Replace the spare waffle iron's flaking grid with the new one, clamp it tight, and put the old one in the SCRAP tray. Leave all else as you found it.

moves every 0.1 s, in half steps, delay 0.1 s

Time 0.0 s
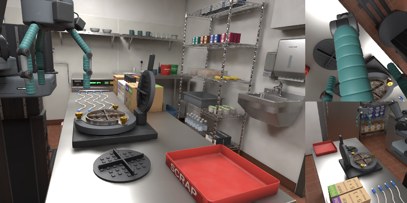C513 R448523362500600500406500465128e399441394

hold
B501500502
B505500508
B511500517
B517500526
B522499534
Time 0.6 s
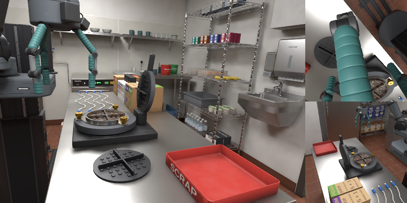C513 R453522364500600500408500461128e402441393

B527499541
B532498548
B537496555
B541494561
B546491567
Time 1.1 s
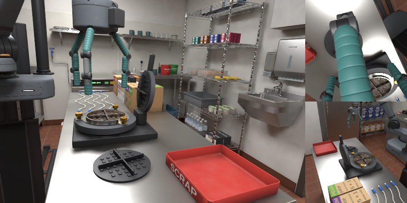C513 R475522369499600500416500446128e418441390

B549488571
B552484575
B554480577
B555477580
B554473581
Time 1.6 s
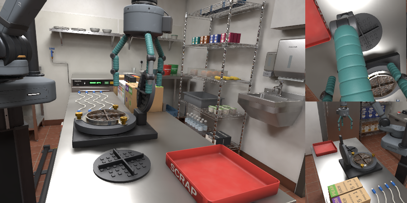C513 R501523380499600500435499424128e441441384

B552469582
B550466581
B546464579
B543463577
B539463574
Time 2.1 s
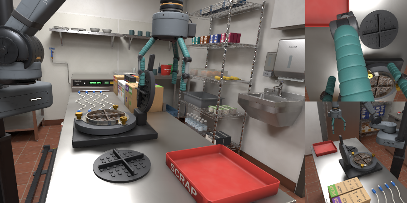C513 R517523394499600500461499408128e459441381

B533463570
B528464565
B524467560
B520470554
B515474547
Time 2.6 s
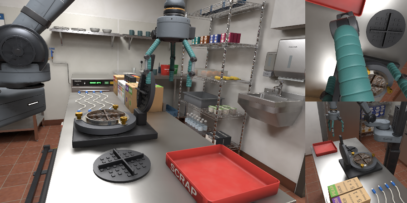C513 R519522407499600500485500401128e468441379

B512478539
B509482531
B506486523
B504491515
B502496507
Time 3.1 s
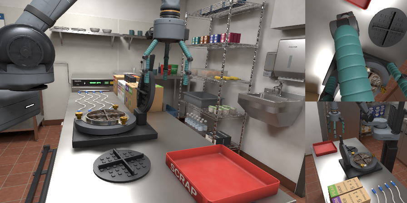C513 R517523413500600500498500400128e469441380

hold
hold
hold
hold
R466512513500512500460
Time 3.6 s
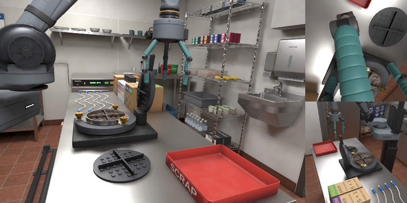C513 R517523413500600500498500400128e469441380

R430524526500524500460
R408530535500532500460
R404530536500536500460
R404532536500536500460
R404532536500536500460
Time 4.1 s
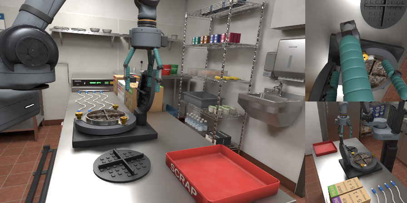C513 R496530421500600500473500404102e459436381

R403532534501538502460
R403532534501538502460
R403532534501536502466
R404532536501536502500
R402534537500538503500
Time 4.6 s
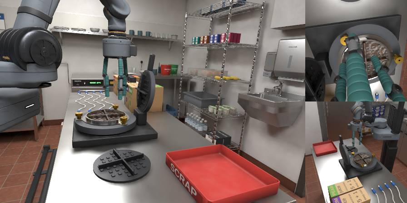C513 R467540432500600500439500421053e445433387

R404532536498538501500
R402532537500538500500
R404532536501536502500
R411530532501532502500
R423526527501528502500
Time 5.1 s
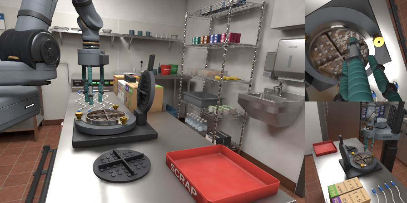C513 R444548441500600500417500444046e436433397

R453516516501518502500
hold
hold
R503498497
R499502498500502500494
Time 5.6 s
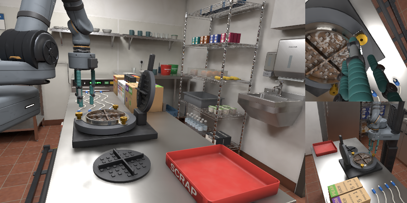C513 R436550444500600500412500453046e431434403

R491514492500512500500
R483526486500524500500
R481534484500530500500
R483540486498532501500
R491536492498528501500
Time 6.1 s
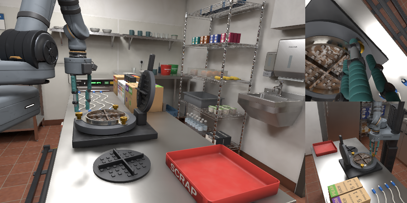C513 R432557441500600500405500470040e429435405

R497528497500520500500
R499514498500512500500
hold
hold
hold
R501500502500498500460
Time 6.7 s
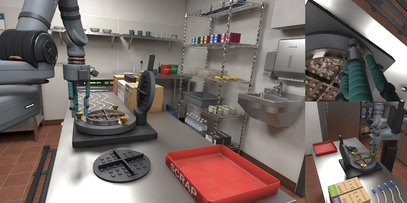C513 R431561440500600499401500483040e429437410

hold
hold
hold
hold
hold
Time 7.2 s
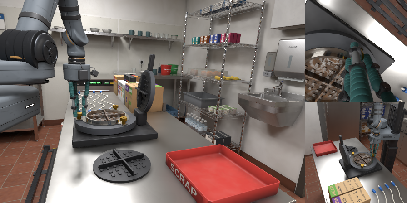C513 R431561440500600500402500482026e429437410

hold
hold
hold
hold
R502500499500484500500
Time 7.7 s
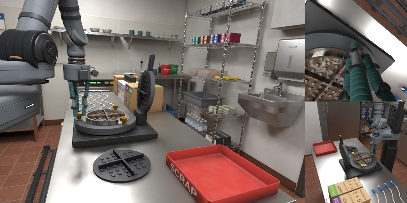C513 R431561440500600500402500482025e429437410

R502500499500462500500
R502500499500430500500
R502500499500404500500
R502500499502390499500
R500500500502388499500
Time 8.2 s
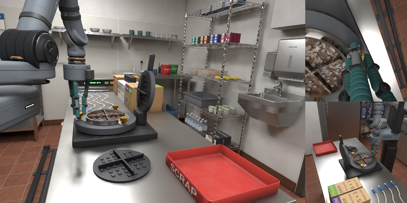C513 R431561440500600500428500430025e430437409

R500500500500388500500
R500500500500388500500
R501500502500388500500
R501500502500388500500
R501500502500388500500
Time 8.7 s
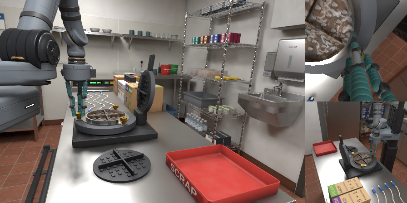C513 R431561440500600500526500403025e431438408

R501500502502388499500
R501500502502390499500
R501500502502388499500
R501500502502388499500
R501500502502388499500
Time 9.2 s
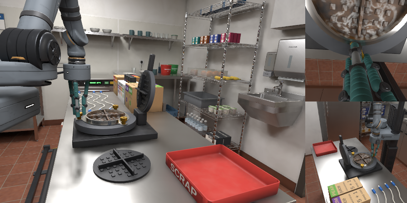C513 R431561440500600500597500475025e432439407

R501500502502388499500
R501500502502388499500
R501500502502388499500
R501500502502388499500
R501500502502390499500
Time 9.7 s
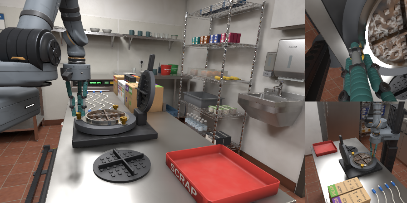C513 R431561440500600499569501572025e432440406

R501500502502390499500
R501500502503388500500
R501500502503388500500
R501500502502388499500
R501500502502388499500
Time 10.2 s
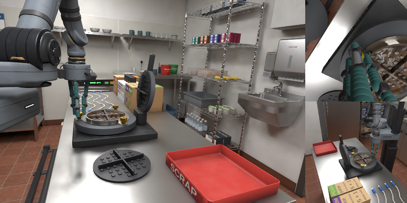C513 R431561440500600500472500596025e433440405

R501500502502388499500
R501500502502396499500
R501500502502436499500
R501500502502478499500
hold
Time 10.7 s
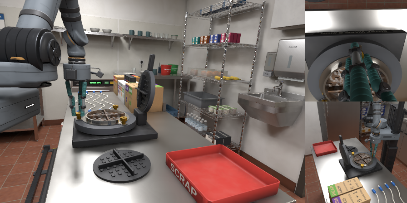C513 R431561440500600499411500545025e433440405

hold
R501500502502522499510
R501500502500548500509
R500500500500576500500
R500500500500600500500
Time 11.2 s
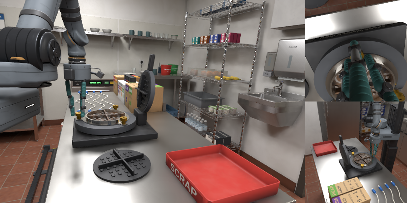C513 R431561441500600500424500565034e433440405

R500500500500610500500
R500500500500612500500
R499502498500612500500
R499500498500610500500
R500500500500610500500
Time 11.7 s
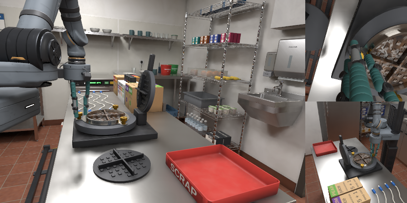C513 R431562440500600500518500598034e432440405

R500500500500612500500
R500500500501612502500
R500500500501612502500
R502500499498610501500
R500500500498610501500
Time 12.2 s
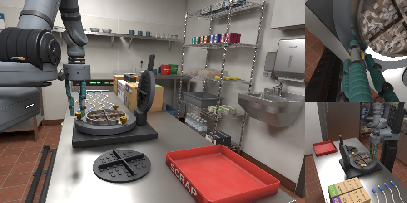C513 R431561440500600500594500533034e432439406

R498500501500612500500
R500500500500612500500
R500500500500610500500
R500500500500610500500
R500500500500612500500
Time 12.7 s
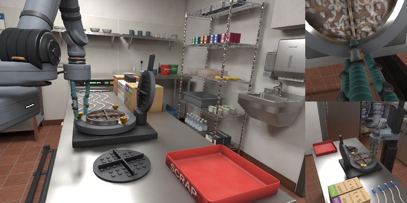C513 R431561440500600500576500435034e432439407

R500500500500612500500
R500500500500612500500
R500500500500610500500
R500500500500610500500
R500500500500612500500
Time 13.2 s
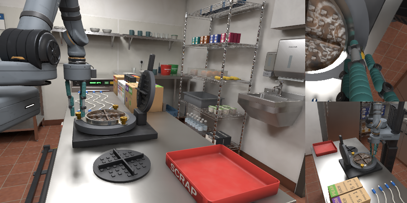C513 R431561440500600500481500402034e431438408

R500500500500612500500
R500500500500610500500
R500500500500610500500
R500500500500602500500
R500500500500564500500
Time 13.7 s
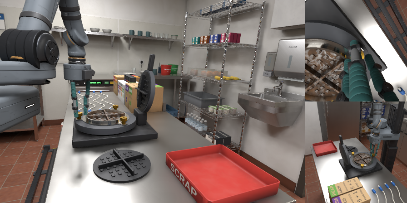C513 R431561441499600500405500468034e430437409

R500500500500522500500
hold
hold
R500500500500476500486
R500500500500448500500
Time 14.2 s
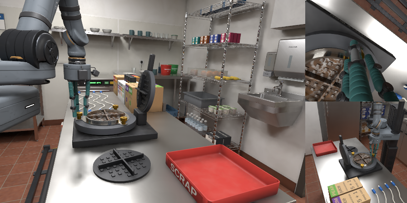C513 R431561440499600500401500484034e430437409

R500500500499420498500
R500500500502400499500
R501500502502390499500
R501500502500390500500
R501500502500388500492
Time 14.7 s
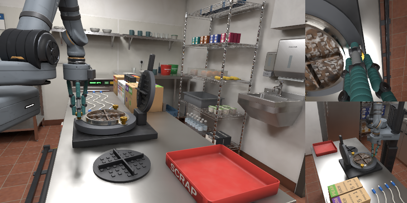C513 R431561440500600500447500415026e430438408

R501500502500388500500
R501500502502390499500
R501500502502390499500
R501500502500388500500
R501500502500388500500
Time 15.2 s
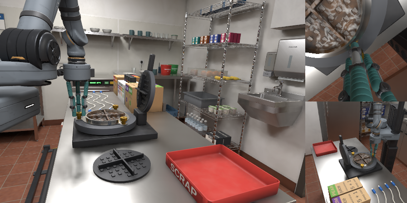C513 R431561440500600500548500412025e431439407

R501500502500390500500
R501500502500390500500
R501500502500388500500
R501500502500388500500
R501500502502388499500
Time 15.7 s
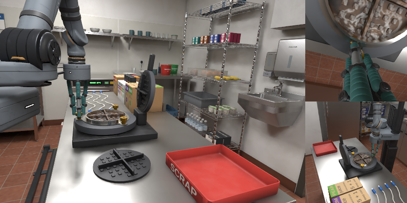C513 R431561440500600500600500498025e432439406

R501500502502390499500
R501500502500390500500
R501500502500388500500
R501500502502388499500
R501500502502390499500
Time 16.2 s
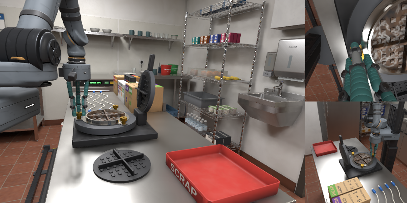C513 R431561440500600500551501586025e432440406

R501500502502390499500
R501500502502388499500
R501500502502388499500
R501500502502390499500
R501500502502390499500
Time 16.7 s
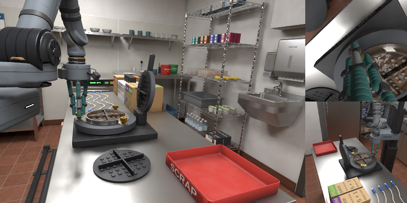C513 R431561440500600499451500587025e433440405

R501500502502396499500
R501500502502434499500
hold
hold
hold
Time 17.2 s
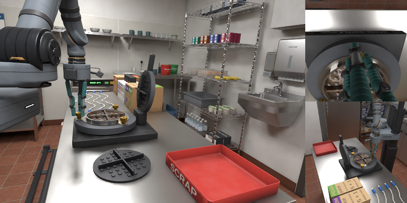C513 R431561440500600499410500544025e433441405

R501500502502522499510
R501500502500548500509
R500500500500578500500
R499500498500600500500
R499500498500610500500
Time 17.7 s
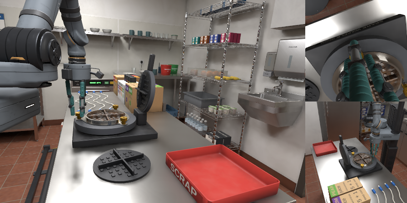C513 R431561441500600499438500578034e433440405

R500500500500612500500
R500500500500612500500
R500500500500610500500
R500500500500612500500
R500500500500612500500
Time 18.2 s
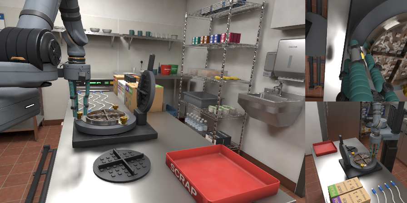C513 R431561440500600500537500593034e432440405

R500500500501612502500
R500500500501610502500
R502500499500610500500
R500500500498612501500
R500500500498612501500
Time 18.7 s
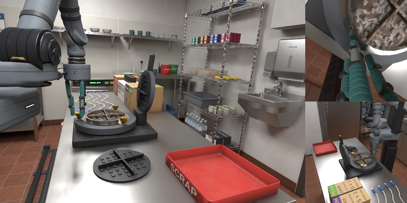C513 R431561440500600500599500514034e432439405

R500502500500612500500
R500502500500612500500
R500500500500610500500
R500498500500610500500
R500500500500612500500
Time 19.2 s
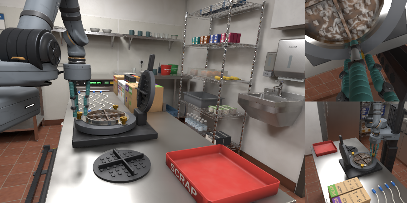C513 R431561440500600500561500420034e432439407

R500500500500612500500
R500500500500610500500
R500500500500610500500
R500500500500612500500
R500500500500612500500
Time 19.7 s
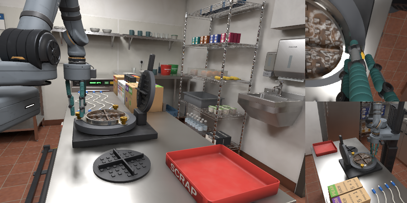C513 R431561440500600500461500408034e431438407

R500500500500610500500
R500500500500610500500
R499500498500604500500
R500500500500564500500
R500500500500522500500
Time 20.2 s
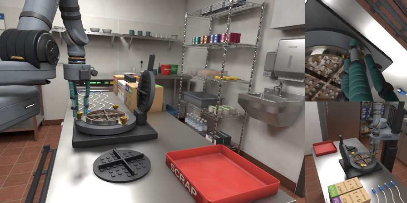C513 R431561440500600500402500482034e430437408

hold
R500500500
R500500500500496500486
R500500500500476500500
R500500500500450500500
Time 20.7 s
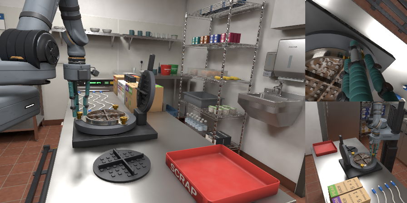C513 R431561440500600500401500483030e430437409

R500500500500420500500
R501500502502400499500
R501500502502392499491
R501500502500388500500
R501500502500388500500
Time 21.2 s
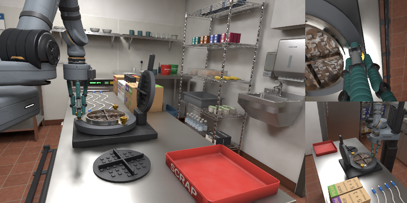C513 R431561440500600500447500415025e431438408

R501500502502388499500
R500500500502388499500
R501500502502388499500
R501500502502390499500
R501500502502390499500
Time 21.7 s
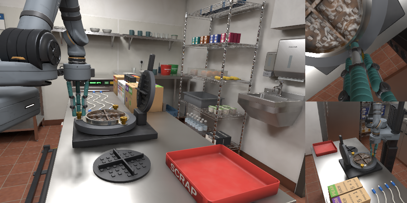C513 R431561440500600499548500412025e432439407

R501500502502388499500
R501500502502388499500
R501500502502388499500
R501500502503388500500
R501500502503390500500
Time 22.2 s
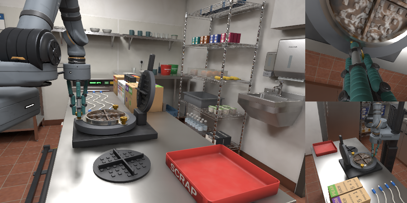C513 R431561440500600499600500499025e432439406

R501500502502388499500
R501500502502388499500
R501500502502388499500
R501500502502388499500
R501500502502388499500
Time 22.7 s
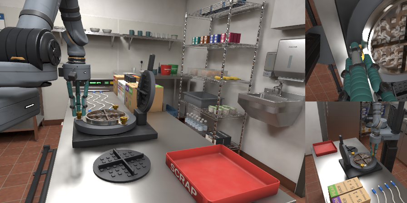C513 R431561440500600499550501586025e432440405

R501500502502390499500
R501500502502390499500
R501500502502388499500
R501500502502388499500
R501500502501388502500
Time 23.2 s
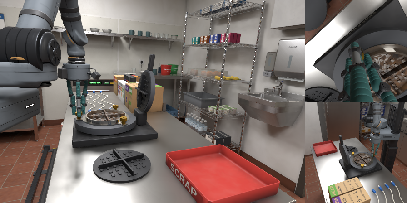C513 R431561440500600499450501586025e433440405

R501500502501396502500
R501500502502436499500
R501500502502478499500
hold
hold
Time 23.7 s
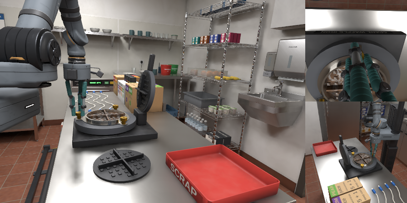C513 R431561440500600499410500543025e433441404

R501500502502522499510
R501500502500548500509
R500500500500578500500
R499500498500600500500
R499500498500610500500
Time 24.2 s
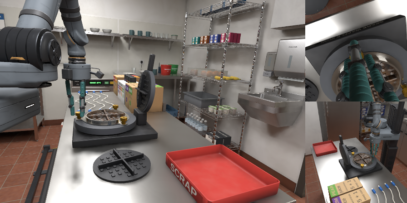C513 R431561441500600500436500577034e433440404

R500500500500612500500
R500500500500612500500
R500500500500612500500
R500500500500612500500
R500500500501612502500
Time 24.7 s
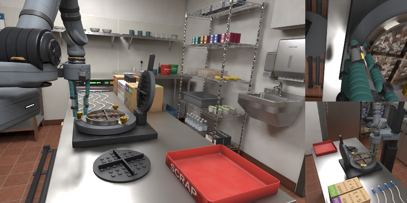C513 R431561440500600500536500593034e432440405

R500500500501612502500
R500500500500610500500
R500500500498610501500
R500500500498612501500
R500500500500612500500
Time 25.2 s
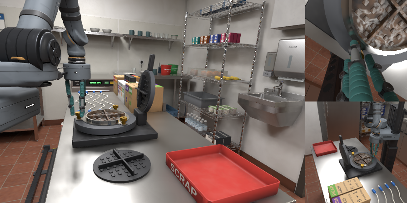C513 R431561441500600500599500514034e432440405

R500500500500612500500
R499500498500612500500
R499500498500610500500
R500500500500612500500
R501500502500612500500
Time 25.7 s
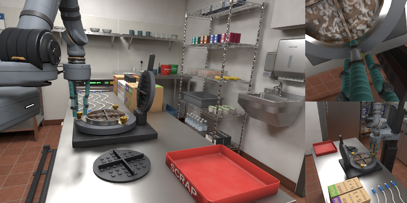C513 R431561440500600500561500421034e432439406

R500500500500612500500
R500500500500612500500
R500500500500610500500e494494508
R500500500500610500500
R500500500500612500500
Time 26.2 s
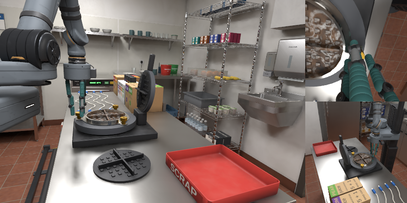C513 R431561440500600500461499408034e431438407

R500500500500612500500
R500500500500612500500
R500500500500604500500
R500500500500564500500
R500500500500522500500
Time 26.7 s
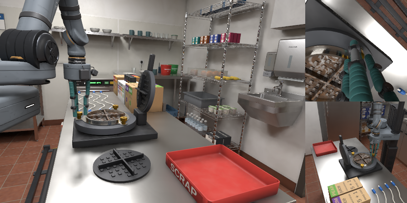C513 R431561440499600500402499482034e430437409

hold
hold
R500500500499474498486
R500500500499446498500
R500500500500420500500
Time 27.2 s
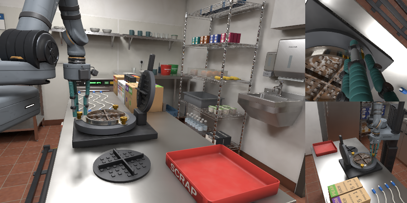C513 R431561440500600500404500473033e430437409

R500500500500400500500
R500500500500392500500
R500500500500390500500
R500500500500390500492
R500500500500388500500
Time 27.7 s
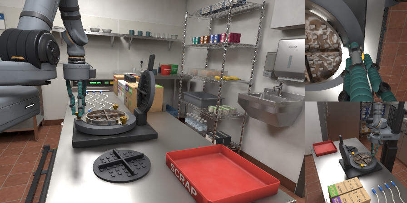C513 R431561440500600499466500406025e430438408

R500500500500388500500
R500500500500390500500
R500500500500390500500
R500500500500388500500
R500500500500388500500
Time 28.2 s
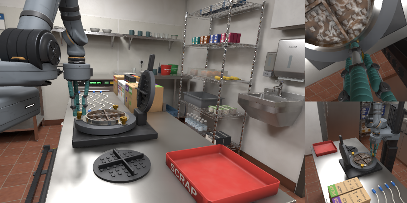C513 R431561440500600500565500424025e431439407

R500500500500390500500
R500500500500390500500
R500500500500390500500
R500500500502388499500
R500500500500388500500
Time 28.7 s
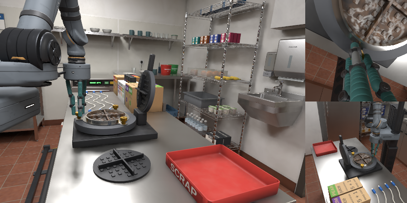C513 R431561440500600500598500519025e432439406

R500500500500388500500
R500500500502390499500
R500500500500390500500
R500500500500388500500
R500500500502388499500
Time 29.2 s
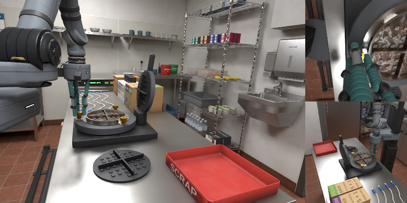C513 R431561440500600500533500595025e432440405

R500500500500390500500
R500500500500390500500
R500500500502388499500
R500500500502388499500
R500500500502396499500
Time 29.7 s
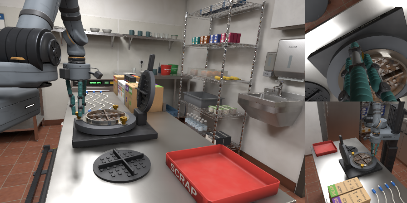C513 R431561440500600500434500575025e433440404

R500500500500436500500
R500500500500478500500
hold
hold
R500500500500522500510
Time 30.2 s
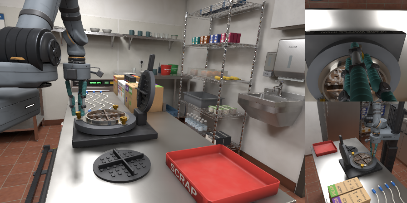C513 R431561440500600499410500544025e433440404

R500500500500548500509
R500500500500578500500
R500500500500600500500
R500500500500608500500
R500500500500612500500
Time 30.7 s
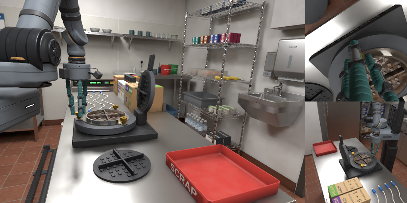C513 R431561440500600500455500589034e433440404

R500500500500612500500
R500500500500610500500
R500500500500610500500
R500500500500612500500
R500500500501612502500
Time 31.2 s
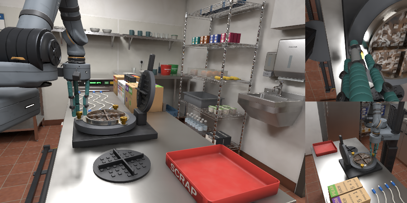C513 R431561440500600500555500583034e432440405

R500500500501612502500
R500500500500610500500
R500500500498610501500
R500500500498612501500
R500500500500612500500
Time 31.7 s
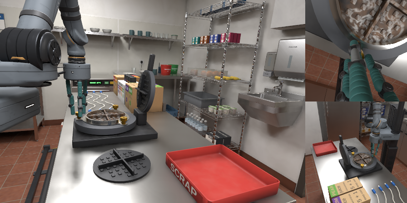C513 R431561440500600500600500493034e432439405

R500500500500612500500
R500500500500610500500
R500500500500610500500
R500500500500612500500
R500500500500612500500
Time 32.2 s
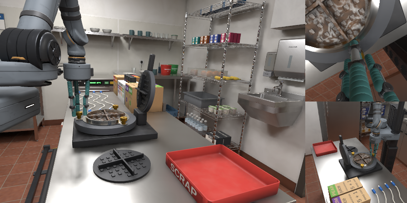C513 R431561440500600500543500410034e432439406

R500500500500612500500
R500500500500610500500
R500500500500612500500
R500500500500612500500
R500500500500610500500
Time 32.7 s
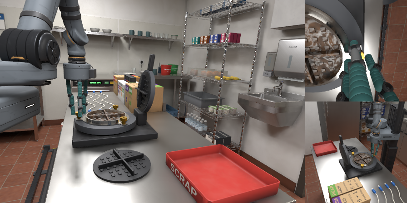C513 R431561440500600500442500419034e431438407

R500500500500610500500
R500500500500604500500
R500500500500564500500
R500500500500522500500
hold
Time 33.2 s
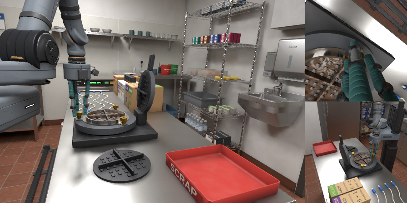C513 R431561440500600500401500486034e430437408

R500500500
R500500500500496500486
R500500500500476500500
R500500500500450500500
R500500500499420498500
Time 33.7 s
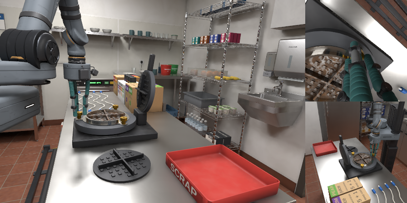C513 R431561440500600500403500474027e430437408

R500500500502398499500
R500500500502390499500
R500500500500390500500
R500500500500390500490
R500500500500388500500
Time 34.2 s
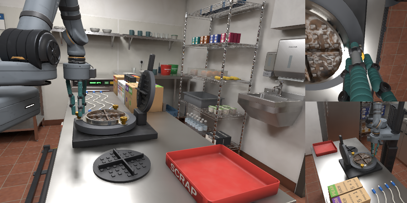C513 R431561440500600500466500406026e431438407

R500500500500388500500
R500500500502388499500
R500500500502388499500
R500500500502390499500
R500500500502390499500
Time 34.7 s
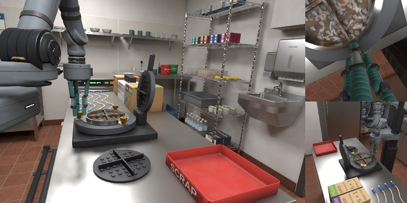C513 R431561440500600500566500425026e432439406

R500500500502388499500
R500500500502388499500
R500500500502390499500
R500500500502388499500
R500500500502388499500
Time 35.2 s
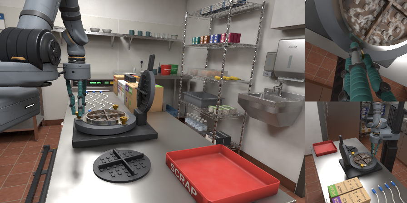C513 R431561440500600499598500519026e432439405

R500500500502388499500
R502498499500388500500
R501498502500390500500
R501498502500390500500
R500498500499390498500
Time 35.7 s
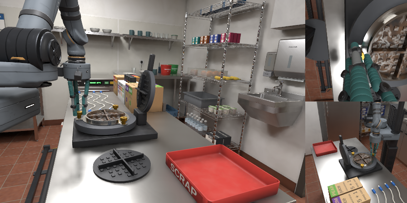C513 R431560440500600500531500595025e433440404

R500498500502388499500
R500498500502388499500
R500498500500390500500
R500498500499388498500
R501498502500396500500
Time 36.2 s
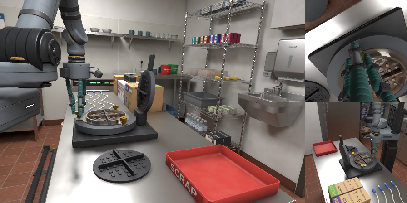C513 R431560440500600500433500574025e433440403

R500498500500436500500
R500500500500478500500
R500500500
hold
R500498500
R500490500
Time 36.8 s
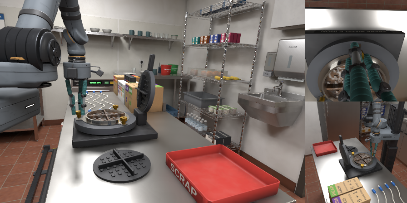C513 R431560440500600500410500543025e433440403

R498480501500502500500
R495472510500518500500
R491470523500538500500
R482480547500564500500
R474492565500586500500
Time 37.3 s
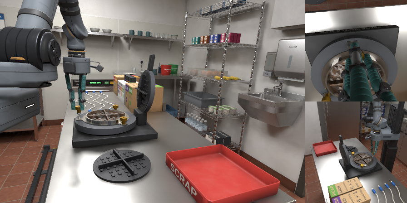C513 R430554443500600500417500555025e432438401

R472500575500596500500
R472504575500598500500
R472508575502598499500
R472510572502598499500
R472518572503598500500
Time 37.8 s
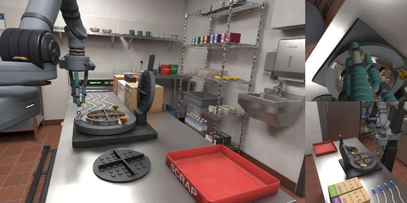C513 R423554462500600499490501599025e427444416

R474530568503598500500
R477542562503598500500
R479550555503598500500
R482558547503598500500
R486564539503594500500
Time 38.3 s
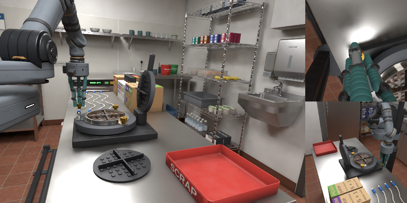C513 R416563480500600499574501568025e421454433

R490562525503582500500
R495554512503564500500
R500538503503536500500
R500522500501512502500
R502510499
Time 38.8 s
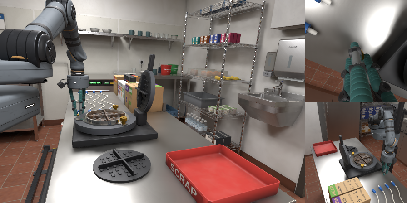C513 R414579486500600500600500508025e418465442

R500502500500500500500
hold
R500500500
R500500500500500500516
hold
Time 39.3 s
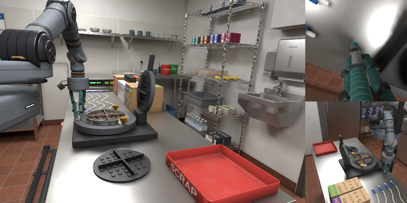C513 R414580486500600500600500507026e418466442

hold
hold
hold
hold
R500496500
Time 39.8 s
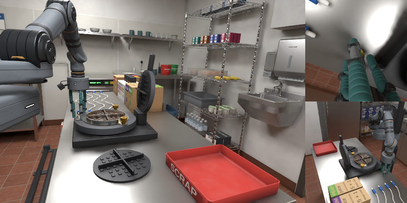C513 R414580486500600500600500507042e418466442

R500482500
R503466500500506500500
R509454498500542500500
R517448496500578500500
R524450495500594500500
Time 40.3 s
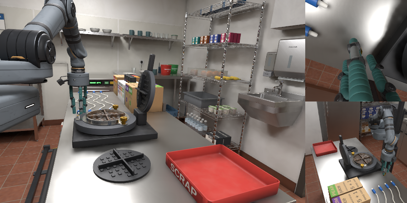C513 R415573486500600500600500494042e419462440

R532452494500596500500
R537456494498596501500
R544462493498596501500
R550472494500596500500
R553478491500596500500
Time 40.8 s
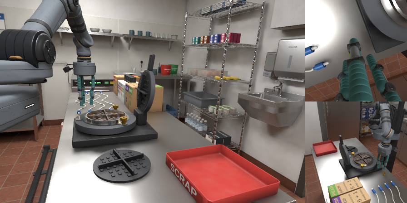C513 R424560484500600500557500418042e424454434

R556484491500596500500
R559488491500598500500
R559494491500598500500
R557496490500596500500
R557496490500594500500
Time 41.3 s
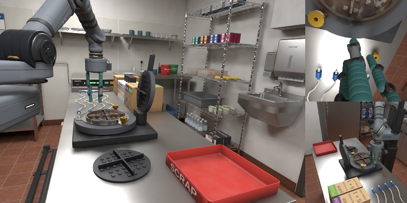C513 R439556482500600500468500405042e432452431

R559496491499596498500
R557498493499596498500
R556500491500592500500
R555502490500580500500
R549504492500562500500
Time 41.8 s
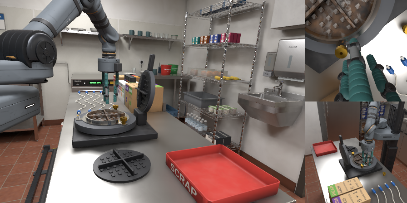C513 R455556479500600500406500466042e440452430

R529504496502534499500
hold
hold
hold
R500500500
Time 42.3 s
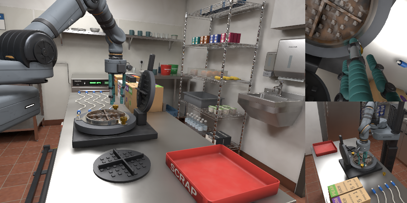C513 R462556478500600500400500495042e444453429

hold
R500506500500512500500
R498518501500532500500
R498524504498542501500
R500524503498542501500
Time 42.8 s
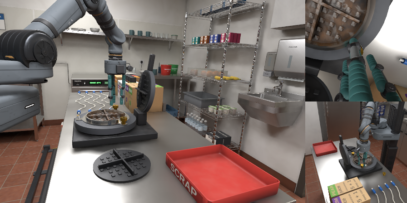C513 R462558478500600500400500506042e444454430

R500518500500530500500
R499508498502514499500
hold
hold
hold
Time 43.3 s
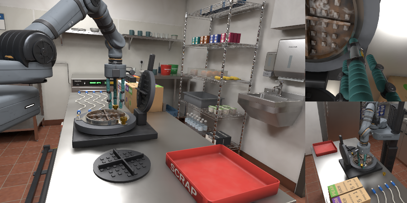C513 R462562478500600500404500528042e444455432

R502500499500498500460
R502500499500498500460
R500500500500500500460
hold
hold
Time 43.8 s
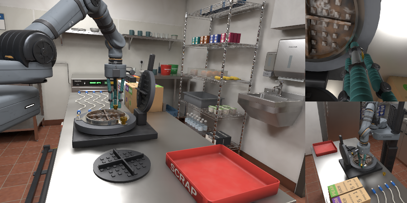C513 R462562478500600500404500527026e444455432

hold
hold
hold
hold
hold
R500500500500484500500
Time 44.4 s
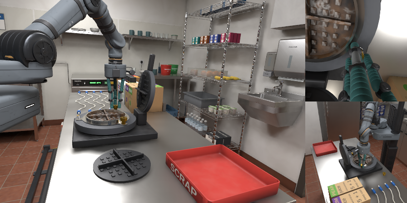C513 R462562478500600500404500527025e444455432

R500500500500462500500
R500500500500430500500
R500500500500402500500
R500500500499390498500
R500500500499388498500
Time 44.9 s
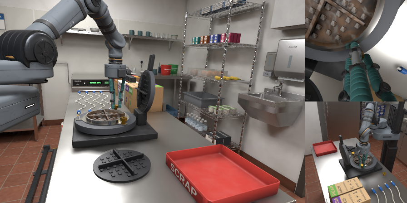C513 R462562478500600500402500478025e445456431

R500500500499388498500
R500500500499388498500
R500500500499388498500
R500500500499388498500
R500500500500388500500
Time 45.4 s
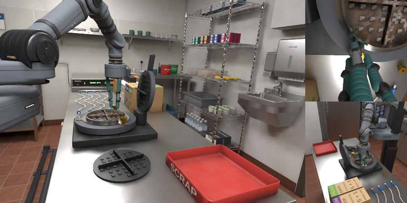C513 R462562478500600500471500404025e446457430

R500500500500388500500
R500500500499388498500
R500500500499388498500
R500500500500388500500
R500500500500388500500
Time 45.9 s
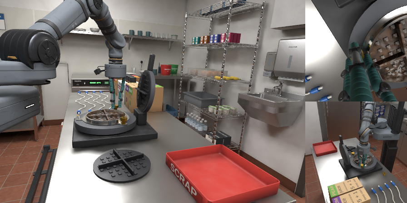C513 R462562478500600500570500428025e446458429

R500500500502388499500
R500500500502388499500
R500500500500388500500
R500500500499388498500
R500500500500388497500
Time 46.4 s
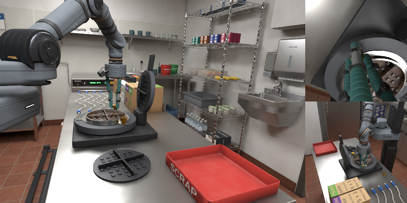C513 R462562478500600500597500526025e447459429

R500500500502386499500
R500500500500388500500
R500500500499388498500
R500500500499388498500
R500500500499388498500
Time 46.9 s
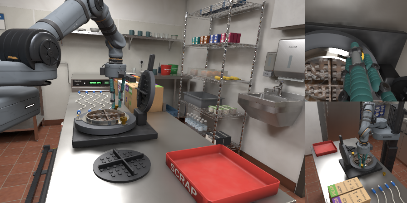C513 R462561478500600500524500597025e448459428

R500500500500388497500
R500500500502396499500
R500500500500434500500
hold
hold
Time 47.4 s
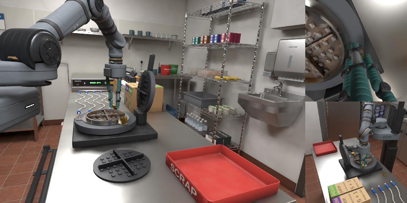C513 R462561478500600500438500579025e448460428

hold
R500500500500522500510
R500500500500548500509
R500500500500578500500
R500500500500600500500
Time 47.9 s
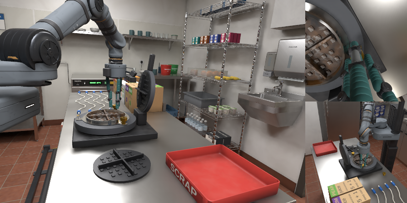C513 R462561478500600500451500587033e448460428

R500500500500610500500
R500500500500612500500
R500500500500612500500
R500500500500612500500
R500500500500610500500
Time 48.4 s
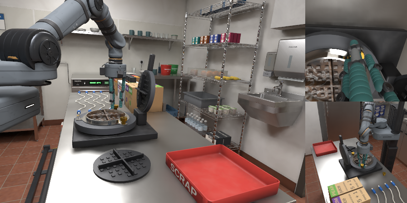C513 R462561478500600500548500588035e447459428

R500500500500610500500
R501500502500612500500
R500500500501612502500
R500500500501612502500
R500498500500612500500
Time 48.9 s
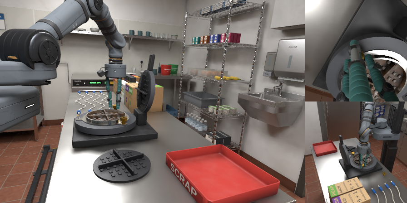C513 R462562478500600500600500501035e447458429

R498500501500612500500
R500500500500612500500
R500500500500612500500
R500500500500612500500
R500500500500612500500
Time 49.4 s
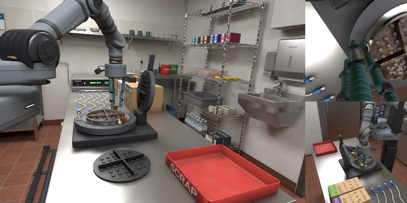C513 R462561478500600500540500408035e446457430

R500500500500612500500
R500500500502610499500
R500500500502612499500
R500500500500612500500
R500500500500612500500
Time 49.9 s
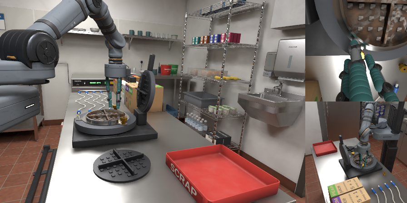C513 R462561478500600500449500414035e445456430

R500500500500610500500
R500500500500612500500
R500500500500612500500
R500500500500604500500
R500500500500564500500
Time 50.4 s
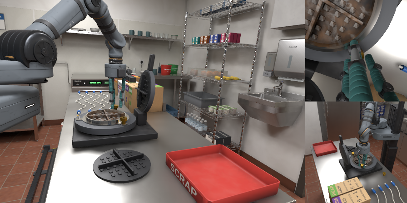C513 R462561478500600500400500503035e444455432

R500500500500522500500
hold
hold
R500500500500476500485
R500500500500448500500
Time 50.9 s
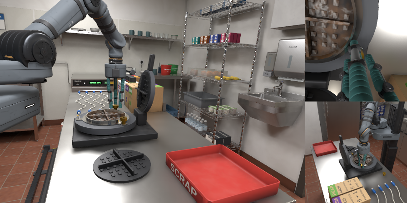C513 R462561478500600500405500531035e444455432

R500500500500420500500
R500500500500398500500
R500500500500390500500
R500500500500388500500
R500500500500388500492
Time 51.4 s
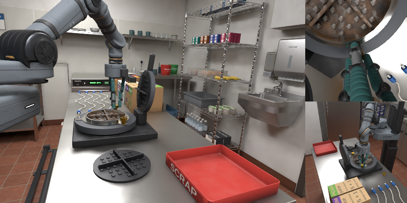C513 R462561478500600500410500456025e445456431

R500500500502388499500
R500500500502390499500
R500500500500390500500
R500500500499388498500
R500500500499388498500
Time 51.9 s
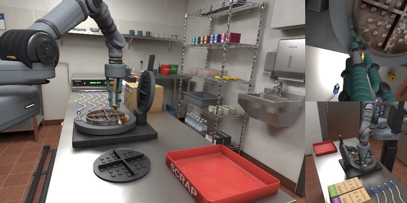C513 R462561478500600500494500400025e446457430

R500500500499390498500
R500500500500390500500
R500500500500388500500
R500500500499388498500
R500500500499388498500
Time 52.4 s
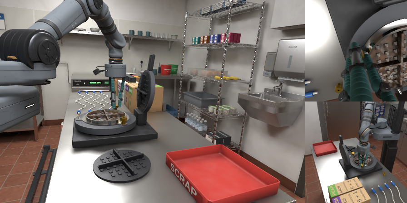C513 R462561478500600500584500445025e447458429

R500500500500390500500
R500500500500390500500
R500500500500388500500
R500500500500388500500
R500500500500388500500
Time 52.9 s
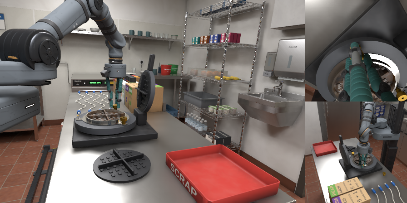C513 R462561478500600500589500546025e447459429

R500500500500388500500
R500500500502390499500
R500500500502390499500
R500500500500388500500
R500498500499388498500
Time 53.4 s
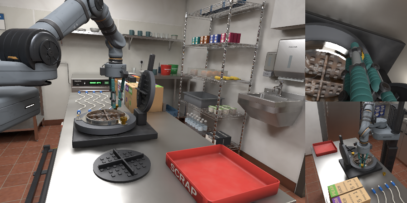C513 R462561478500600500504500600025e448459428

R500498500499396498500
R500500500500436500500
R500500500502478499500
hold
hold
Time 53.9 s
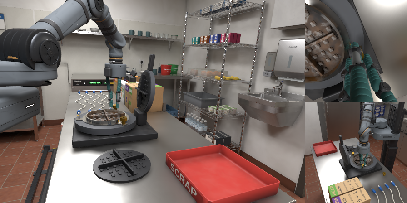C513 R462561478500600500438500578025e448460428

R500500500500522500510
R500500500500548500509
R500500500500578500500
R500500500500600500500
R500500500500610500500
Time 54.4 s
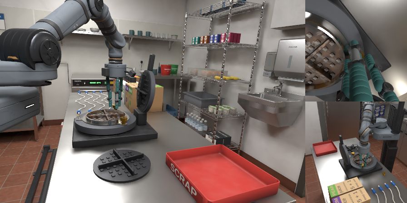C513 R462561478500600500468500595034e448460428

R500500500500612500500
R500500500500612500500
R500500500500612500500
R500500500500610500500
R500500500501612502500
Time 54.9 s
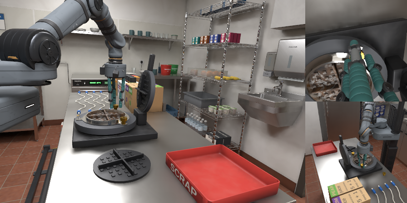C513 R462561478500600500566500575034e447459428

R501498502501612502500
R500498500500612500500
R500500500500610500500
R500500500500610500500
R500500500500612500500
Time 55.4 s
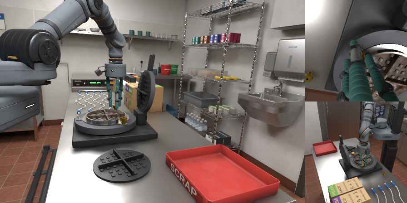C513 R462561478500600500598500480034e447458429

R500500500500612500500
R500500500500612500500
R500500500500612500500
R500500500502612499500
R500500500502610499500
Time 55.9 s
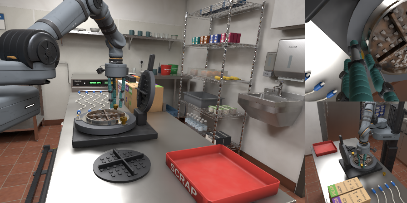C513 R462561478500600499530500405034e446457430

R500500500500610500500
R500500500500612500500
R498500501500612500500
R500500500500612500500
R500500500500612500500
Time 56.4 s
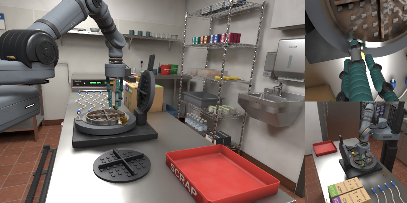C513 R462561478500600500432500427034e445456431

R500500500502612499500
R500500500502610499500
R500500500500602500500
R500500500500566500500
hold
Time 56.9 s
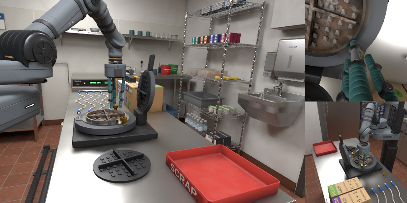C513 R462561478500600500402500521034e444455432

hold
hold
R500500500500476500486
R500500500500448500500
R500500500500420500500
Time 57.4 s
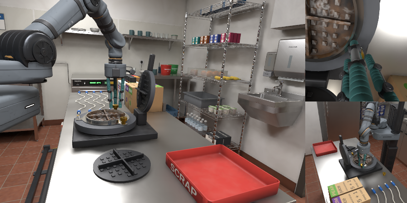C513 R462561478500600500403500524034e444455432

R500500500500398500500
R500500500500390500500
R500500500500388500500
R500500500500388500500
R500500500499390498490
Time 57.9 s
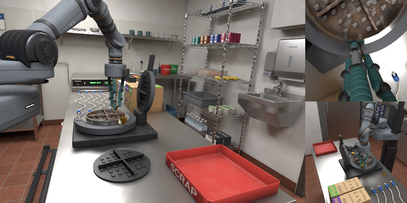C513 R462561478500600500422500438026e445456431

R500500500499390498500
R500500500500388500500
R500500500500388500500
R500500500500388500500
R500500500500388500500
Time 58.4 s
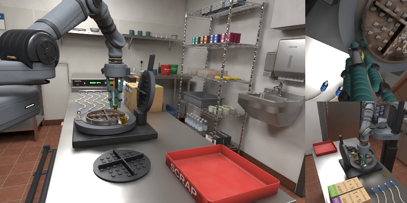C513 R462561478500600500515500401026e446457430

R500500500500390500500
R500500500500390500500
R500500500500388500500
R500500500499388498500
R500500500499388498500
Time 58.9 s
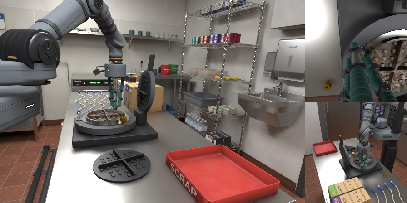C513 R462561478500600500594500465025e447458429

R500500500500388500500
R500500500500388500500
R500500500500388500500
R500500500500390500500
R500500500499390498500
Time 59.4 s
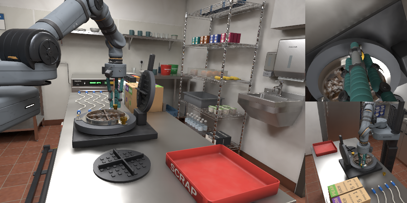C513 R462561478500600500577500564025e447459428

R500500500500388497500
R500500500502388499500
R500500500500390500500
R500500500499388498500
R500500500499396498500
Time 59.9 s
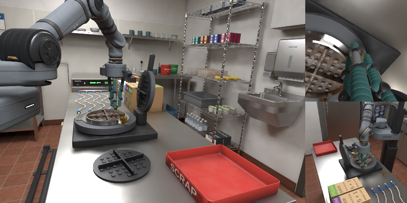C513 R462561478500600500482500598025e448459428

R500500500500436500500
R500500500500478500500
hold
hold
R500500500500522500510
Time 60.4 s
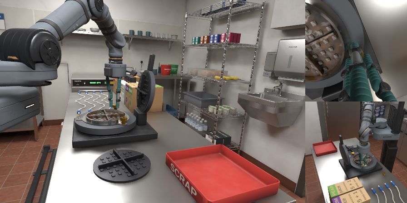C513 R462561478500600500437500578025e448460428

R500500500500548500509
R500500500500578500500
R500500500500600500500
R500500500500610500500
R500500500500612500500
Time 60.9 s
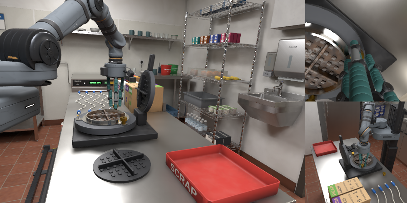C513 R462561478500600500487500599034e448459428

R500500500500612500500
R500500500500612500500
R500500500500612500500
R500500500500612500500
R500500500500610500500
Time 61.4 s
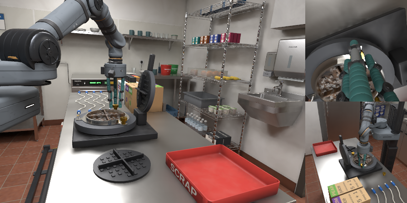C513 R462561478500600499580500560034e447459428

R500500500502610499500
R501498502502612499500
R500498500501612502500
R500500500501612502500
R500502500500612500500
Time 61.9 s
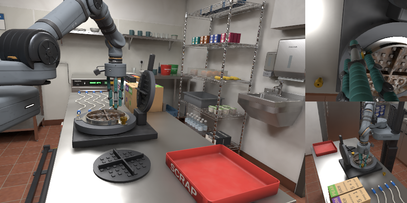C513 R462561478500600500592500460034e447458429

R500500500500612500500
R500500500500612500500
R500500500500612500500
R500500500500612500500
R500500500502612499500
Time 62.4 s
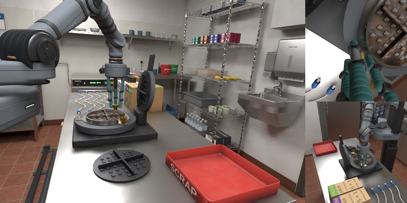C513 R462561478500600499510499400034e446457430

R500500500502612499500
R497500500501612502500
R500500500500612500500
R501500502500610500500
R500500500500612500500
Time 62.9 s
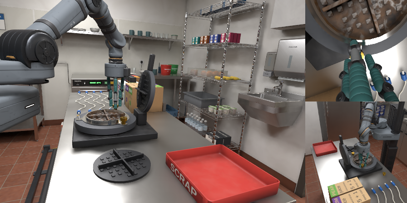C513 R462561478500600500418500443034e445456431

R500500500500612500500
R500500500500604500500
R500500500500564500500
R500500500500522500500
hold
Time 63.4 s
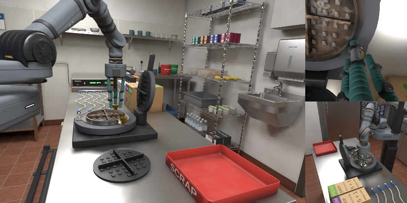C513 R462561478500600500405500530034e444455432

hold
R500500500500474500486
R500500500500446500500
R500500500499420498500
R500500500499400498500
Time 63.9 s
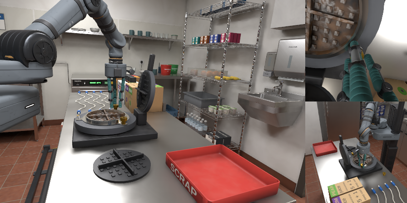C513 R462561478500600500400500505027e444455432

R500500500500392500500
R500500500500390500500
R500500500500388500500
R500500500500388500490
R500500500500388500500
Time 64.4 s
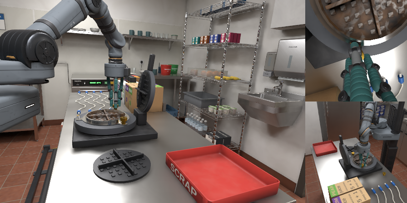C513 R462561478500600500436500423026e445456431

R500498500500388500500
R500498500500390500500
R500498500500390500500
R500498500500388500500
R500498500500388500500
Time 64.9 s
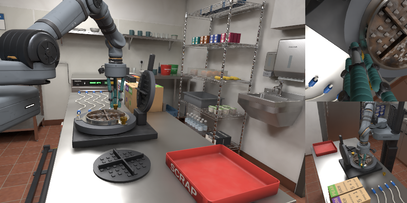C513 R462561478500600500535500406026e446457429

R500498500500388500500
R500498500499390498500
R500498500499390498500
R500498500500388500500
R500498500500388500500
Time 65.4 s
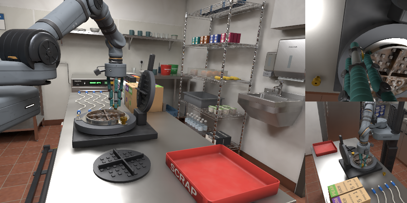C513 R462561478500600500599500484026e447458429

R500498500502388499500
R500498500502390499500
R500498500499390498500
R500498500499388498500
R500498500502388499500
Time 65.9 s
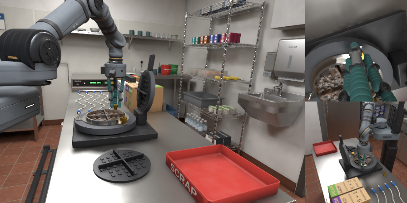C513 R462561478500600500563501578026e447459428

R500498500502388499500
R500498500500390497500
R500498500500390497500
R500498500502396499500
R500498500500436500500
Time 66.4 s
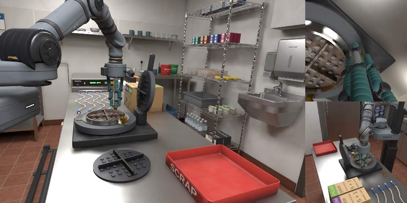C513 R462561478500600500463500593026e448459428

R500498500500478500500
R500498500502496499500
hold
hold
hold
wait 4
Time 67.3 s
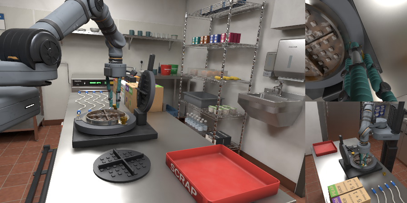C513 R462561478500600500438500578026e448460427

R501496502500522500510
R500496500500548500508
R500498500502578499500
R500502500500600500500
R500502500500610500500
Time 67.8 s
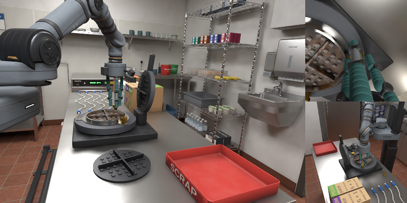C513 R462560478500600500477500597034e447459427

R500500500500612500500
R500500500500612500500
R499500498501612502500
R499500498501610502500
R500500500500610500500
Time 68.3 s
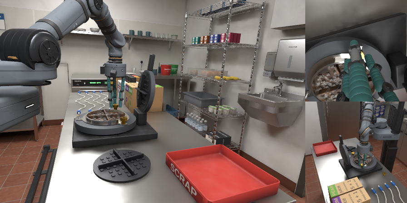C513 R462561478500600500574500568034e447458428

R501500502500612500500
R500500500500612500500
R500500500500612500500
R500500500501612502500
R500500500501612502500
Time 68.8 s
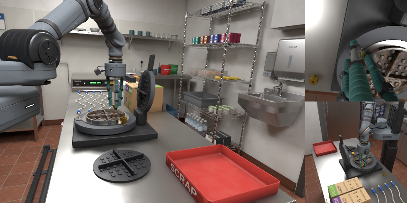C513 R462560478500600500595500469034e447458429

R502500499500612500500
R500500500500610500500
R498500501500610500500
R500500500500612500500
R500500500500612500500
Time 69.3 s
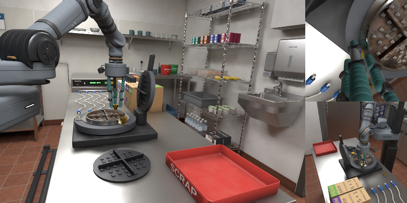C513 R462561478500600500520500402034e446457430

R500500500502612499500
R500498500502612499500
R497498500500612500500
R500500500500610500500
R500502500500610500500
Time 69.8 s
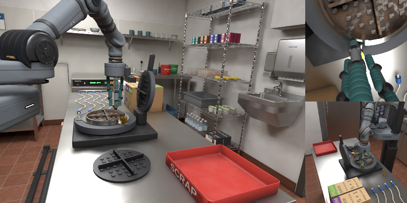C513 R462560478500600500424500435034e445456430

R500500500500612500500
R500500500500612500500
R500500500500604500500
R500500500500564500500
R500500500500522500500
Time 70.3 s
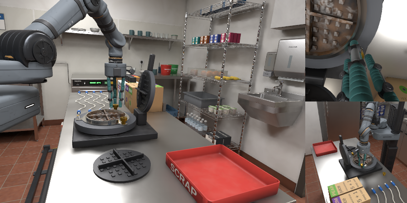C513 R462560478500600500404500528034e444455432

hold
hold
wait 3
R500502500
hold
hold
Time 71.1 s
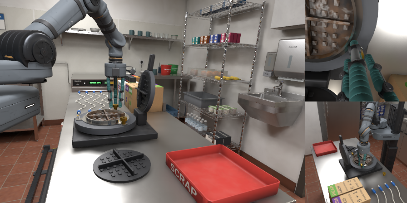C513 R462561478500600500405500531034e444455432

hold
R500500500500476500486
R500500500500448500500
R500500500500420500500
R500498500500400500500
R500498500500392500500
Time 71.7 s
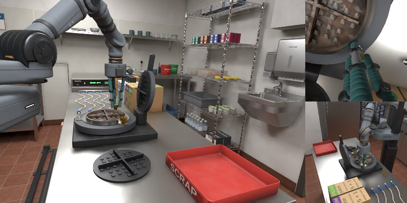C513 R462561478500600500400500495026e444455431

R500498500500390500500
R500498500500388500492
R500498500500388500500
R500498500500388500500
R500498500500390500500
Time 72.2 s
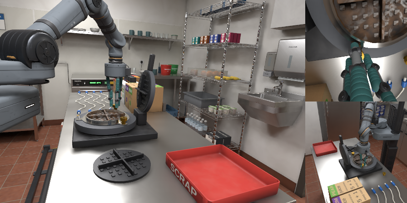C513 R462561478500600500454500411025e445456430

R500498500500390500500
R500498500502388499500
R500498500502388499500
R500498500499388498500
R500498500499390498500
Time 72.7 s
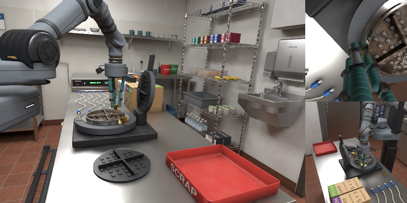C513 R462561478500600500554500416025e446457429

R500498500500390500500
R500498500500388500500
R500498500502388499500
R500498500502388499500
R500498500499390498500
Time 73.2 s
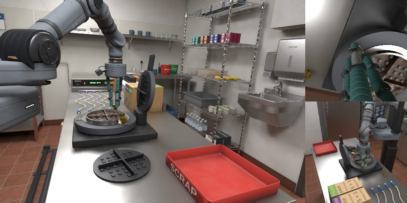C513 R462561478500600500600500505025e447458428

R500498500499390498500
R500498500500388500500
R500498500500388500500
R500498500500388500500
R500498500499390498500
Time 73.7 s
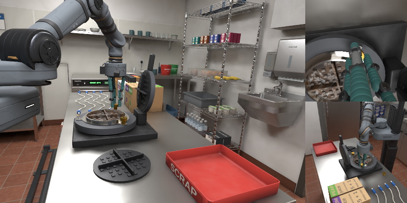C513 R462560478500600500545500590025e447458428

R500498500499390498500
R500498500500388500500
R500498500500396500500
R500498500500436500500
R500500500500478500500
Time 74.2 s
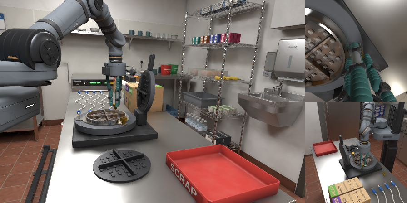C513 R462560478500600500446500584025e447459427

hold
hold
R502490499
R498478501500504500500
R491470511500528500500
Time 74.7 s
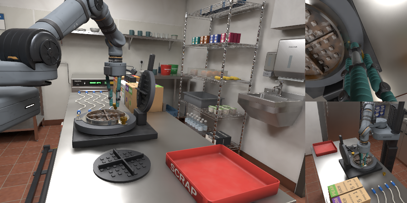C513 R462559478500600500438500579025e447459427

R481470521500556500500
R469482535500580500500
R463496543500594500500
R460506545500600500500
R460512545500602500500
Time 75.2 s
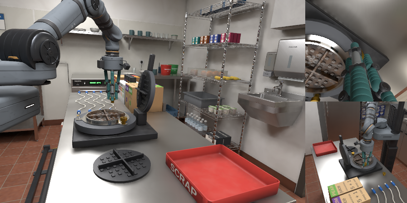C513 R456554485500600500490500600025e443459431

R464522541500602500500
R469532537503602500500
R474544531503602500500
R480552523503602500500
R486556517503604500500
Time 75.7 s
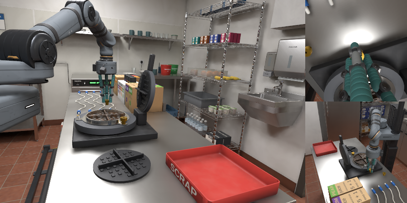C513 R447561495500600499577500564025e437467441

R491558513501602502500
R495556507501594502500
R498552504502580499500
R498538501502548499500
R500524500
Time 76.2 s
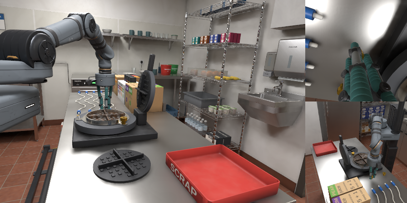C513 R444577499500600500598500480025e435476447

R500510500501502502500
hold
hold
R500500500499500498517
hold
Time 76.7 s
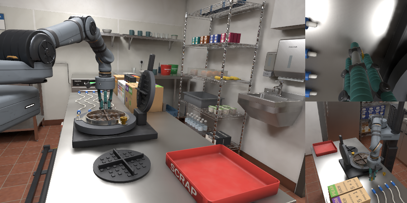C513 R444580499500600500596500473025e436478447

hold
hold
hold
hold
R500496500
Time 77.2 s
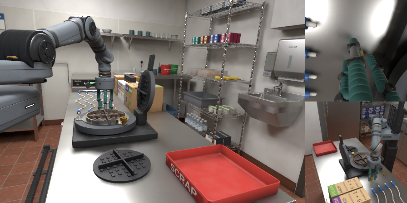C513 R444580499500600500596500473042e435478447

R500480500500502500500
R500458497500512500500
R502432490501546502500
R507416481501580502500
R516422460498594501500
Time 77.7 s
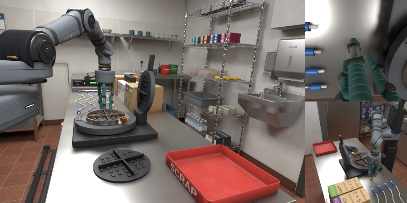C513 R445568497500600501587500451042e435472445

R523444438498594501500
R533468422498596501500
R538484409498602501500
R541492404498604501500
R541494404498604501500
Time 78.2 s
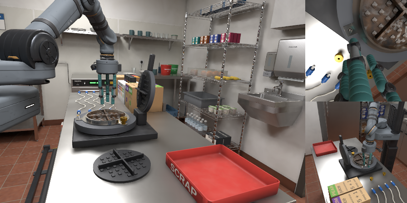C513 R452557478500600501512501401042e440454430

R544496407498604501500
R546496407498604501500
R551496409498604501500
R555496410498604501500
R559496415497604500500
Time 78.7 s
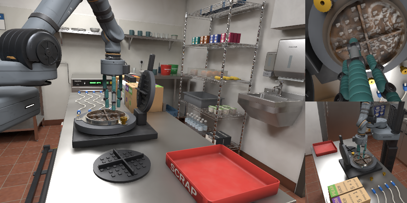C513 R465556452500600501424501435042e447444412

R558498418497602500500
R553502427498584501500
R544504441500560500500
R524504466499532498500
hold
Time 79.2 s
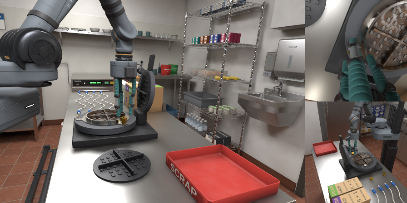C513 R479556433500600501400500506042e454440399

R500500503
hold
R500502500498502501497
R498512501500522500500
R495522504500542500500
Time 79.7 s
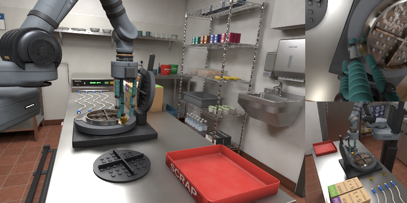C513 R479556432500600500400500510039e455440399

R497526503500546500500
R500524500500542500500
R500514500500524500500
R500504500500508500500
hold
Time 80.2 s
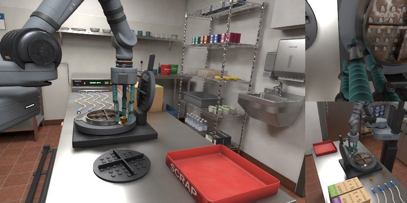C513 R478562433500600500409500542039e456442403

hold
R500500500500500500461
hold
hold
hold
hold
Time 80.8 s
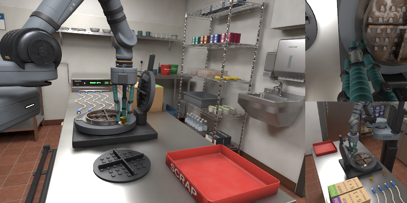C513 R479562433500600500409500542027e456442403

hold
hold
hold
hold
hold
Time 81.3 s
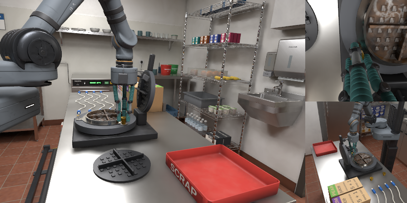C513 R479562433500600500409500542025e457442403

R498498504500482500500
R498498504500460500500
R500498503500430500500
R500498503500402500500
R500498503500388500500
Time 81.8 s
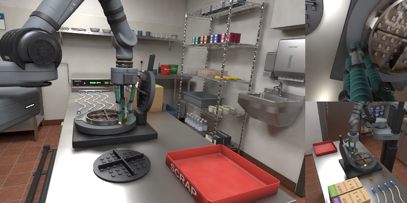C513 R479562433500600500400500504025e457442402

R500498503500386500500
R500498503500388500500
R498498501500388500500
R500498500500388500500
R500498500500388500500
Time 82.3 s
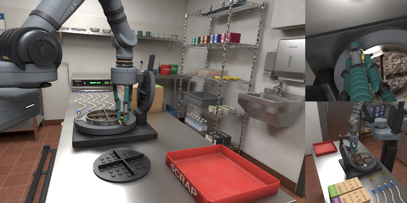C513 R479562433500600500448500415025e458443400

R500498500500388500500
R500498500500388500500
R500498500500388500500
R500498500500388500500
R500498500500388497500
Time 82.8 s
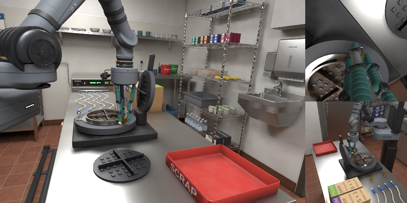C513 R479562433500600500549500413025e458444399

R500498500500388497500
R500498500500388500500
R500498500500388500500
R500498500500390500500
R500498500499388498500
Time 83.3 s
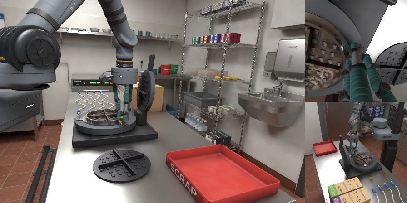C513 R479562433500600500600500500025e459445397

R500498500499388498500
R500498500499388498500
R500498500499388498500
R500498500502388499500
R500498500502388499500
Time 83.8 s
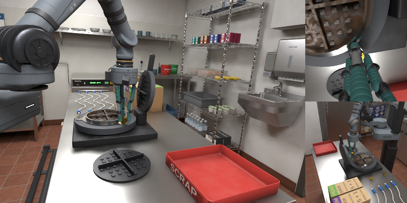C513 R479562433499600500549500587025e459445396

R500498500500388497500
R500498500500388497500
R500498500502396499500
R500498500502434499500
hold
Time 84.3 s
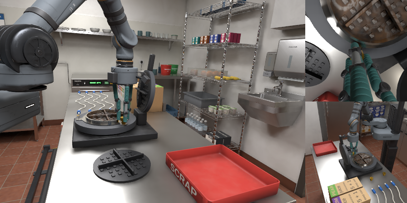C513 R479562433500600500454500589025e459446395

hold
hold
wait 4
R500496500502522499510
R500496500500548500509
R500498500500576500500
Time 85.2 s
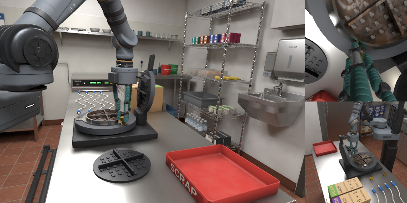C513 R479561433500600500461500592028e459446395

R500502500500600500500
R500500500500608500500
R500500500500610500500
R500500500500612500500
R500500500500612500500
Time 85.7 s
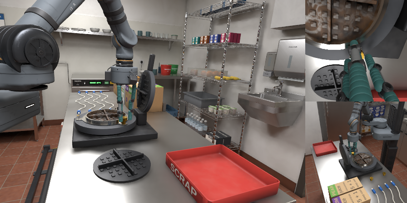C513 R479561433500600500543500590034e459445396

R500500500500610500500
R500500500500610500500
R500500500500610500500
R500500500500612500500
R500500500500612500500
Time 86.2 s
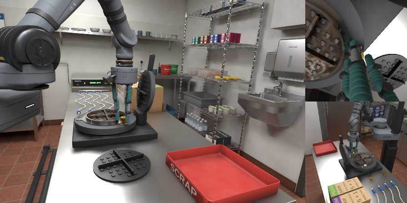C513 R479561433500600500600500508034e459445397

R500500500500610500500
R500500500502610499500
R500500500502610499500
R500500500501612502500
R500500500501612502500
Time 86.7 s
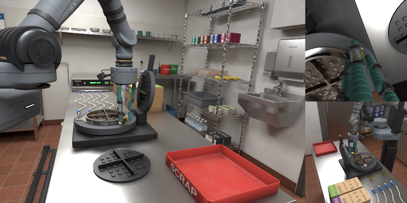C513 R479561432500600500547500412034e458443399

R500500500500610500500
R500500500500610500500
R500500500500610500500
R500500500500610500500
R500500500500610500500
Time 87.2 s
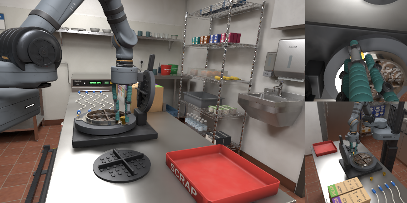C513 R479561433500600500456500410034e458443400

R498500501500610500500
R500500500500612500500
R500500500500612500500
R500500500500610500500
R500500500500602500500e498500501
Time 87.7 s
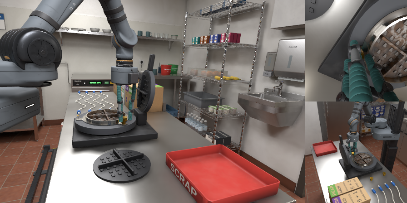C513 R479561433500600500400500494034e457442402

R500500500500564500500
R502500499500522500500
R500500500
hold
hold
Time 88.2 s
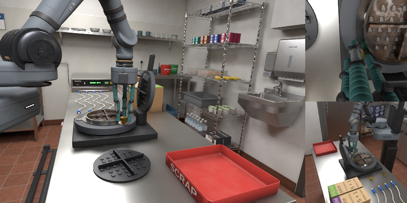C513 R479561433500600500409500542034e457442402

hold
hold
R500502500
hold
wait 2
R500500500500476500486
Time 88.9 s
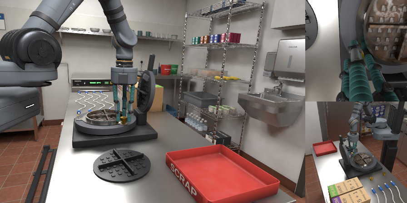C513 R479562433500600500409500541034e457442402

R500500500500448500500
R500500500500422500500
R500500500499402498500
R500498500499392498500
R500498500500390500500
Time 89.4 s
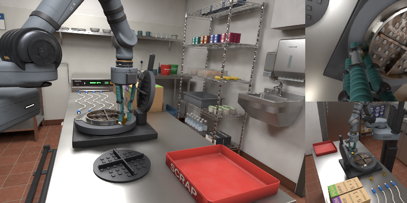C513 R479562433500600500401500487026e457442401

R500498500500388500500
R500498500500388500492
R500498500500390500500
R500498500500390500500
R500498500500390500500
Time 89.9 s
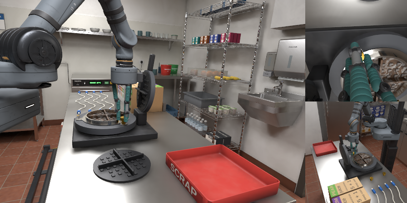C513 R479562433500600500462500408025e458443400

R500498500500390500500
R500498500500390500500
R500498500500390500500
R500498500500390500500
R500498500499390498500
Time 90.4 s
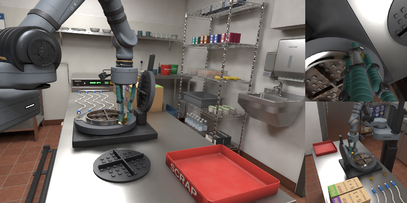C513 R479562433500600500561500420025e458444398

R500498500499390498500
R500498500500390500500
R500498500500390500500
R500498500500390500500
R500498500500390500500
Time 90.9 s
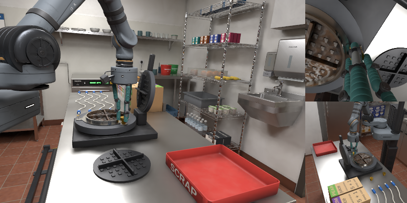C513 R479562433500600500599500512025e459445397

R500498500500390500500
R500498500500390500500
R500498500502388499500
R500498500502390499500
R500498500500390500500
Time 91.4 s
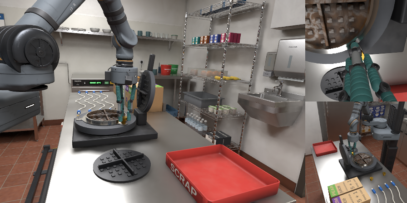C513 R479562433500600500539500592025e459446396

R500498500499388498500
R500498500500396497500
R500498500500438500500
R500498500500478500500
hold
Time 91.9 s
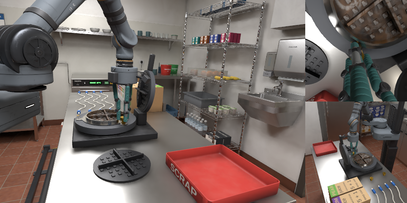C513 R479561433500600500453500588025e459446395

hold
hold
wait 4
R500496500500522500510
R500498500500548500509
R500498500500576500500
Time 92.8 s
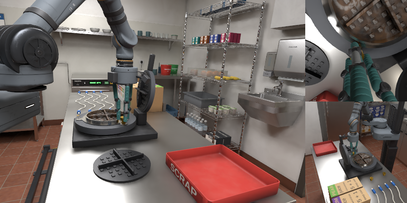C513 R479561433500600500462500592028e459446395

R500500500500598500500
R500500500500608500500
R499500498500612500500
R500500500500612500500
R500500500500612500500
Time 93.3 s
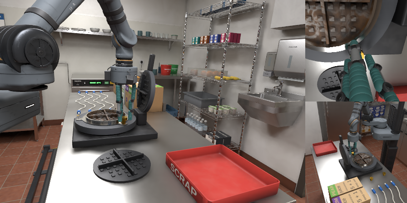C513 R479561433500600500553500585034e459445396

R500500500500610500500
R500500500501610502500
R500500500501610502500
R500500500500610500500
R500500500500610500500
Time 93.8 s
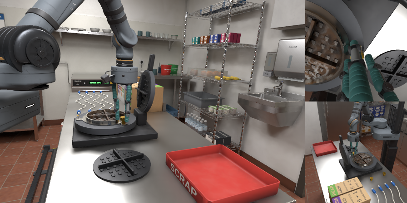C513 R479561433500600500600500497034e459445397

R500500500500612500500
R500500500500610500500
R500500500500610500500
R500500500500610500500
R500500500500610500500
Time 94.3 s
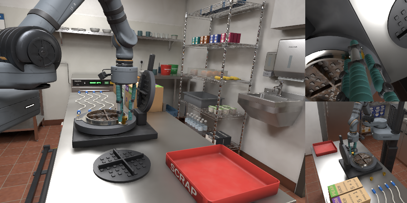C513 R479561433500600500547500412034e458444398

R500500500502610499500
R500500500502612499500
R500500500500610500500
R500500500500610500500
R500500500500610500500
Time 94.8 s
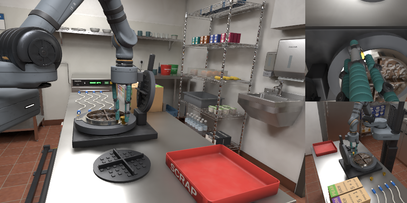C513 R479561433500600500447500415034e458443400

R500500500500610500500
R500500500500610500500
R500500500500612500500
R500500500500612500500
R500500500500602500500
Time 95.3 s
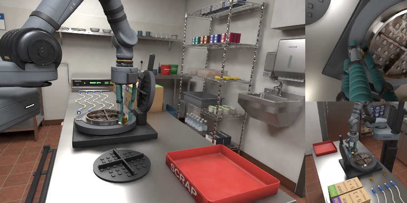C513 R479561433500600500400500504034e457442402

R500500500500564500500
hold
hold
hold
hold
hold
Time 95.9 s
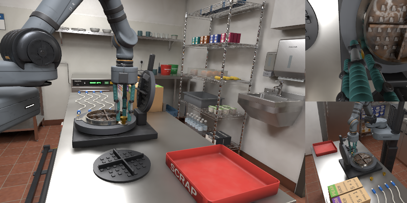C513 R479561433500600500409500542034e456442403

R500502500
hold
hold
hold
R500500500500476500486
R500500500500448500500
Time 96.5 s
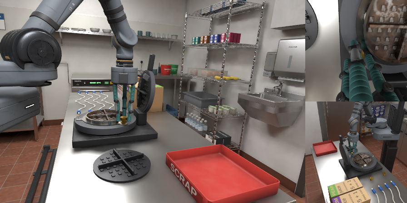C513 R479561433500600500408500539034e456442403

R500500500500422500500
R500500500502402499500
R501500502502392499500
R500500500499390498500
R500500500499390498490
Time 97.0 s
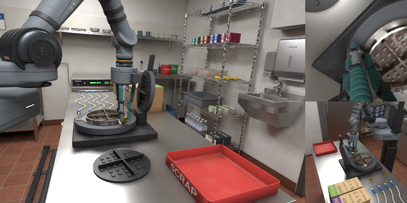C513 R479561433500600500410500457026e457442401

R500500500500390500500
R500500500500390500500
R500500500500390500500
R500500500500390500500
R500500500500390500500
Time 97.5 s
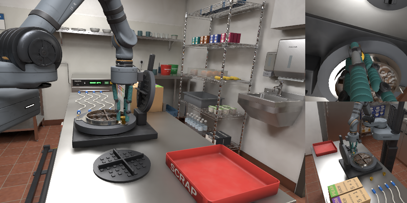C513 R479561433500600500491500400026e458443400

R500500500500390500500
R500500500500390500500
R500500500499390498500
R500500500499390498500
R500500500500390500500
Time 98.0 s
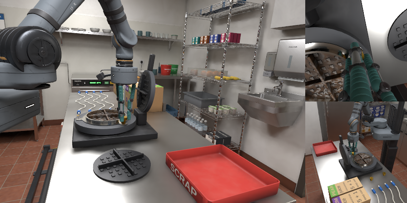C513 R479561433500600500582500442025e458444398

R500500500500390500500
R500500500500390500500
R500500500500390500500
R500500500499390498500
R500500500499390498500
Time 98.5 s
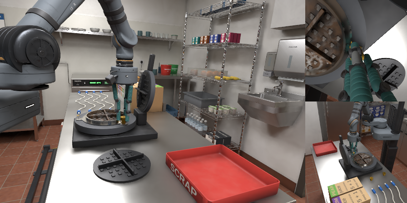C513 R479561433500600500591500541025e459445397

R500500500500392500500
R500500500500390500500
R500500500500390500500
R500500500500390500500
R500500500502390499500
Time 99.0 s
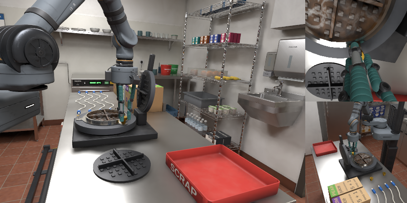C513 R479561433500600500511500599025e459446396

R500500500502398499500
R500500500499436498500
hold
hold
R500500500500500500500
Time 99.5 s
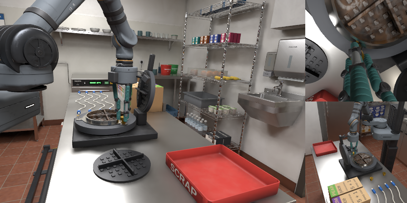C513 R479561433500600500453500588025e459446395

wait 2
R500500500500522500510
R500500500500548500509
R500500500500576500500
R500500500500598500500
R498500501500608500500
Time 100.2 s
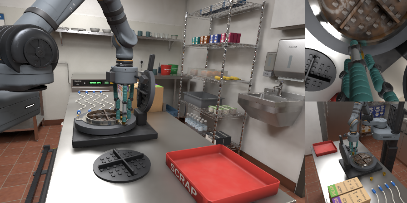C513 R479561433500600500485500599035e459446396

R498498501500610500500
R500498500500610500500
R500500500500610500500
R500502500500610500500
R500500500500610500500
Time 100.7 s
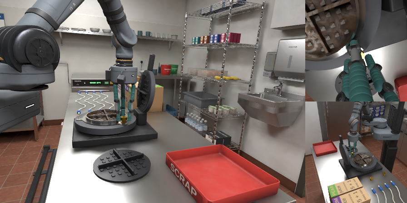C513 R479561433500600500577500563035e459445397

R500500500500610500500
R500500500502610499500
R500500500502610499500
R500500500501610502500
R501500502501610502500
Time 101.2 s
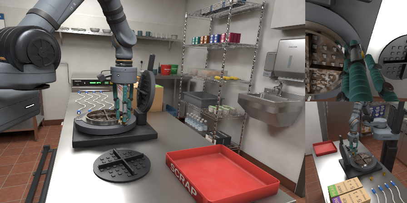C513 R479561433501600500594499465035e458444398

R500500500500610500500
R500500500500610500500
R500500500500610500500
R500500500500610500500
R500500500500610500500
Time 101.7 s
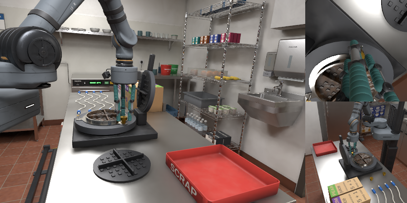C513 R479561433500600500517500401035e458443399

R500500500500610500500
R500500500500610500500e500500500
R500500500500610500500
R502500499502610499500
R500500500502610499500
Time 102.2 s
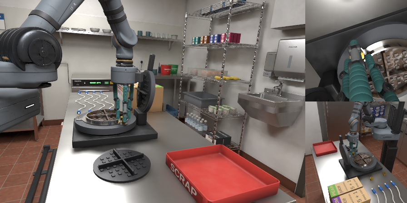C513 R479561433500600500423499436035e458443400

R498500501500610500500
R500500500500610500500
R500500500500602500500
R500500500500564500500
hold
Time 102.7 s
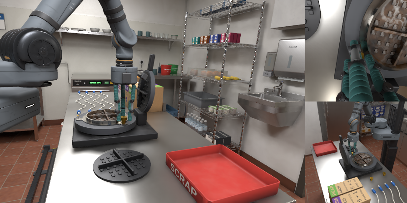C513 R479561433500600500405500532035e456442402

hold
R500500500500500500500
hold
R500500500500496500485
R500500500500474500500
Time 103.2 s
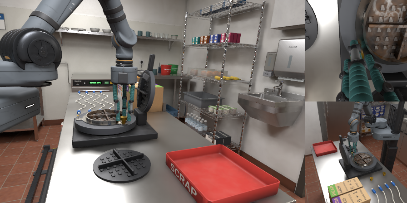C513 R479561433500600500409500542035e456442402

R500500500500450500500
R500500500500422500500
R500500500500400500500
R500500500500392500500
R500500500499390498500
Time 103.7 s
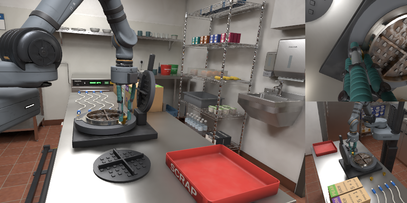C513 R479561433500600500403500476026e457442401

R500500500499390498490
R500500500500390500500
R500500500500388500500
R500500500500390500500
R500500500500390500500
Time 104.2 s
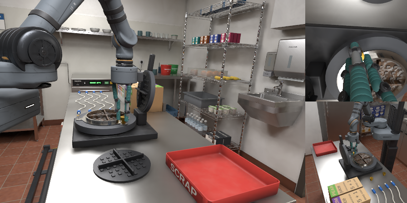C513 R479561433500600500472500404026e458443399

R500500500500388500500
R500500500500390500500
R500500500499390498500
R500500500499390498500
R500500500500390500500
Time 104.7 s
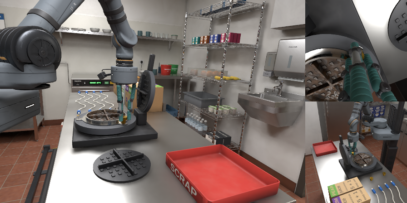C513 R479561433500600500569500427026e458444398

R500500500500390500500
R500500500500388500500
R500500500500388500500
R500500500502390499500
R500500500502390499500
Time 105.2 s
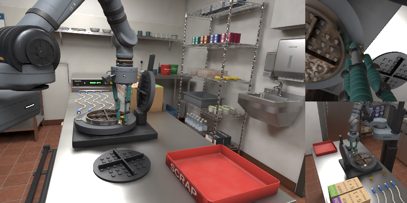C513 R479561433500600500597500524026e459445397

R500500500500390500500
R500500500500390500500
R500500500502390499500
R500500500502390499500
R500500500499390498500
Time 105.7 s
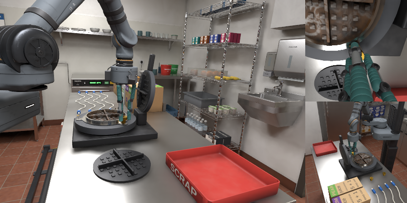C513 R479561432500600500528500596026e459445396

R498500501499390498500
R498500501500398500500
R500500500500436500500
R500500500502476499500
hold
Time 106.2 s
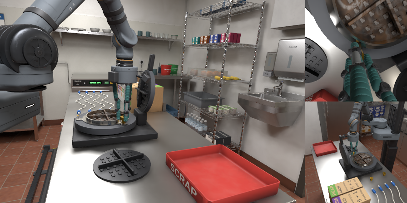C513 R479561432500600500451500587026e459446395

hold
R498500501500524500510
R498500501500550500508
R498500501500576500500
R502500499500598500500
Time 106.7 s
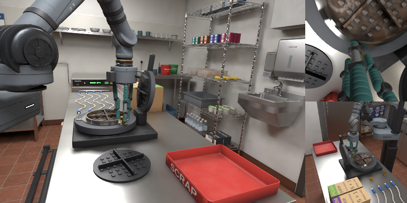C513 R478561433500600500473500596034e459446395

R502500499500610500500
R502500499500612500500
R500500500500610500500
R500500500500610500500
R500500500500610500500
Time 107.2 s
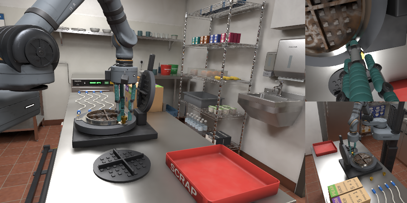C513 R479561432500600500569500573034e459445396

R500500500502612499500
R500500500502612499500
R500500500501610502500
R500500500501610502500
R500500500500612500500
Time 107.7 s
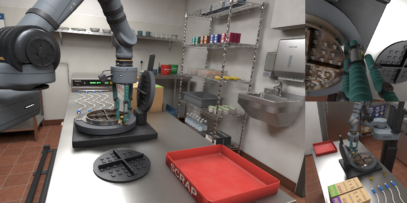C513 R479561433500600500597500476034e458444397

R500500500500610500500
R500500503500610500500
R500500500500610500500
R500500500500610500500
R500500500500610500500
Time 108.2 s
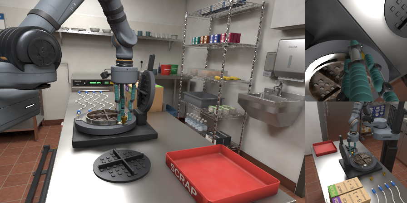C513 R479561433500600499528499404034e458444398

R500500500500612500500
R500500500502610499500
R500500500502610499500
R500500500500610500500
R500500500500612500500
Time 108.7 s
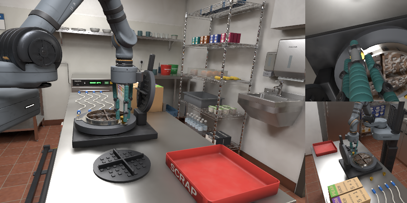C513 R479561433500600500431500428034e457443400

R500500500500612500500
R500500500500610500500
R500500500500610500500
R500500500500604500500
R500500500500564500500e500500497
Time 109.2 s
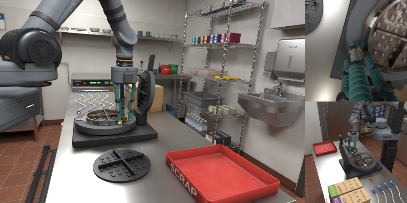C513 R479561433500600500403500524034e457442402

R500500500500522500500
hold
hold
R498500501500474500486
R500500500500446500500
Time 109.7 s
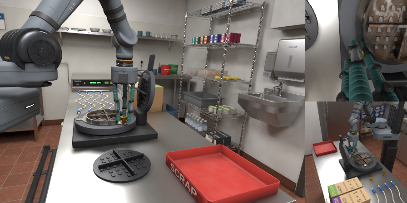C513 R479561433500600500408500540034e457442402

R500500500500420500500
R500500500500400500500
R500500500500392500500
R500500500500390500500
R500500500502390499490
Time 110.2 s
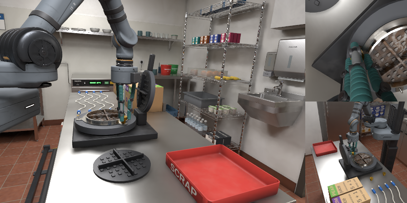C513 R479561433500600500410500457026e457442400

R500500500502390499500
R500500500500388500500
R500500500500388500500
R500500500500390500500
R500500500499390498500
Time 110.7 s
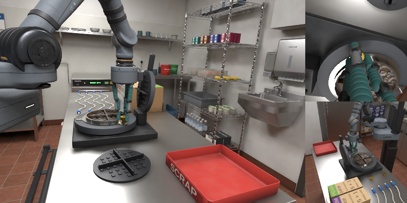C513 R479561433500600500492500400026e458443399

R500500500500390500500
R500500500500388500500
R500500500500388497500
R500500500500390500500
R500500500500390500500
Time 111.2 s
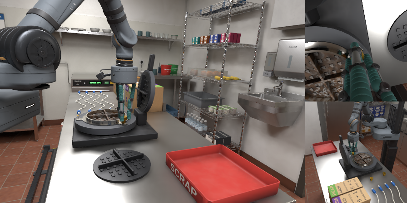C513 R479561433500600500583500444026e458444397

R500500500500390500500
R500500500500390500500
R500498500500390497500
R500498500499390498500
R500498500500390500500
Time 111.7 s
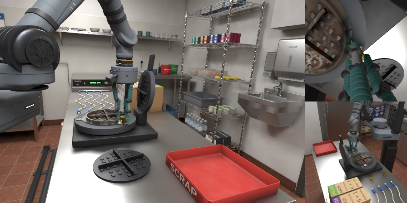C513 R479561433500600500590500543026e459445396

R500498500500388500500
R500498500500390500500
R500498500500390500500
R500498500500390500500
R500496500499390498500
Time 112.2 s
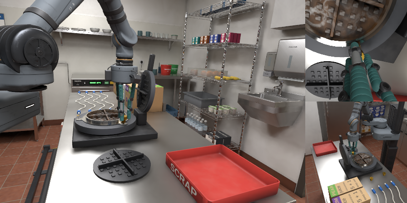C513 R479560433500600500508500600026e459445395

R500496500500396500500
R500498500500436500500
R500500500500478500500
hold
hold
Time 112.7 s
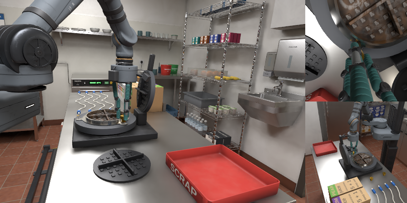C513 R479560433500600500450500586026e459446394

R500490500
R499480498
R492472488502504499500
R481470474500510500500
R462478451500516500500
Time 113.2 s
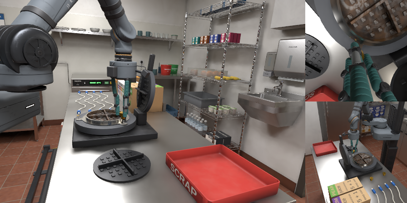C513 R478555431501600500452500588026e457443392

R448492428498522501500
R441504416498526501500
R438510416498528501500
R442526421500528503500
R447544427500526503500e489502478
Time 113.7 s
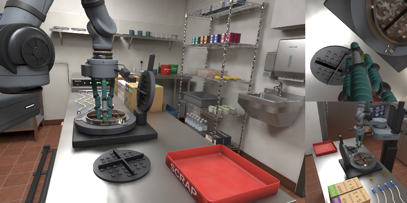C513 R463555411501600501473500596026e449436377

R457568442498526501500e497524503
R468582457498526501500e504546523
R481580474500522503500
R491570489501518502500
R497548497
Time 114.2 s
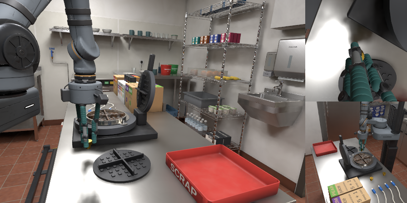C513 R454575399500600500495500600026e448443380

R499526498
R499508498500500500500
hold
hold
R501500502500500500510
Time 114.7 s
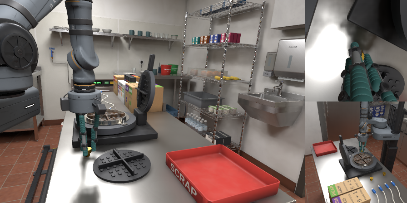C513 R453580398500600500498500600026e449448385

hold
hold
hold
R500498500e495500491
R500486500e492494475
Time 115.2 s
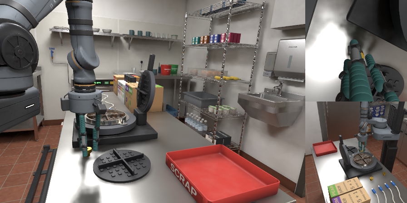C513 R453580398500600500498500600036e449448385

R500468500500506500500e489482462
R500446506500528500500e484468451
R499432514500552500500
R498430525501564502500
R499438538500568503500
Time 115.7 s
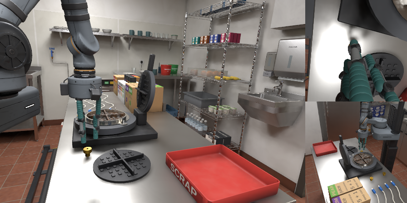C513 R453567400501600500524500597036e446442374

R500456558498572501500
R500474577498576501500
R499490588500578500500
R499500588500576500500
R499506575500560500500
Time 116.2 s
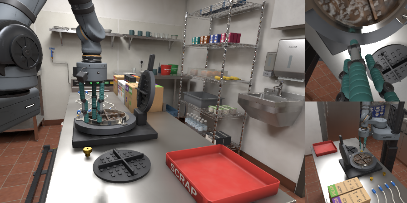C513 R453558419500600499581500558036e445440378

R499510554502540499500
R499508527503520500500
R499502508
hold
hold
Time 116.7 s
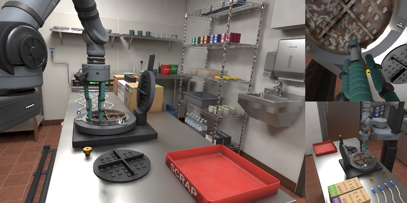C513 R453560429500600500594500535036e445444388

R502512499500500500492
R503522497
R502526499
R500520500
R500512500
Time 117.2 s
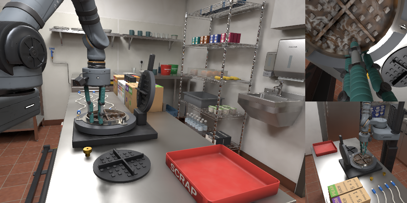C513 R454564429500600500594501535028e446446389

hold
hold
hold
R500500500502500499472
hold
hold
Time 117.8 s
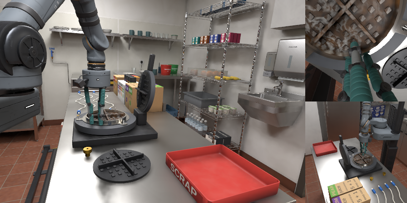C513 R454565429500600500594500535028e446447390

hold
hold
hold
hold
hold
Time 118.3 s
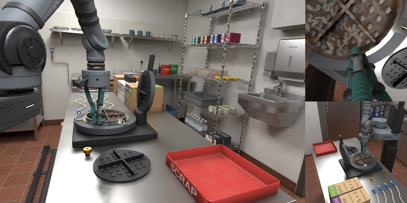C513 R454565429500600500594500535008e446447390

hold
hold
R500498500
R501494502504500499500
R501488502507500499500
R500482500
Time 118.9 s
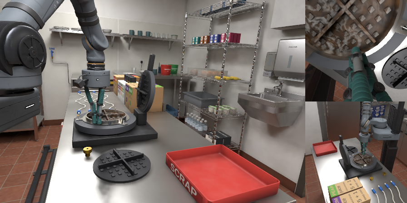C513 R454565429500600501594499535007e446447389

R500478500
R498474501
R500472503504500499500
R500472500
R499478498
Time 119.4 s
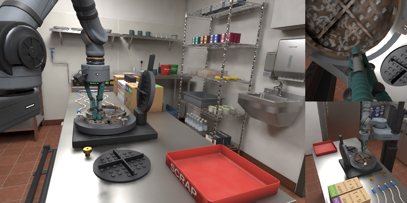C513 R454559429501600503594498535007e445443386

R500488500
hold
hold
hold
R513490473
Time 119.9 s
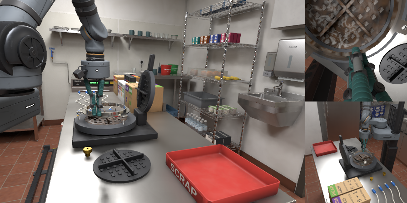C513 R454557429501600503594498535007e445442384

R527486445
R538488425
R543494415
R543498415
R543498415
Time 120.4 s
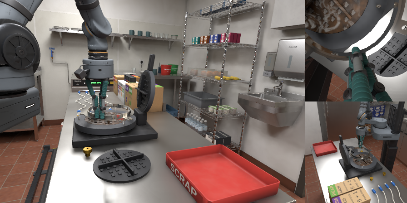C513 R461555414500600504594498535007e447439372

R544498414
R549496416
R554496422
R560498429
R572498440
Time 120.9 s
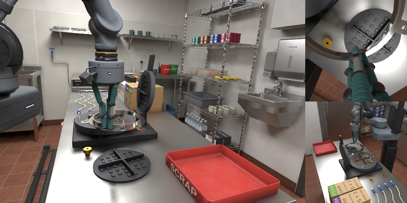C513 R474555391500600504594499535007e451436356

R583498455
R591498480
R594500501
R592504524
R588508538502500496500
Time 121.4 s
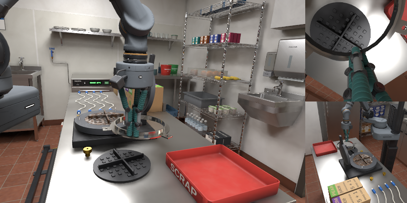C513 R496555381499600504594500535007e462440353

R585512546
R581516551
R578518557
R575518559
R572518562
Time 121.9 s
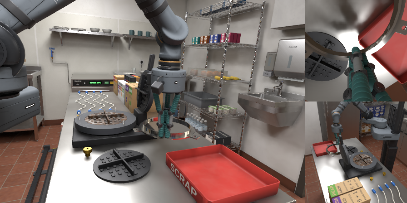C513 R519560393499600503594500535007e479452364

R570520566
R563524570
R553534570
R537552558
R524564540
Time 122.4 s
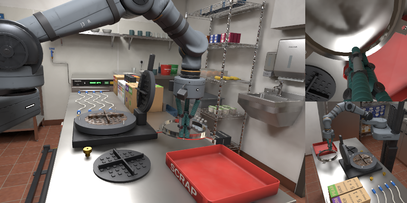C513 R537567409499600503594500535007e492468379

R513558521
R505542509
R498526504
R497516503e502514496
R498508501e502510496
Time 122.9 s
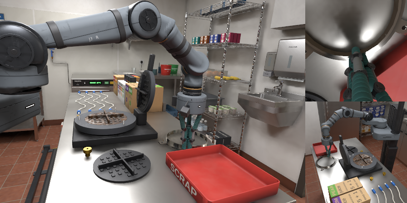C513 R541581415501600503594498535007e496479384

Re502502496
hold
hold
R500502500500500500540
R500500500500500500540
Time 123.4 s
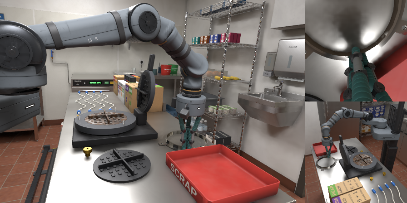C513 R540582415501600504594498535007e496481384

R500500500500500500540
R500500500502500499540
R498500501500500500540
R497502500500500500537
hold
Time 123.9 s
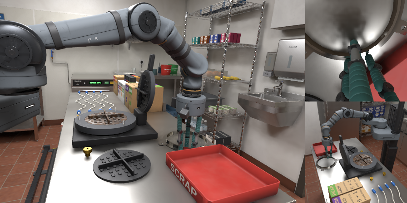C513 R540582415501600503594498535040e496481384

hold
hold
hold
R501496502
R500482500
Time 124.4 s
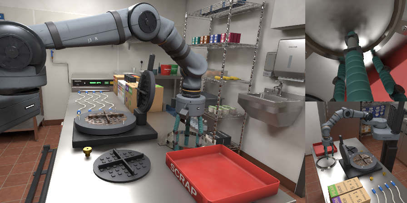C513 R540583415501600504594498535068e496480384

R497464500
R483446496498504501500
R465438493498506501500
R438446490498506501500
R414460487498506501500
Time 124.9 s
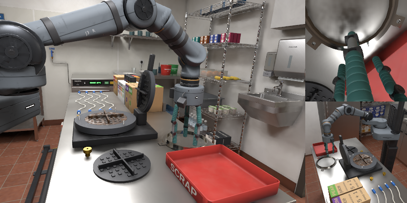C513 R537572414501600503594498533068e492471382

R402470484498506501500
R399476484500508503500
R398478493500508503500
R398478501498508504500
R398478514497506503500
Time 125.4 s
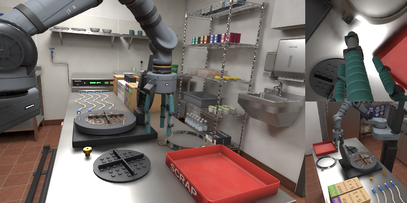C513 R511563411502600503596497527068e475454376

R403480526497506503500
R406486539498508504500e452484515
R410492549500508503500e456496522
R416496559498508501500e459500535
R421500571498506501500e465502551
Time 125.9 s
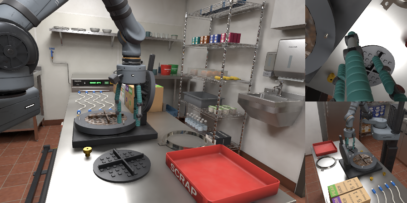C513 R485558419501600502598498520068e460447379

R431500579500506503500
R436500582500508503500
R439502582498508501500
R442502582500506500500
R451504572501504502500
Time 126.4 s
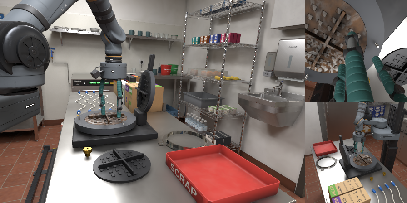C513 R466558440501600500599499513068e452449395

R461506555501504502500
R481504530
R495500510
R500500500
hold
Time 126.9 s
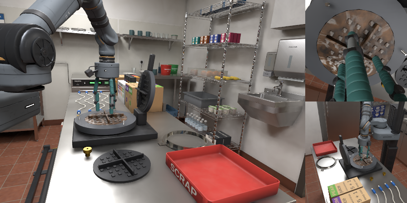C513 R458559453500600500600500509068e448452404

hold
hold
R500512497
R500522497
R502526499
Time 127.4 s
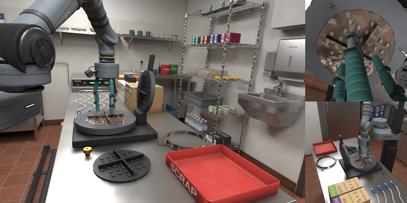C513 R458560452500600500600500510068e448453404

R500522500
R500512500
hold
R502500499
hold
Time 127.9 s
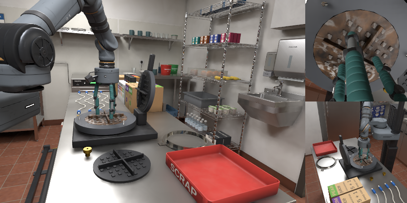C513 R458565452500600500600500510068e448455406

hold
hold
R500500500500500500460
R500500500500500500460
R500500500500500500460
R500500500500500500460
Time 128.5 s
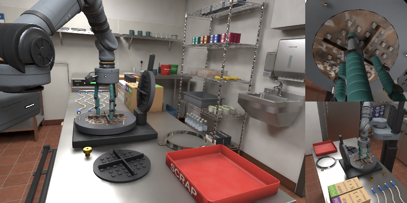C513 R458565452500600500600500510061e449455406

R500500500500500500460
R500500500500500500461
hold
hold
hold
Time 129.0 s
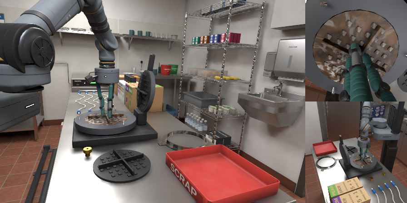C513 R458565452500600500600500510020e449455406

hold
hold
hold
R500494500
R500482500
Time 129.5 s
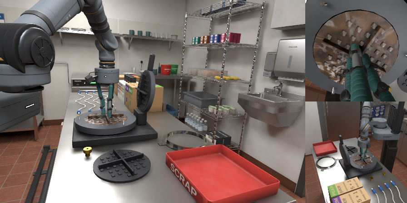C513 R458565452500600500600500510019e449455406

R503466495
R508454482
R520454459
R536468432
R549484416
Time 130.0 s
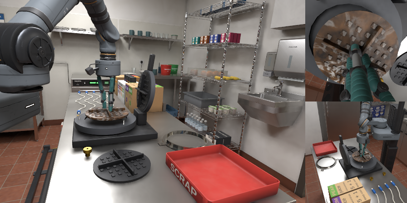C513 R461556446500600501600500510019e449450399

R557494413
R566498417
R574498423
R579496429
R583496434
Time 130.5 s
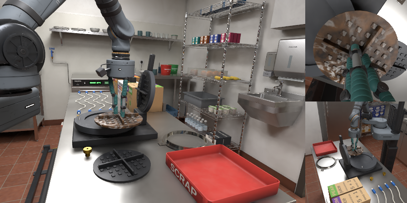C513 R479555423500600501600500510019e456445382

R585500437499500498500
R589502441
R590506446
R592510447
R592512450
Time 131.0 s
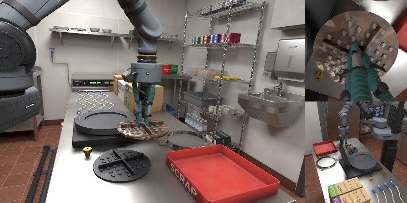C513 R503556407499600500599501510019e468447373

R590514448
R590514448
R590514448
R592514450
R592514450
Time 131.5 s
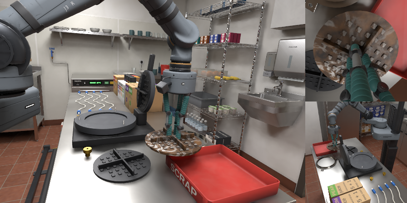C513 R528561392499600501600501510019e483455367

R593514449
R592514450
R586514452
R578512456
R556506470
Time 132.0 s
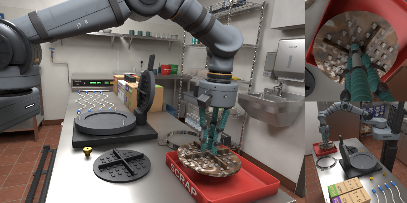C513 R552566378499600501599501510019e498470362

R526500488
R506496500497500497500
hold
hold
R495508507
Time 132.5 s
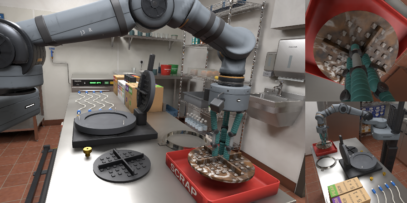C513 R557567376500600500600500510019e502476361

R495522512
R495532512
R497536505
R499534498
R500526497
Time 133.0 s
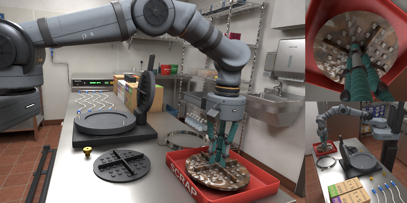C513 R556575378500600500599500510019e503479363

R500518500
R498510501
R500504500
hold
hold
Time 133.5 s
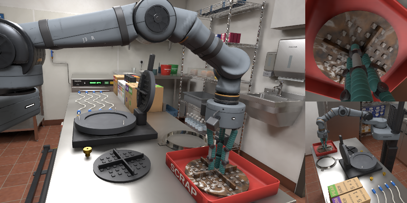C513 R556579378500600500600500510019e504482363

R500498500500500500500
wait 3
R500500500500500500540
R500500500500500500540
R500502500500500500540
R499502498500500500540
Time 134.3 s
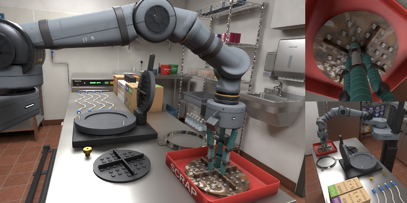C513 R557579378500600500600500510028e504482363

R500500500500500500536
R500500500
hold
hold
hold
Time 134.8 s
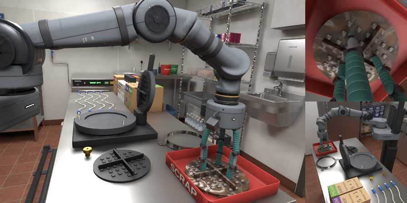C513 R556579378500600500600500510068e504482363

hold
R500492500
R498476501
R489462502
R469460503500498500500
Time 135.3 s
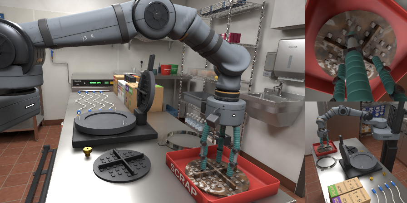C513 R556576378500600500600500510068e504481363

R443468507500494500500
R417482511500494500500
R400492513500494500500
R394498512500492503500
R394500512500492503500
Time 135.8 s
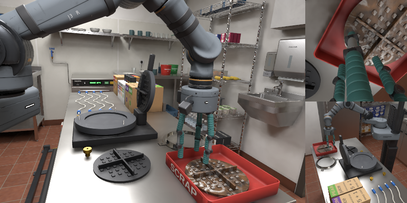C513 R536570381502600500599498515068e492463361

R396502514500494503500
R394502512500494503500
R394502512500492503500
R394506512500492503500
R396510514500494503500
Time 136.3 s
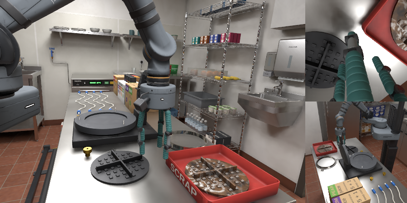C513 R508570384502600500598498522068e477451362

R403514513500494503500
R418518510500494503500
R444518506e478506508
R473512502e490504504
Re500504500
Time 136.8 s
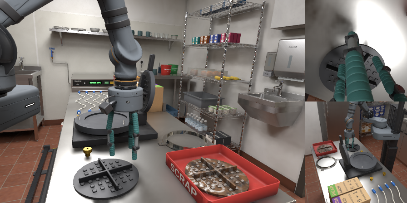C513 R487574387501600500597499526068e466448366

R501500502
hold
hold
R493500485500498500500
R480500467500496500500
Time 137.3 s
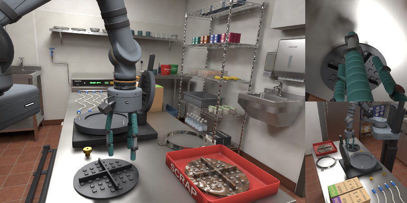C513 R486574387501600500596499526068e466448366

R468498448500496500500
R465498441500496500500
R467498447501496502500
R476500460
R486500478498498501500
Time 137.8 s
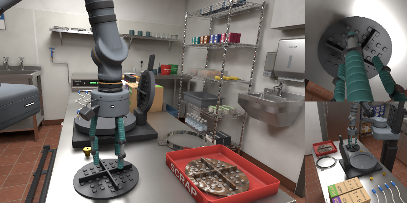C513 R478574373501600501595499530068e462445358

hold
hold
hold
hold
hold
R500514500
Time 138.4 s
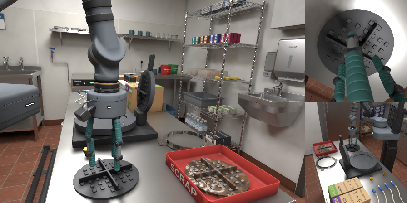C513 R477574372500600500595500530068e461445357

R502526499
R502528499
R500524500
R500514500
hold
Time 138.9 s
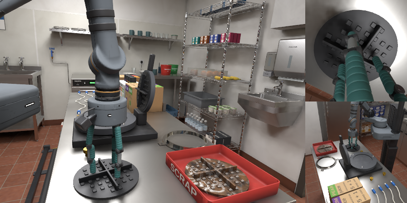C513 R477579372500600500595500530068e465449360

R500500500
hold
R500500500500500500460
R500500500500500500460
R500500500500500500460
R500500500500500500460
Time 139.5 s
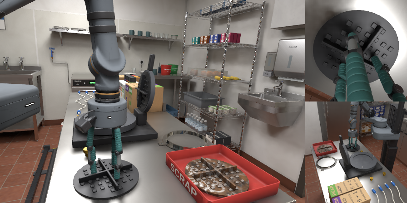C513 R477580372500600500595500530060e465449360

R500500500500500500460
R500500500500500500465
hold
hold
hold
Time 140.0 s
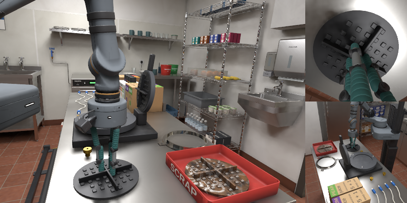C513 R477580372500600500595500530020e465449360

hold
hold
hold
R500496500
R500478500
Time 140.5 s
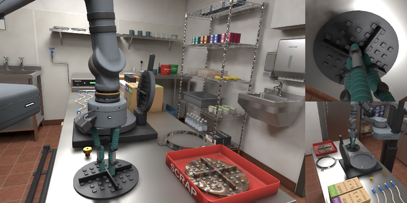C513 R477580372500600500595500530019e465449360

R498456504
R494440521500502500500
R490428543500504500500
R484430567500506500500
R480440584500508500500
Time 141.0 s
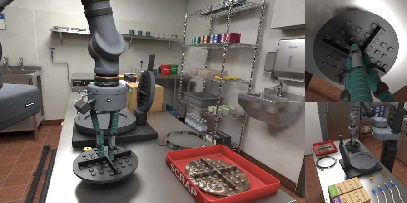C513 R476568376500600500596500529019e458441357

R476450592500508500500
R476458595500506500500
R474472599501506502500
R474484602503506500500
R476492603502506499500
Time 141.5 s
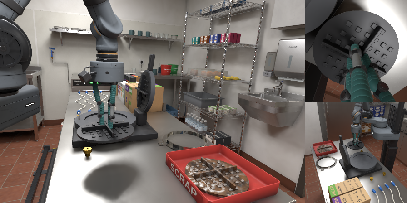C513 R470555401500600499598500522019e451437367

R476496603502508499500
R474498602501508502500
R474498602503506500500
R476498603502506499500
R474498602502506499500
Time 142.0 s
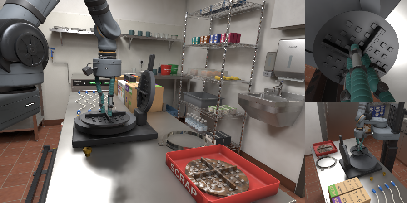C513 R463555429500600499599500515019e450442387

R475506593503506500500
R480516578503506500500
R488524547
R496528520
R500516503
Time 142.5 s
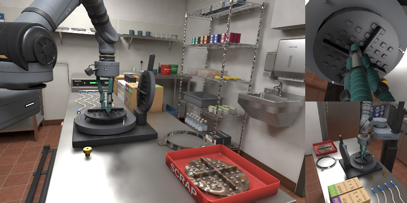C513 R458559452500600499600500510019e448450405

hold
hold
R499498498
hold
R500502497
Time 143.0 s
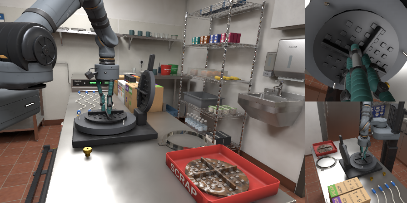C513 R458561452500600500600500510019e448451406

R502504496
R502506499
R502506499
R500506500
R499506498
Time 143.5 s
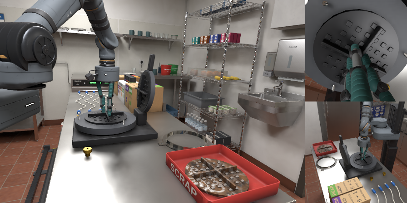C513 R458563452500600500599500510019e449452406

R499506498
R500506500
R500504500
hold
R500500500500500500500
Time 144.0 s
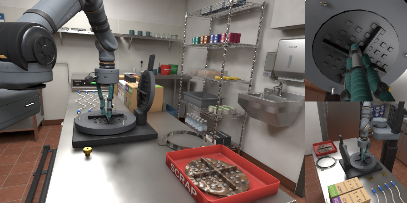C513 R458565452500600500600500510019e449453407

hold
hold
R500498500
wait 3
R500500500500500500513
hold
hold
R499502498
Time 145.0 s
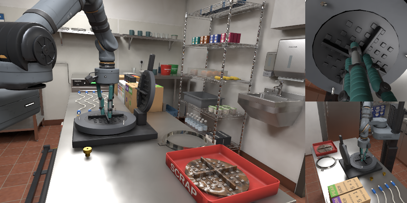C513 R458565452500600500600500510030e449453407

R499500498
R502486499
R503470497
R514466480500498500500
R529470457500496500500
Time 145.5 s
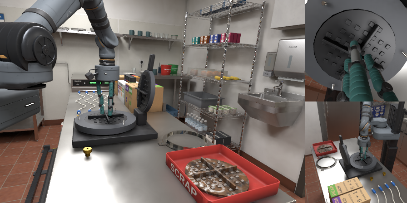C513 R458561451500600500599500510032e448452406

R547482435500494500500
R558494421500492500500
R561500415500492500500
R564502415500492500500
R569502421497494500500
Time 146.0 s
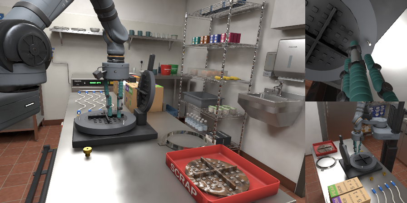C513 R472558432500600501599500517032e454446391

R576504426497494500500
R584508438500492500500
R589510447500492500500
R595514460499494498500
R601520473499494498500
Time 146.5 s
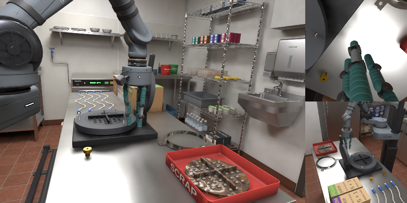C513 R495560414499600501597500523032e466446379

R603524488499492498500
R604524498499492498500
R602522507500492497500
R602522514500492497500
R598526518500494497500
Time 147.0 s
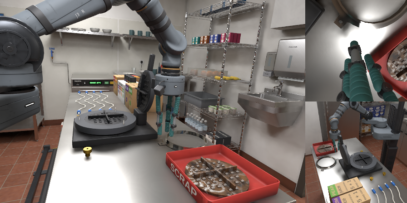C513 R523566412499600500595501530032e483458381

R591532519500494497500
R566540515500494497500
R535546507500496497500
R512534505
R504512505
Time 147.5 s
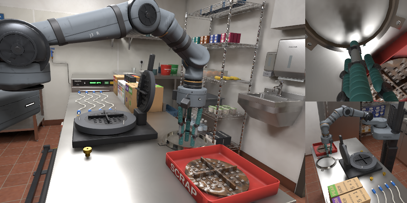C513 R540576414499600500594501535032e495476386

hold
hold
R498512501500500500496
R500522503
R500526503
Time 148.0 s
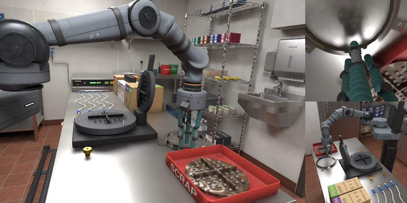C513 R540579415499600500594501535029e496477387

R500522500
R500512500
hold
hold
R500500500500500500472
hold
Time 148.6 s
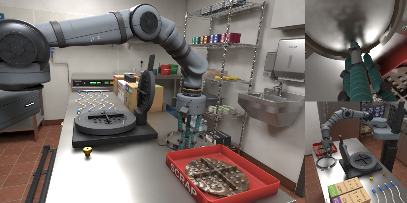C513 R540582415500600500594500535028e496480387

hold
hold
hold
hold
hold
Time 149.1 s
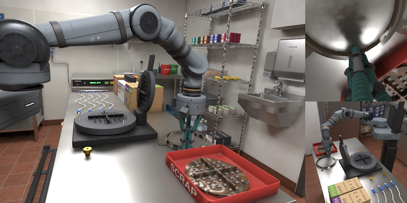C513 R540582415500600500594500535008e496480387

hold
R500498500
R500484500
R499466498
R495444494502500499500
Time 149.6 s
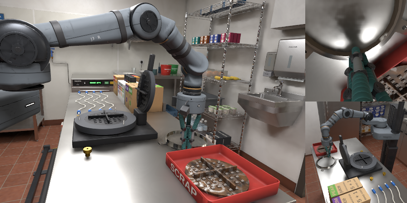C513 R540580415499600499594501535007e496480387

R488430484
R474432461
R459448440
R444464432
R435472434
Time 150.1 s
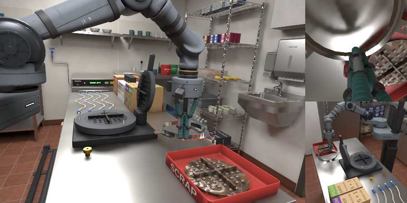C513 R533565405501600500594499535007e490464380

R431476441e453450440
R427478444504500502500e453454440
R423478445
R421476449
R418480454
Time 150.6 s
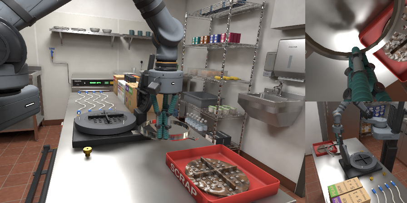C513 R513559389501600501594498535007e477449364

R416484459
R413488467
R409492481
R408496503
R412498526
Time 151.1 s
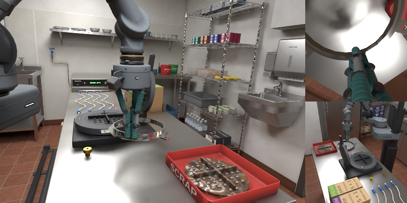C513 R490556381501600501594499535007e461438355

R419498547504498502500
R427498563
R439498574
R446498581
R451498587
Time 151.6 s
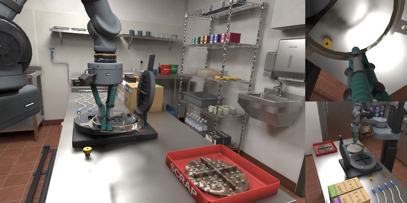C513 R470556396501600501594498535007e451435362

R456496586
R456496586506500500500
R457498585
R460500579
R465502573
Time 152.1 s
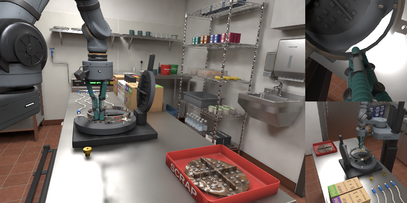C513 R458557419501600502594499535007e447438378

R476506552
R487510527
R495508510
hold
hold
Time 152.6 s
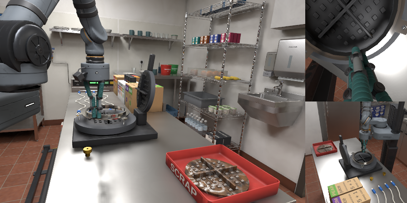C513 R453559429501600502594499535007e445441388

hold
R500498500504500499500
R502498499506500500500
R502500499508500501500
R502502499510500499500
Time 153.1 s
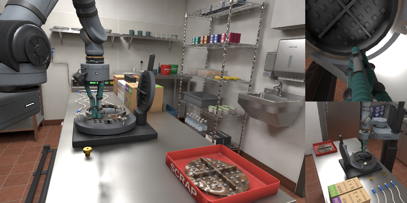C513 R454559429500600504594498535007e445441387

R500506500
R500508500
R500508500
R500506500
R500506500
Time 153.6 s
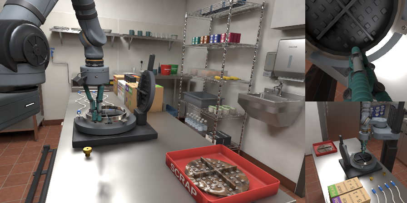C513 R454562428501600507594497535007e446441387

R500508500
R500508500
R500508500
R498508501
R500506503
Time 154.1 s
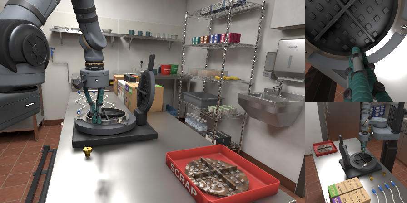C513 R454565428501600507594497535007e446443389

R500502500
hold
hold
R500498500
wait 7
R500500500500500500535
hold
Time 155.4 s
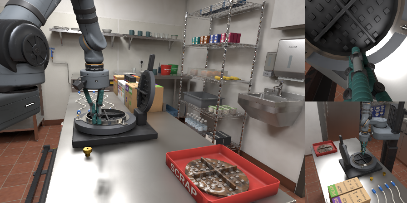C513 R454565428501600507594497535007e446443389

R500502500
hold
R500502500
hold
hold
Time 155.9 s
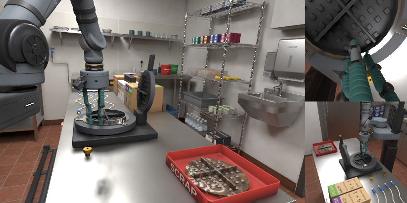C513 R453565429501600507594497535039e446443389

hold
R502502499
R502490499
R500474497
R498468483
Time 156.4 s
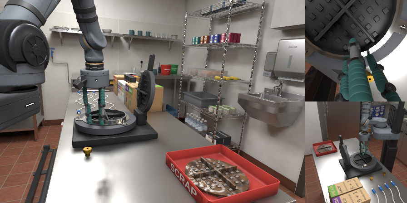C513 R454563428501600507594497535043e446443389

R499472462497500500500
R500482436496500501500
R500494418496500501500
R499508411494500500500
R499520416494500500500
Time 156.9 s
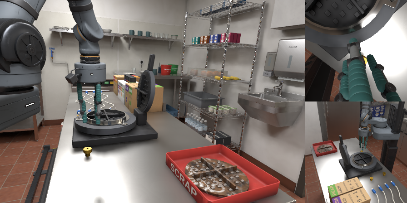C513 R453559413501600505594498535042e445437377

R499540435494500502500
R501560452494500502500
R501564470
R500556482497500500500e505540524
R499532490
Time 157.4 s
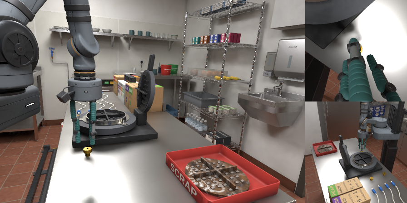C513 R453572399500600501594500535042e447441378

R499510496
hold
hold
R501512502
R503522503
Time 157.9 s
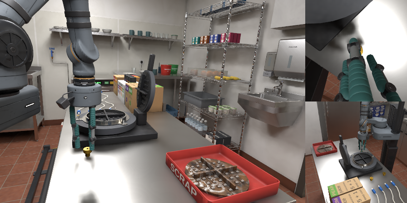C513 R453575398500600500594500535043e448445379

R503526503
R501522502
hold
R500502500
hold
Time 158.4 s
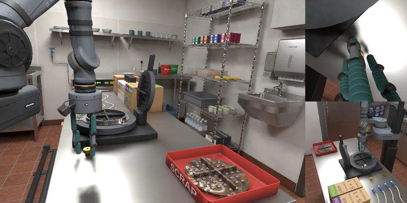C513 R453580398500600500594500535042e449449383

hold
R500500500500500500478
hold
hold
hold
hold
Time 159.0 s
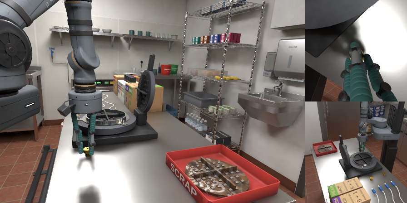C513 R454580398500600500594500535026e449449383

hold
hold
R498500501500500500492
R498490501500496500500
R501470502500488500500
R505446506500468500500
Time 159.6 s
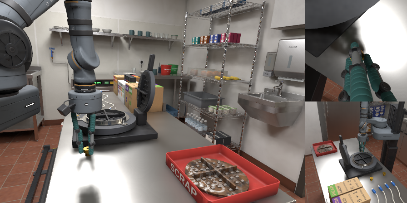C513 R453579399500600500593500536025e449448383

R510426512499438498500
R519418526499420498500
R530422540497414500500
R540440555497412500500
R550462567499410498500
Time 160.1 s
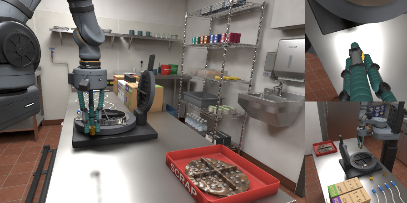C513 R457560404500600500558500581025e447437373

R555480576500410497500
R558492579502412499500
R558500577502414499500
R554502572502418499500
R541506557500438497500
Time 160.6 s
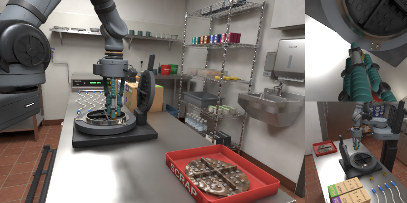C513 R472555424499600499479500598025e454441384

R524512534500468497500
R512514516
hold
R502500499503500500500
hold
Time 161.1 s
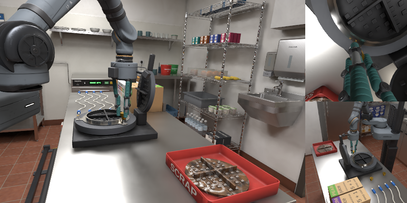C513 R479557433500600499452501587025e458446392

hold
R498502501
hold
R500506500
R500508500
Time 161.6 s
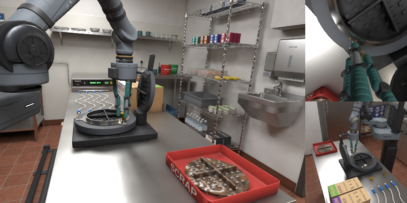C513 R479557433500600500451500587025e458446391

R500510500
R500510500
R500510500
R500510500
R500508500
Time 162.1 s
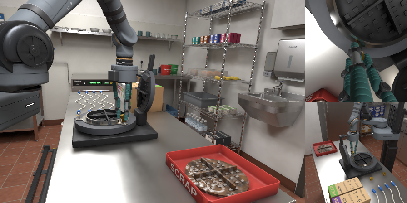C513 R479560433500600500451500587025e459447393

hold
hold
R500500500500524500500
R500500500500552500500
R500500500500578500500
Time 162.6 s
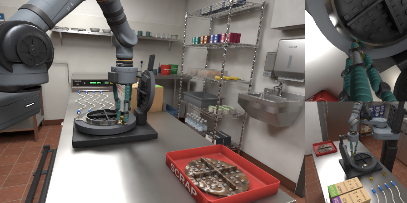C513 R479561433500600500458500591025e459448393

R500500500500598500500
R500500500500608500500
R500500500500610500500
R500500500500610500500
R500500500501610502500
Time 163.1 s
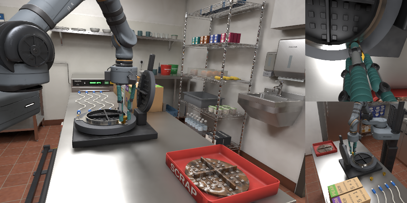C513 R479561433500600500545500589025e459447393

R500500500501610502500e503506497
R500500500501610502500
R500500500501610502500
R500500500501610502500
R500500500501610502500
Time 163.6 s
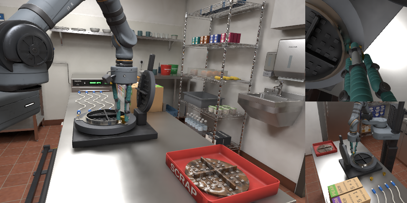C513 R479561433500600500600500507025e459448393

R500500500501610502500
R500500500501610502500
R500500500501610502500
R500500500501610502500
R500502500501610502500
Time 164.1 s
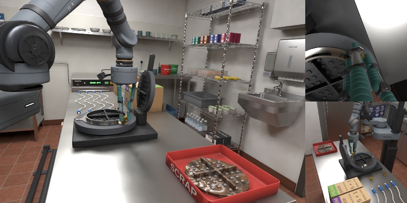C513 R479561433500600500556500417025e459447394

R500502500501610502500
R500502500501610502500e502502496
R500502500501610502500
R500502500501610502500
R500502500501610502500
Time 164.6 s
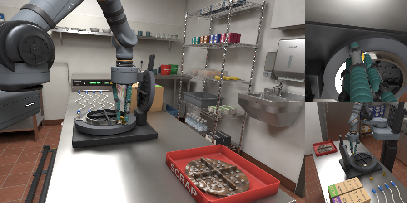C513 R479561433500600500448500415025e459447394

R500502500501610502500
R500502500501610502500
R500502500501610502500
R500502500501610502500
R500502500501602502500e502502499
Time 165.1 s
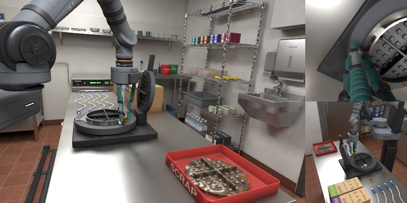C513 R479561432500600500400500492025e459446394

R500502500501564502500
R500502500501524502500
hold
hold
R500502500500478500510
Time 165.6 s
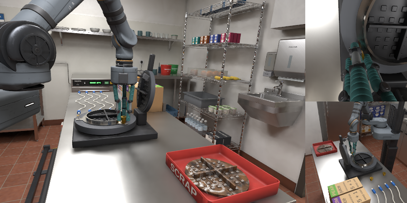C513 R479561432500600500409500541025e459446394

R500502500499450498509
R500502500500420500500
R498500501500398500500
R500498500500390500500
R501500502500388500500
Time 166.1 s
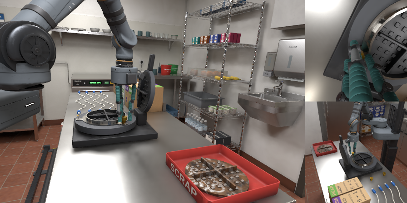C513 R479562432500600500401500487034e459447394

R501500502500386500500
R500500500500386500500
R500500500500386500500
R500500500499386498500
R500500500499388498500
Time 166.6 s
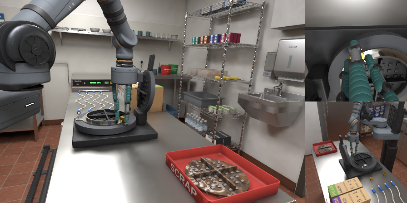C513 R479562433500600500464500407034e459447394

R500500500500388500500
R500500500500388500500
R500500500500386500500
R500498500500386500500
R500498500500388500500
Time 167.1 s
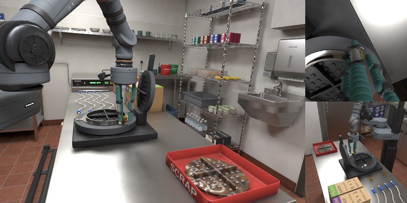C513 R479562433500600500565500424034e459447394

R500500500500388500500
R500502500499388498500
R500500500499386498500
R500500500499386498500
R500500500500388500500
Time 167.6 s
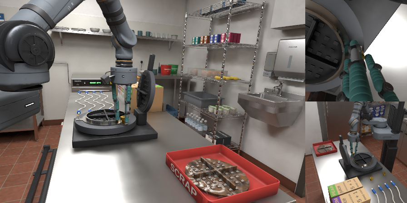C513 R479561433500600500598500520034e459447394

R500500500498388501500
R502500499499388498500
R500500500499386498500
R500498500500386500500
R500500500500388500500
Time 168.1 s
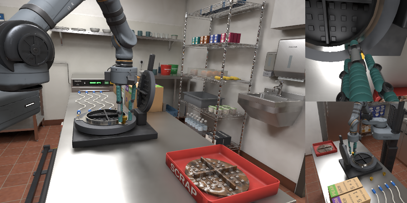C513 R479561433500600500530500596034e459447394

R502500499500388500500
R500500500499394498500
R500500500499434498500
R498500501500476500500
hold
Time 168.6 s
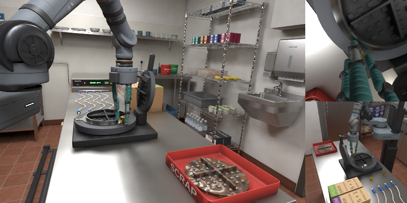C513 R479561432500600500442500581034e459447394

hold
hold
hold
R500500500500526500486
R500500500500554500500
R500500500500580500500e500506497
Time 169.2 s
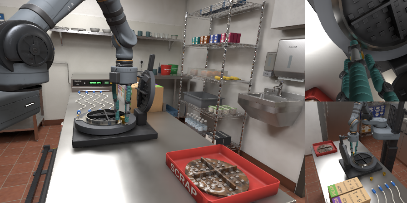C513 R479561433500600500447500585033e459447393

R500500500500600500500
R500500500501610502500
R500500500501612502500
R500500500500614500490
R500500500501614502500
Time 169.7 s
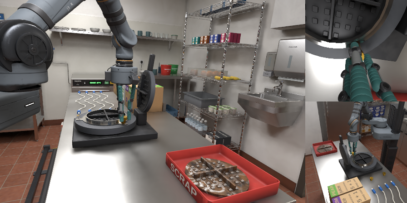C513 R479561433500600500535500594026e459448393

R500500500501612502500
R500500500500612500500
R500500500500612500500
R500500500501612502500
R500500500501614502500
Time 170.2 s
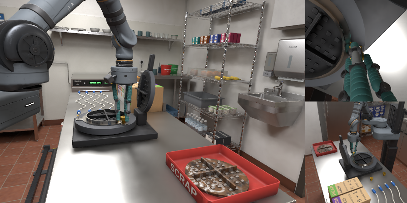C513 R479561432500600499599500515026e459447394

R500500500500614500500
R500500500502612499500
R500500500503612500500
R500500500501612502500
R500500500500612500500e500506497
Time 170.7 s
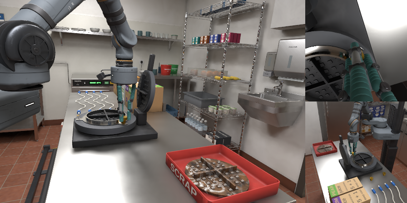C513 R479561432500600500560500420026e459447394

R500500500500612500500
R500500500503612500500
R500500500500612500500
R500500500501614502500
R500500500503614500500
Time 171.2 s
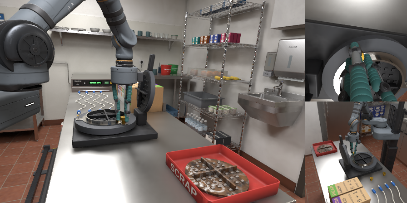C513 R479561433500600499460500408026e459447394

R500500500500612500500
R500500500500612500500
R500500500500614500500
R500500500501612502500
R500500500503604500500
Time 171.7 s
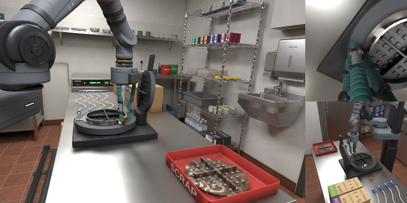C513 R479562433500600500400500502026e459447394

R500500500500566500500
R500500500500524500500
hold
hold
R500500500500478500510
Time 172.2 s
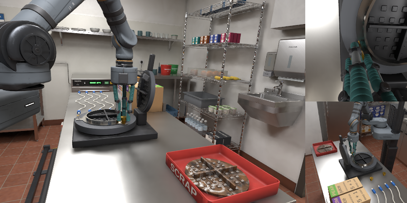C513 R479562433500600500409500541026e459447395

R500500500500450500508
R500500500500422500500
R500500500500400500500
R500500500500388500500
R500500500500386500500
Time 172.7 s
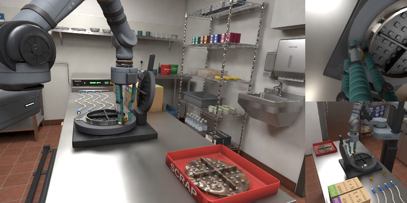C513 R479562433500600500401500487034e459447395

R500500500500388500500
R500500500500388500500
R500500500500388500500
R500500500500386500500
R500500500500386500500
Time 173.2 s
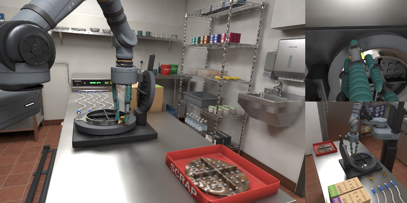C513 R479562433500600500464500407034e459447394

R500500500500388500500
R500500500500388500500
R500500500500386500500
R500500500500386500500
R500500500500388500500
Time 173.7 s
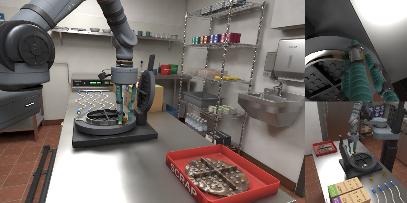C513 R479562433500600500573500432034e459447394

R500500500500388500500
R500500500500386500500
R500500500499388498500
R500500500499388498500
R500500500500388500500
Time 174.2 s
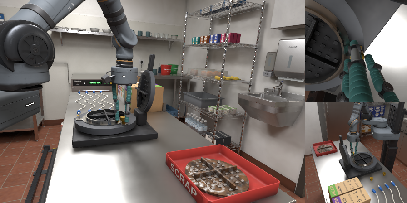C513 R479562433500600500598500520034e459447394

R500500500500386500500
R500500500500386500500
R500500500500386500500
R500500500500388500500
R500500500499388498500
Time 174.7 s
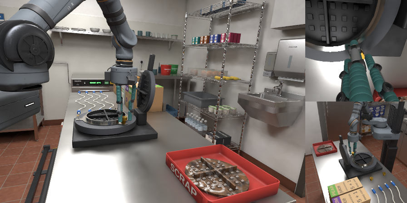C513 R479562433500600500529500596034e459447394

R500500500499388498500
R500500500500394500500
R500500500500434500500
R500500500500478500500
hold
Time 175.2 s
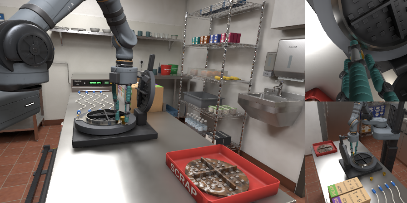C513 R479562433500600500441500581034e459448394

hold
R500500500500524500486
R502500499500552500500
R502500499500580500500e500504494
R500500500500602500500
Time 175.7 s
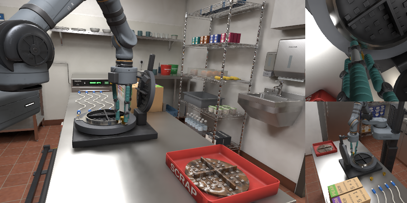C513 R479562433500600500456500590029e459447394

R500500500500610500500
R500500500500614500500
R500500500501614502492
R500500500501612502500
R500500500500612500500
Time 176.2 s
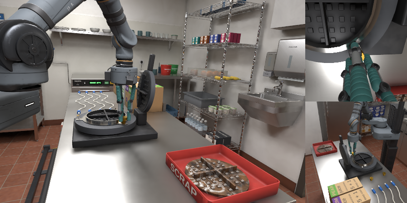C513 R479562433500600500554500584025e459448393

R500500500500612500500
R500500500500612500500
R500500500500608500500
R500500500502582499500
R500500500502554499500
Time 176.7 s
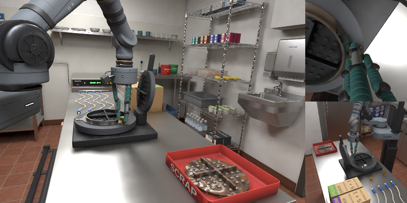C513 R479562433500600499600500496025e459448394

R500500500500540500500
R500500500501536502500
R500500500501536502500
R500500500500542500500
R500500500500568500500
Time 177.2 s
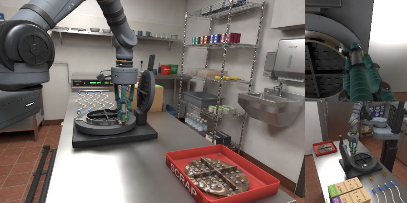C513 R479562433500600500589500455025e459447394

R500500500502596499500
R500500500502610499500
R500500500500612500500e499502496
R500500500500612500500
R500500500502612499500
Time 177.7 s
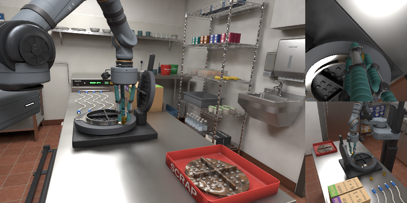C513 R479562433500600499523499403025e459447394

R500500500502614499500
R500500500501614502500
R500500500503612500500
R500500500502612499500
R500500500500612500500
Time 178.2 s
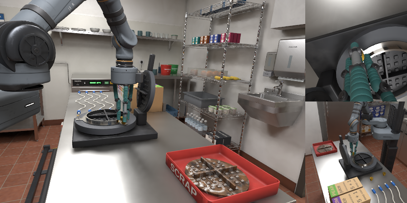C513 R479562433500600500426500433025e459447394

R500500500501612502500
R500500500501614502500
R500500500500606500500
R500500500500564500500
R500500500500522500500
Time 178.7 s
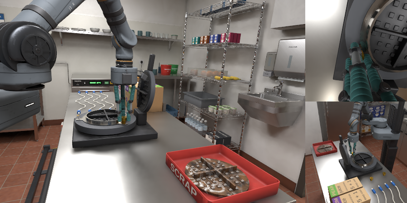C513 R479562433500600500405500530025e459446395

R500500500500504500500
hold
R500500500500496500510
R500500500500478500509
R500500500500454500500
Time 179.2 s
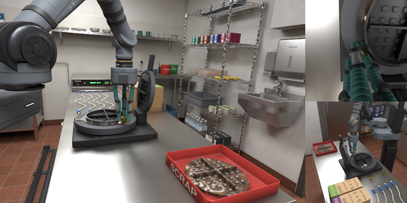C513 R479562433500600500408500539026e459446395

R500500500500424500500
R500500500500400500500
R500500500500388500500
R500500500500386500500
R500500500500388500500
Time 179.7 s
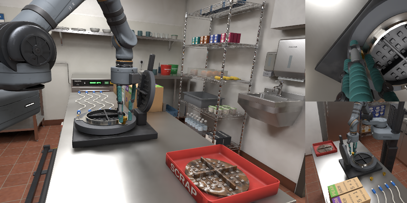C513 R479562433500600500406500465034e459447395

R500500500500388500500
R500500500500388500500
R500500500500386500500
R500500500500386500500
R500500500500388500500
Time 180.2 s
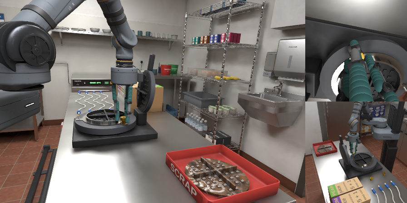C513 R479562432500600500486500401034e459447394

R500500500500388500500
R500500500500388500500
R500500500499388498500
R500500500499386498500
R500500500500386500500
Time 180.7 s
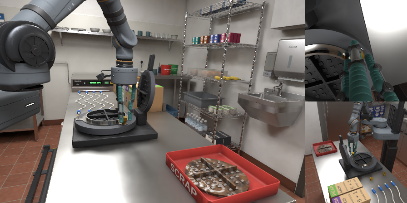C513 R479562432500600500580500439034e459447394

R500500500500388500500
R500500500500388500500
R500500500500386500500
R500500500500388500500
R500500500499388498500
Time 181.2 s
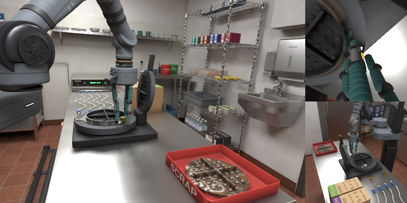C513 R479562432500600500591500541034e459447394

R500500500499388498500
R501500502500386500500
R501500502500386500500
R502500499499388498500
R499500498499388498500
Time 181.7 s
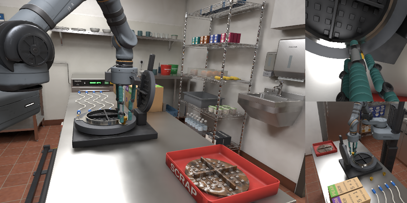C513 R479562433500600500508500600034e460448394

R500500500500396500500
R500500500500434500500
hold
hold
R500498500500500500500
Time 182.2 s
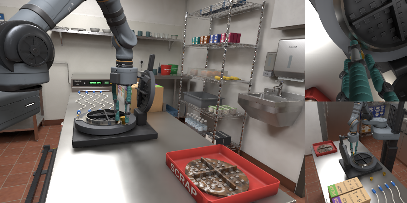C513 R479562432500600500440500580034e459448394

hold
hold
R500500500500526500486e500508494
R500500500500554500500
R500502500500580500500
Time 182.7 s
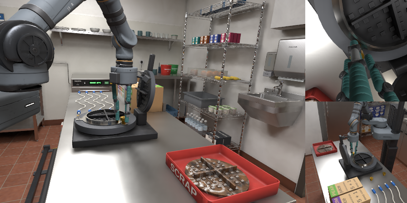C513 R479562433500600500446500584034e459448393

R498502501501600502500
R500502500501610502500
R500502500500612500500
R500502500500612500500
R500502500501614502490
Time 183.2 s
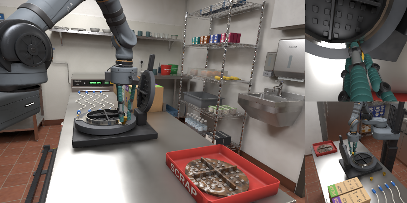C513 R479562433500600500534500594026e459448393

R500502500501614502500
R500502500501612502500
R500502500501612502500
R500502500501612502500
R500502500501612502500
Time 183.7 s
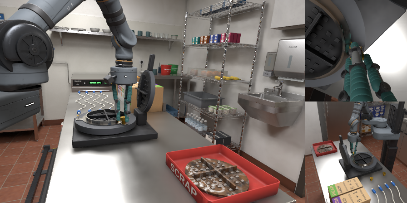C513 R479562433501600500599500515026e459448394

R500502500501614502500
R500502500501614502500
R500502500503612500500
R500502500503612500500
R500502500501612502500
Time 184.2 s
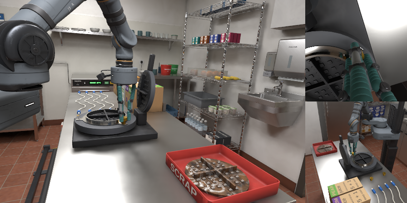C513 R479562433500600499561499421026e459447394

R500502500501612502500
R500502500503614500500
R500502500503614500500
R500502500501612502500e502502496
R500502500501612502500
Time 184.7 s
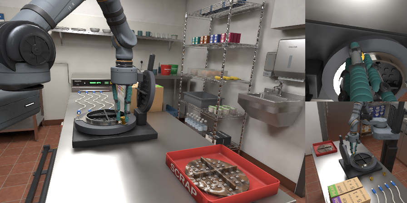C513 R479562433500600500460500408026e459447395

R500502500501612502500
R500502500500614500500
R500502500500612500500
R500502500501612502500
R500502500501604502500
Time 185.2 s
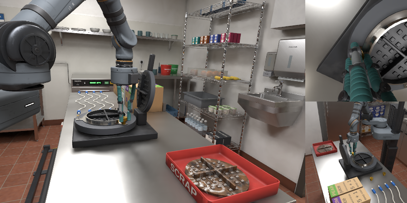C513 R479562433500600500400500491026e459447395

R500502500500566500500
hold
R500502500500504500500
hold
hold
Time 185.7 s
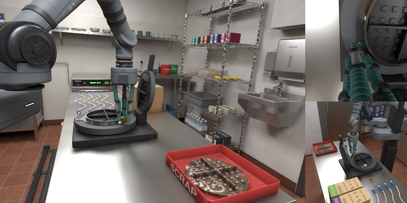C513 R479562433500600500408500540026e459447395

R500502500500476500510
R500502500500450500508
R500500500500422500500
R500500500500398500500
R500500500500390500500
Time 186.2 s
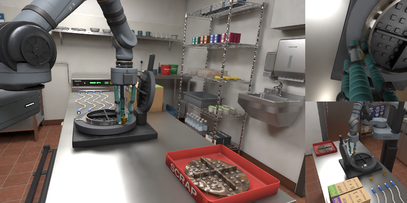C513 R479562432500600500400500507034e459447395

R501500502500388500500
R501500502500386500500
R500500500500386500500
R500500500500386500500
R500500500500388500500
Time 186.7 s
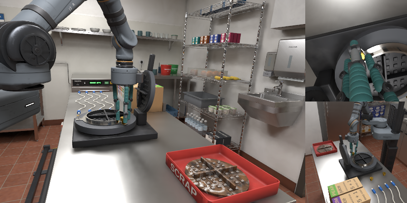C513 R479562433500600500455500411034e460447395

R500500500500388500500
R500500500500388500500
R500500500500386500500
R500500500500386500500
R500500500500388500500
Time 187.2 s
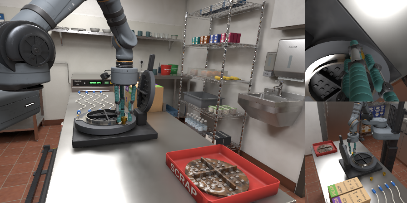C513 R479562433500600500548500412034e460447394

R500500500500388500500
R500500500500386500500
R500500500499386498500
R500500500499388498500
R500500500500388500500
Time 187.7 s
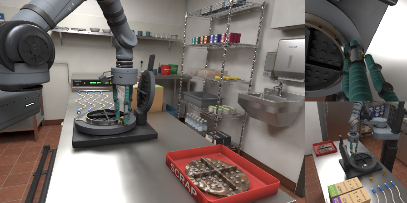C513 R479562433500600500600500500034e459447394

R500500500500388500500
R500500500500386500500
R500500500500386500500
R500500500499388498500
R500500500499388498500
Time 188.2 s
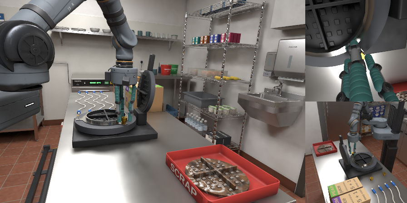C513 R479562433500600500548500588034e460448394

R500500500500386500500
R500500500500388500500
R500500500500396500500
R500500500500434500500
hold
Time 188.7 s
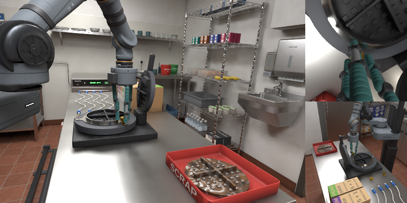C513 R479562433500600500448500586034e460448394

hold
R500500500500500500500
hold
hold
R500500500500526500466e500504497
R500500500500554500500
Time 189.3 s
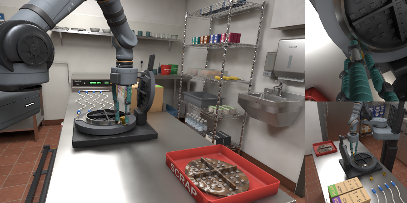C513 R479562433500600500440500580034e460448394

R500500500500580500500
R500500500500600500500
R500500500500610500500
R500500500500614500500
R500500500500612500500
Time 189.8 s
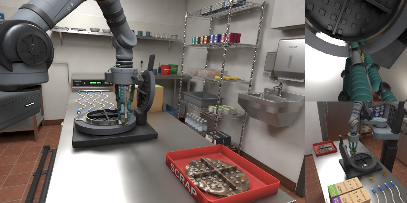C513 R479562433500600500513500599025e459448394

R500500500500612500500
R500500500501614502500
R500500500501614502500
R500500500501612502500e502502496
R500500500501612502500
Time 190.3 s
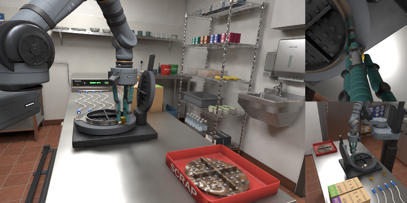C513 R479562433500600499593500536025e459448394

R500500500503614500500
R500500500503614500500
R500500500503612500500
R500500500503612500500
R500500500503612500500
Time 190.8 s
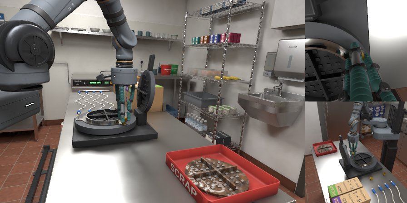C513 R479562433500600499576500436025e459448394

R500500500501612502500
R500500500500614500500e499504493
R500500500500490500500e500500500
hold
hold
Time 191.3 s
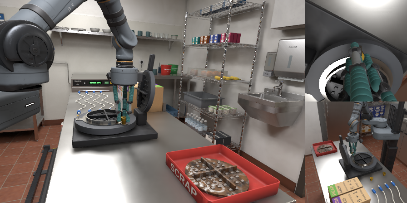C513 R479562432500600500516500401026e460448394

hold
hold
R500500500500526500500
R500500500500552500500
R500500500500564500500
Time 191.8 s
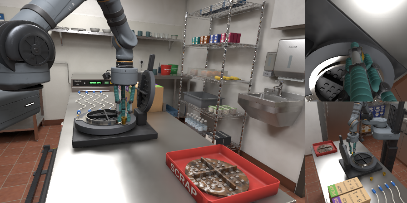C513 R479562432500600500520500402025e460447395

R500500500500562500500
R500500500500540500500
R500500500500518500500
hold
hold
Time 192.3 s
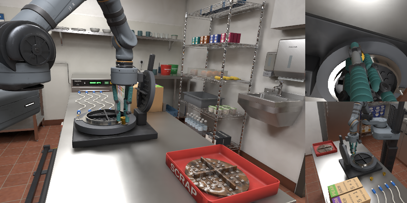C513 R479562432500600500482500402025e460447395

R500500500500516500500
R500500500500524500500
R500500500500520500500
hold
hold
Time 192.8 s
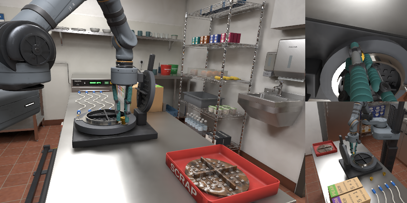C513 R479562433500600500473500404025e460447395

R500500500500506500516
hold
hold
hold
hold
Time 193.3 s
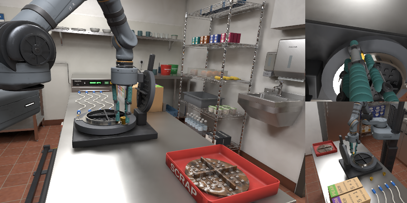C513 R479562432500600500470500405041e460447395

hold
R500496500
R498480501500498500500
R495466507500494500500
R480466525500480500500
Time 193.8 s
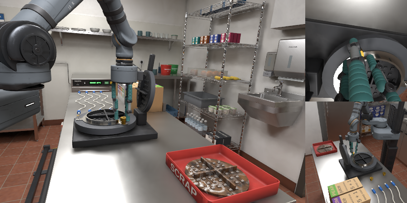C513 R479559433500600500471500404042e459446394

R462476548500464500500
R447492570500448500500
R440502584500440500500
R440506589500438500500
R442506592500438500500
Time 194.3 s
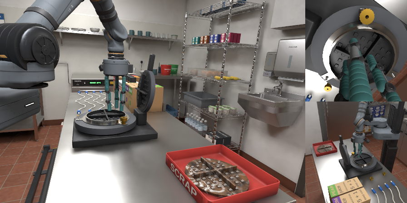C513 R466555450500600500514500401042e453446402

R446506594500438500500
R449506594500438500500
R453508596502438499500
R456508599502438499500
R459510599502438499500
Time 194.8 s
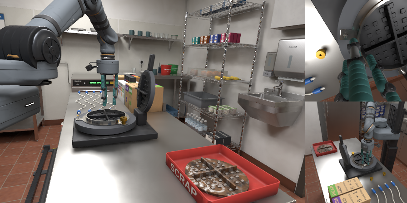C513 R453557476500600499567499426042e444455423

R462518597503440500500
R470538579503442500500
R479558558502448499500
R488568535502458499500
R496566520503468500500
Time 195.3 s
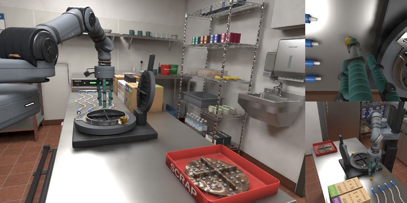C513 R444567497500600499595499470042e437471442

R501540507503482500500
R501514502
R500500500
hold
hold
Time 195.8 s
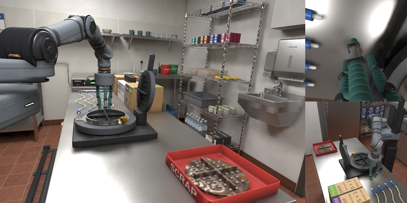C513 R444575498500600500598500481042e436477445

hold
R502500499
R502500499
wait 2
R503512500
R504522502
R503524503
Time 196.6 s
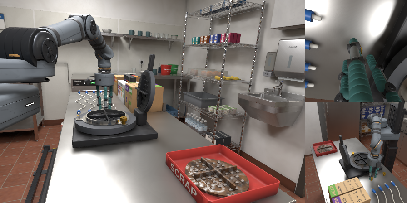C513 R444576498500600500598500481042e437477445

R501522502
R500512500
hold
hold
hold
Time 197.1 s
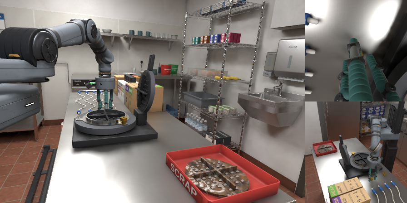C513 R445580498500600500598500481042e437480446

R500500500500500500478
hold
hold
hold
hold
hold
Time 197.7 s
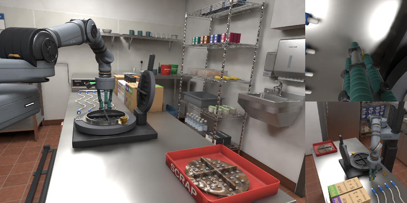C513 R444580498500600500598500481026e437480446

hold
R500500500500500500492
R500490500500492500500
R500472500500476500500
R500454497500454500500
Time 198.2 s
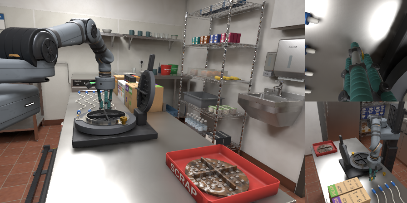C513 R444579498500600500599500483025e437480446

R503446495500426500500
R506444492500410500500
R509444489497404500500
R511448485497404500500
R516452481499404498500
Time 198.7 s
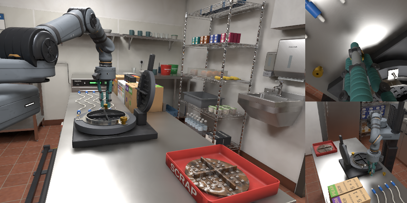C513 R446565497500600500587500550025e438471442

R523460472500404500500
R530468464500402500500
R533480461499402498500
R536490459499404498500
R536496459497404500500
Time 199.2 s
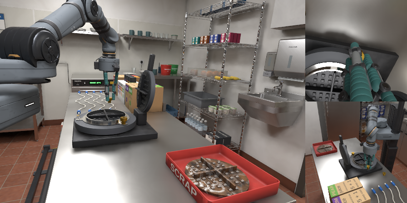C513 R452555489500600501513499599025e442462434

R537500457499404498500
R534506463500422500500
R523510472500456500500
R514512485499484498500
R503508495499496498500
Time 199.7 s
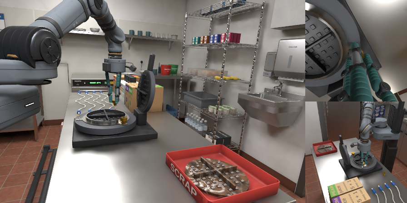C513 R461556479500600501443499582025e448458426

hold
R500498500500500500500
hold
hold
R500502500
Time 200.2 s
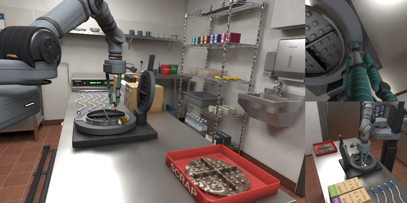C513 R462557478500600500441500581025e448458426

R500504500
R500506500
R500508500
R500510500
R500510500
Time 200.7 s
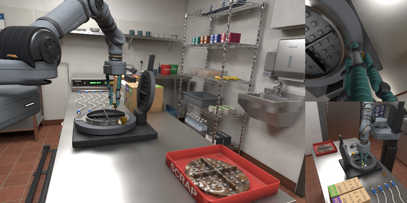C513 R462559478500600500442500581025e448459426

R500510500
R500510500
hold
hold
R500500500
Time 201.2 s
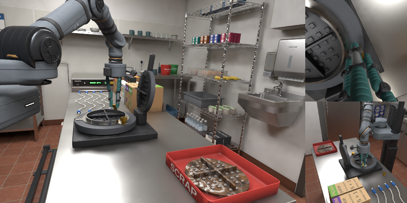C513 R462561478500600500442500581025e448460427

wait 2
R500500500500524500500
R500500500500552500500
R500500500500578500500
R500500500500598500500
R500500500500608500500e502506499
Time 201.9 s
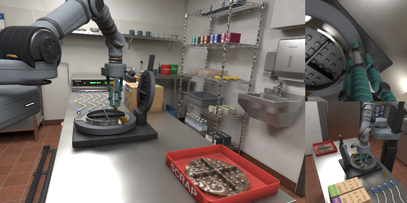C513 R462561478500600500473500596025e448460427

R500500500500610500500
R500500500501610502500
R500500500501610502500
R500502500500610500500
R500502500501610502500
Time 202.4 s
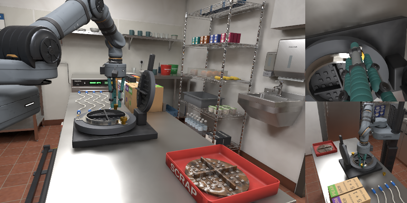C513 R462561478500600500569500572025e448461427

R500502500501610502500
R500502500501610502500
R500502500501610502500
R500502500501610502500
R500502500501610502500
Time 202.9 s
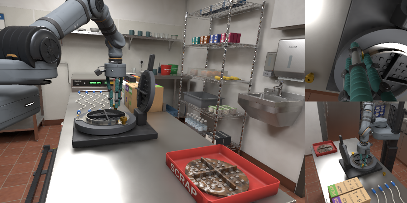C513 R462561478500600500597500477025e448460427

R500502500501610502500
R500502500501610502500
R500502500501610502500
R500502500501610502500
R500502500501610502500
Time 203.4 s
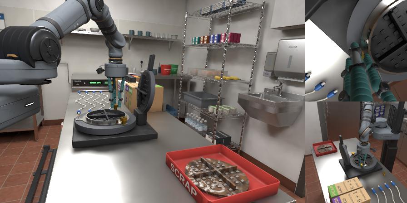C513 R462561478500600500529500404025e448460427

R500502500501610502500
R500502500501610502500
R500502500500610500500
R500502500500610500500
R500502500501610502500
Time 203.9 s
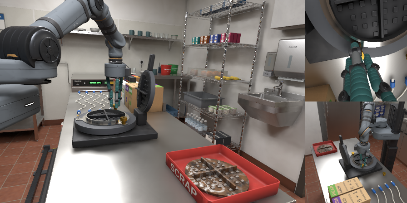C513 R462561478500600500432500427025e448459428

R500502500501610502500
R500502500501610502500e503504497
R500502500501604502500
R500502500501564502500
hold
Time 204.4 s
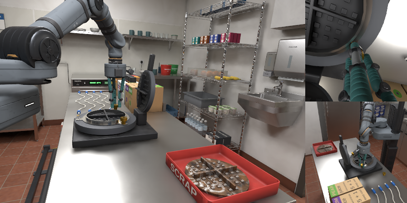C513 R462561478500600500402500520025e448459428

R500502500500504500500
hold
hold
R500502500500478500510
R500502500500450500509
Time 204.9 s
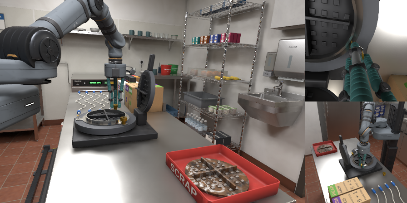C513 R462561478500600500405500530025e448459428

R500502500500420500500
R501500502500398500500
R501500502500390500500
R500500500500388500500
R500500500500386500500
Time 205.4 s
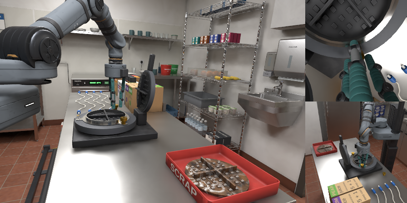C513 R462561478500600500410500456034e448459428

R500498500500386500500
R500500500500388500500
R500500500500388500500
R500500500500386500500
R500500500500386500500
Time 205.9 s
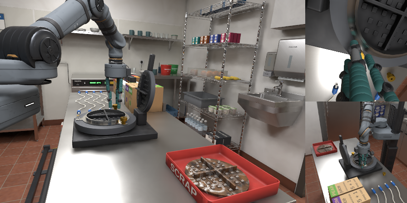C513 R462561478500600500496500400034e448460428

R500500500502388499500
R500500500502388499500
R500500500500386500500
R500500500499388498500
R500500500499388498500
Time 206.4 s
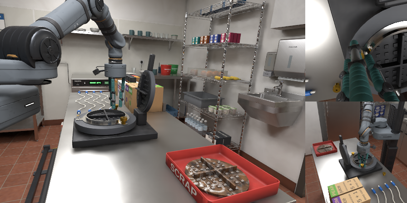C513 R462561478500600500586500449034e448460427

R500500500500388500500
R502500499500388500500
R502500499500388500500
R500500500499386498500
R498500501499386498500
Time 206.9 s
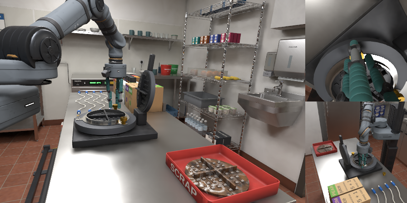C513 R462561478500600500587500550034e449460427

R498500501500388500500
R500500500500388500500
R500500500500388500500
R500500500499386498500
R500500500500386497500
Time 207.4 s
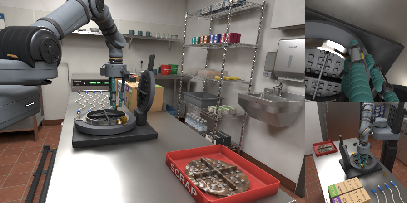C513 R462561478499600500498500600034e449461427

R498500501500394500500
R500498500500436500500
R500500500500478500500
R500500500
hold
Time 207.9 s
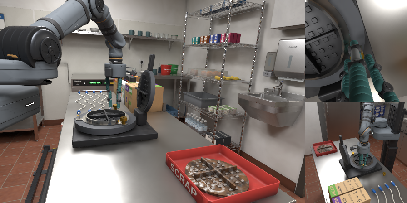C513 R462561478500600500432500573034e448461427

R500500500500504500486
R500500500500524500500
R500500500500550500500
R500500500500580500500
R500500500500602500500
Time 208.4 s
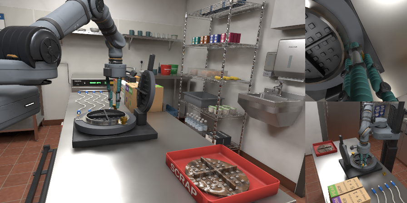C513 R462561478500600500447500585026e448461427

R500500500501610502500
R500500500501612502492
R500500500500614500500e502508499
R500500500500612500500
R500500500501612502500
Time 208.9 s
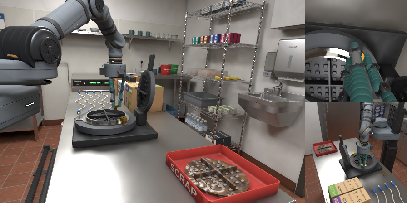C513 R462561478500600500544500590025e448461427

R500500500501614502500
R500500500501614502500
R500500500501612502500
R500500500501612502500
R500500500501612502500
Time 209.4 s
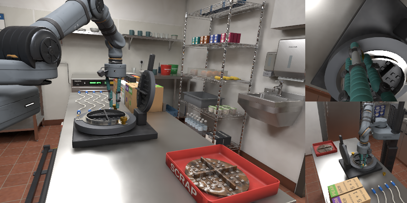C513 R462561478500600499600500505025e448461427

R500500500501614502500
R500500500501614502500
R500500500501612502500
R500500500503612500500
R500500500500612500500
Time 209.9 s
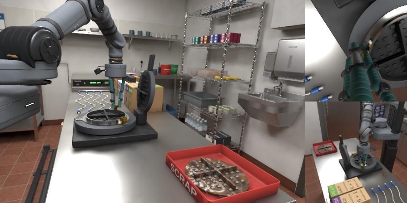C513 R462561478500600499552500415025e448460427

R500500500500612500500
R500500500500612500500
R500500500500612500500
R500500500500614500500
R500500500501614502500
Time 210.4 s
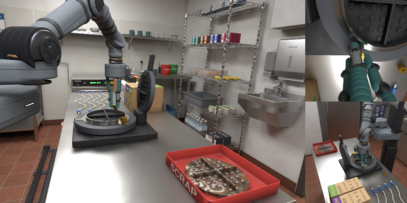C513 R462561478500600500451500413025e448460428

R500500500500612500500
R500500500500612500500
R500500500501614502500
R500500500501606502500
R500500500500566500500
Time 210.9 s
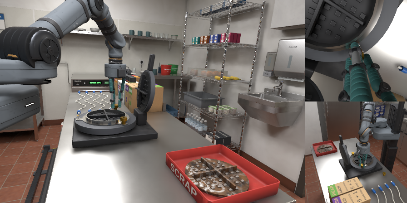C513 R462561478500600500400500501025e448459428

hold
hold
R500500500500500500500
R500500500500496500510
R500500500500478500509
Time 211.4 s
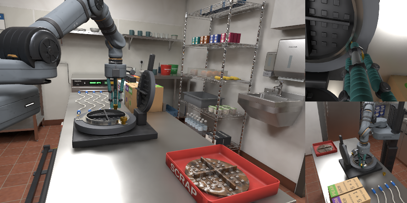C513 R462561478500600500405500530025e448459428

R500500500500454500500
R500500500500424500500
R500500500500400500500
R500500500500390500500
R500500500500388500500
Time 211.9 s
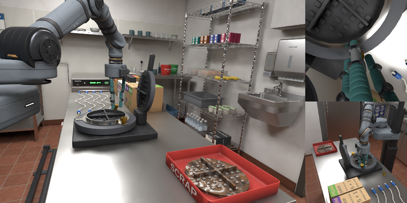C513 R462561478500600500406500466034e448459428

R500500500502386499500
R500498500502386499500
R500498500500388500500
R501500502500388500500
R501502502500386500500
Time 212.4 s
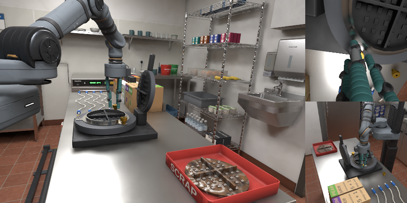C513 R462561478500600500485500401034e448459427

R500500500499386498500
R499500498499388498500
R500500500500388500500
R502500499500388500500
R502500499500388500500
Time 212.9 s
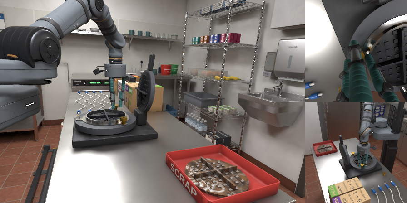C513 R462561478500600500579500439034e448460427

R500500500500388500500
R498500501500388500500
R498500501499386498500
R500500500499386498500
R500500500500388500500
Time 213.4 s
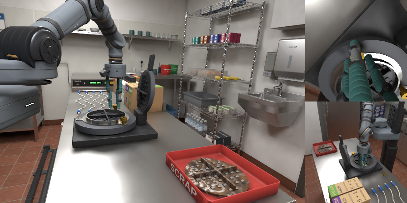C513 R462561478500600500591500541034e448460427

R502500499500388500500
R502500499500388500500
R500500500500388500500
R498500501500386500500
R500500500502388499500
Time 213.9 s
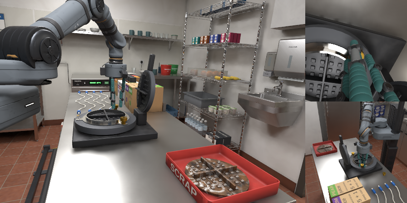C513 R462561478499600500509500600034e449461427

R500500500502388499500
R500500500499394498500
R500500500499434498500
hold
hold
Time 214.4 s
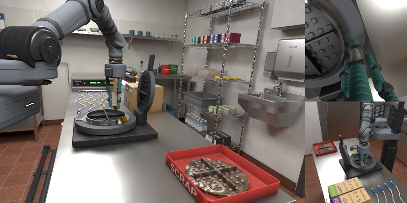C513 R462561478500600500433500574034e448461427

R500500500500500500500
hold
hold
hold
hold
R500500500500526500486
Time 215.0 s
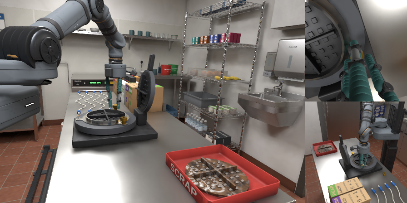C513 R462561478500600500433500574034e448461427

R500500500500554500500
R500500500500580500500
R500500500501600502500
R500500500501610502500e503502497
R500500500500612500500
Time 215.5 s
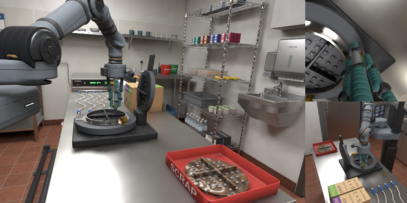C513 R462561478500600500483500599027e448460427

R500500500500612500500
R500500500500612500490
R500500500501614502500
R500500500501614502500
R500500500501612502500
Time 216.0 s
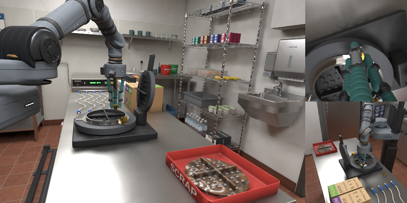C513 R462561478500600500578500563026e448460427

R500500500501612502500
R500500500501612502500
R500500500501612502500
R500500500501612502500
R500500500501614502500
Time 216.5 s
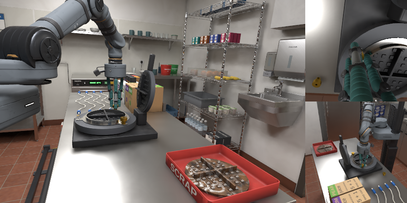C513 R462561478501600500593499462026e448460428

R500500500501614502500e503504495
R500500500501612502500
R500500500501612502500
R500500500501612502500
R500500500503614500500
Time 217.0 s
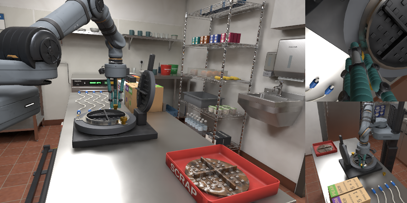C513 R462561478500600499512499401026e448460428

R500500500503614500500
R500500500501612502500
R500500500501612502500
R500500500501612502500
R500500500501612502500
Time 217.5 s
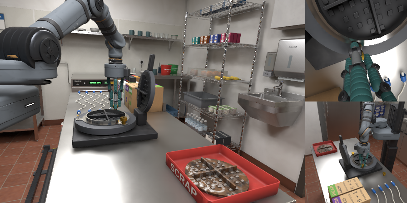C513 R462562478500600500419500442026e448459428

R500500500501612502500
R500500500501606502500
R500500500501566502500
hold
R500500500500504500500
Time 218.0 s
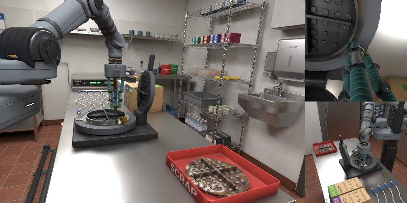C513 R462562478500600500404500529026e447459428

hold
hold
R500500500500476500510
R500500500500450500508
R500500500500422500500
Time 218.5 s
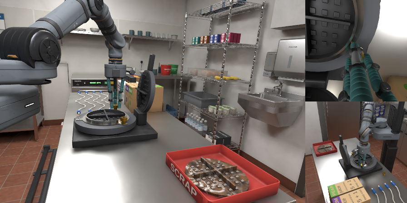C513 R462562478500600500403500524027e447459428

R500500500500400500500
R500500500500390500500
R500500500500388500500
R500500500500386500500
R500500500502386499500
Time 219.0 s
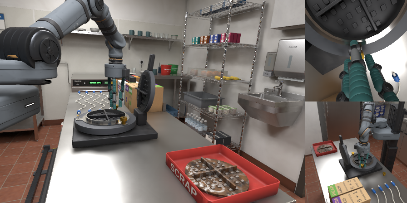C513 R462562478500600500422500438034e448459428

R500500500502388499500
R500498500500388500500
R501498502500388500500
R501500502500388500500
R500502500499388498500
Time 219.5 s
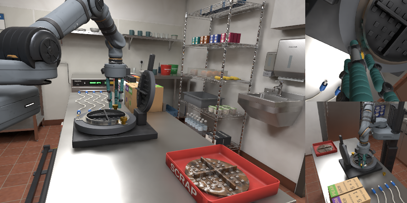C513 R462561478500600500517500401034e448460427

R499500498499386498500
R500500500500386500500
R502500499500388500500
R500500500500388500500
R498500501500386500500
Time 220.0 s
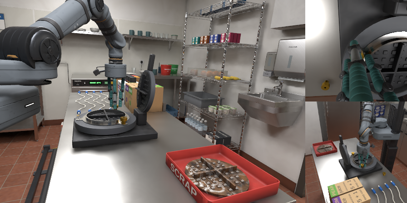C513 R462561478500600500594500467034e448460427

R500500500500386500500
R502500499499388498500
R502500499499388498500
R500500500500388500500
R500500500500388500500
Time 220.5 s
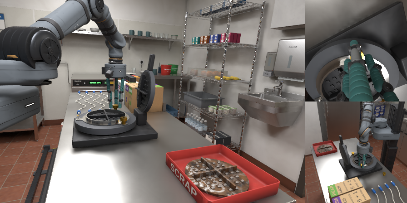C513 R462561478500600500574500567034e448460427

R500500500500386500500
R500500500500386500500
R500500500502388499500
R500500500502388499500
R500500500499394498500
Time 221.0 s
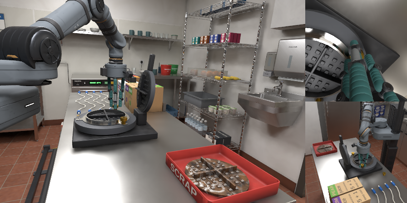C513 R462561478500600500477500597034e449461427

R500500500499434498500
R498500501500478500500
hold
hold
R500500500500524500486
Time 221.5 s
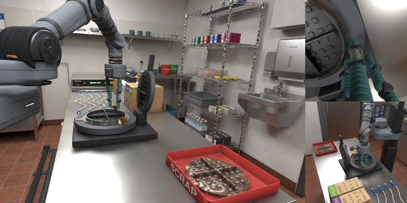C513 R462561478500600500432500573034e448461427

R500502500500552500500
R500500500500580500500
R500500500500602500500
R500500500500612500500
R500500500501614502492
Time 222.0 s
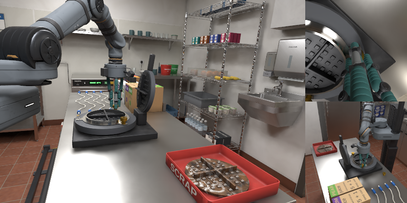C513 R462562478500600500482500598025e448461427

R500500500501612502500e503502497
R500500500501606502500
R500500500501580502500
R500500500501554502500
R500500500501540502500
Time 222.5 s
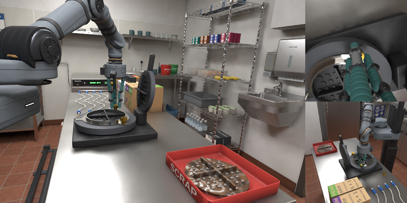C513 R462562478500600500571500571025e448461427

R500500500501538502500
R500500500501538502500
R500500500501542502500
R500500500501568502500
R500500500501596502500
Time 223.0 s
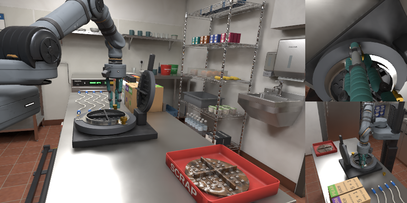C513 R462562478500600500592500538025e448460427

R500500500501608502500
R500500500501612502500
R500500500501612502500
R500500500501614502500
R500500500501612502500e503502495
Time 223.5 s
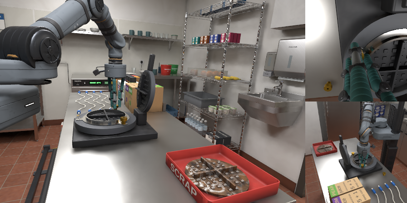C513 R462562478500600499583499444025e448460428

R500500500501608502500
R500500500501582502500
R500500500500552500500
R500500500500540500500
R500500500500538500500
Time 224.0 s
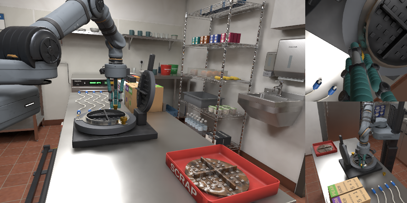C513 R462562478500600500514500401025e448460428

R500500500500536500500
R500500500500542500500
R500500500500568500500
R500500500500596500500
R500500500501610502500
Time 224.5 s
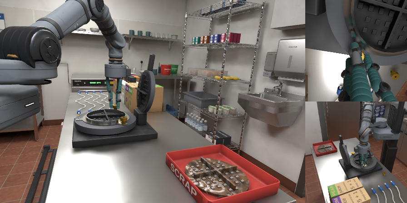C513 R462562478500600500469500405025e448460428

R500500500501612502500
R500500500500612500500
R500500500500612500500
R500500500500612500500
R500500500500606500500
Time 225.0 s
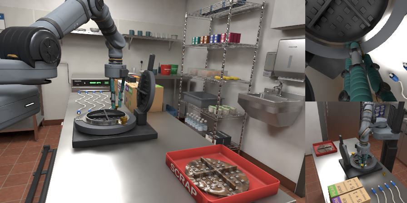C513 R462562478500600500402500480025e448459428

R500500500500566500500
R500500500500524500500
hold
hold
R500500500500476500510
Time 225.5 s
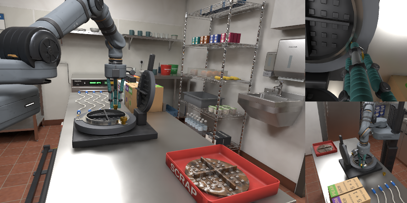C513 R462562478500600500405500531025e447459429

R500500500500450500509
R500500500500422500500
R500500500500400500500
R500500500500390500500
R500500500500388500500
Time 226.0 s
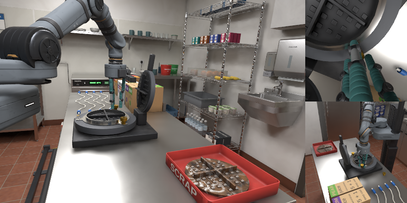C513 R462562478500600500403500476034e448459428

R500500500500386500500
R500500500500386500500
R501500502500388500500
R500500500500388500500
R500500500500386500500
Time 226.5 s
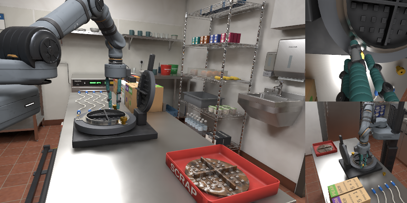C513 R462562478500600500474500403034e448460428

R500500500500386500500
R502500499500388500500
R502500499500388500500
R500500500500388500500
R498500501500388500500
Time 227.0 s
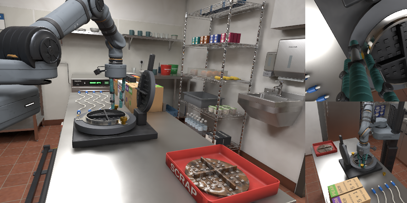C513 R462562478500600500573500431034e448460427

R498500501500386500500
R500500500500386500500
R500500500500388500500
R500500500499388498500
R500500500500386497500
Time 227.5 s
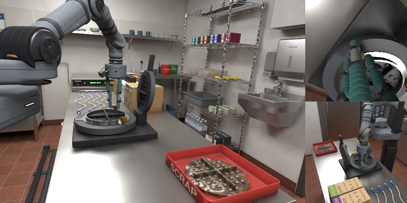C513 R462562478499600500595501530034e449460427

R500500500500386500500
R502500499500388500500
R502502499500388500500
R500500500500386500500
R498500501500388500500
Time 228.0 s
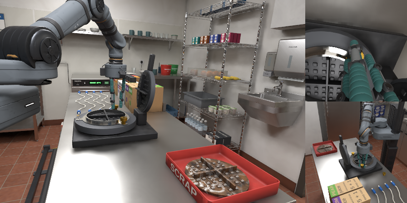C513 R462562478500600500519500598034e449461427

R500500500500388497500
R500500500500394497500
R500498500500434500500
R500500500500478500500
hold
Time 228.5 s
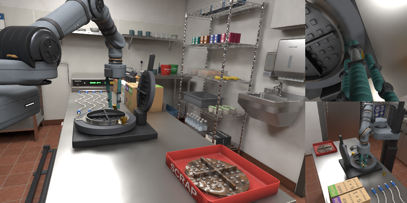C513 R462562478500600500433500574034e449461427

hold
R500500500500526500466
R500500500500554500500
R500500500500580500500
R500500500501600502500e503504497
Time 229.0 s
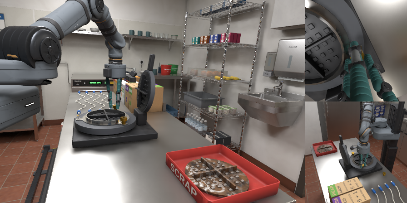C513 R462562478500600500448500585027e448461427

R500500500501610502500
R500500500501612502500
R500500500498614501500
R500500500500614503500
R500500500501612502500
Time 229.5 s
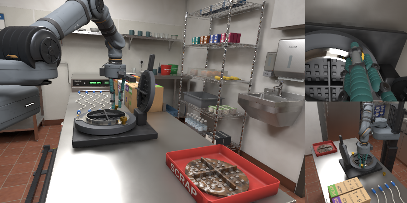C513 R462562478500600500545500589026e448461427

R500500500501612502500
R500500500501612502500
R500500500501612502500
R500500500501612502500
R500500500501612502500
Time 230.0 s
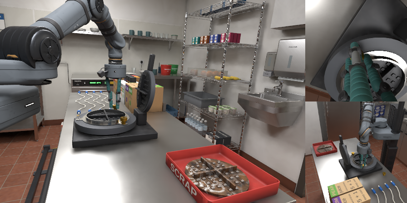C513 R462562478500600499600500504026e448461427

R500500500501614502500
R500500500501614502500
R500500500503612500500
R500500500500496500500
hold
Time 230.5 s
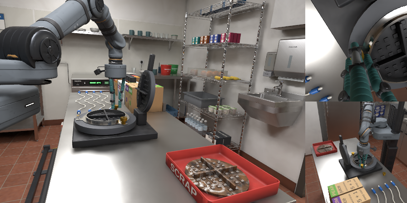C513 R462562478500600500553500415026e448460428

hold
hold
hold
R500500500500524500500
R500500500500550500500
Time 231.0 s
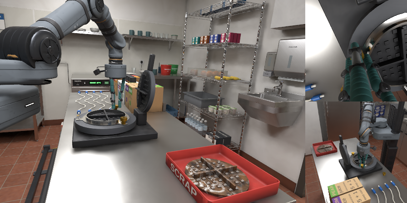C513 R462562478500600499569500427025e448460428

R500500500500564500500
R500500500500564500500
R500500500500542500500
R500500500500520500500
hold
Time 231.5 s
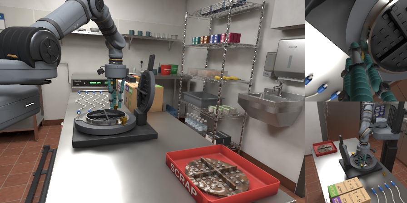C513 R462562478500600499533499406025e448460428

hold
R500500500500504500517
hold
hold
hold
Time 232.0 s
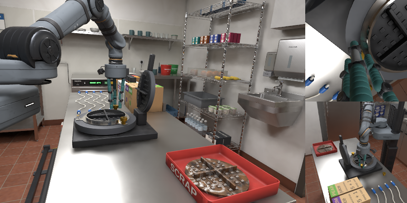C513 R462562478500600499531499405035e448460428

R500498500
hold
R500496500
R500484500
R496470501500496500500
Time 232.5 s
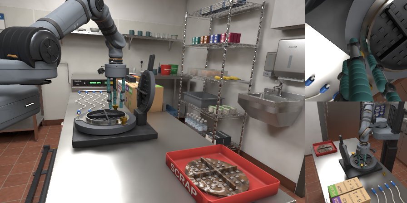C513 R462561478500600499530499405042e448460428

R477468504500480500500
R453474507500462500500
R427488510500444500500
R410502512500432500500
R401508514500428500500
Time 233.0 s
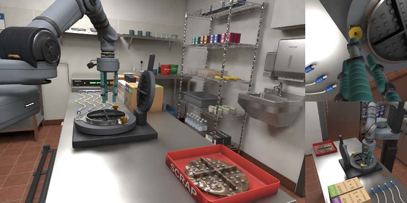C513 R450555480500600500560500420042e442456427

R400512515500426500500
R404520514500426500500
R408532513500426500500
R420550511500428500500
R433564511500430500500
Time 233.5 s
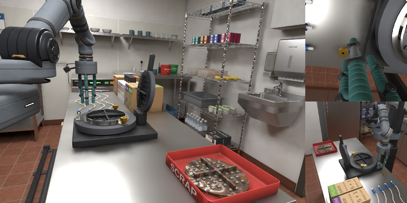C513 R424561484501600500598499479042e427457432

R451564508500444503500
R467556505501462502500
R486532502501480502500
hold
hold
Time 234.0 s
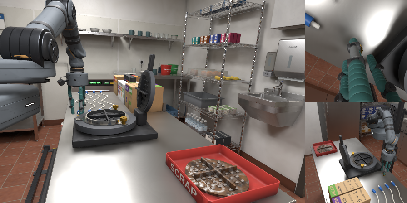C513 R414575485500600500598500517042e420465438

hold
R503512503
R505522506
R504526505
R501522502
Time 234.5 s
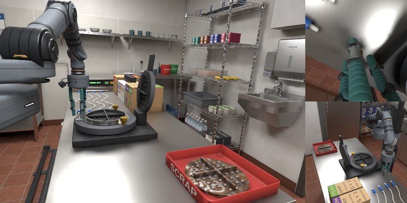C513 R415578486500600500599500517042e421467439

R500514500
hold
hold
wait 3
R498500501
hold
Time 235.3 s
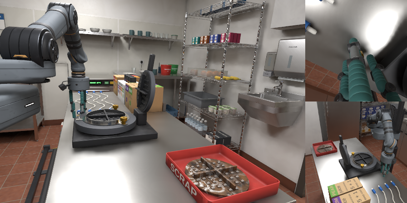C513 R415580486500600500599500517042e421469440

hold
hold
R500498500500500500478
hold
R500500500
hold
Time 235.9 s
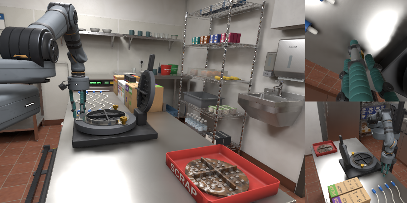C513 R414580486500600500599500517031e420469440

hold
hold
hold
hold
R499488498500492500492
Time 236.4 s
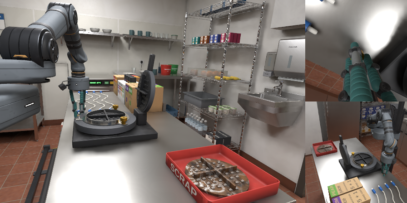C513 R414580486500600500599500517025e420469440

R500466497500478500500
R505444490500454500500
R509430479499424498500
R512428465499406498500
R516434454499400498500
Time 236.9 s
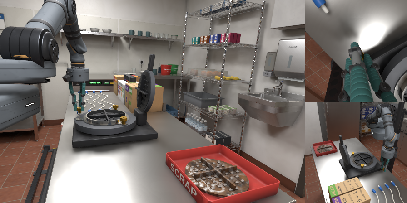C513 R416567483500600501582500558025e421461435

R520444443499398498500
R525456434499400498500
R528470428497400500500
R530486424497398500500
R530496421497398500500
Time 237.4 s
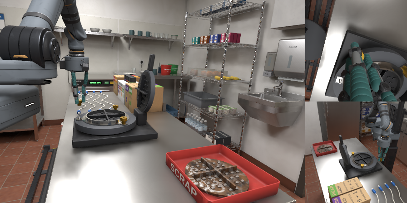C513 R422555466500600501500499600025e427447419

R528498420499398498500
R530500421499400498500
R528502423499402498500
R523506435497422500500
R516512457497456500500
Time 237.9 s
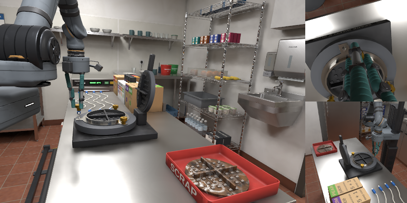C513 R429555445500600501420499559025e432440403

R509514479499482498500
R502508493
hold
hold
hold
hold
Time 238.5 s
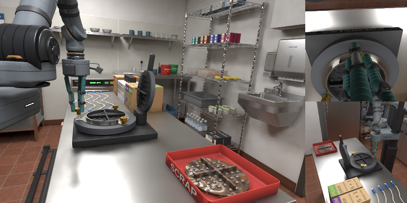C513 R431557440500600500412500548025e433440400

R501502502
R502506499
R502508499
R500510500
R498510501
R500510500
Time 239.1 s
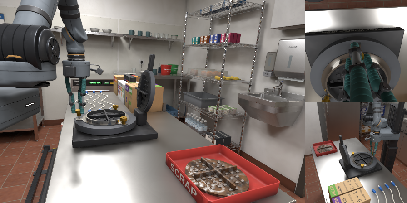C513 R431559440500600500412500548025e433440401

R500510500
R500508500
hold
hold
R500500500500524500500
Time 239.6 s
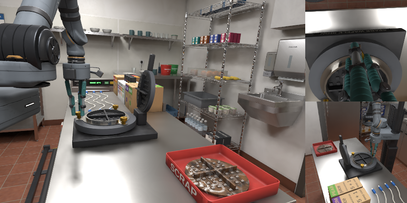C513 R431561440500600500412500548025e433441402

R500500500500552500500
R500500500500580500500
R500500500501598502500
R500500500501606502500
R500500500501608502500
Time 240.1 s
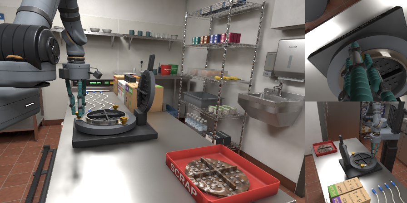C513 R431561440501600500451500587025e433441402

R500500500500610503500
R500500500501610502500
R500500500501610502500
R500500500500610503500
R500500500501610502500e503508492
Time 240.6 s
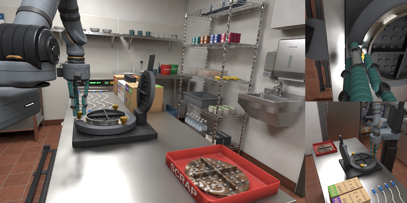C513 R431561440501600500550500587025e433442402

R500500500501610502500
R500500500503610503500
R500500500501608502500
R500500500501608502500
R500500500501610502500
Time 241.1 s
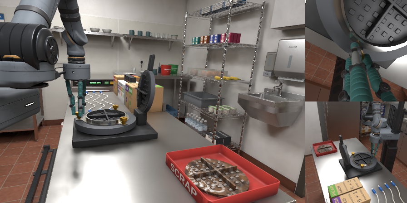C513 R431561440500600500600500501025e434443401

R500500500501610502500
R500500500501610502500
R500500500501608502500
R500500500501608502500
R500500500501610502500
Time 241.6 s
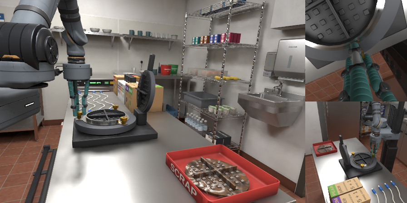C513 R431561440500600500552500415025e434443401

R500500500501610502500
R500500500501610502500
R500500500501610502500
R500500500501610502500
R500500500501608502500
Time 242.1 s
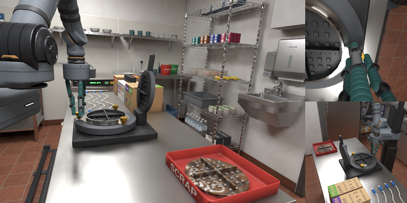C513 R431561440500600500453500412025e434443400

R500500500501610502500
R500500500501602502500
R500500500501564502500
hold
hold
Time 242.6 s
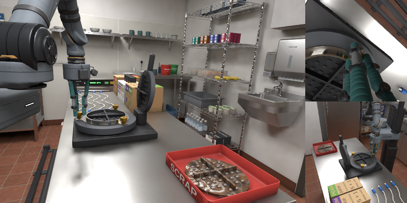C513 R431561440500600500402500481025e434444400

hold
R500500500500478500510
R500500500500452500509
R500500500500424500500
R500500500500400500500
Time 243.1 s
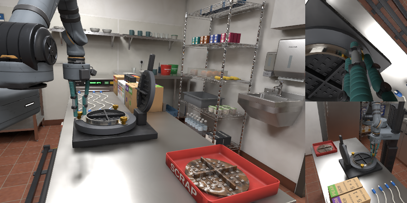C513 R431561440500600500406500466031e434444400

R500500500500390500500
R500500500500388500500
R500500500500386500500
R500500500500386500500
R500500500500388497500
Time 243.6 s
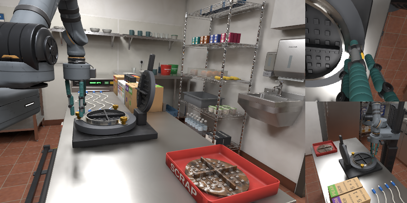C513 R431561440500600500479500402034e434443401

R500500500500388497500
R498498501500388500500
R500498500498388501500
R500500500500388500500
R500502500499388498500
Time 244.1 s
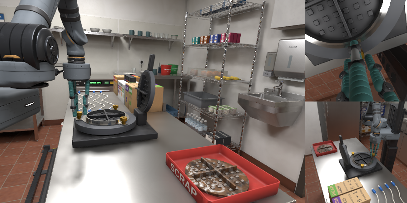C513 R431561440500600500575500434034e434442401

R500500500499388498500
R500500500500388500500
R500500500500386500500
R500500500499386498500
R500500500499388498500
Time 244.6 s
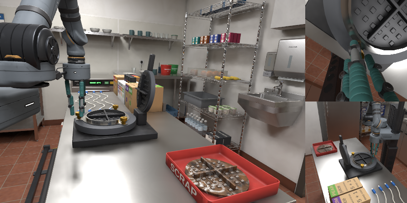C513 R431561440500600500594500534034e434442402

R500500500500388500500
R500500500500388500500
R500500500500388500500
R500500500499388498500
R500500500500388497500
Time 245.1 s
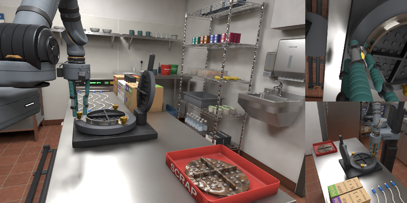C513 R431561440500600500516500599034e434442402

R500500500500386500500
R500500500500386500500
R501500502500388500500
R500500500500396500500
R500498500500436500500
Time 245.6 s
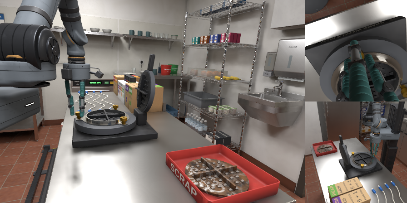C513 R431561440500600500421500561034e434441402

R500498500502478499500
hold
hold
R500502500500526500486
R500502500498552501500
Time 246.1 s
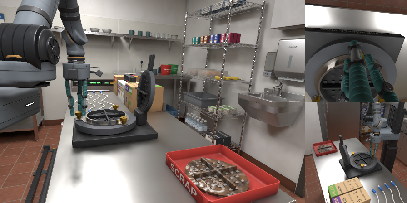C513 R431561440500600501407500536034e433441402

R500500500498580501500
R500500500500602500500
R500500500500610500500
R500500500500612500500
R500500500500612500500
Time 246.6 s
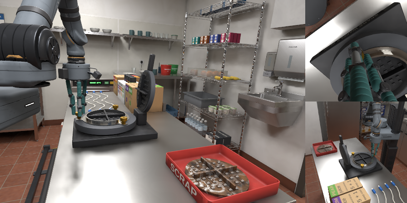C513 R431561440500600500459500591026e433441403

R500500500501612502492e503508492
R500500500501612502500
R500500500501612502500
R500500500501612502500
R500500500501614502500
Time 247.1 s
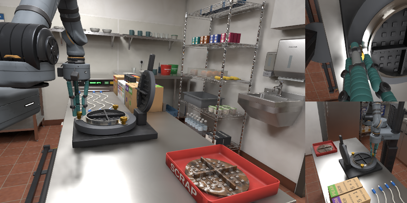C513 R431561440501600500560500580025e434442402

R500500500501612502500
R500500500501612502500
R500500500501612502500
R500500500501612502500
R500500500501612502500
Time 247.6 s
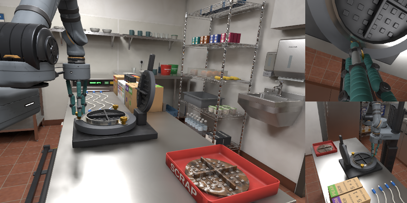C513 R431561440500600499599499487025e434443402

R500500500503612500500
R500500500503614500500
R500500500501612502500
R500500500501612502500
R500500500500612500500
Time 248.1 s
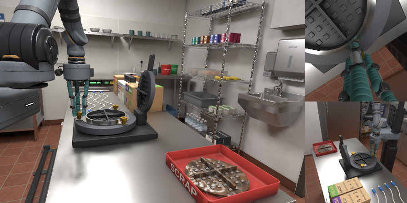C513 R431561440500600500536500407025e434443401

R500500500500612500500
R500500500501612502500
R500500500500612500500
R500500500500612500500
R500500500501614502500
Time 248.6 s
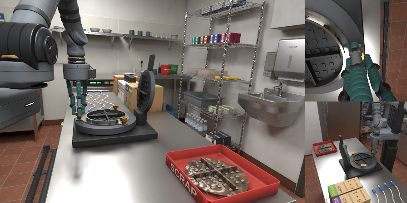C513 R431561440500600500436500423025e434444401

R500500500500606500500
R500500500500566500500
hold
hold
hold
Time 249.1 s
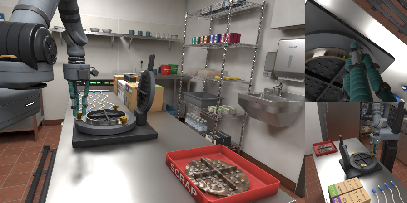C513 R431561440500600499401500484025e434444400

R500500500500478500510
R500500500500452500509
R500500500500422500500
R500500500500400500500
R500500500500390500500
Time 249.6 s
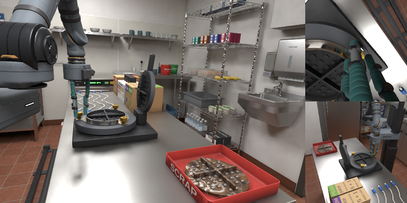C513 R431561440500600500412500452035e434444401

R500500500500388500500
R500500500500386500500
R500500500500386500500
R500500500500388500500
R500500500500388500500
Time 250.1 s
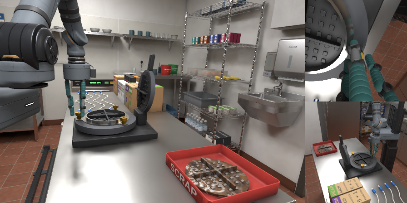C513 R431561440500600500499500400035e434443401

R500500500502388499500
R500500500502388499500
R500500500499386498500
R500500500499386498500
R500500500499388498500
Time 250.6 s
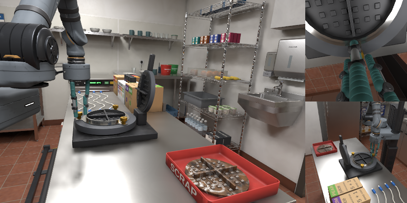C513 R431561440500600500587500451035e434442401

R500500500500388500500
R500500500500388500500
R500500500499388498500
R500500500499388498500
R500500500499388498500
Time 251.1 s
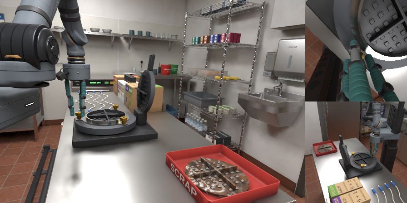C513 R431561440500600500585500553035e433442402

R500500500500386500500
R500500500500386500500
R500500500499388498500
R500500500499388498500
R500500500500386500500
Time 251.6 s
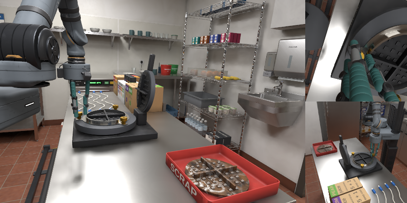C513 R431561440500600500495500600035e433442402

R500500500500388500500
R500500500500388500500
R500500500500396500500
R501500502502434499500
hold
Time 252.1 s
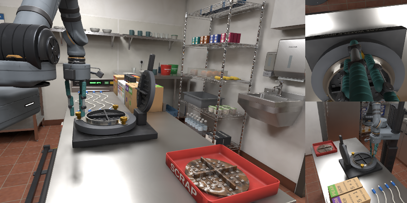C513 R431561440500600500411500546035e434442403

hold
hold
R500500500500524500485
R500500500500552500500
R499500498500580500500
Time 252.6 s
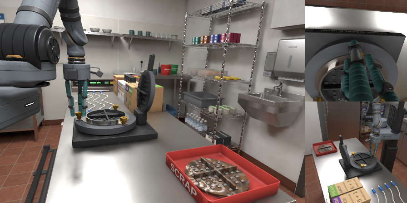C513 R431561440500600500410500543034e433441403

R500500500498602501500
R500500500498610501500
R500500500500612500500
R500500500501612502500e503508492
R500500500501612502490
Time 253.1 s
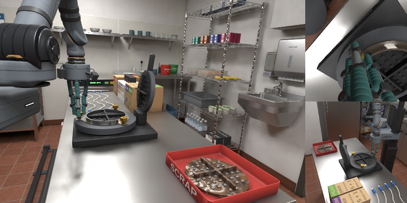C513 R431561440501600500479500598026e433442403

R500500500501612502500
R500500500501614502500
R500500500501614502500
R500500500501612502500
R500500500501612502500
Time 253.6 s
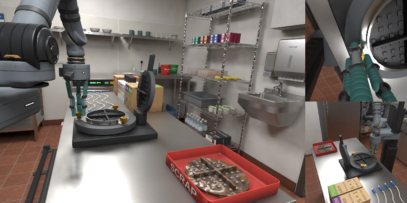C513 R431561440501600500576500565026e433443402

R500500500501612502500
R500500500501612502500
R500500500501608502500
R500500500501582502500
R500500500501552502500
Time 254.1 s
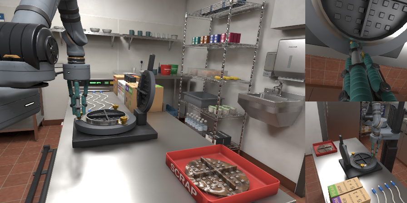C513 R431561440501600499594499467026e434443402

R500500500501540502500
R500500500501538502500
R500500500503536500500
R500500500503540500500
R500500500501568502500
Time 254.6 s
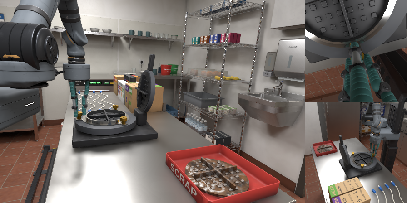C513 R431561440500600500572499431026e434443401

R500500500500596500500
R500500500501610502500
R500500500501612502500
R500500500501612502500
R500500500501608502500
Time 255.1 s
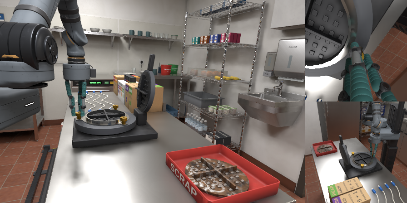C513 R431561440500600500495500400026e434443401

R500500500500582500500
R500500500500552500500
R500500500500540500500
R500500500500538500500
R500500500501536502500
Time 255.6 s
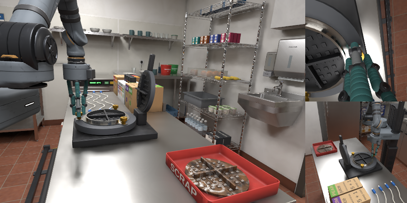C513 R431561440500600500432500427026e434444401

R500500500501542502500
R500500500500568500500
R500500500500588500500
R500500500500562500500
R500500500500522500500
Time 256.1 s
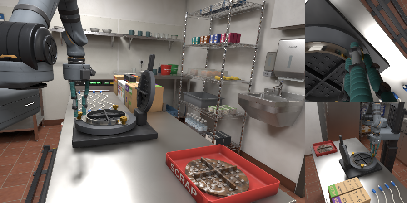C513 R431561440500600500403500474026e434444400

hold
hold
R500500500500478500510
R500500500500452500508
R500500500500422500500
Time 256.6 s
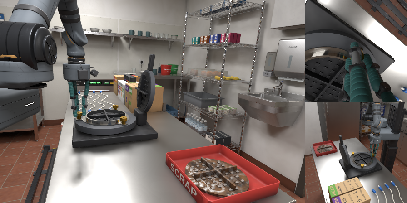C513 R431561440500600500403500478026e434444400

R500500500500400500500
R500500500500390500500
R500500500500386500500
R500500500500386500500
R500500500500388500500
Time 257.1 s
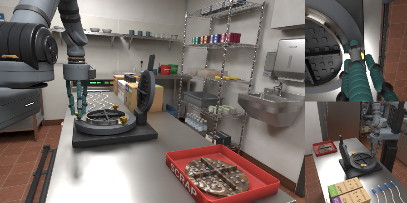C513 R431561440500600500458500409034e434443401

R500500500500388500500
R500500500500386500500
R500500500502386499500
R500500500500388497500
R500500500499388498500
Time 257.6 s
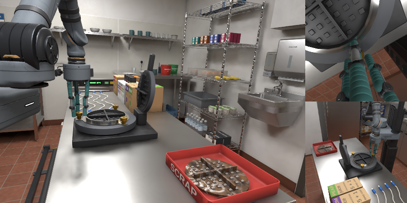C513 R431561440500600500560500420034e434443401

R500500500499388498500
R500500500500388500500
R500500500500388500500
R501500502499388498500
R501500502499386498500
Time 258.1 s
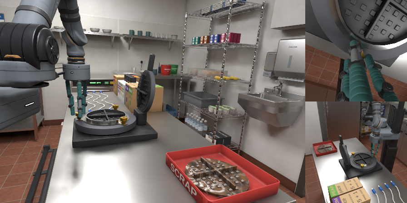C513 R431561440500600501599500513034e434442402

R500500500500386500500
R499500498500388500500
R499500498499388498500
R500500500499388498500
R501500502499388498500
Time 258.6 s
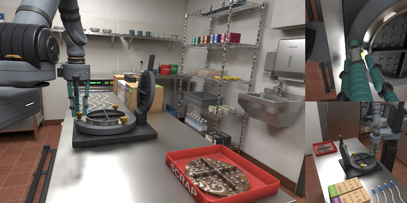C513 R431561440500600500536500593034e433442402

R500500500500386500500
R500500500500386500500
R500500500499388498500
R500500500499388498500
R500500500500396500500
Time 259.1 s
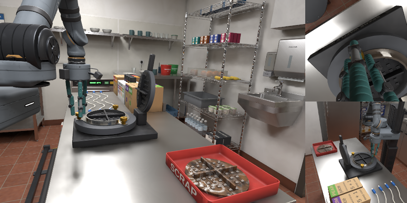C513 R431561440500600500436500577034e433442403

R500500500500434500500
hold
hold
hold
R500500500500524500486
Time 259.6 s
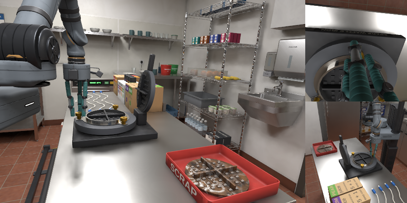C513 R431561440500600500407500536034e433442403

R500500500501552502500
R500500500501580502500
R500500500500602500500
R500500500500612500500
R500500500500612500500e500506497
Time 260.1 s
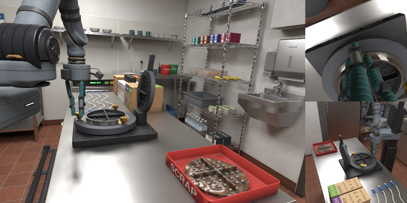C513 R431561440500600500441500580026e433442403

R500500500500612500500
R500500500500608500490
R500500500500582500500
R500500500501552502500
R500500500501538502500
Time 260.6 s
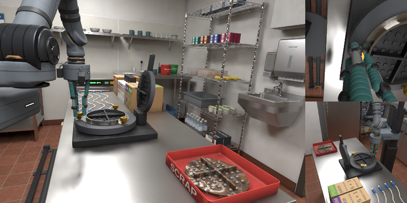C513 R431561440501600500533500595026e433442402

R500500500500538500500
R500500500500538500500
R500500500501542502500
R500500500501568502500
R500500500501596502500
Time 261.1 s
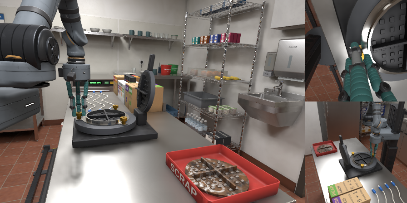C513 R431561440500600500565500576026e433442402

R500500500501608502500
R500500500501612502500
R500500500501612502500
R500500500501612502500
R500500500501614502500
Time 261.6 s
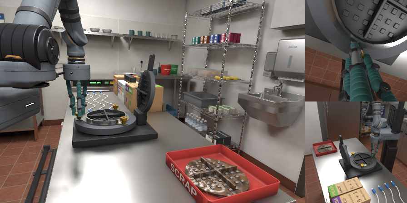C513 R431561440500600500599500487026e433442402

R500500500501608502500
R500500500501580502500
R500500500501552502500
R500500500500540500500
R500500500500538500500e502506490
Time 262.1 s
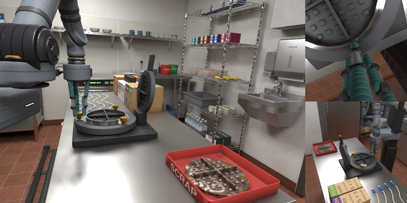C513 R431561440500600500557500418026e434443402

R500500500500538500500
R500500500500542500500
R500500500501568502500
R500500500501596502500
R500500500500608500500
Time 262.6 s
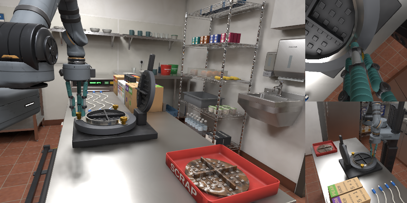C513 R431562440500600500504500400026e434444401

R500500500500612500500
R500500500503612500500
R500500500503612500500
R500500500500612500500
R500500500500606500500
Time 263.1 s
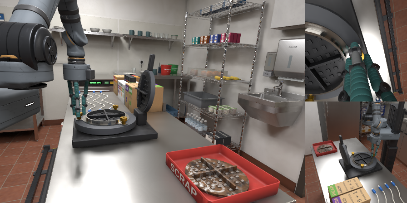C513 R431562440500600500421500438026e434444400

R500500500500566500500
R500500500500522500500
hold
hold
R500500500500478500510
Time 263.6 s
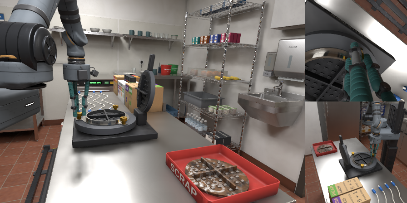C513 R431562440500600500401500484026e434444400

R500500500500452500508
R500500500500422500500
R500500500500400500500
R500500500500390500500
R500500500500388500500
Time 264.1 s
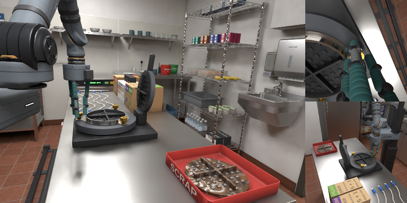C513 R431562440500600500424500435034e434444401

R500500500500386500500
R500500500500386500500
R500500500500388500500
R500500500499388498500
R500500500500388497500
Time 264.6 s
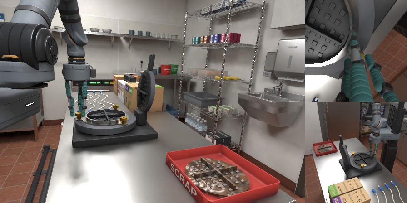C513 R431562440500600500520500402034e434443401

R500500500500388500500
R500500500500388500500
R500500500500388500500
R500500500499386498500
R500500500499386498500
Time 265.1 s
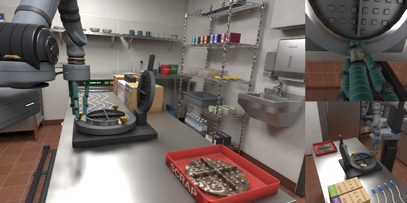C513 R431562440500600500596500470034e434443402

R500500500500388500500
R501500502500388500500
R500500500499388498500
R500500500499388498500
R500500500500386500500
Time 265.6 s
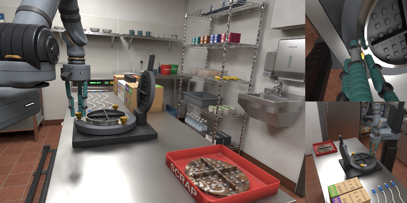C513 R431562440500600500572500570034e433442402

R500500500500388500500
R500500500499388498500
R500500500499386498500
R500500500500386500500
R500500500500388500500
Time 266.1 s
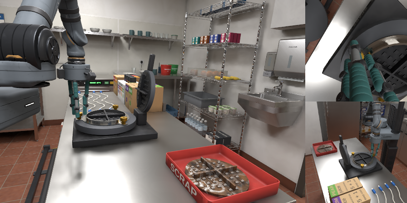C513 R431561440500600500473500596034e433442403

R500500500500388500500
R500500500499394498500
R500500500502434499500
hold
R502500499500498500500
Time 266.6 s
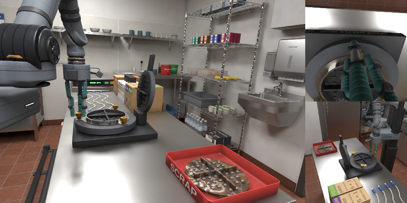C513 R431562441500600500407500537034e433442403

hold
hold
R498500501500524500466
R500500500500552500500
R500500500500580500500
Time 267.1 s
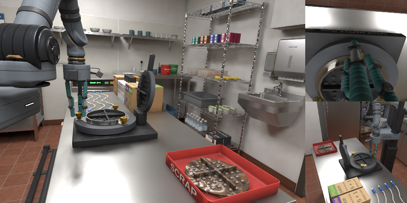C513 R431562440500600500409500542034e433442403

R500500500500602500500
R500500500501610502500
R500500500501612502500
R500500500500612500500
R500500500500612500500
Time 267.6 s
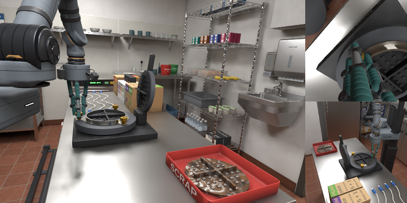C513 R431562440500600500479500598025e433442403

R500500500501614502500
R500500500501612502500
R500500500501612502500e503508492
R500500500501612502500
R500500500501612502500
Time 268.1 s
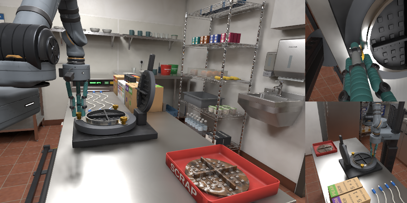C513 R431562440501600500575500566025e433443402

R500500500501612502500
R500500500501614502500
R500500500503608500500
R500500500503582500500
R500500500503552500500
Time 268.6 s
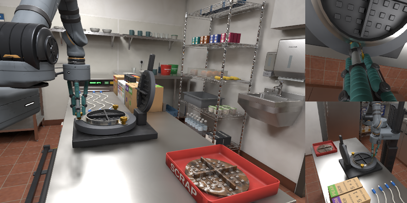C513 R431562440501600499595499467025e434443402

R500500500503540500500
R500500500503538500500
R500500500501536502500
R500500500501540502500
R500500500501568502500
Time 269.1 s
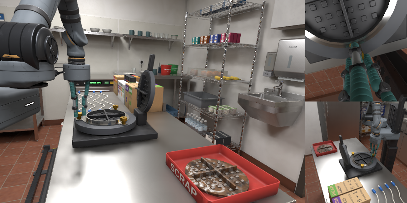C513 R431562440500600500573499431025e434443402

R500500500501596502500
R500500500500610500500
R500500500500478500500
hold
hold
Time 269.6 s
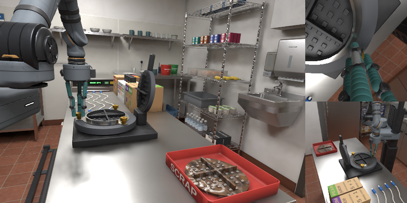C513 R431562440500600500531500405026e434443401

hold
hold
R500500500500524500500
R500500500500550500500
R500500500500564500500
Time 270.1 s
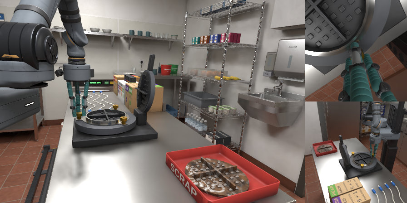C513 R431562440500600500539500408025e434443401

R500500500500562500500
R500500500500540500500
R500500500500518500500
hold
hold
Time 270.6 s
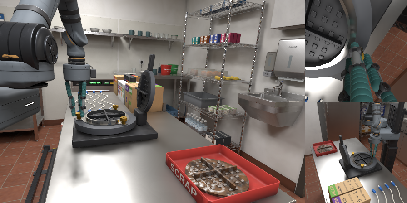C513 R431562440500600500503500400025e434444401

R500500500500504500540
R500500500500504500540
R500498500500504500540
R500498500500502500540
R500500500500502500540
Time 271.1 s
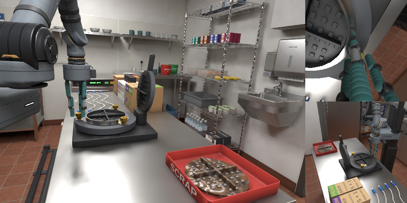C513 R431562440500600500501500400039e434443401

R500500500500502500540
R500500500500500500540
R500500500500500500540
R500500500500500500540
R500500500500500500540
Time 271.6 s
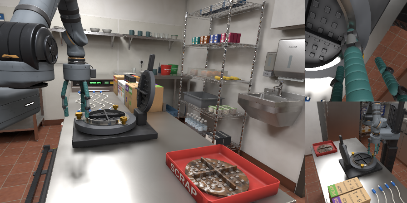C513 R431562440500600500500500400083e434443401

R500500500500500500536
hold
hold
hold
R500498500
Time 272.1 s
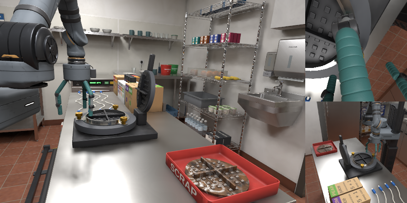C513 R431562440500600500500500400128e434443401

R500484500
R500464500
R504436502
R508414503
R515404505
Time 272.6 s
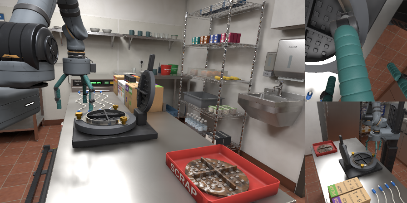C513 R431554440500600500500500400128e434440397

R519406507
R518418508
R515436505
R508464503
hold
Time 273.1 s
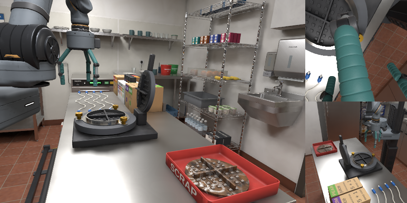C513 R436530442500600500500500400128e436433387

hold
hold
hold
hold
hold
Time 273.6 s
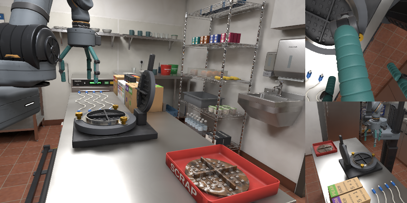C513 R436529442500600500500500400128e436433388

hold
hold
hold
hold
hold
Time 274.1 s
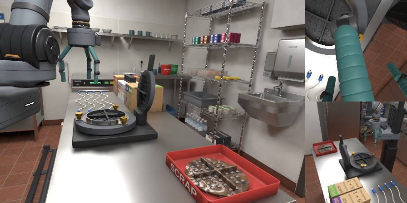C513 R436529442500600500500500400128e436433388

done
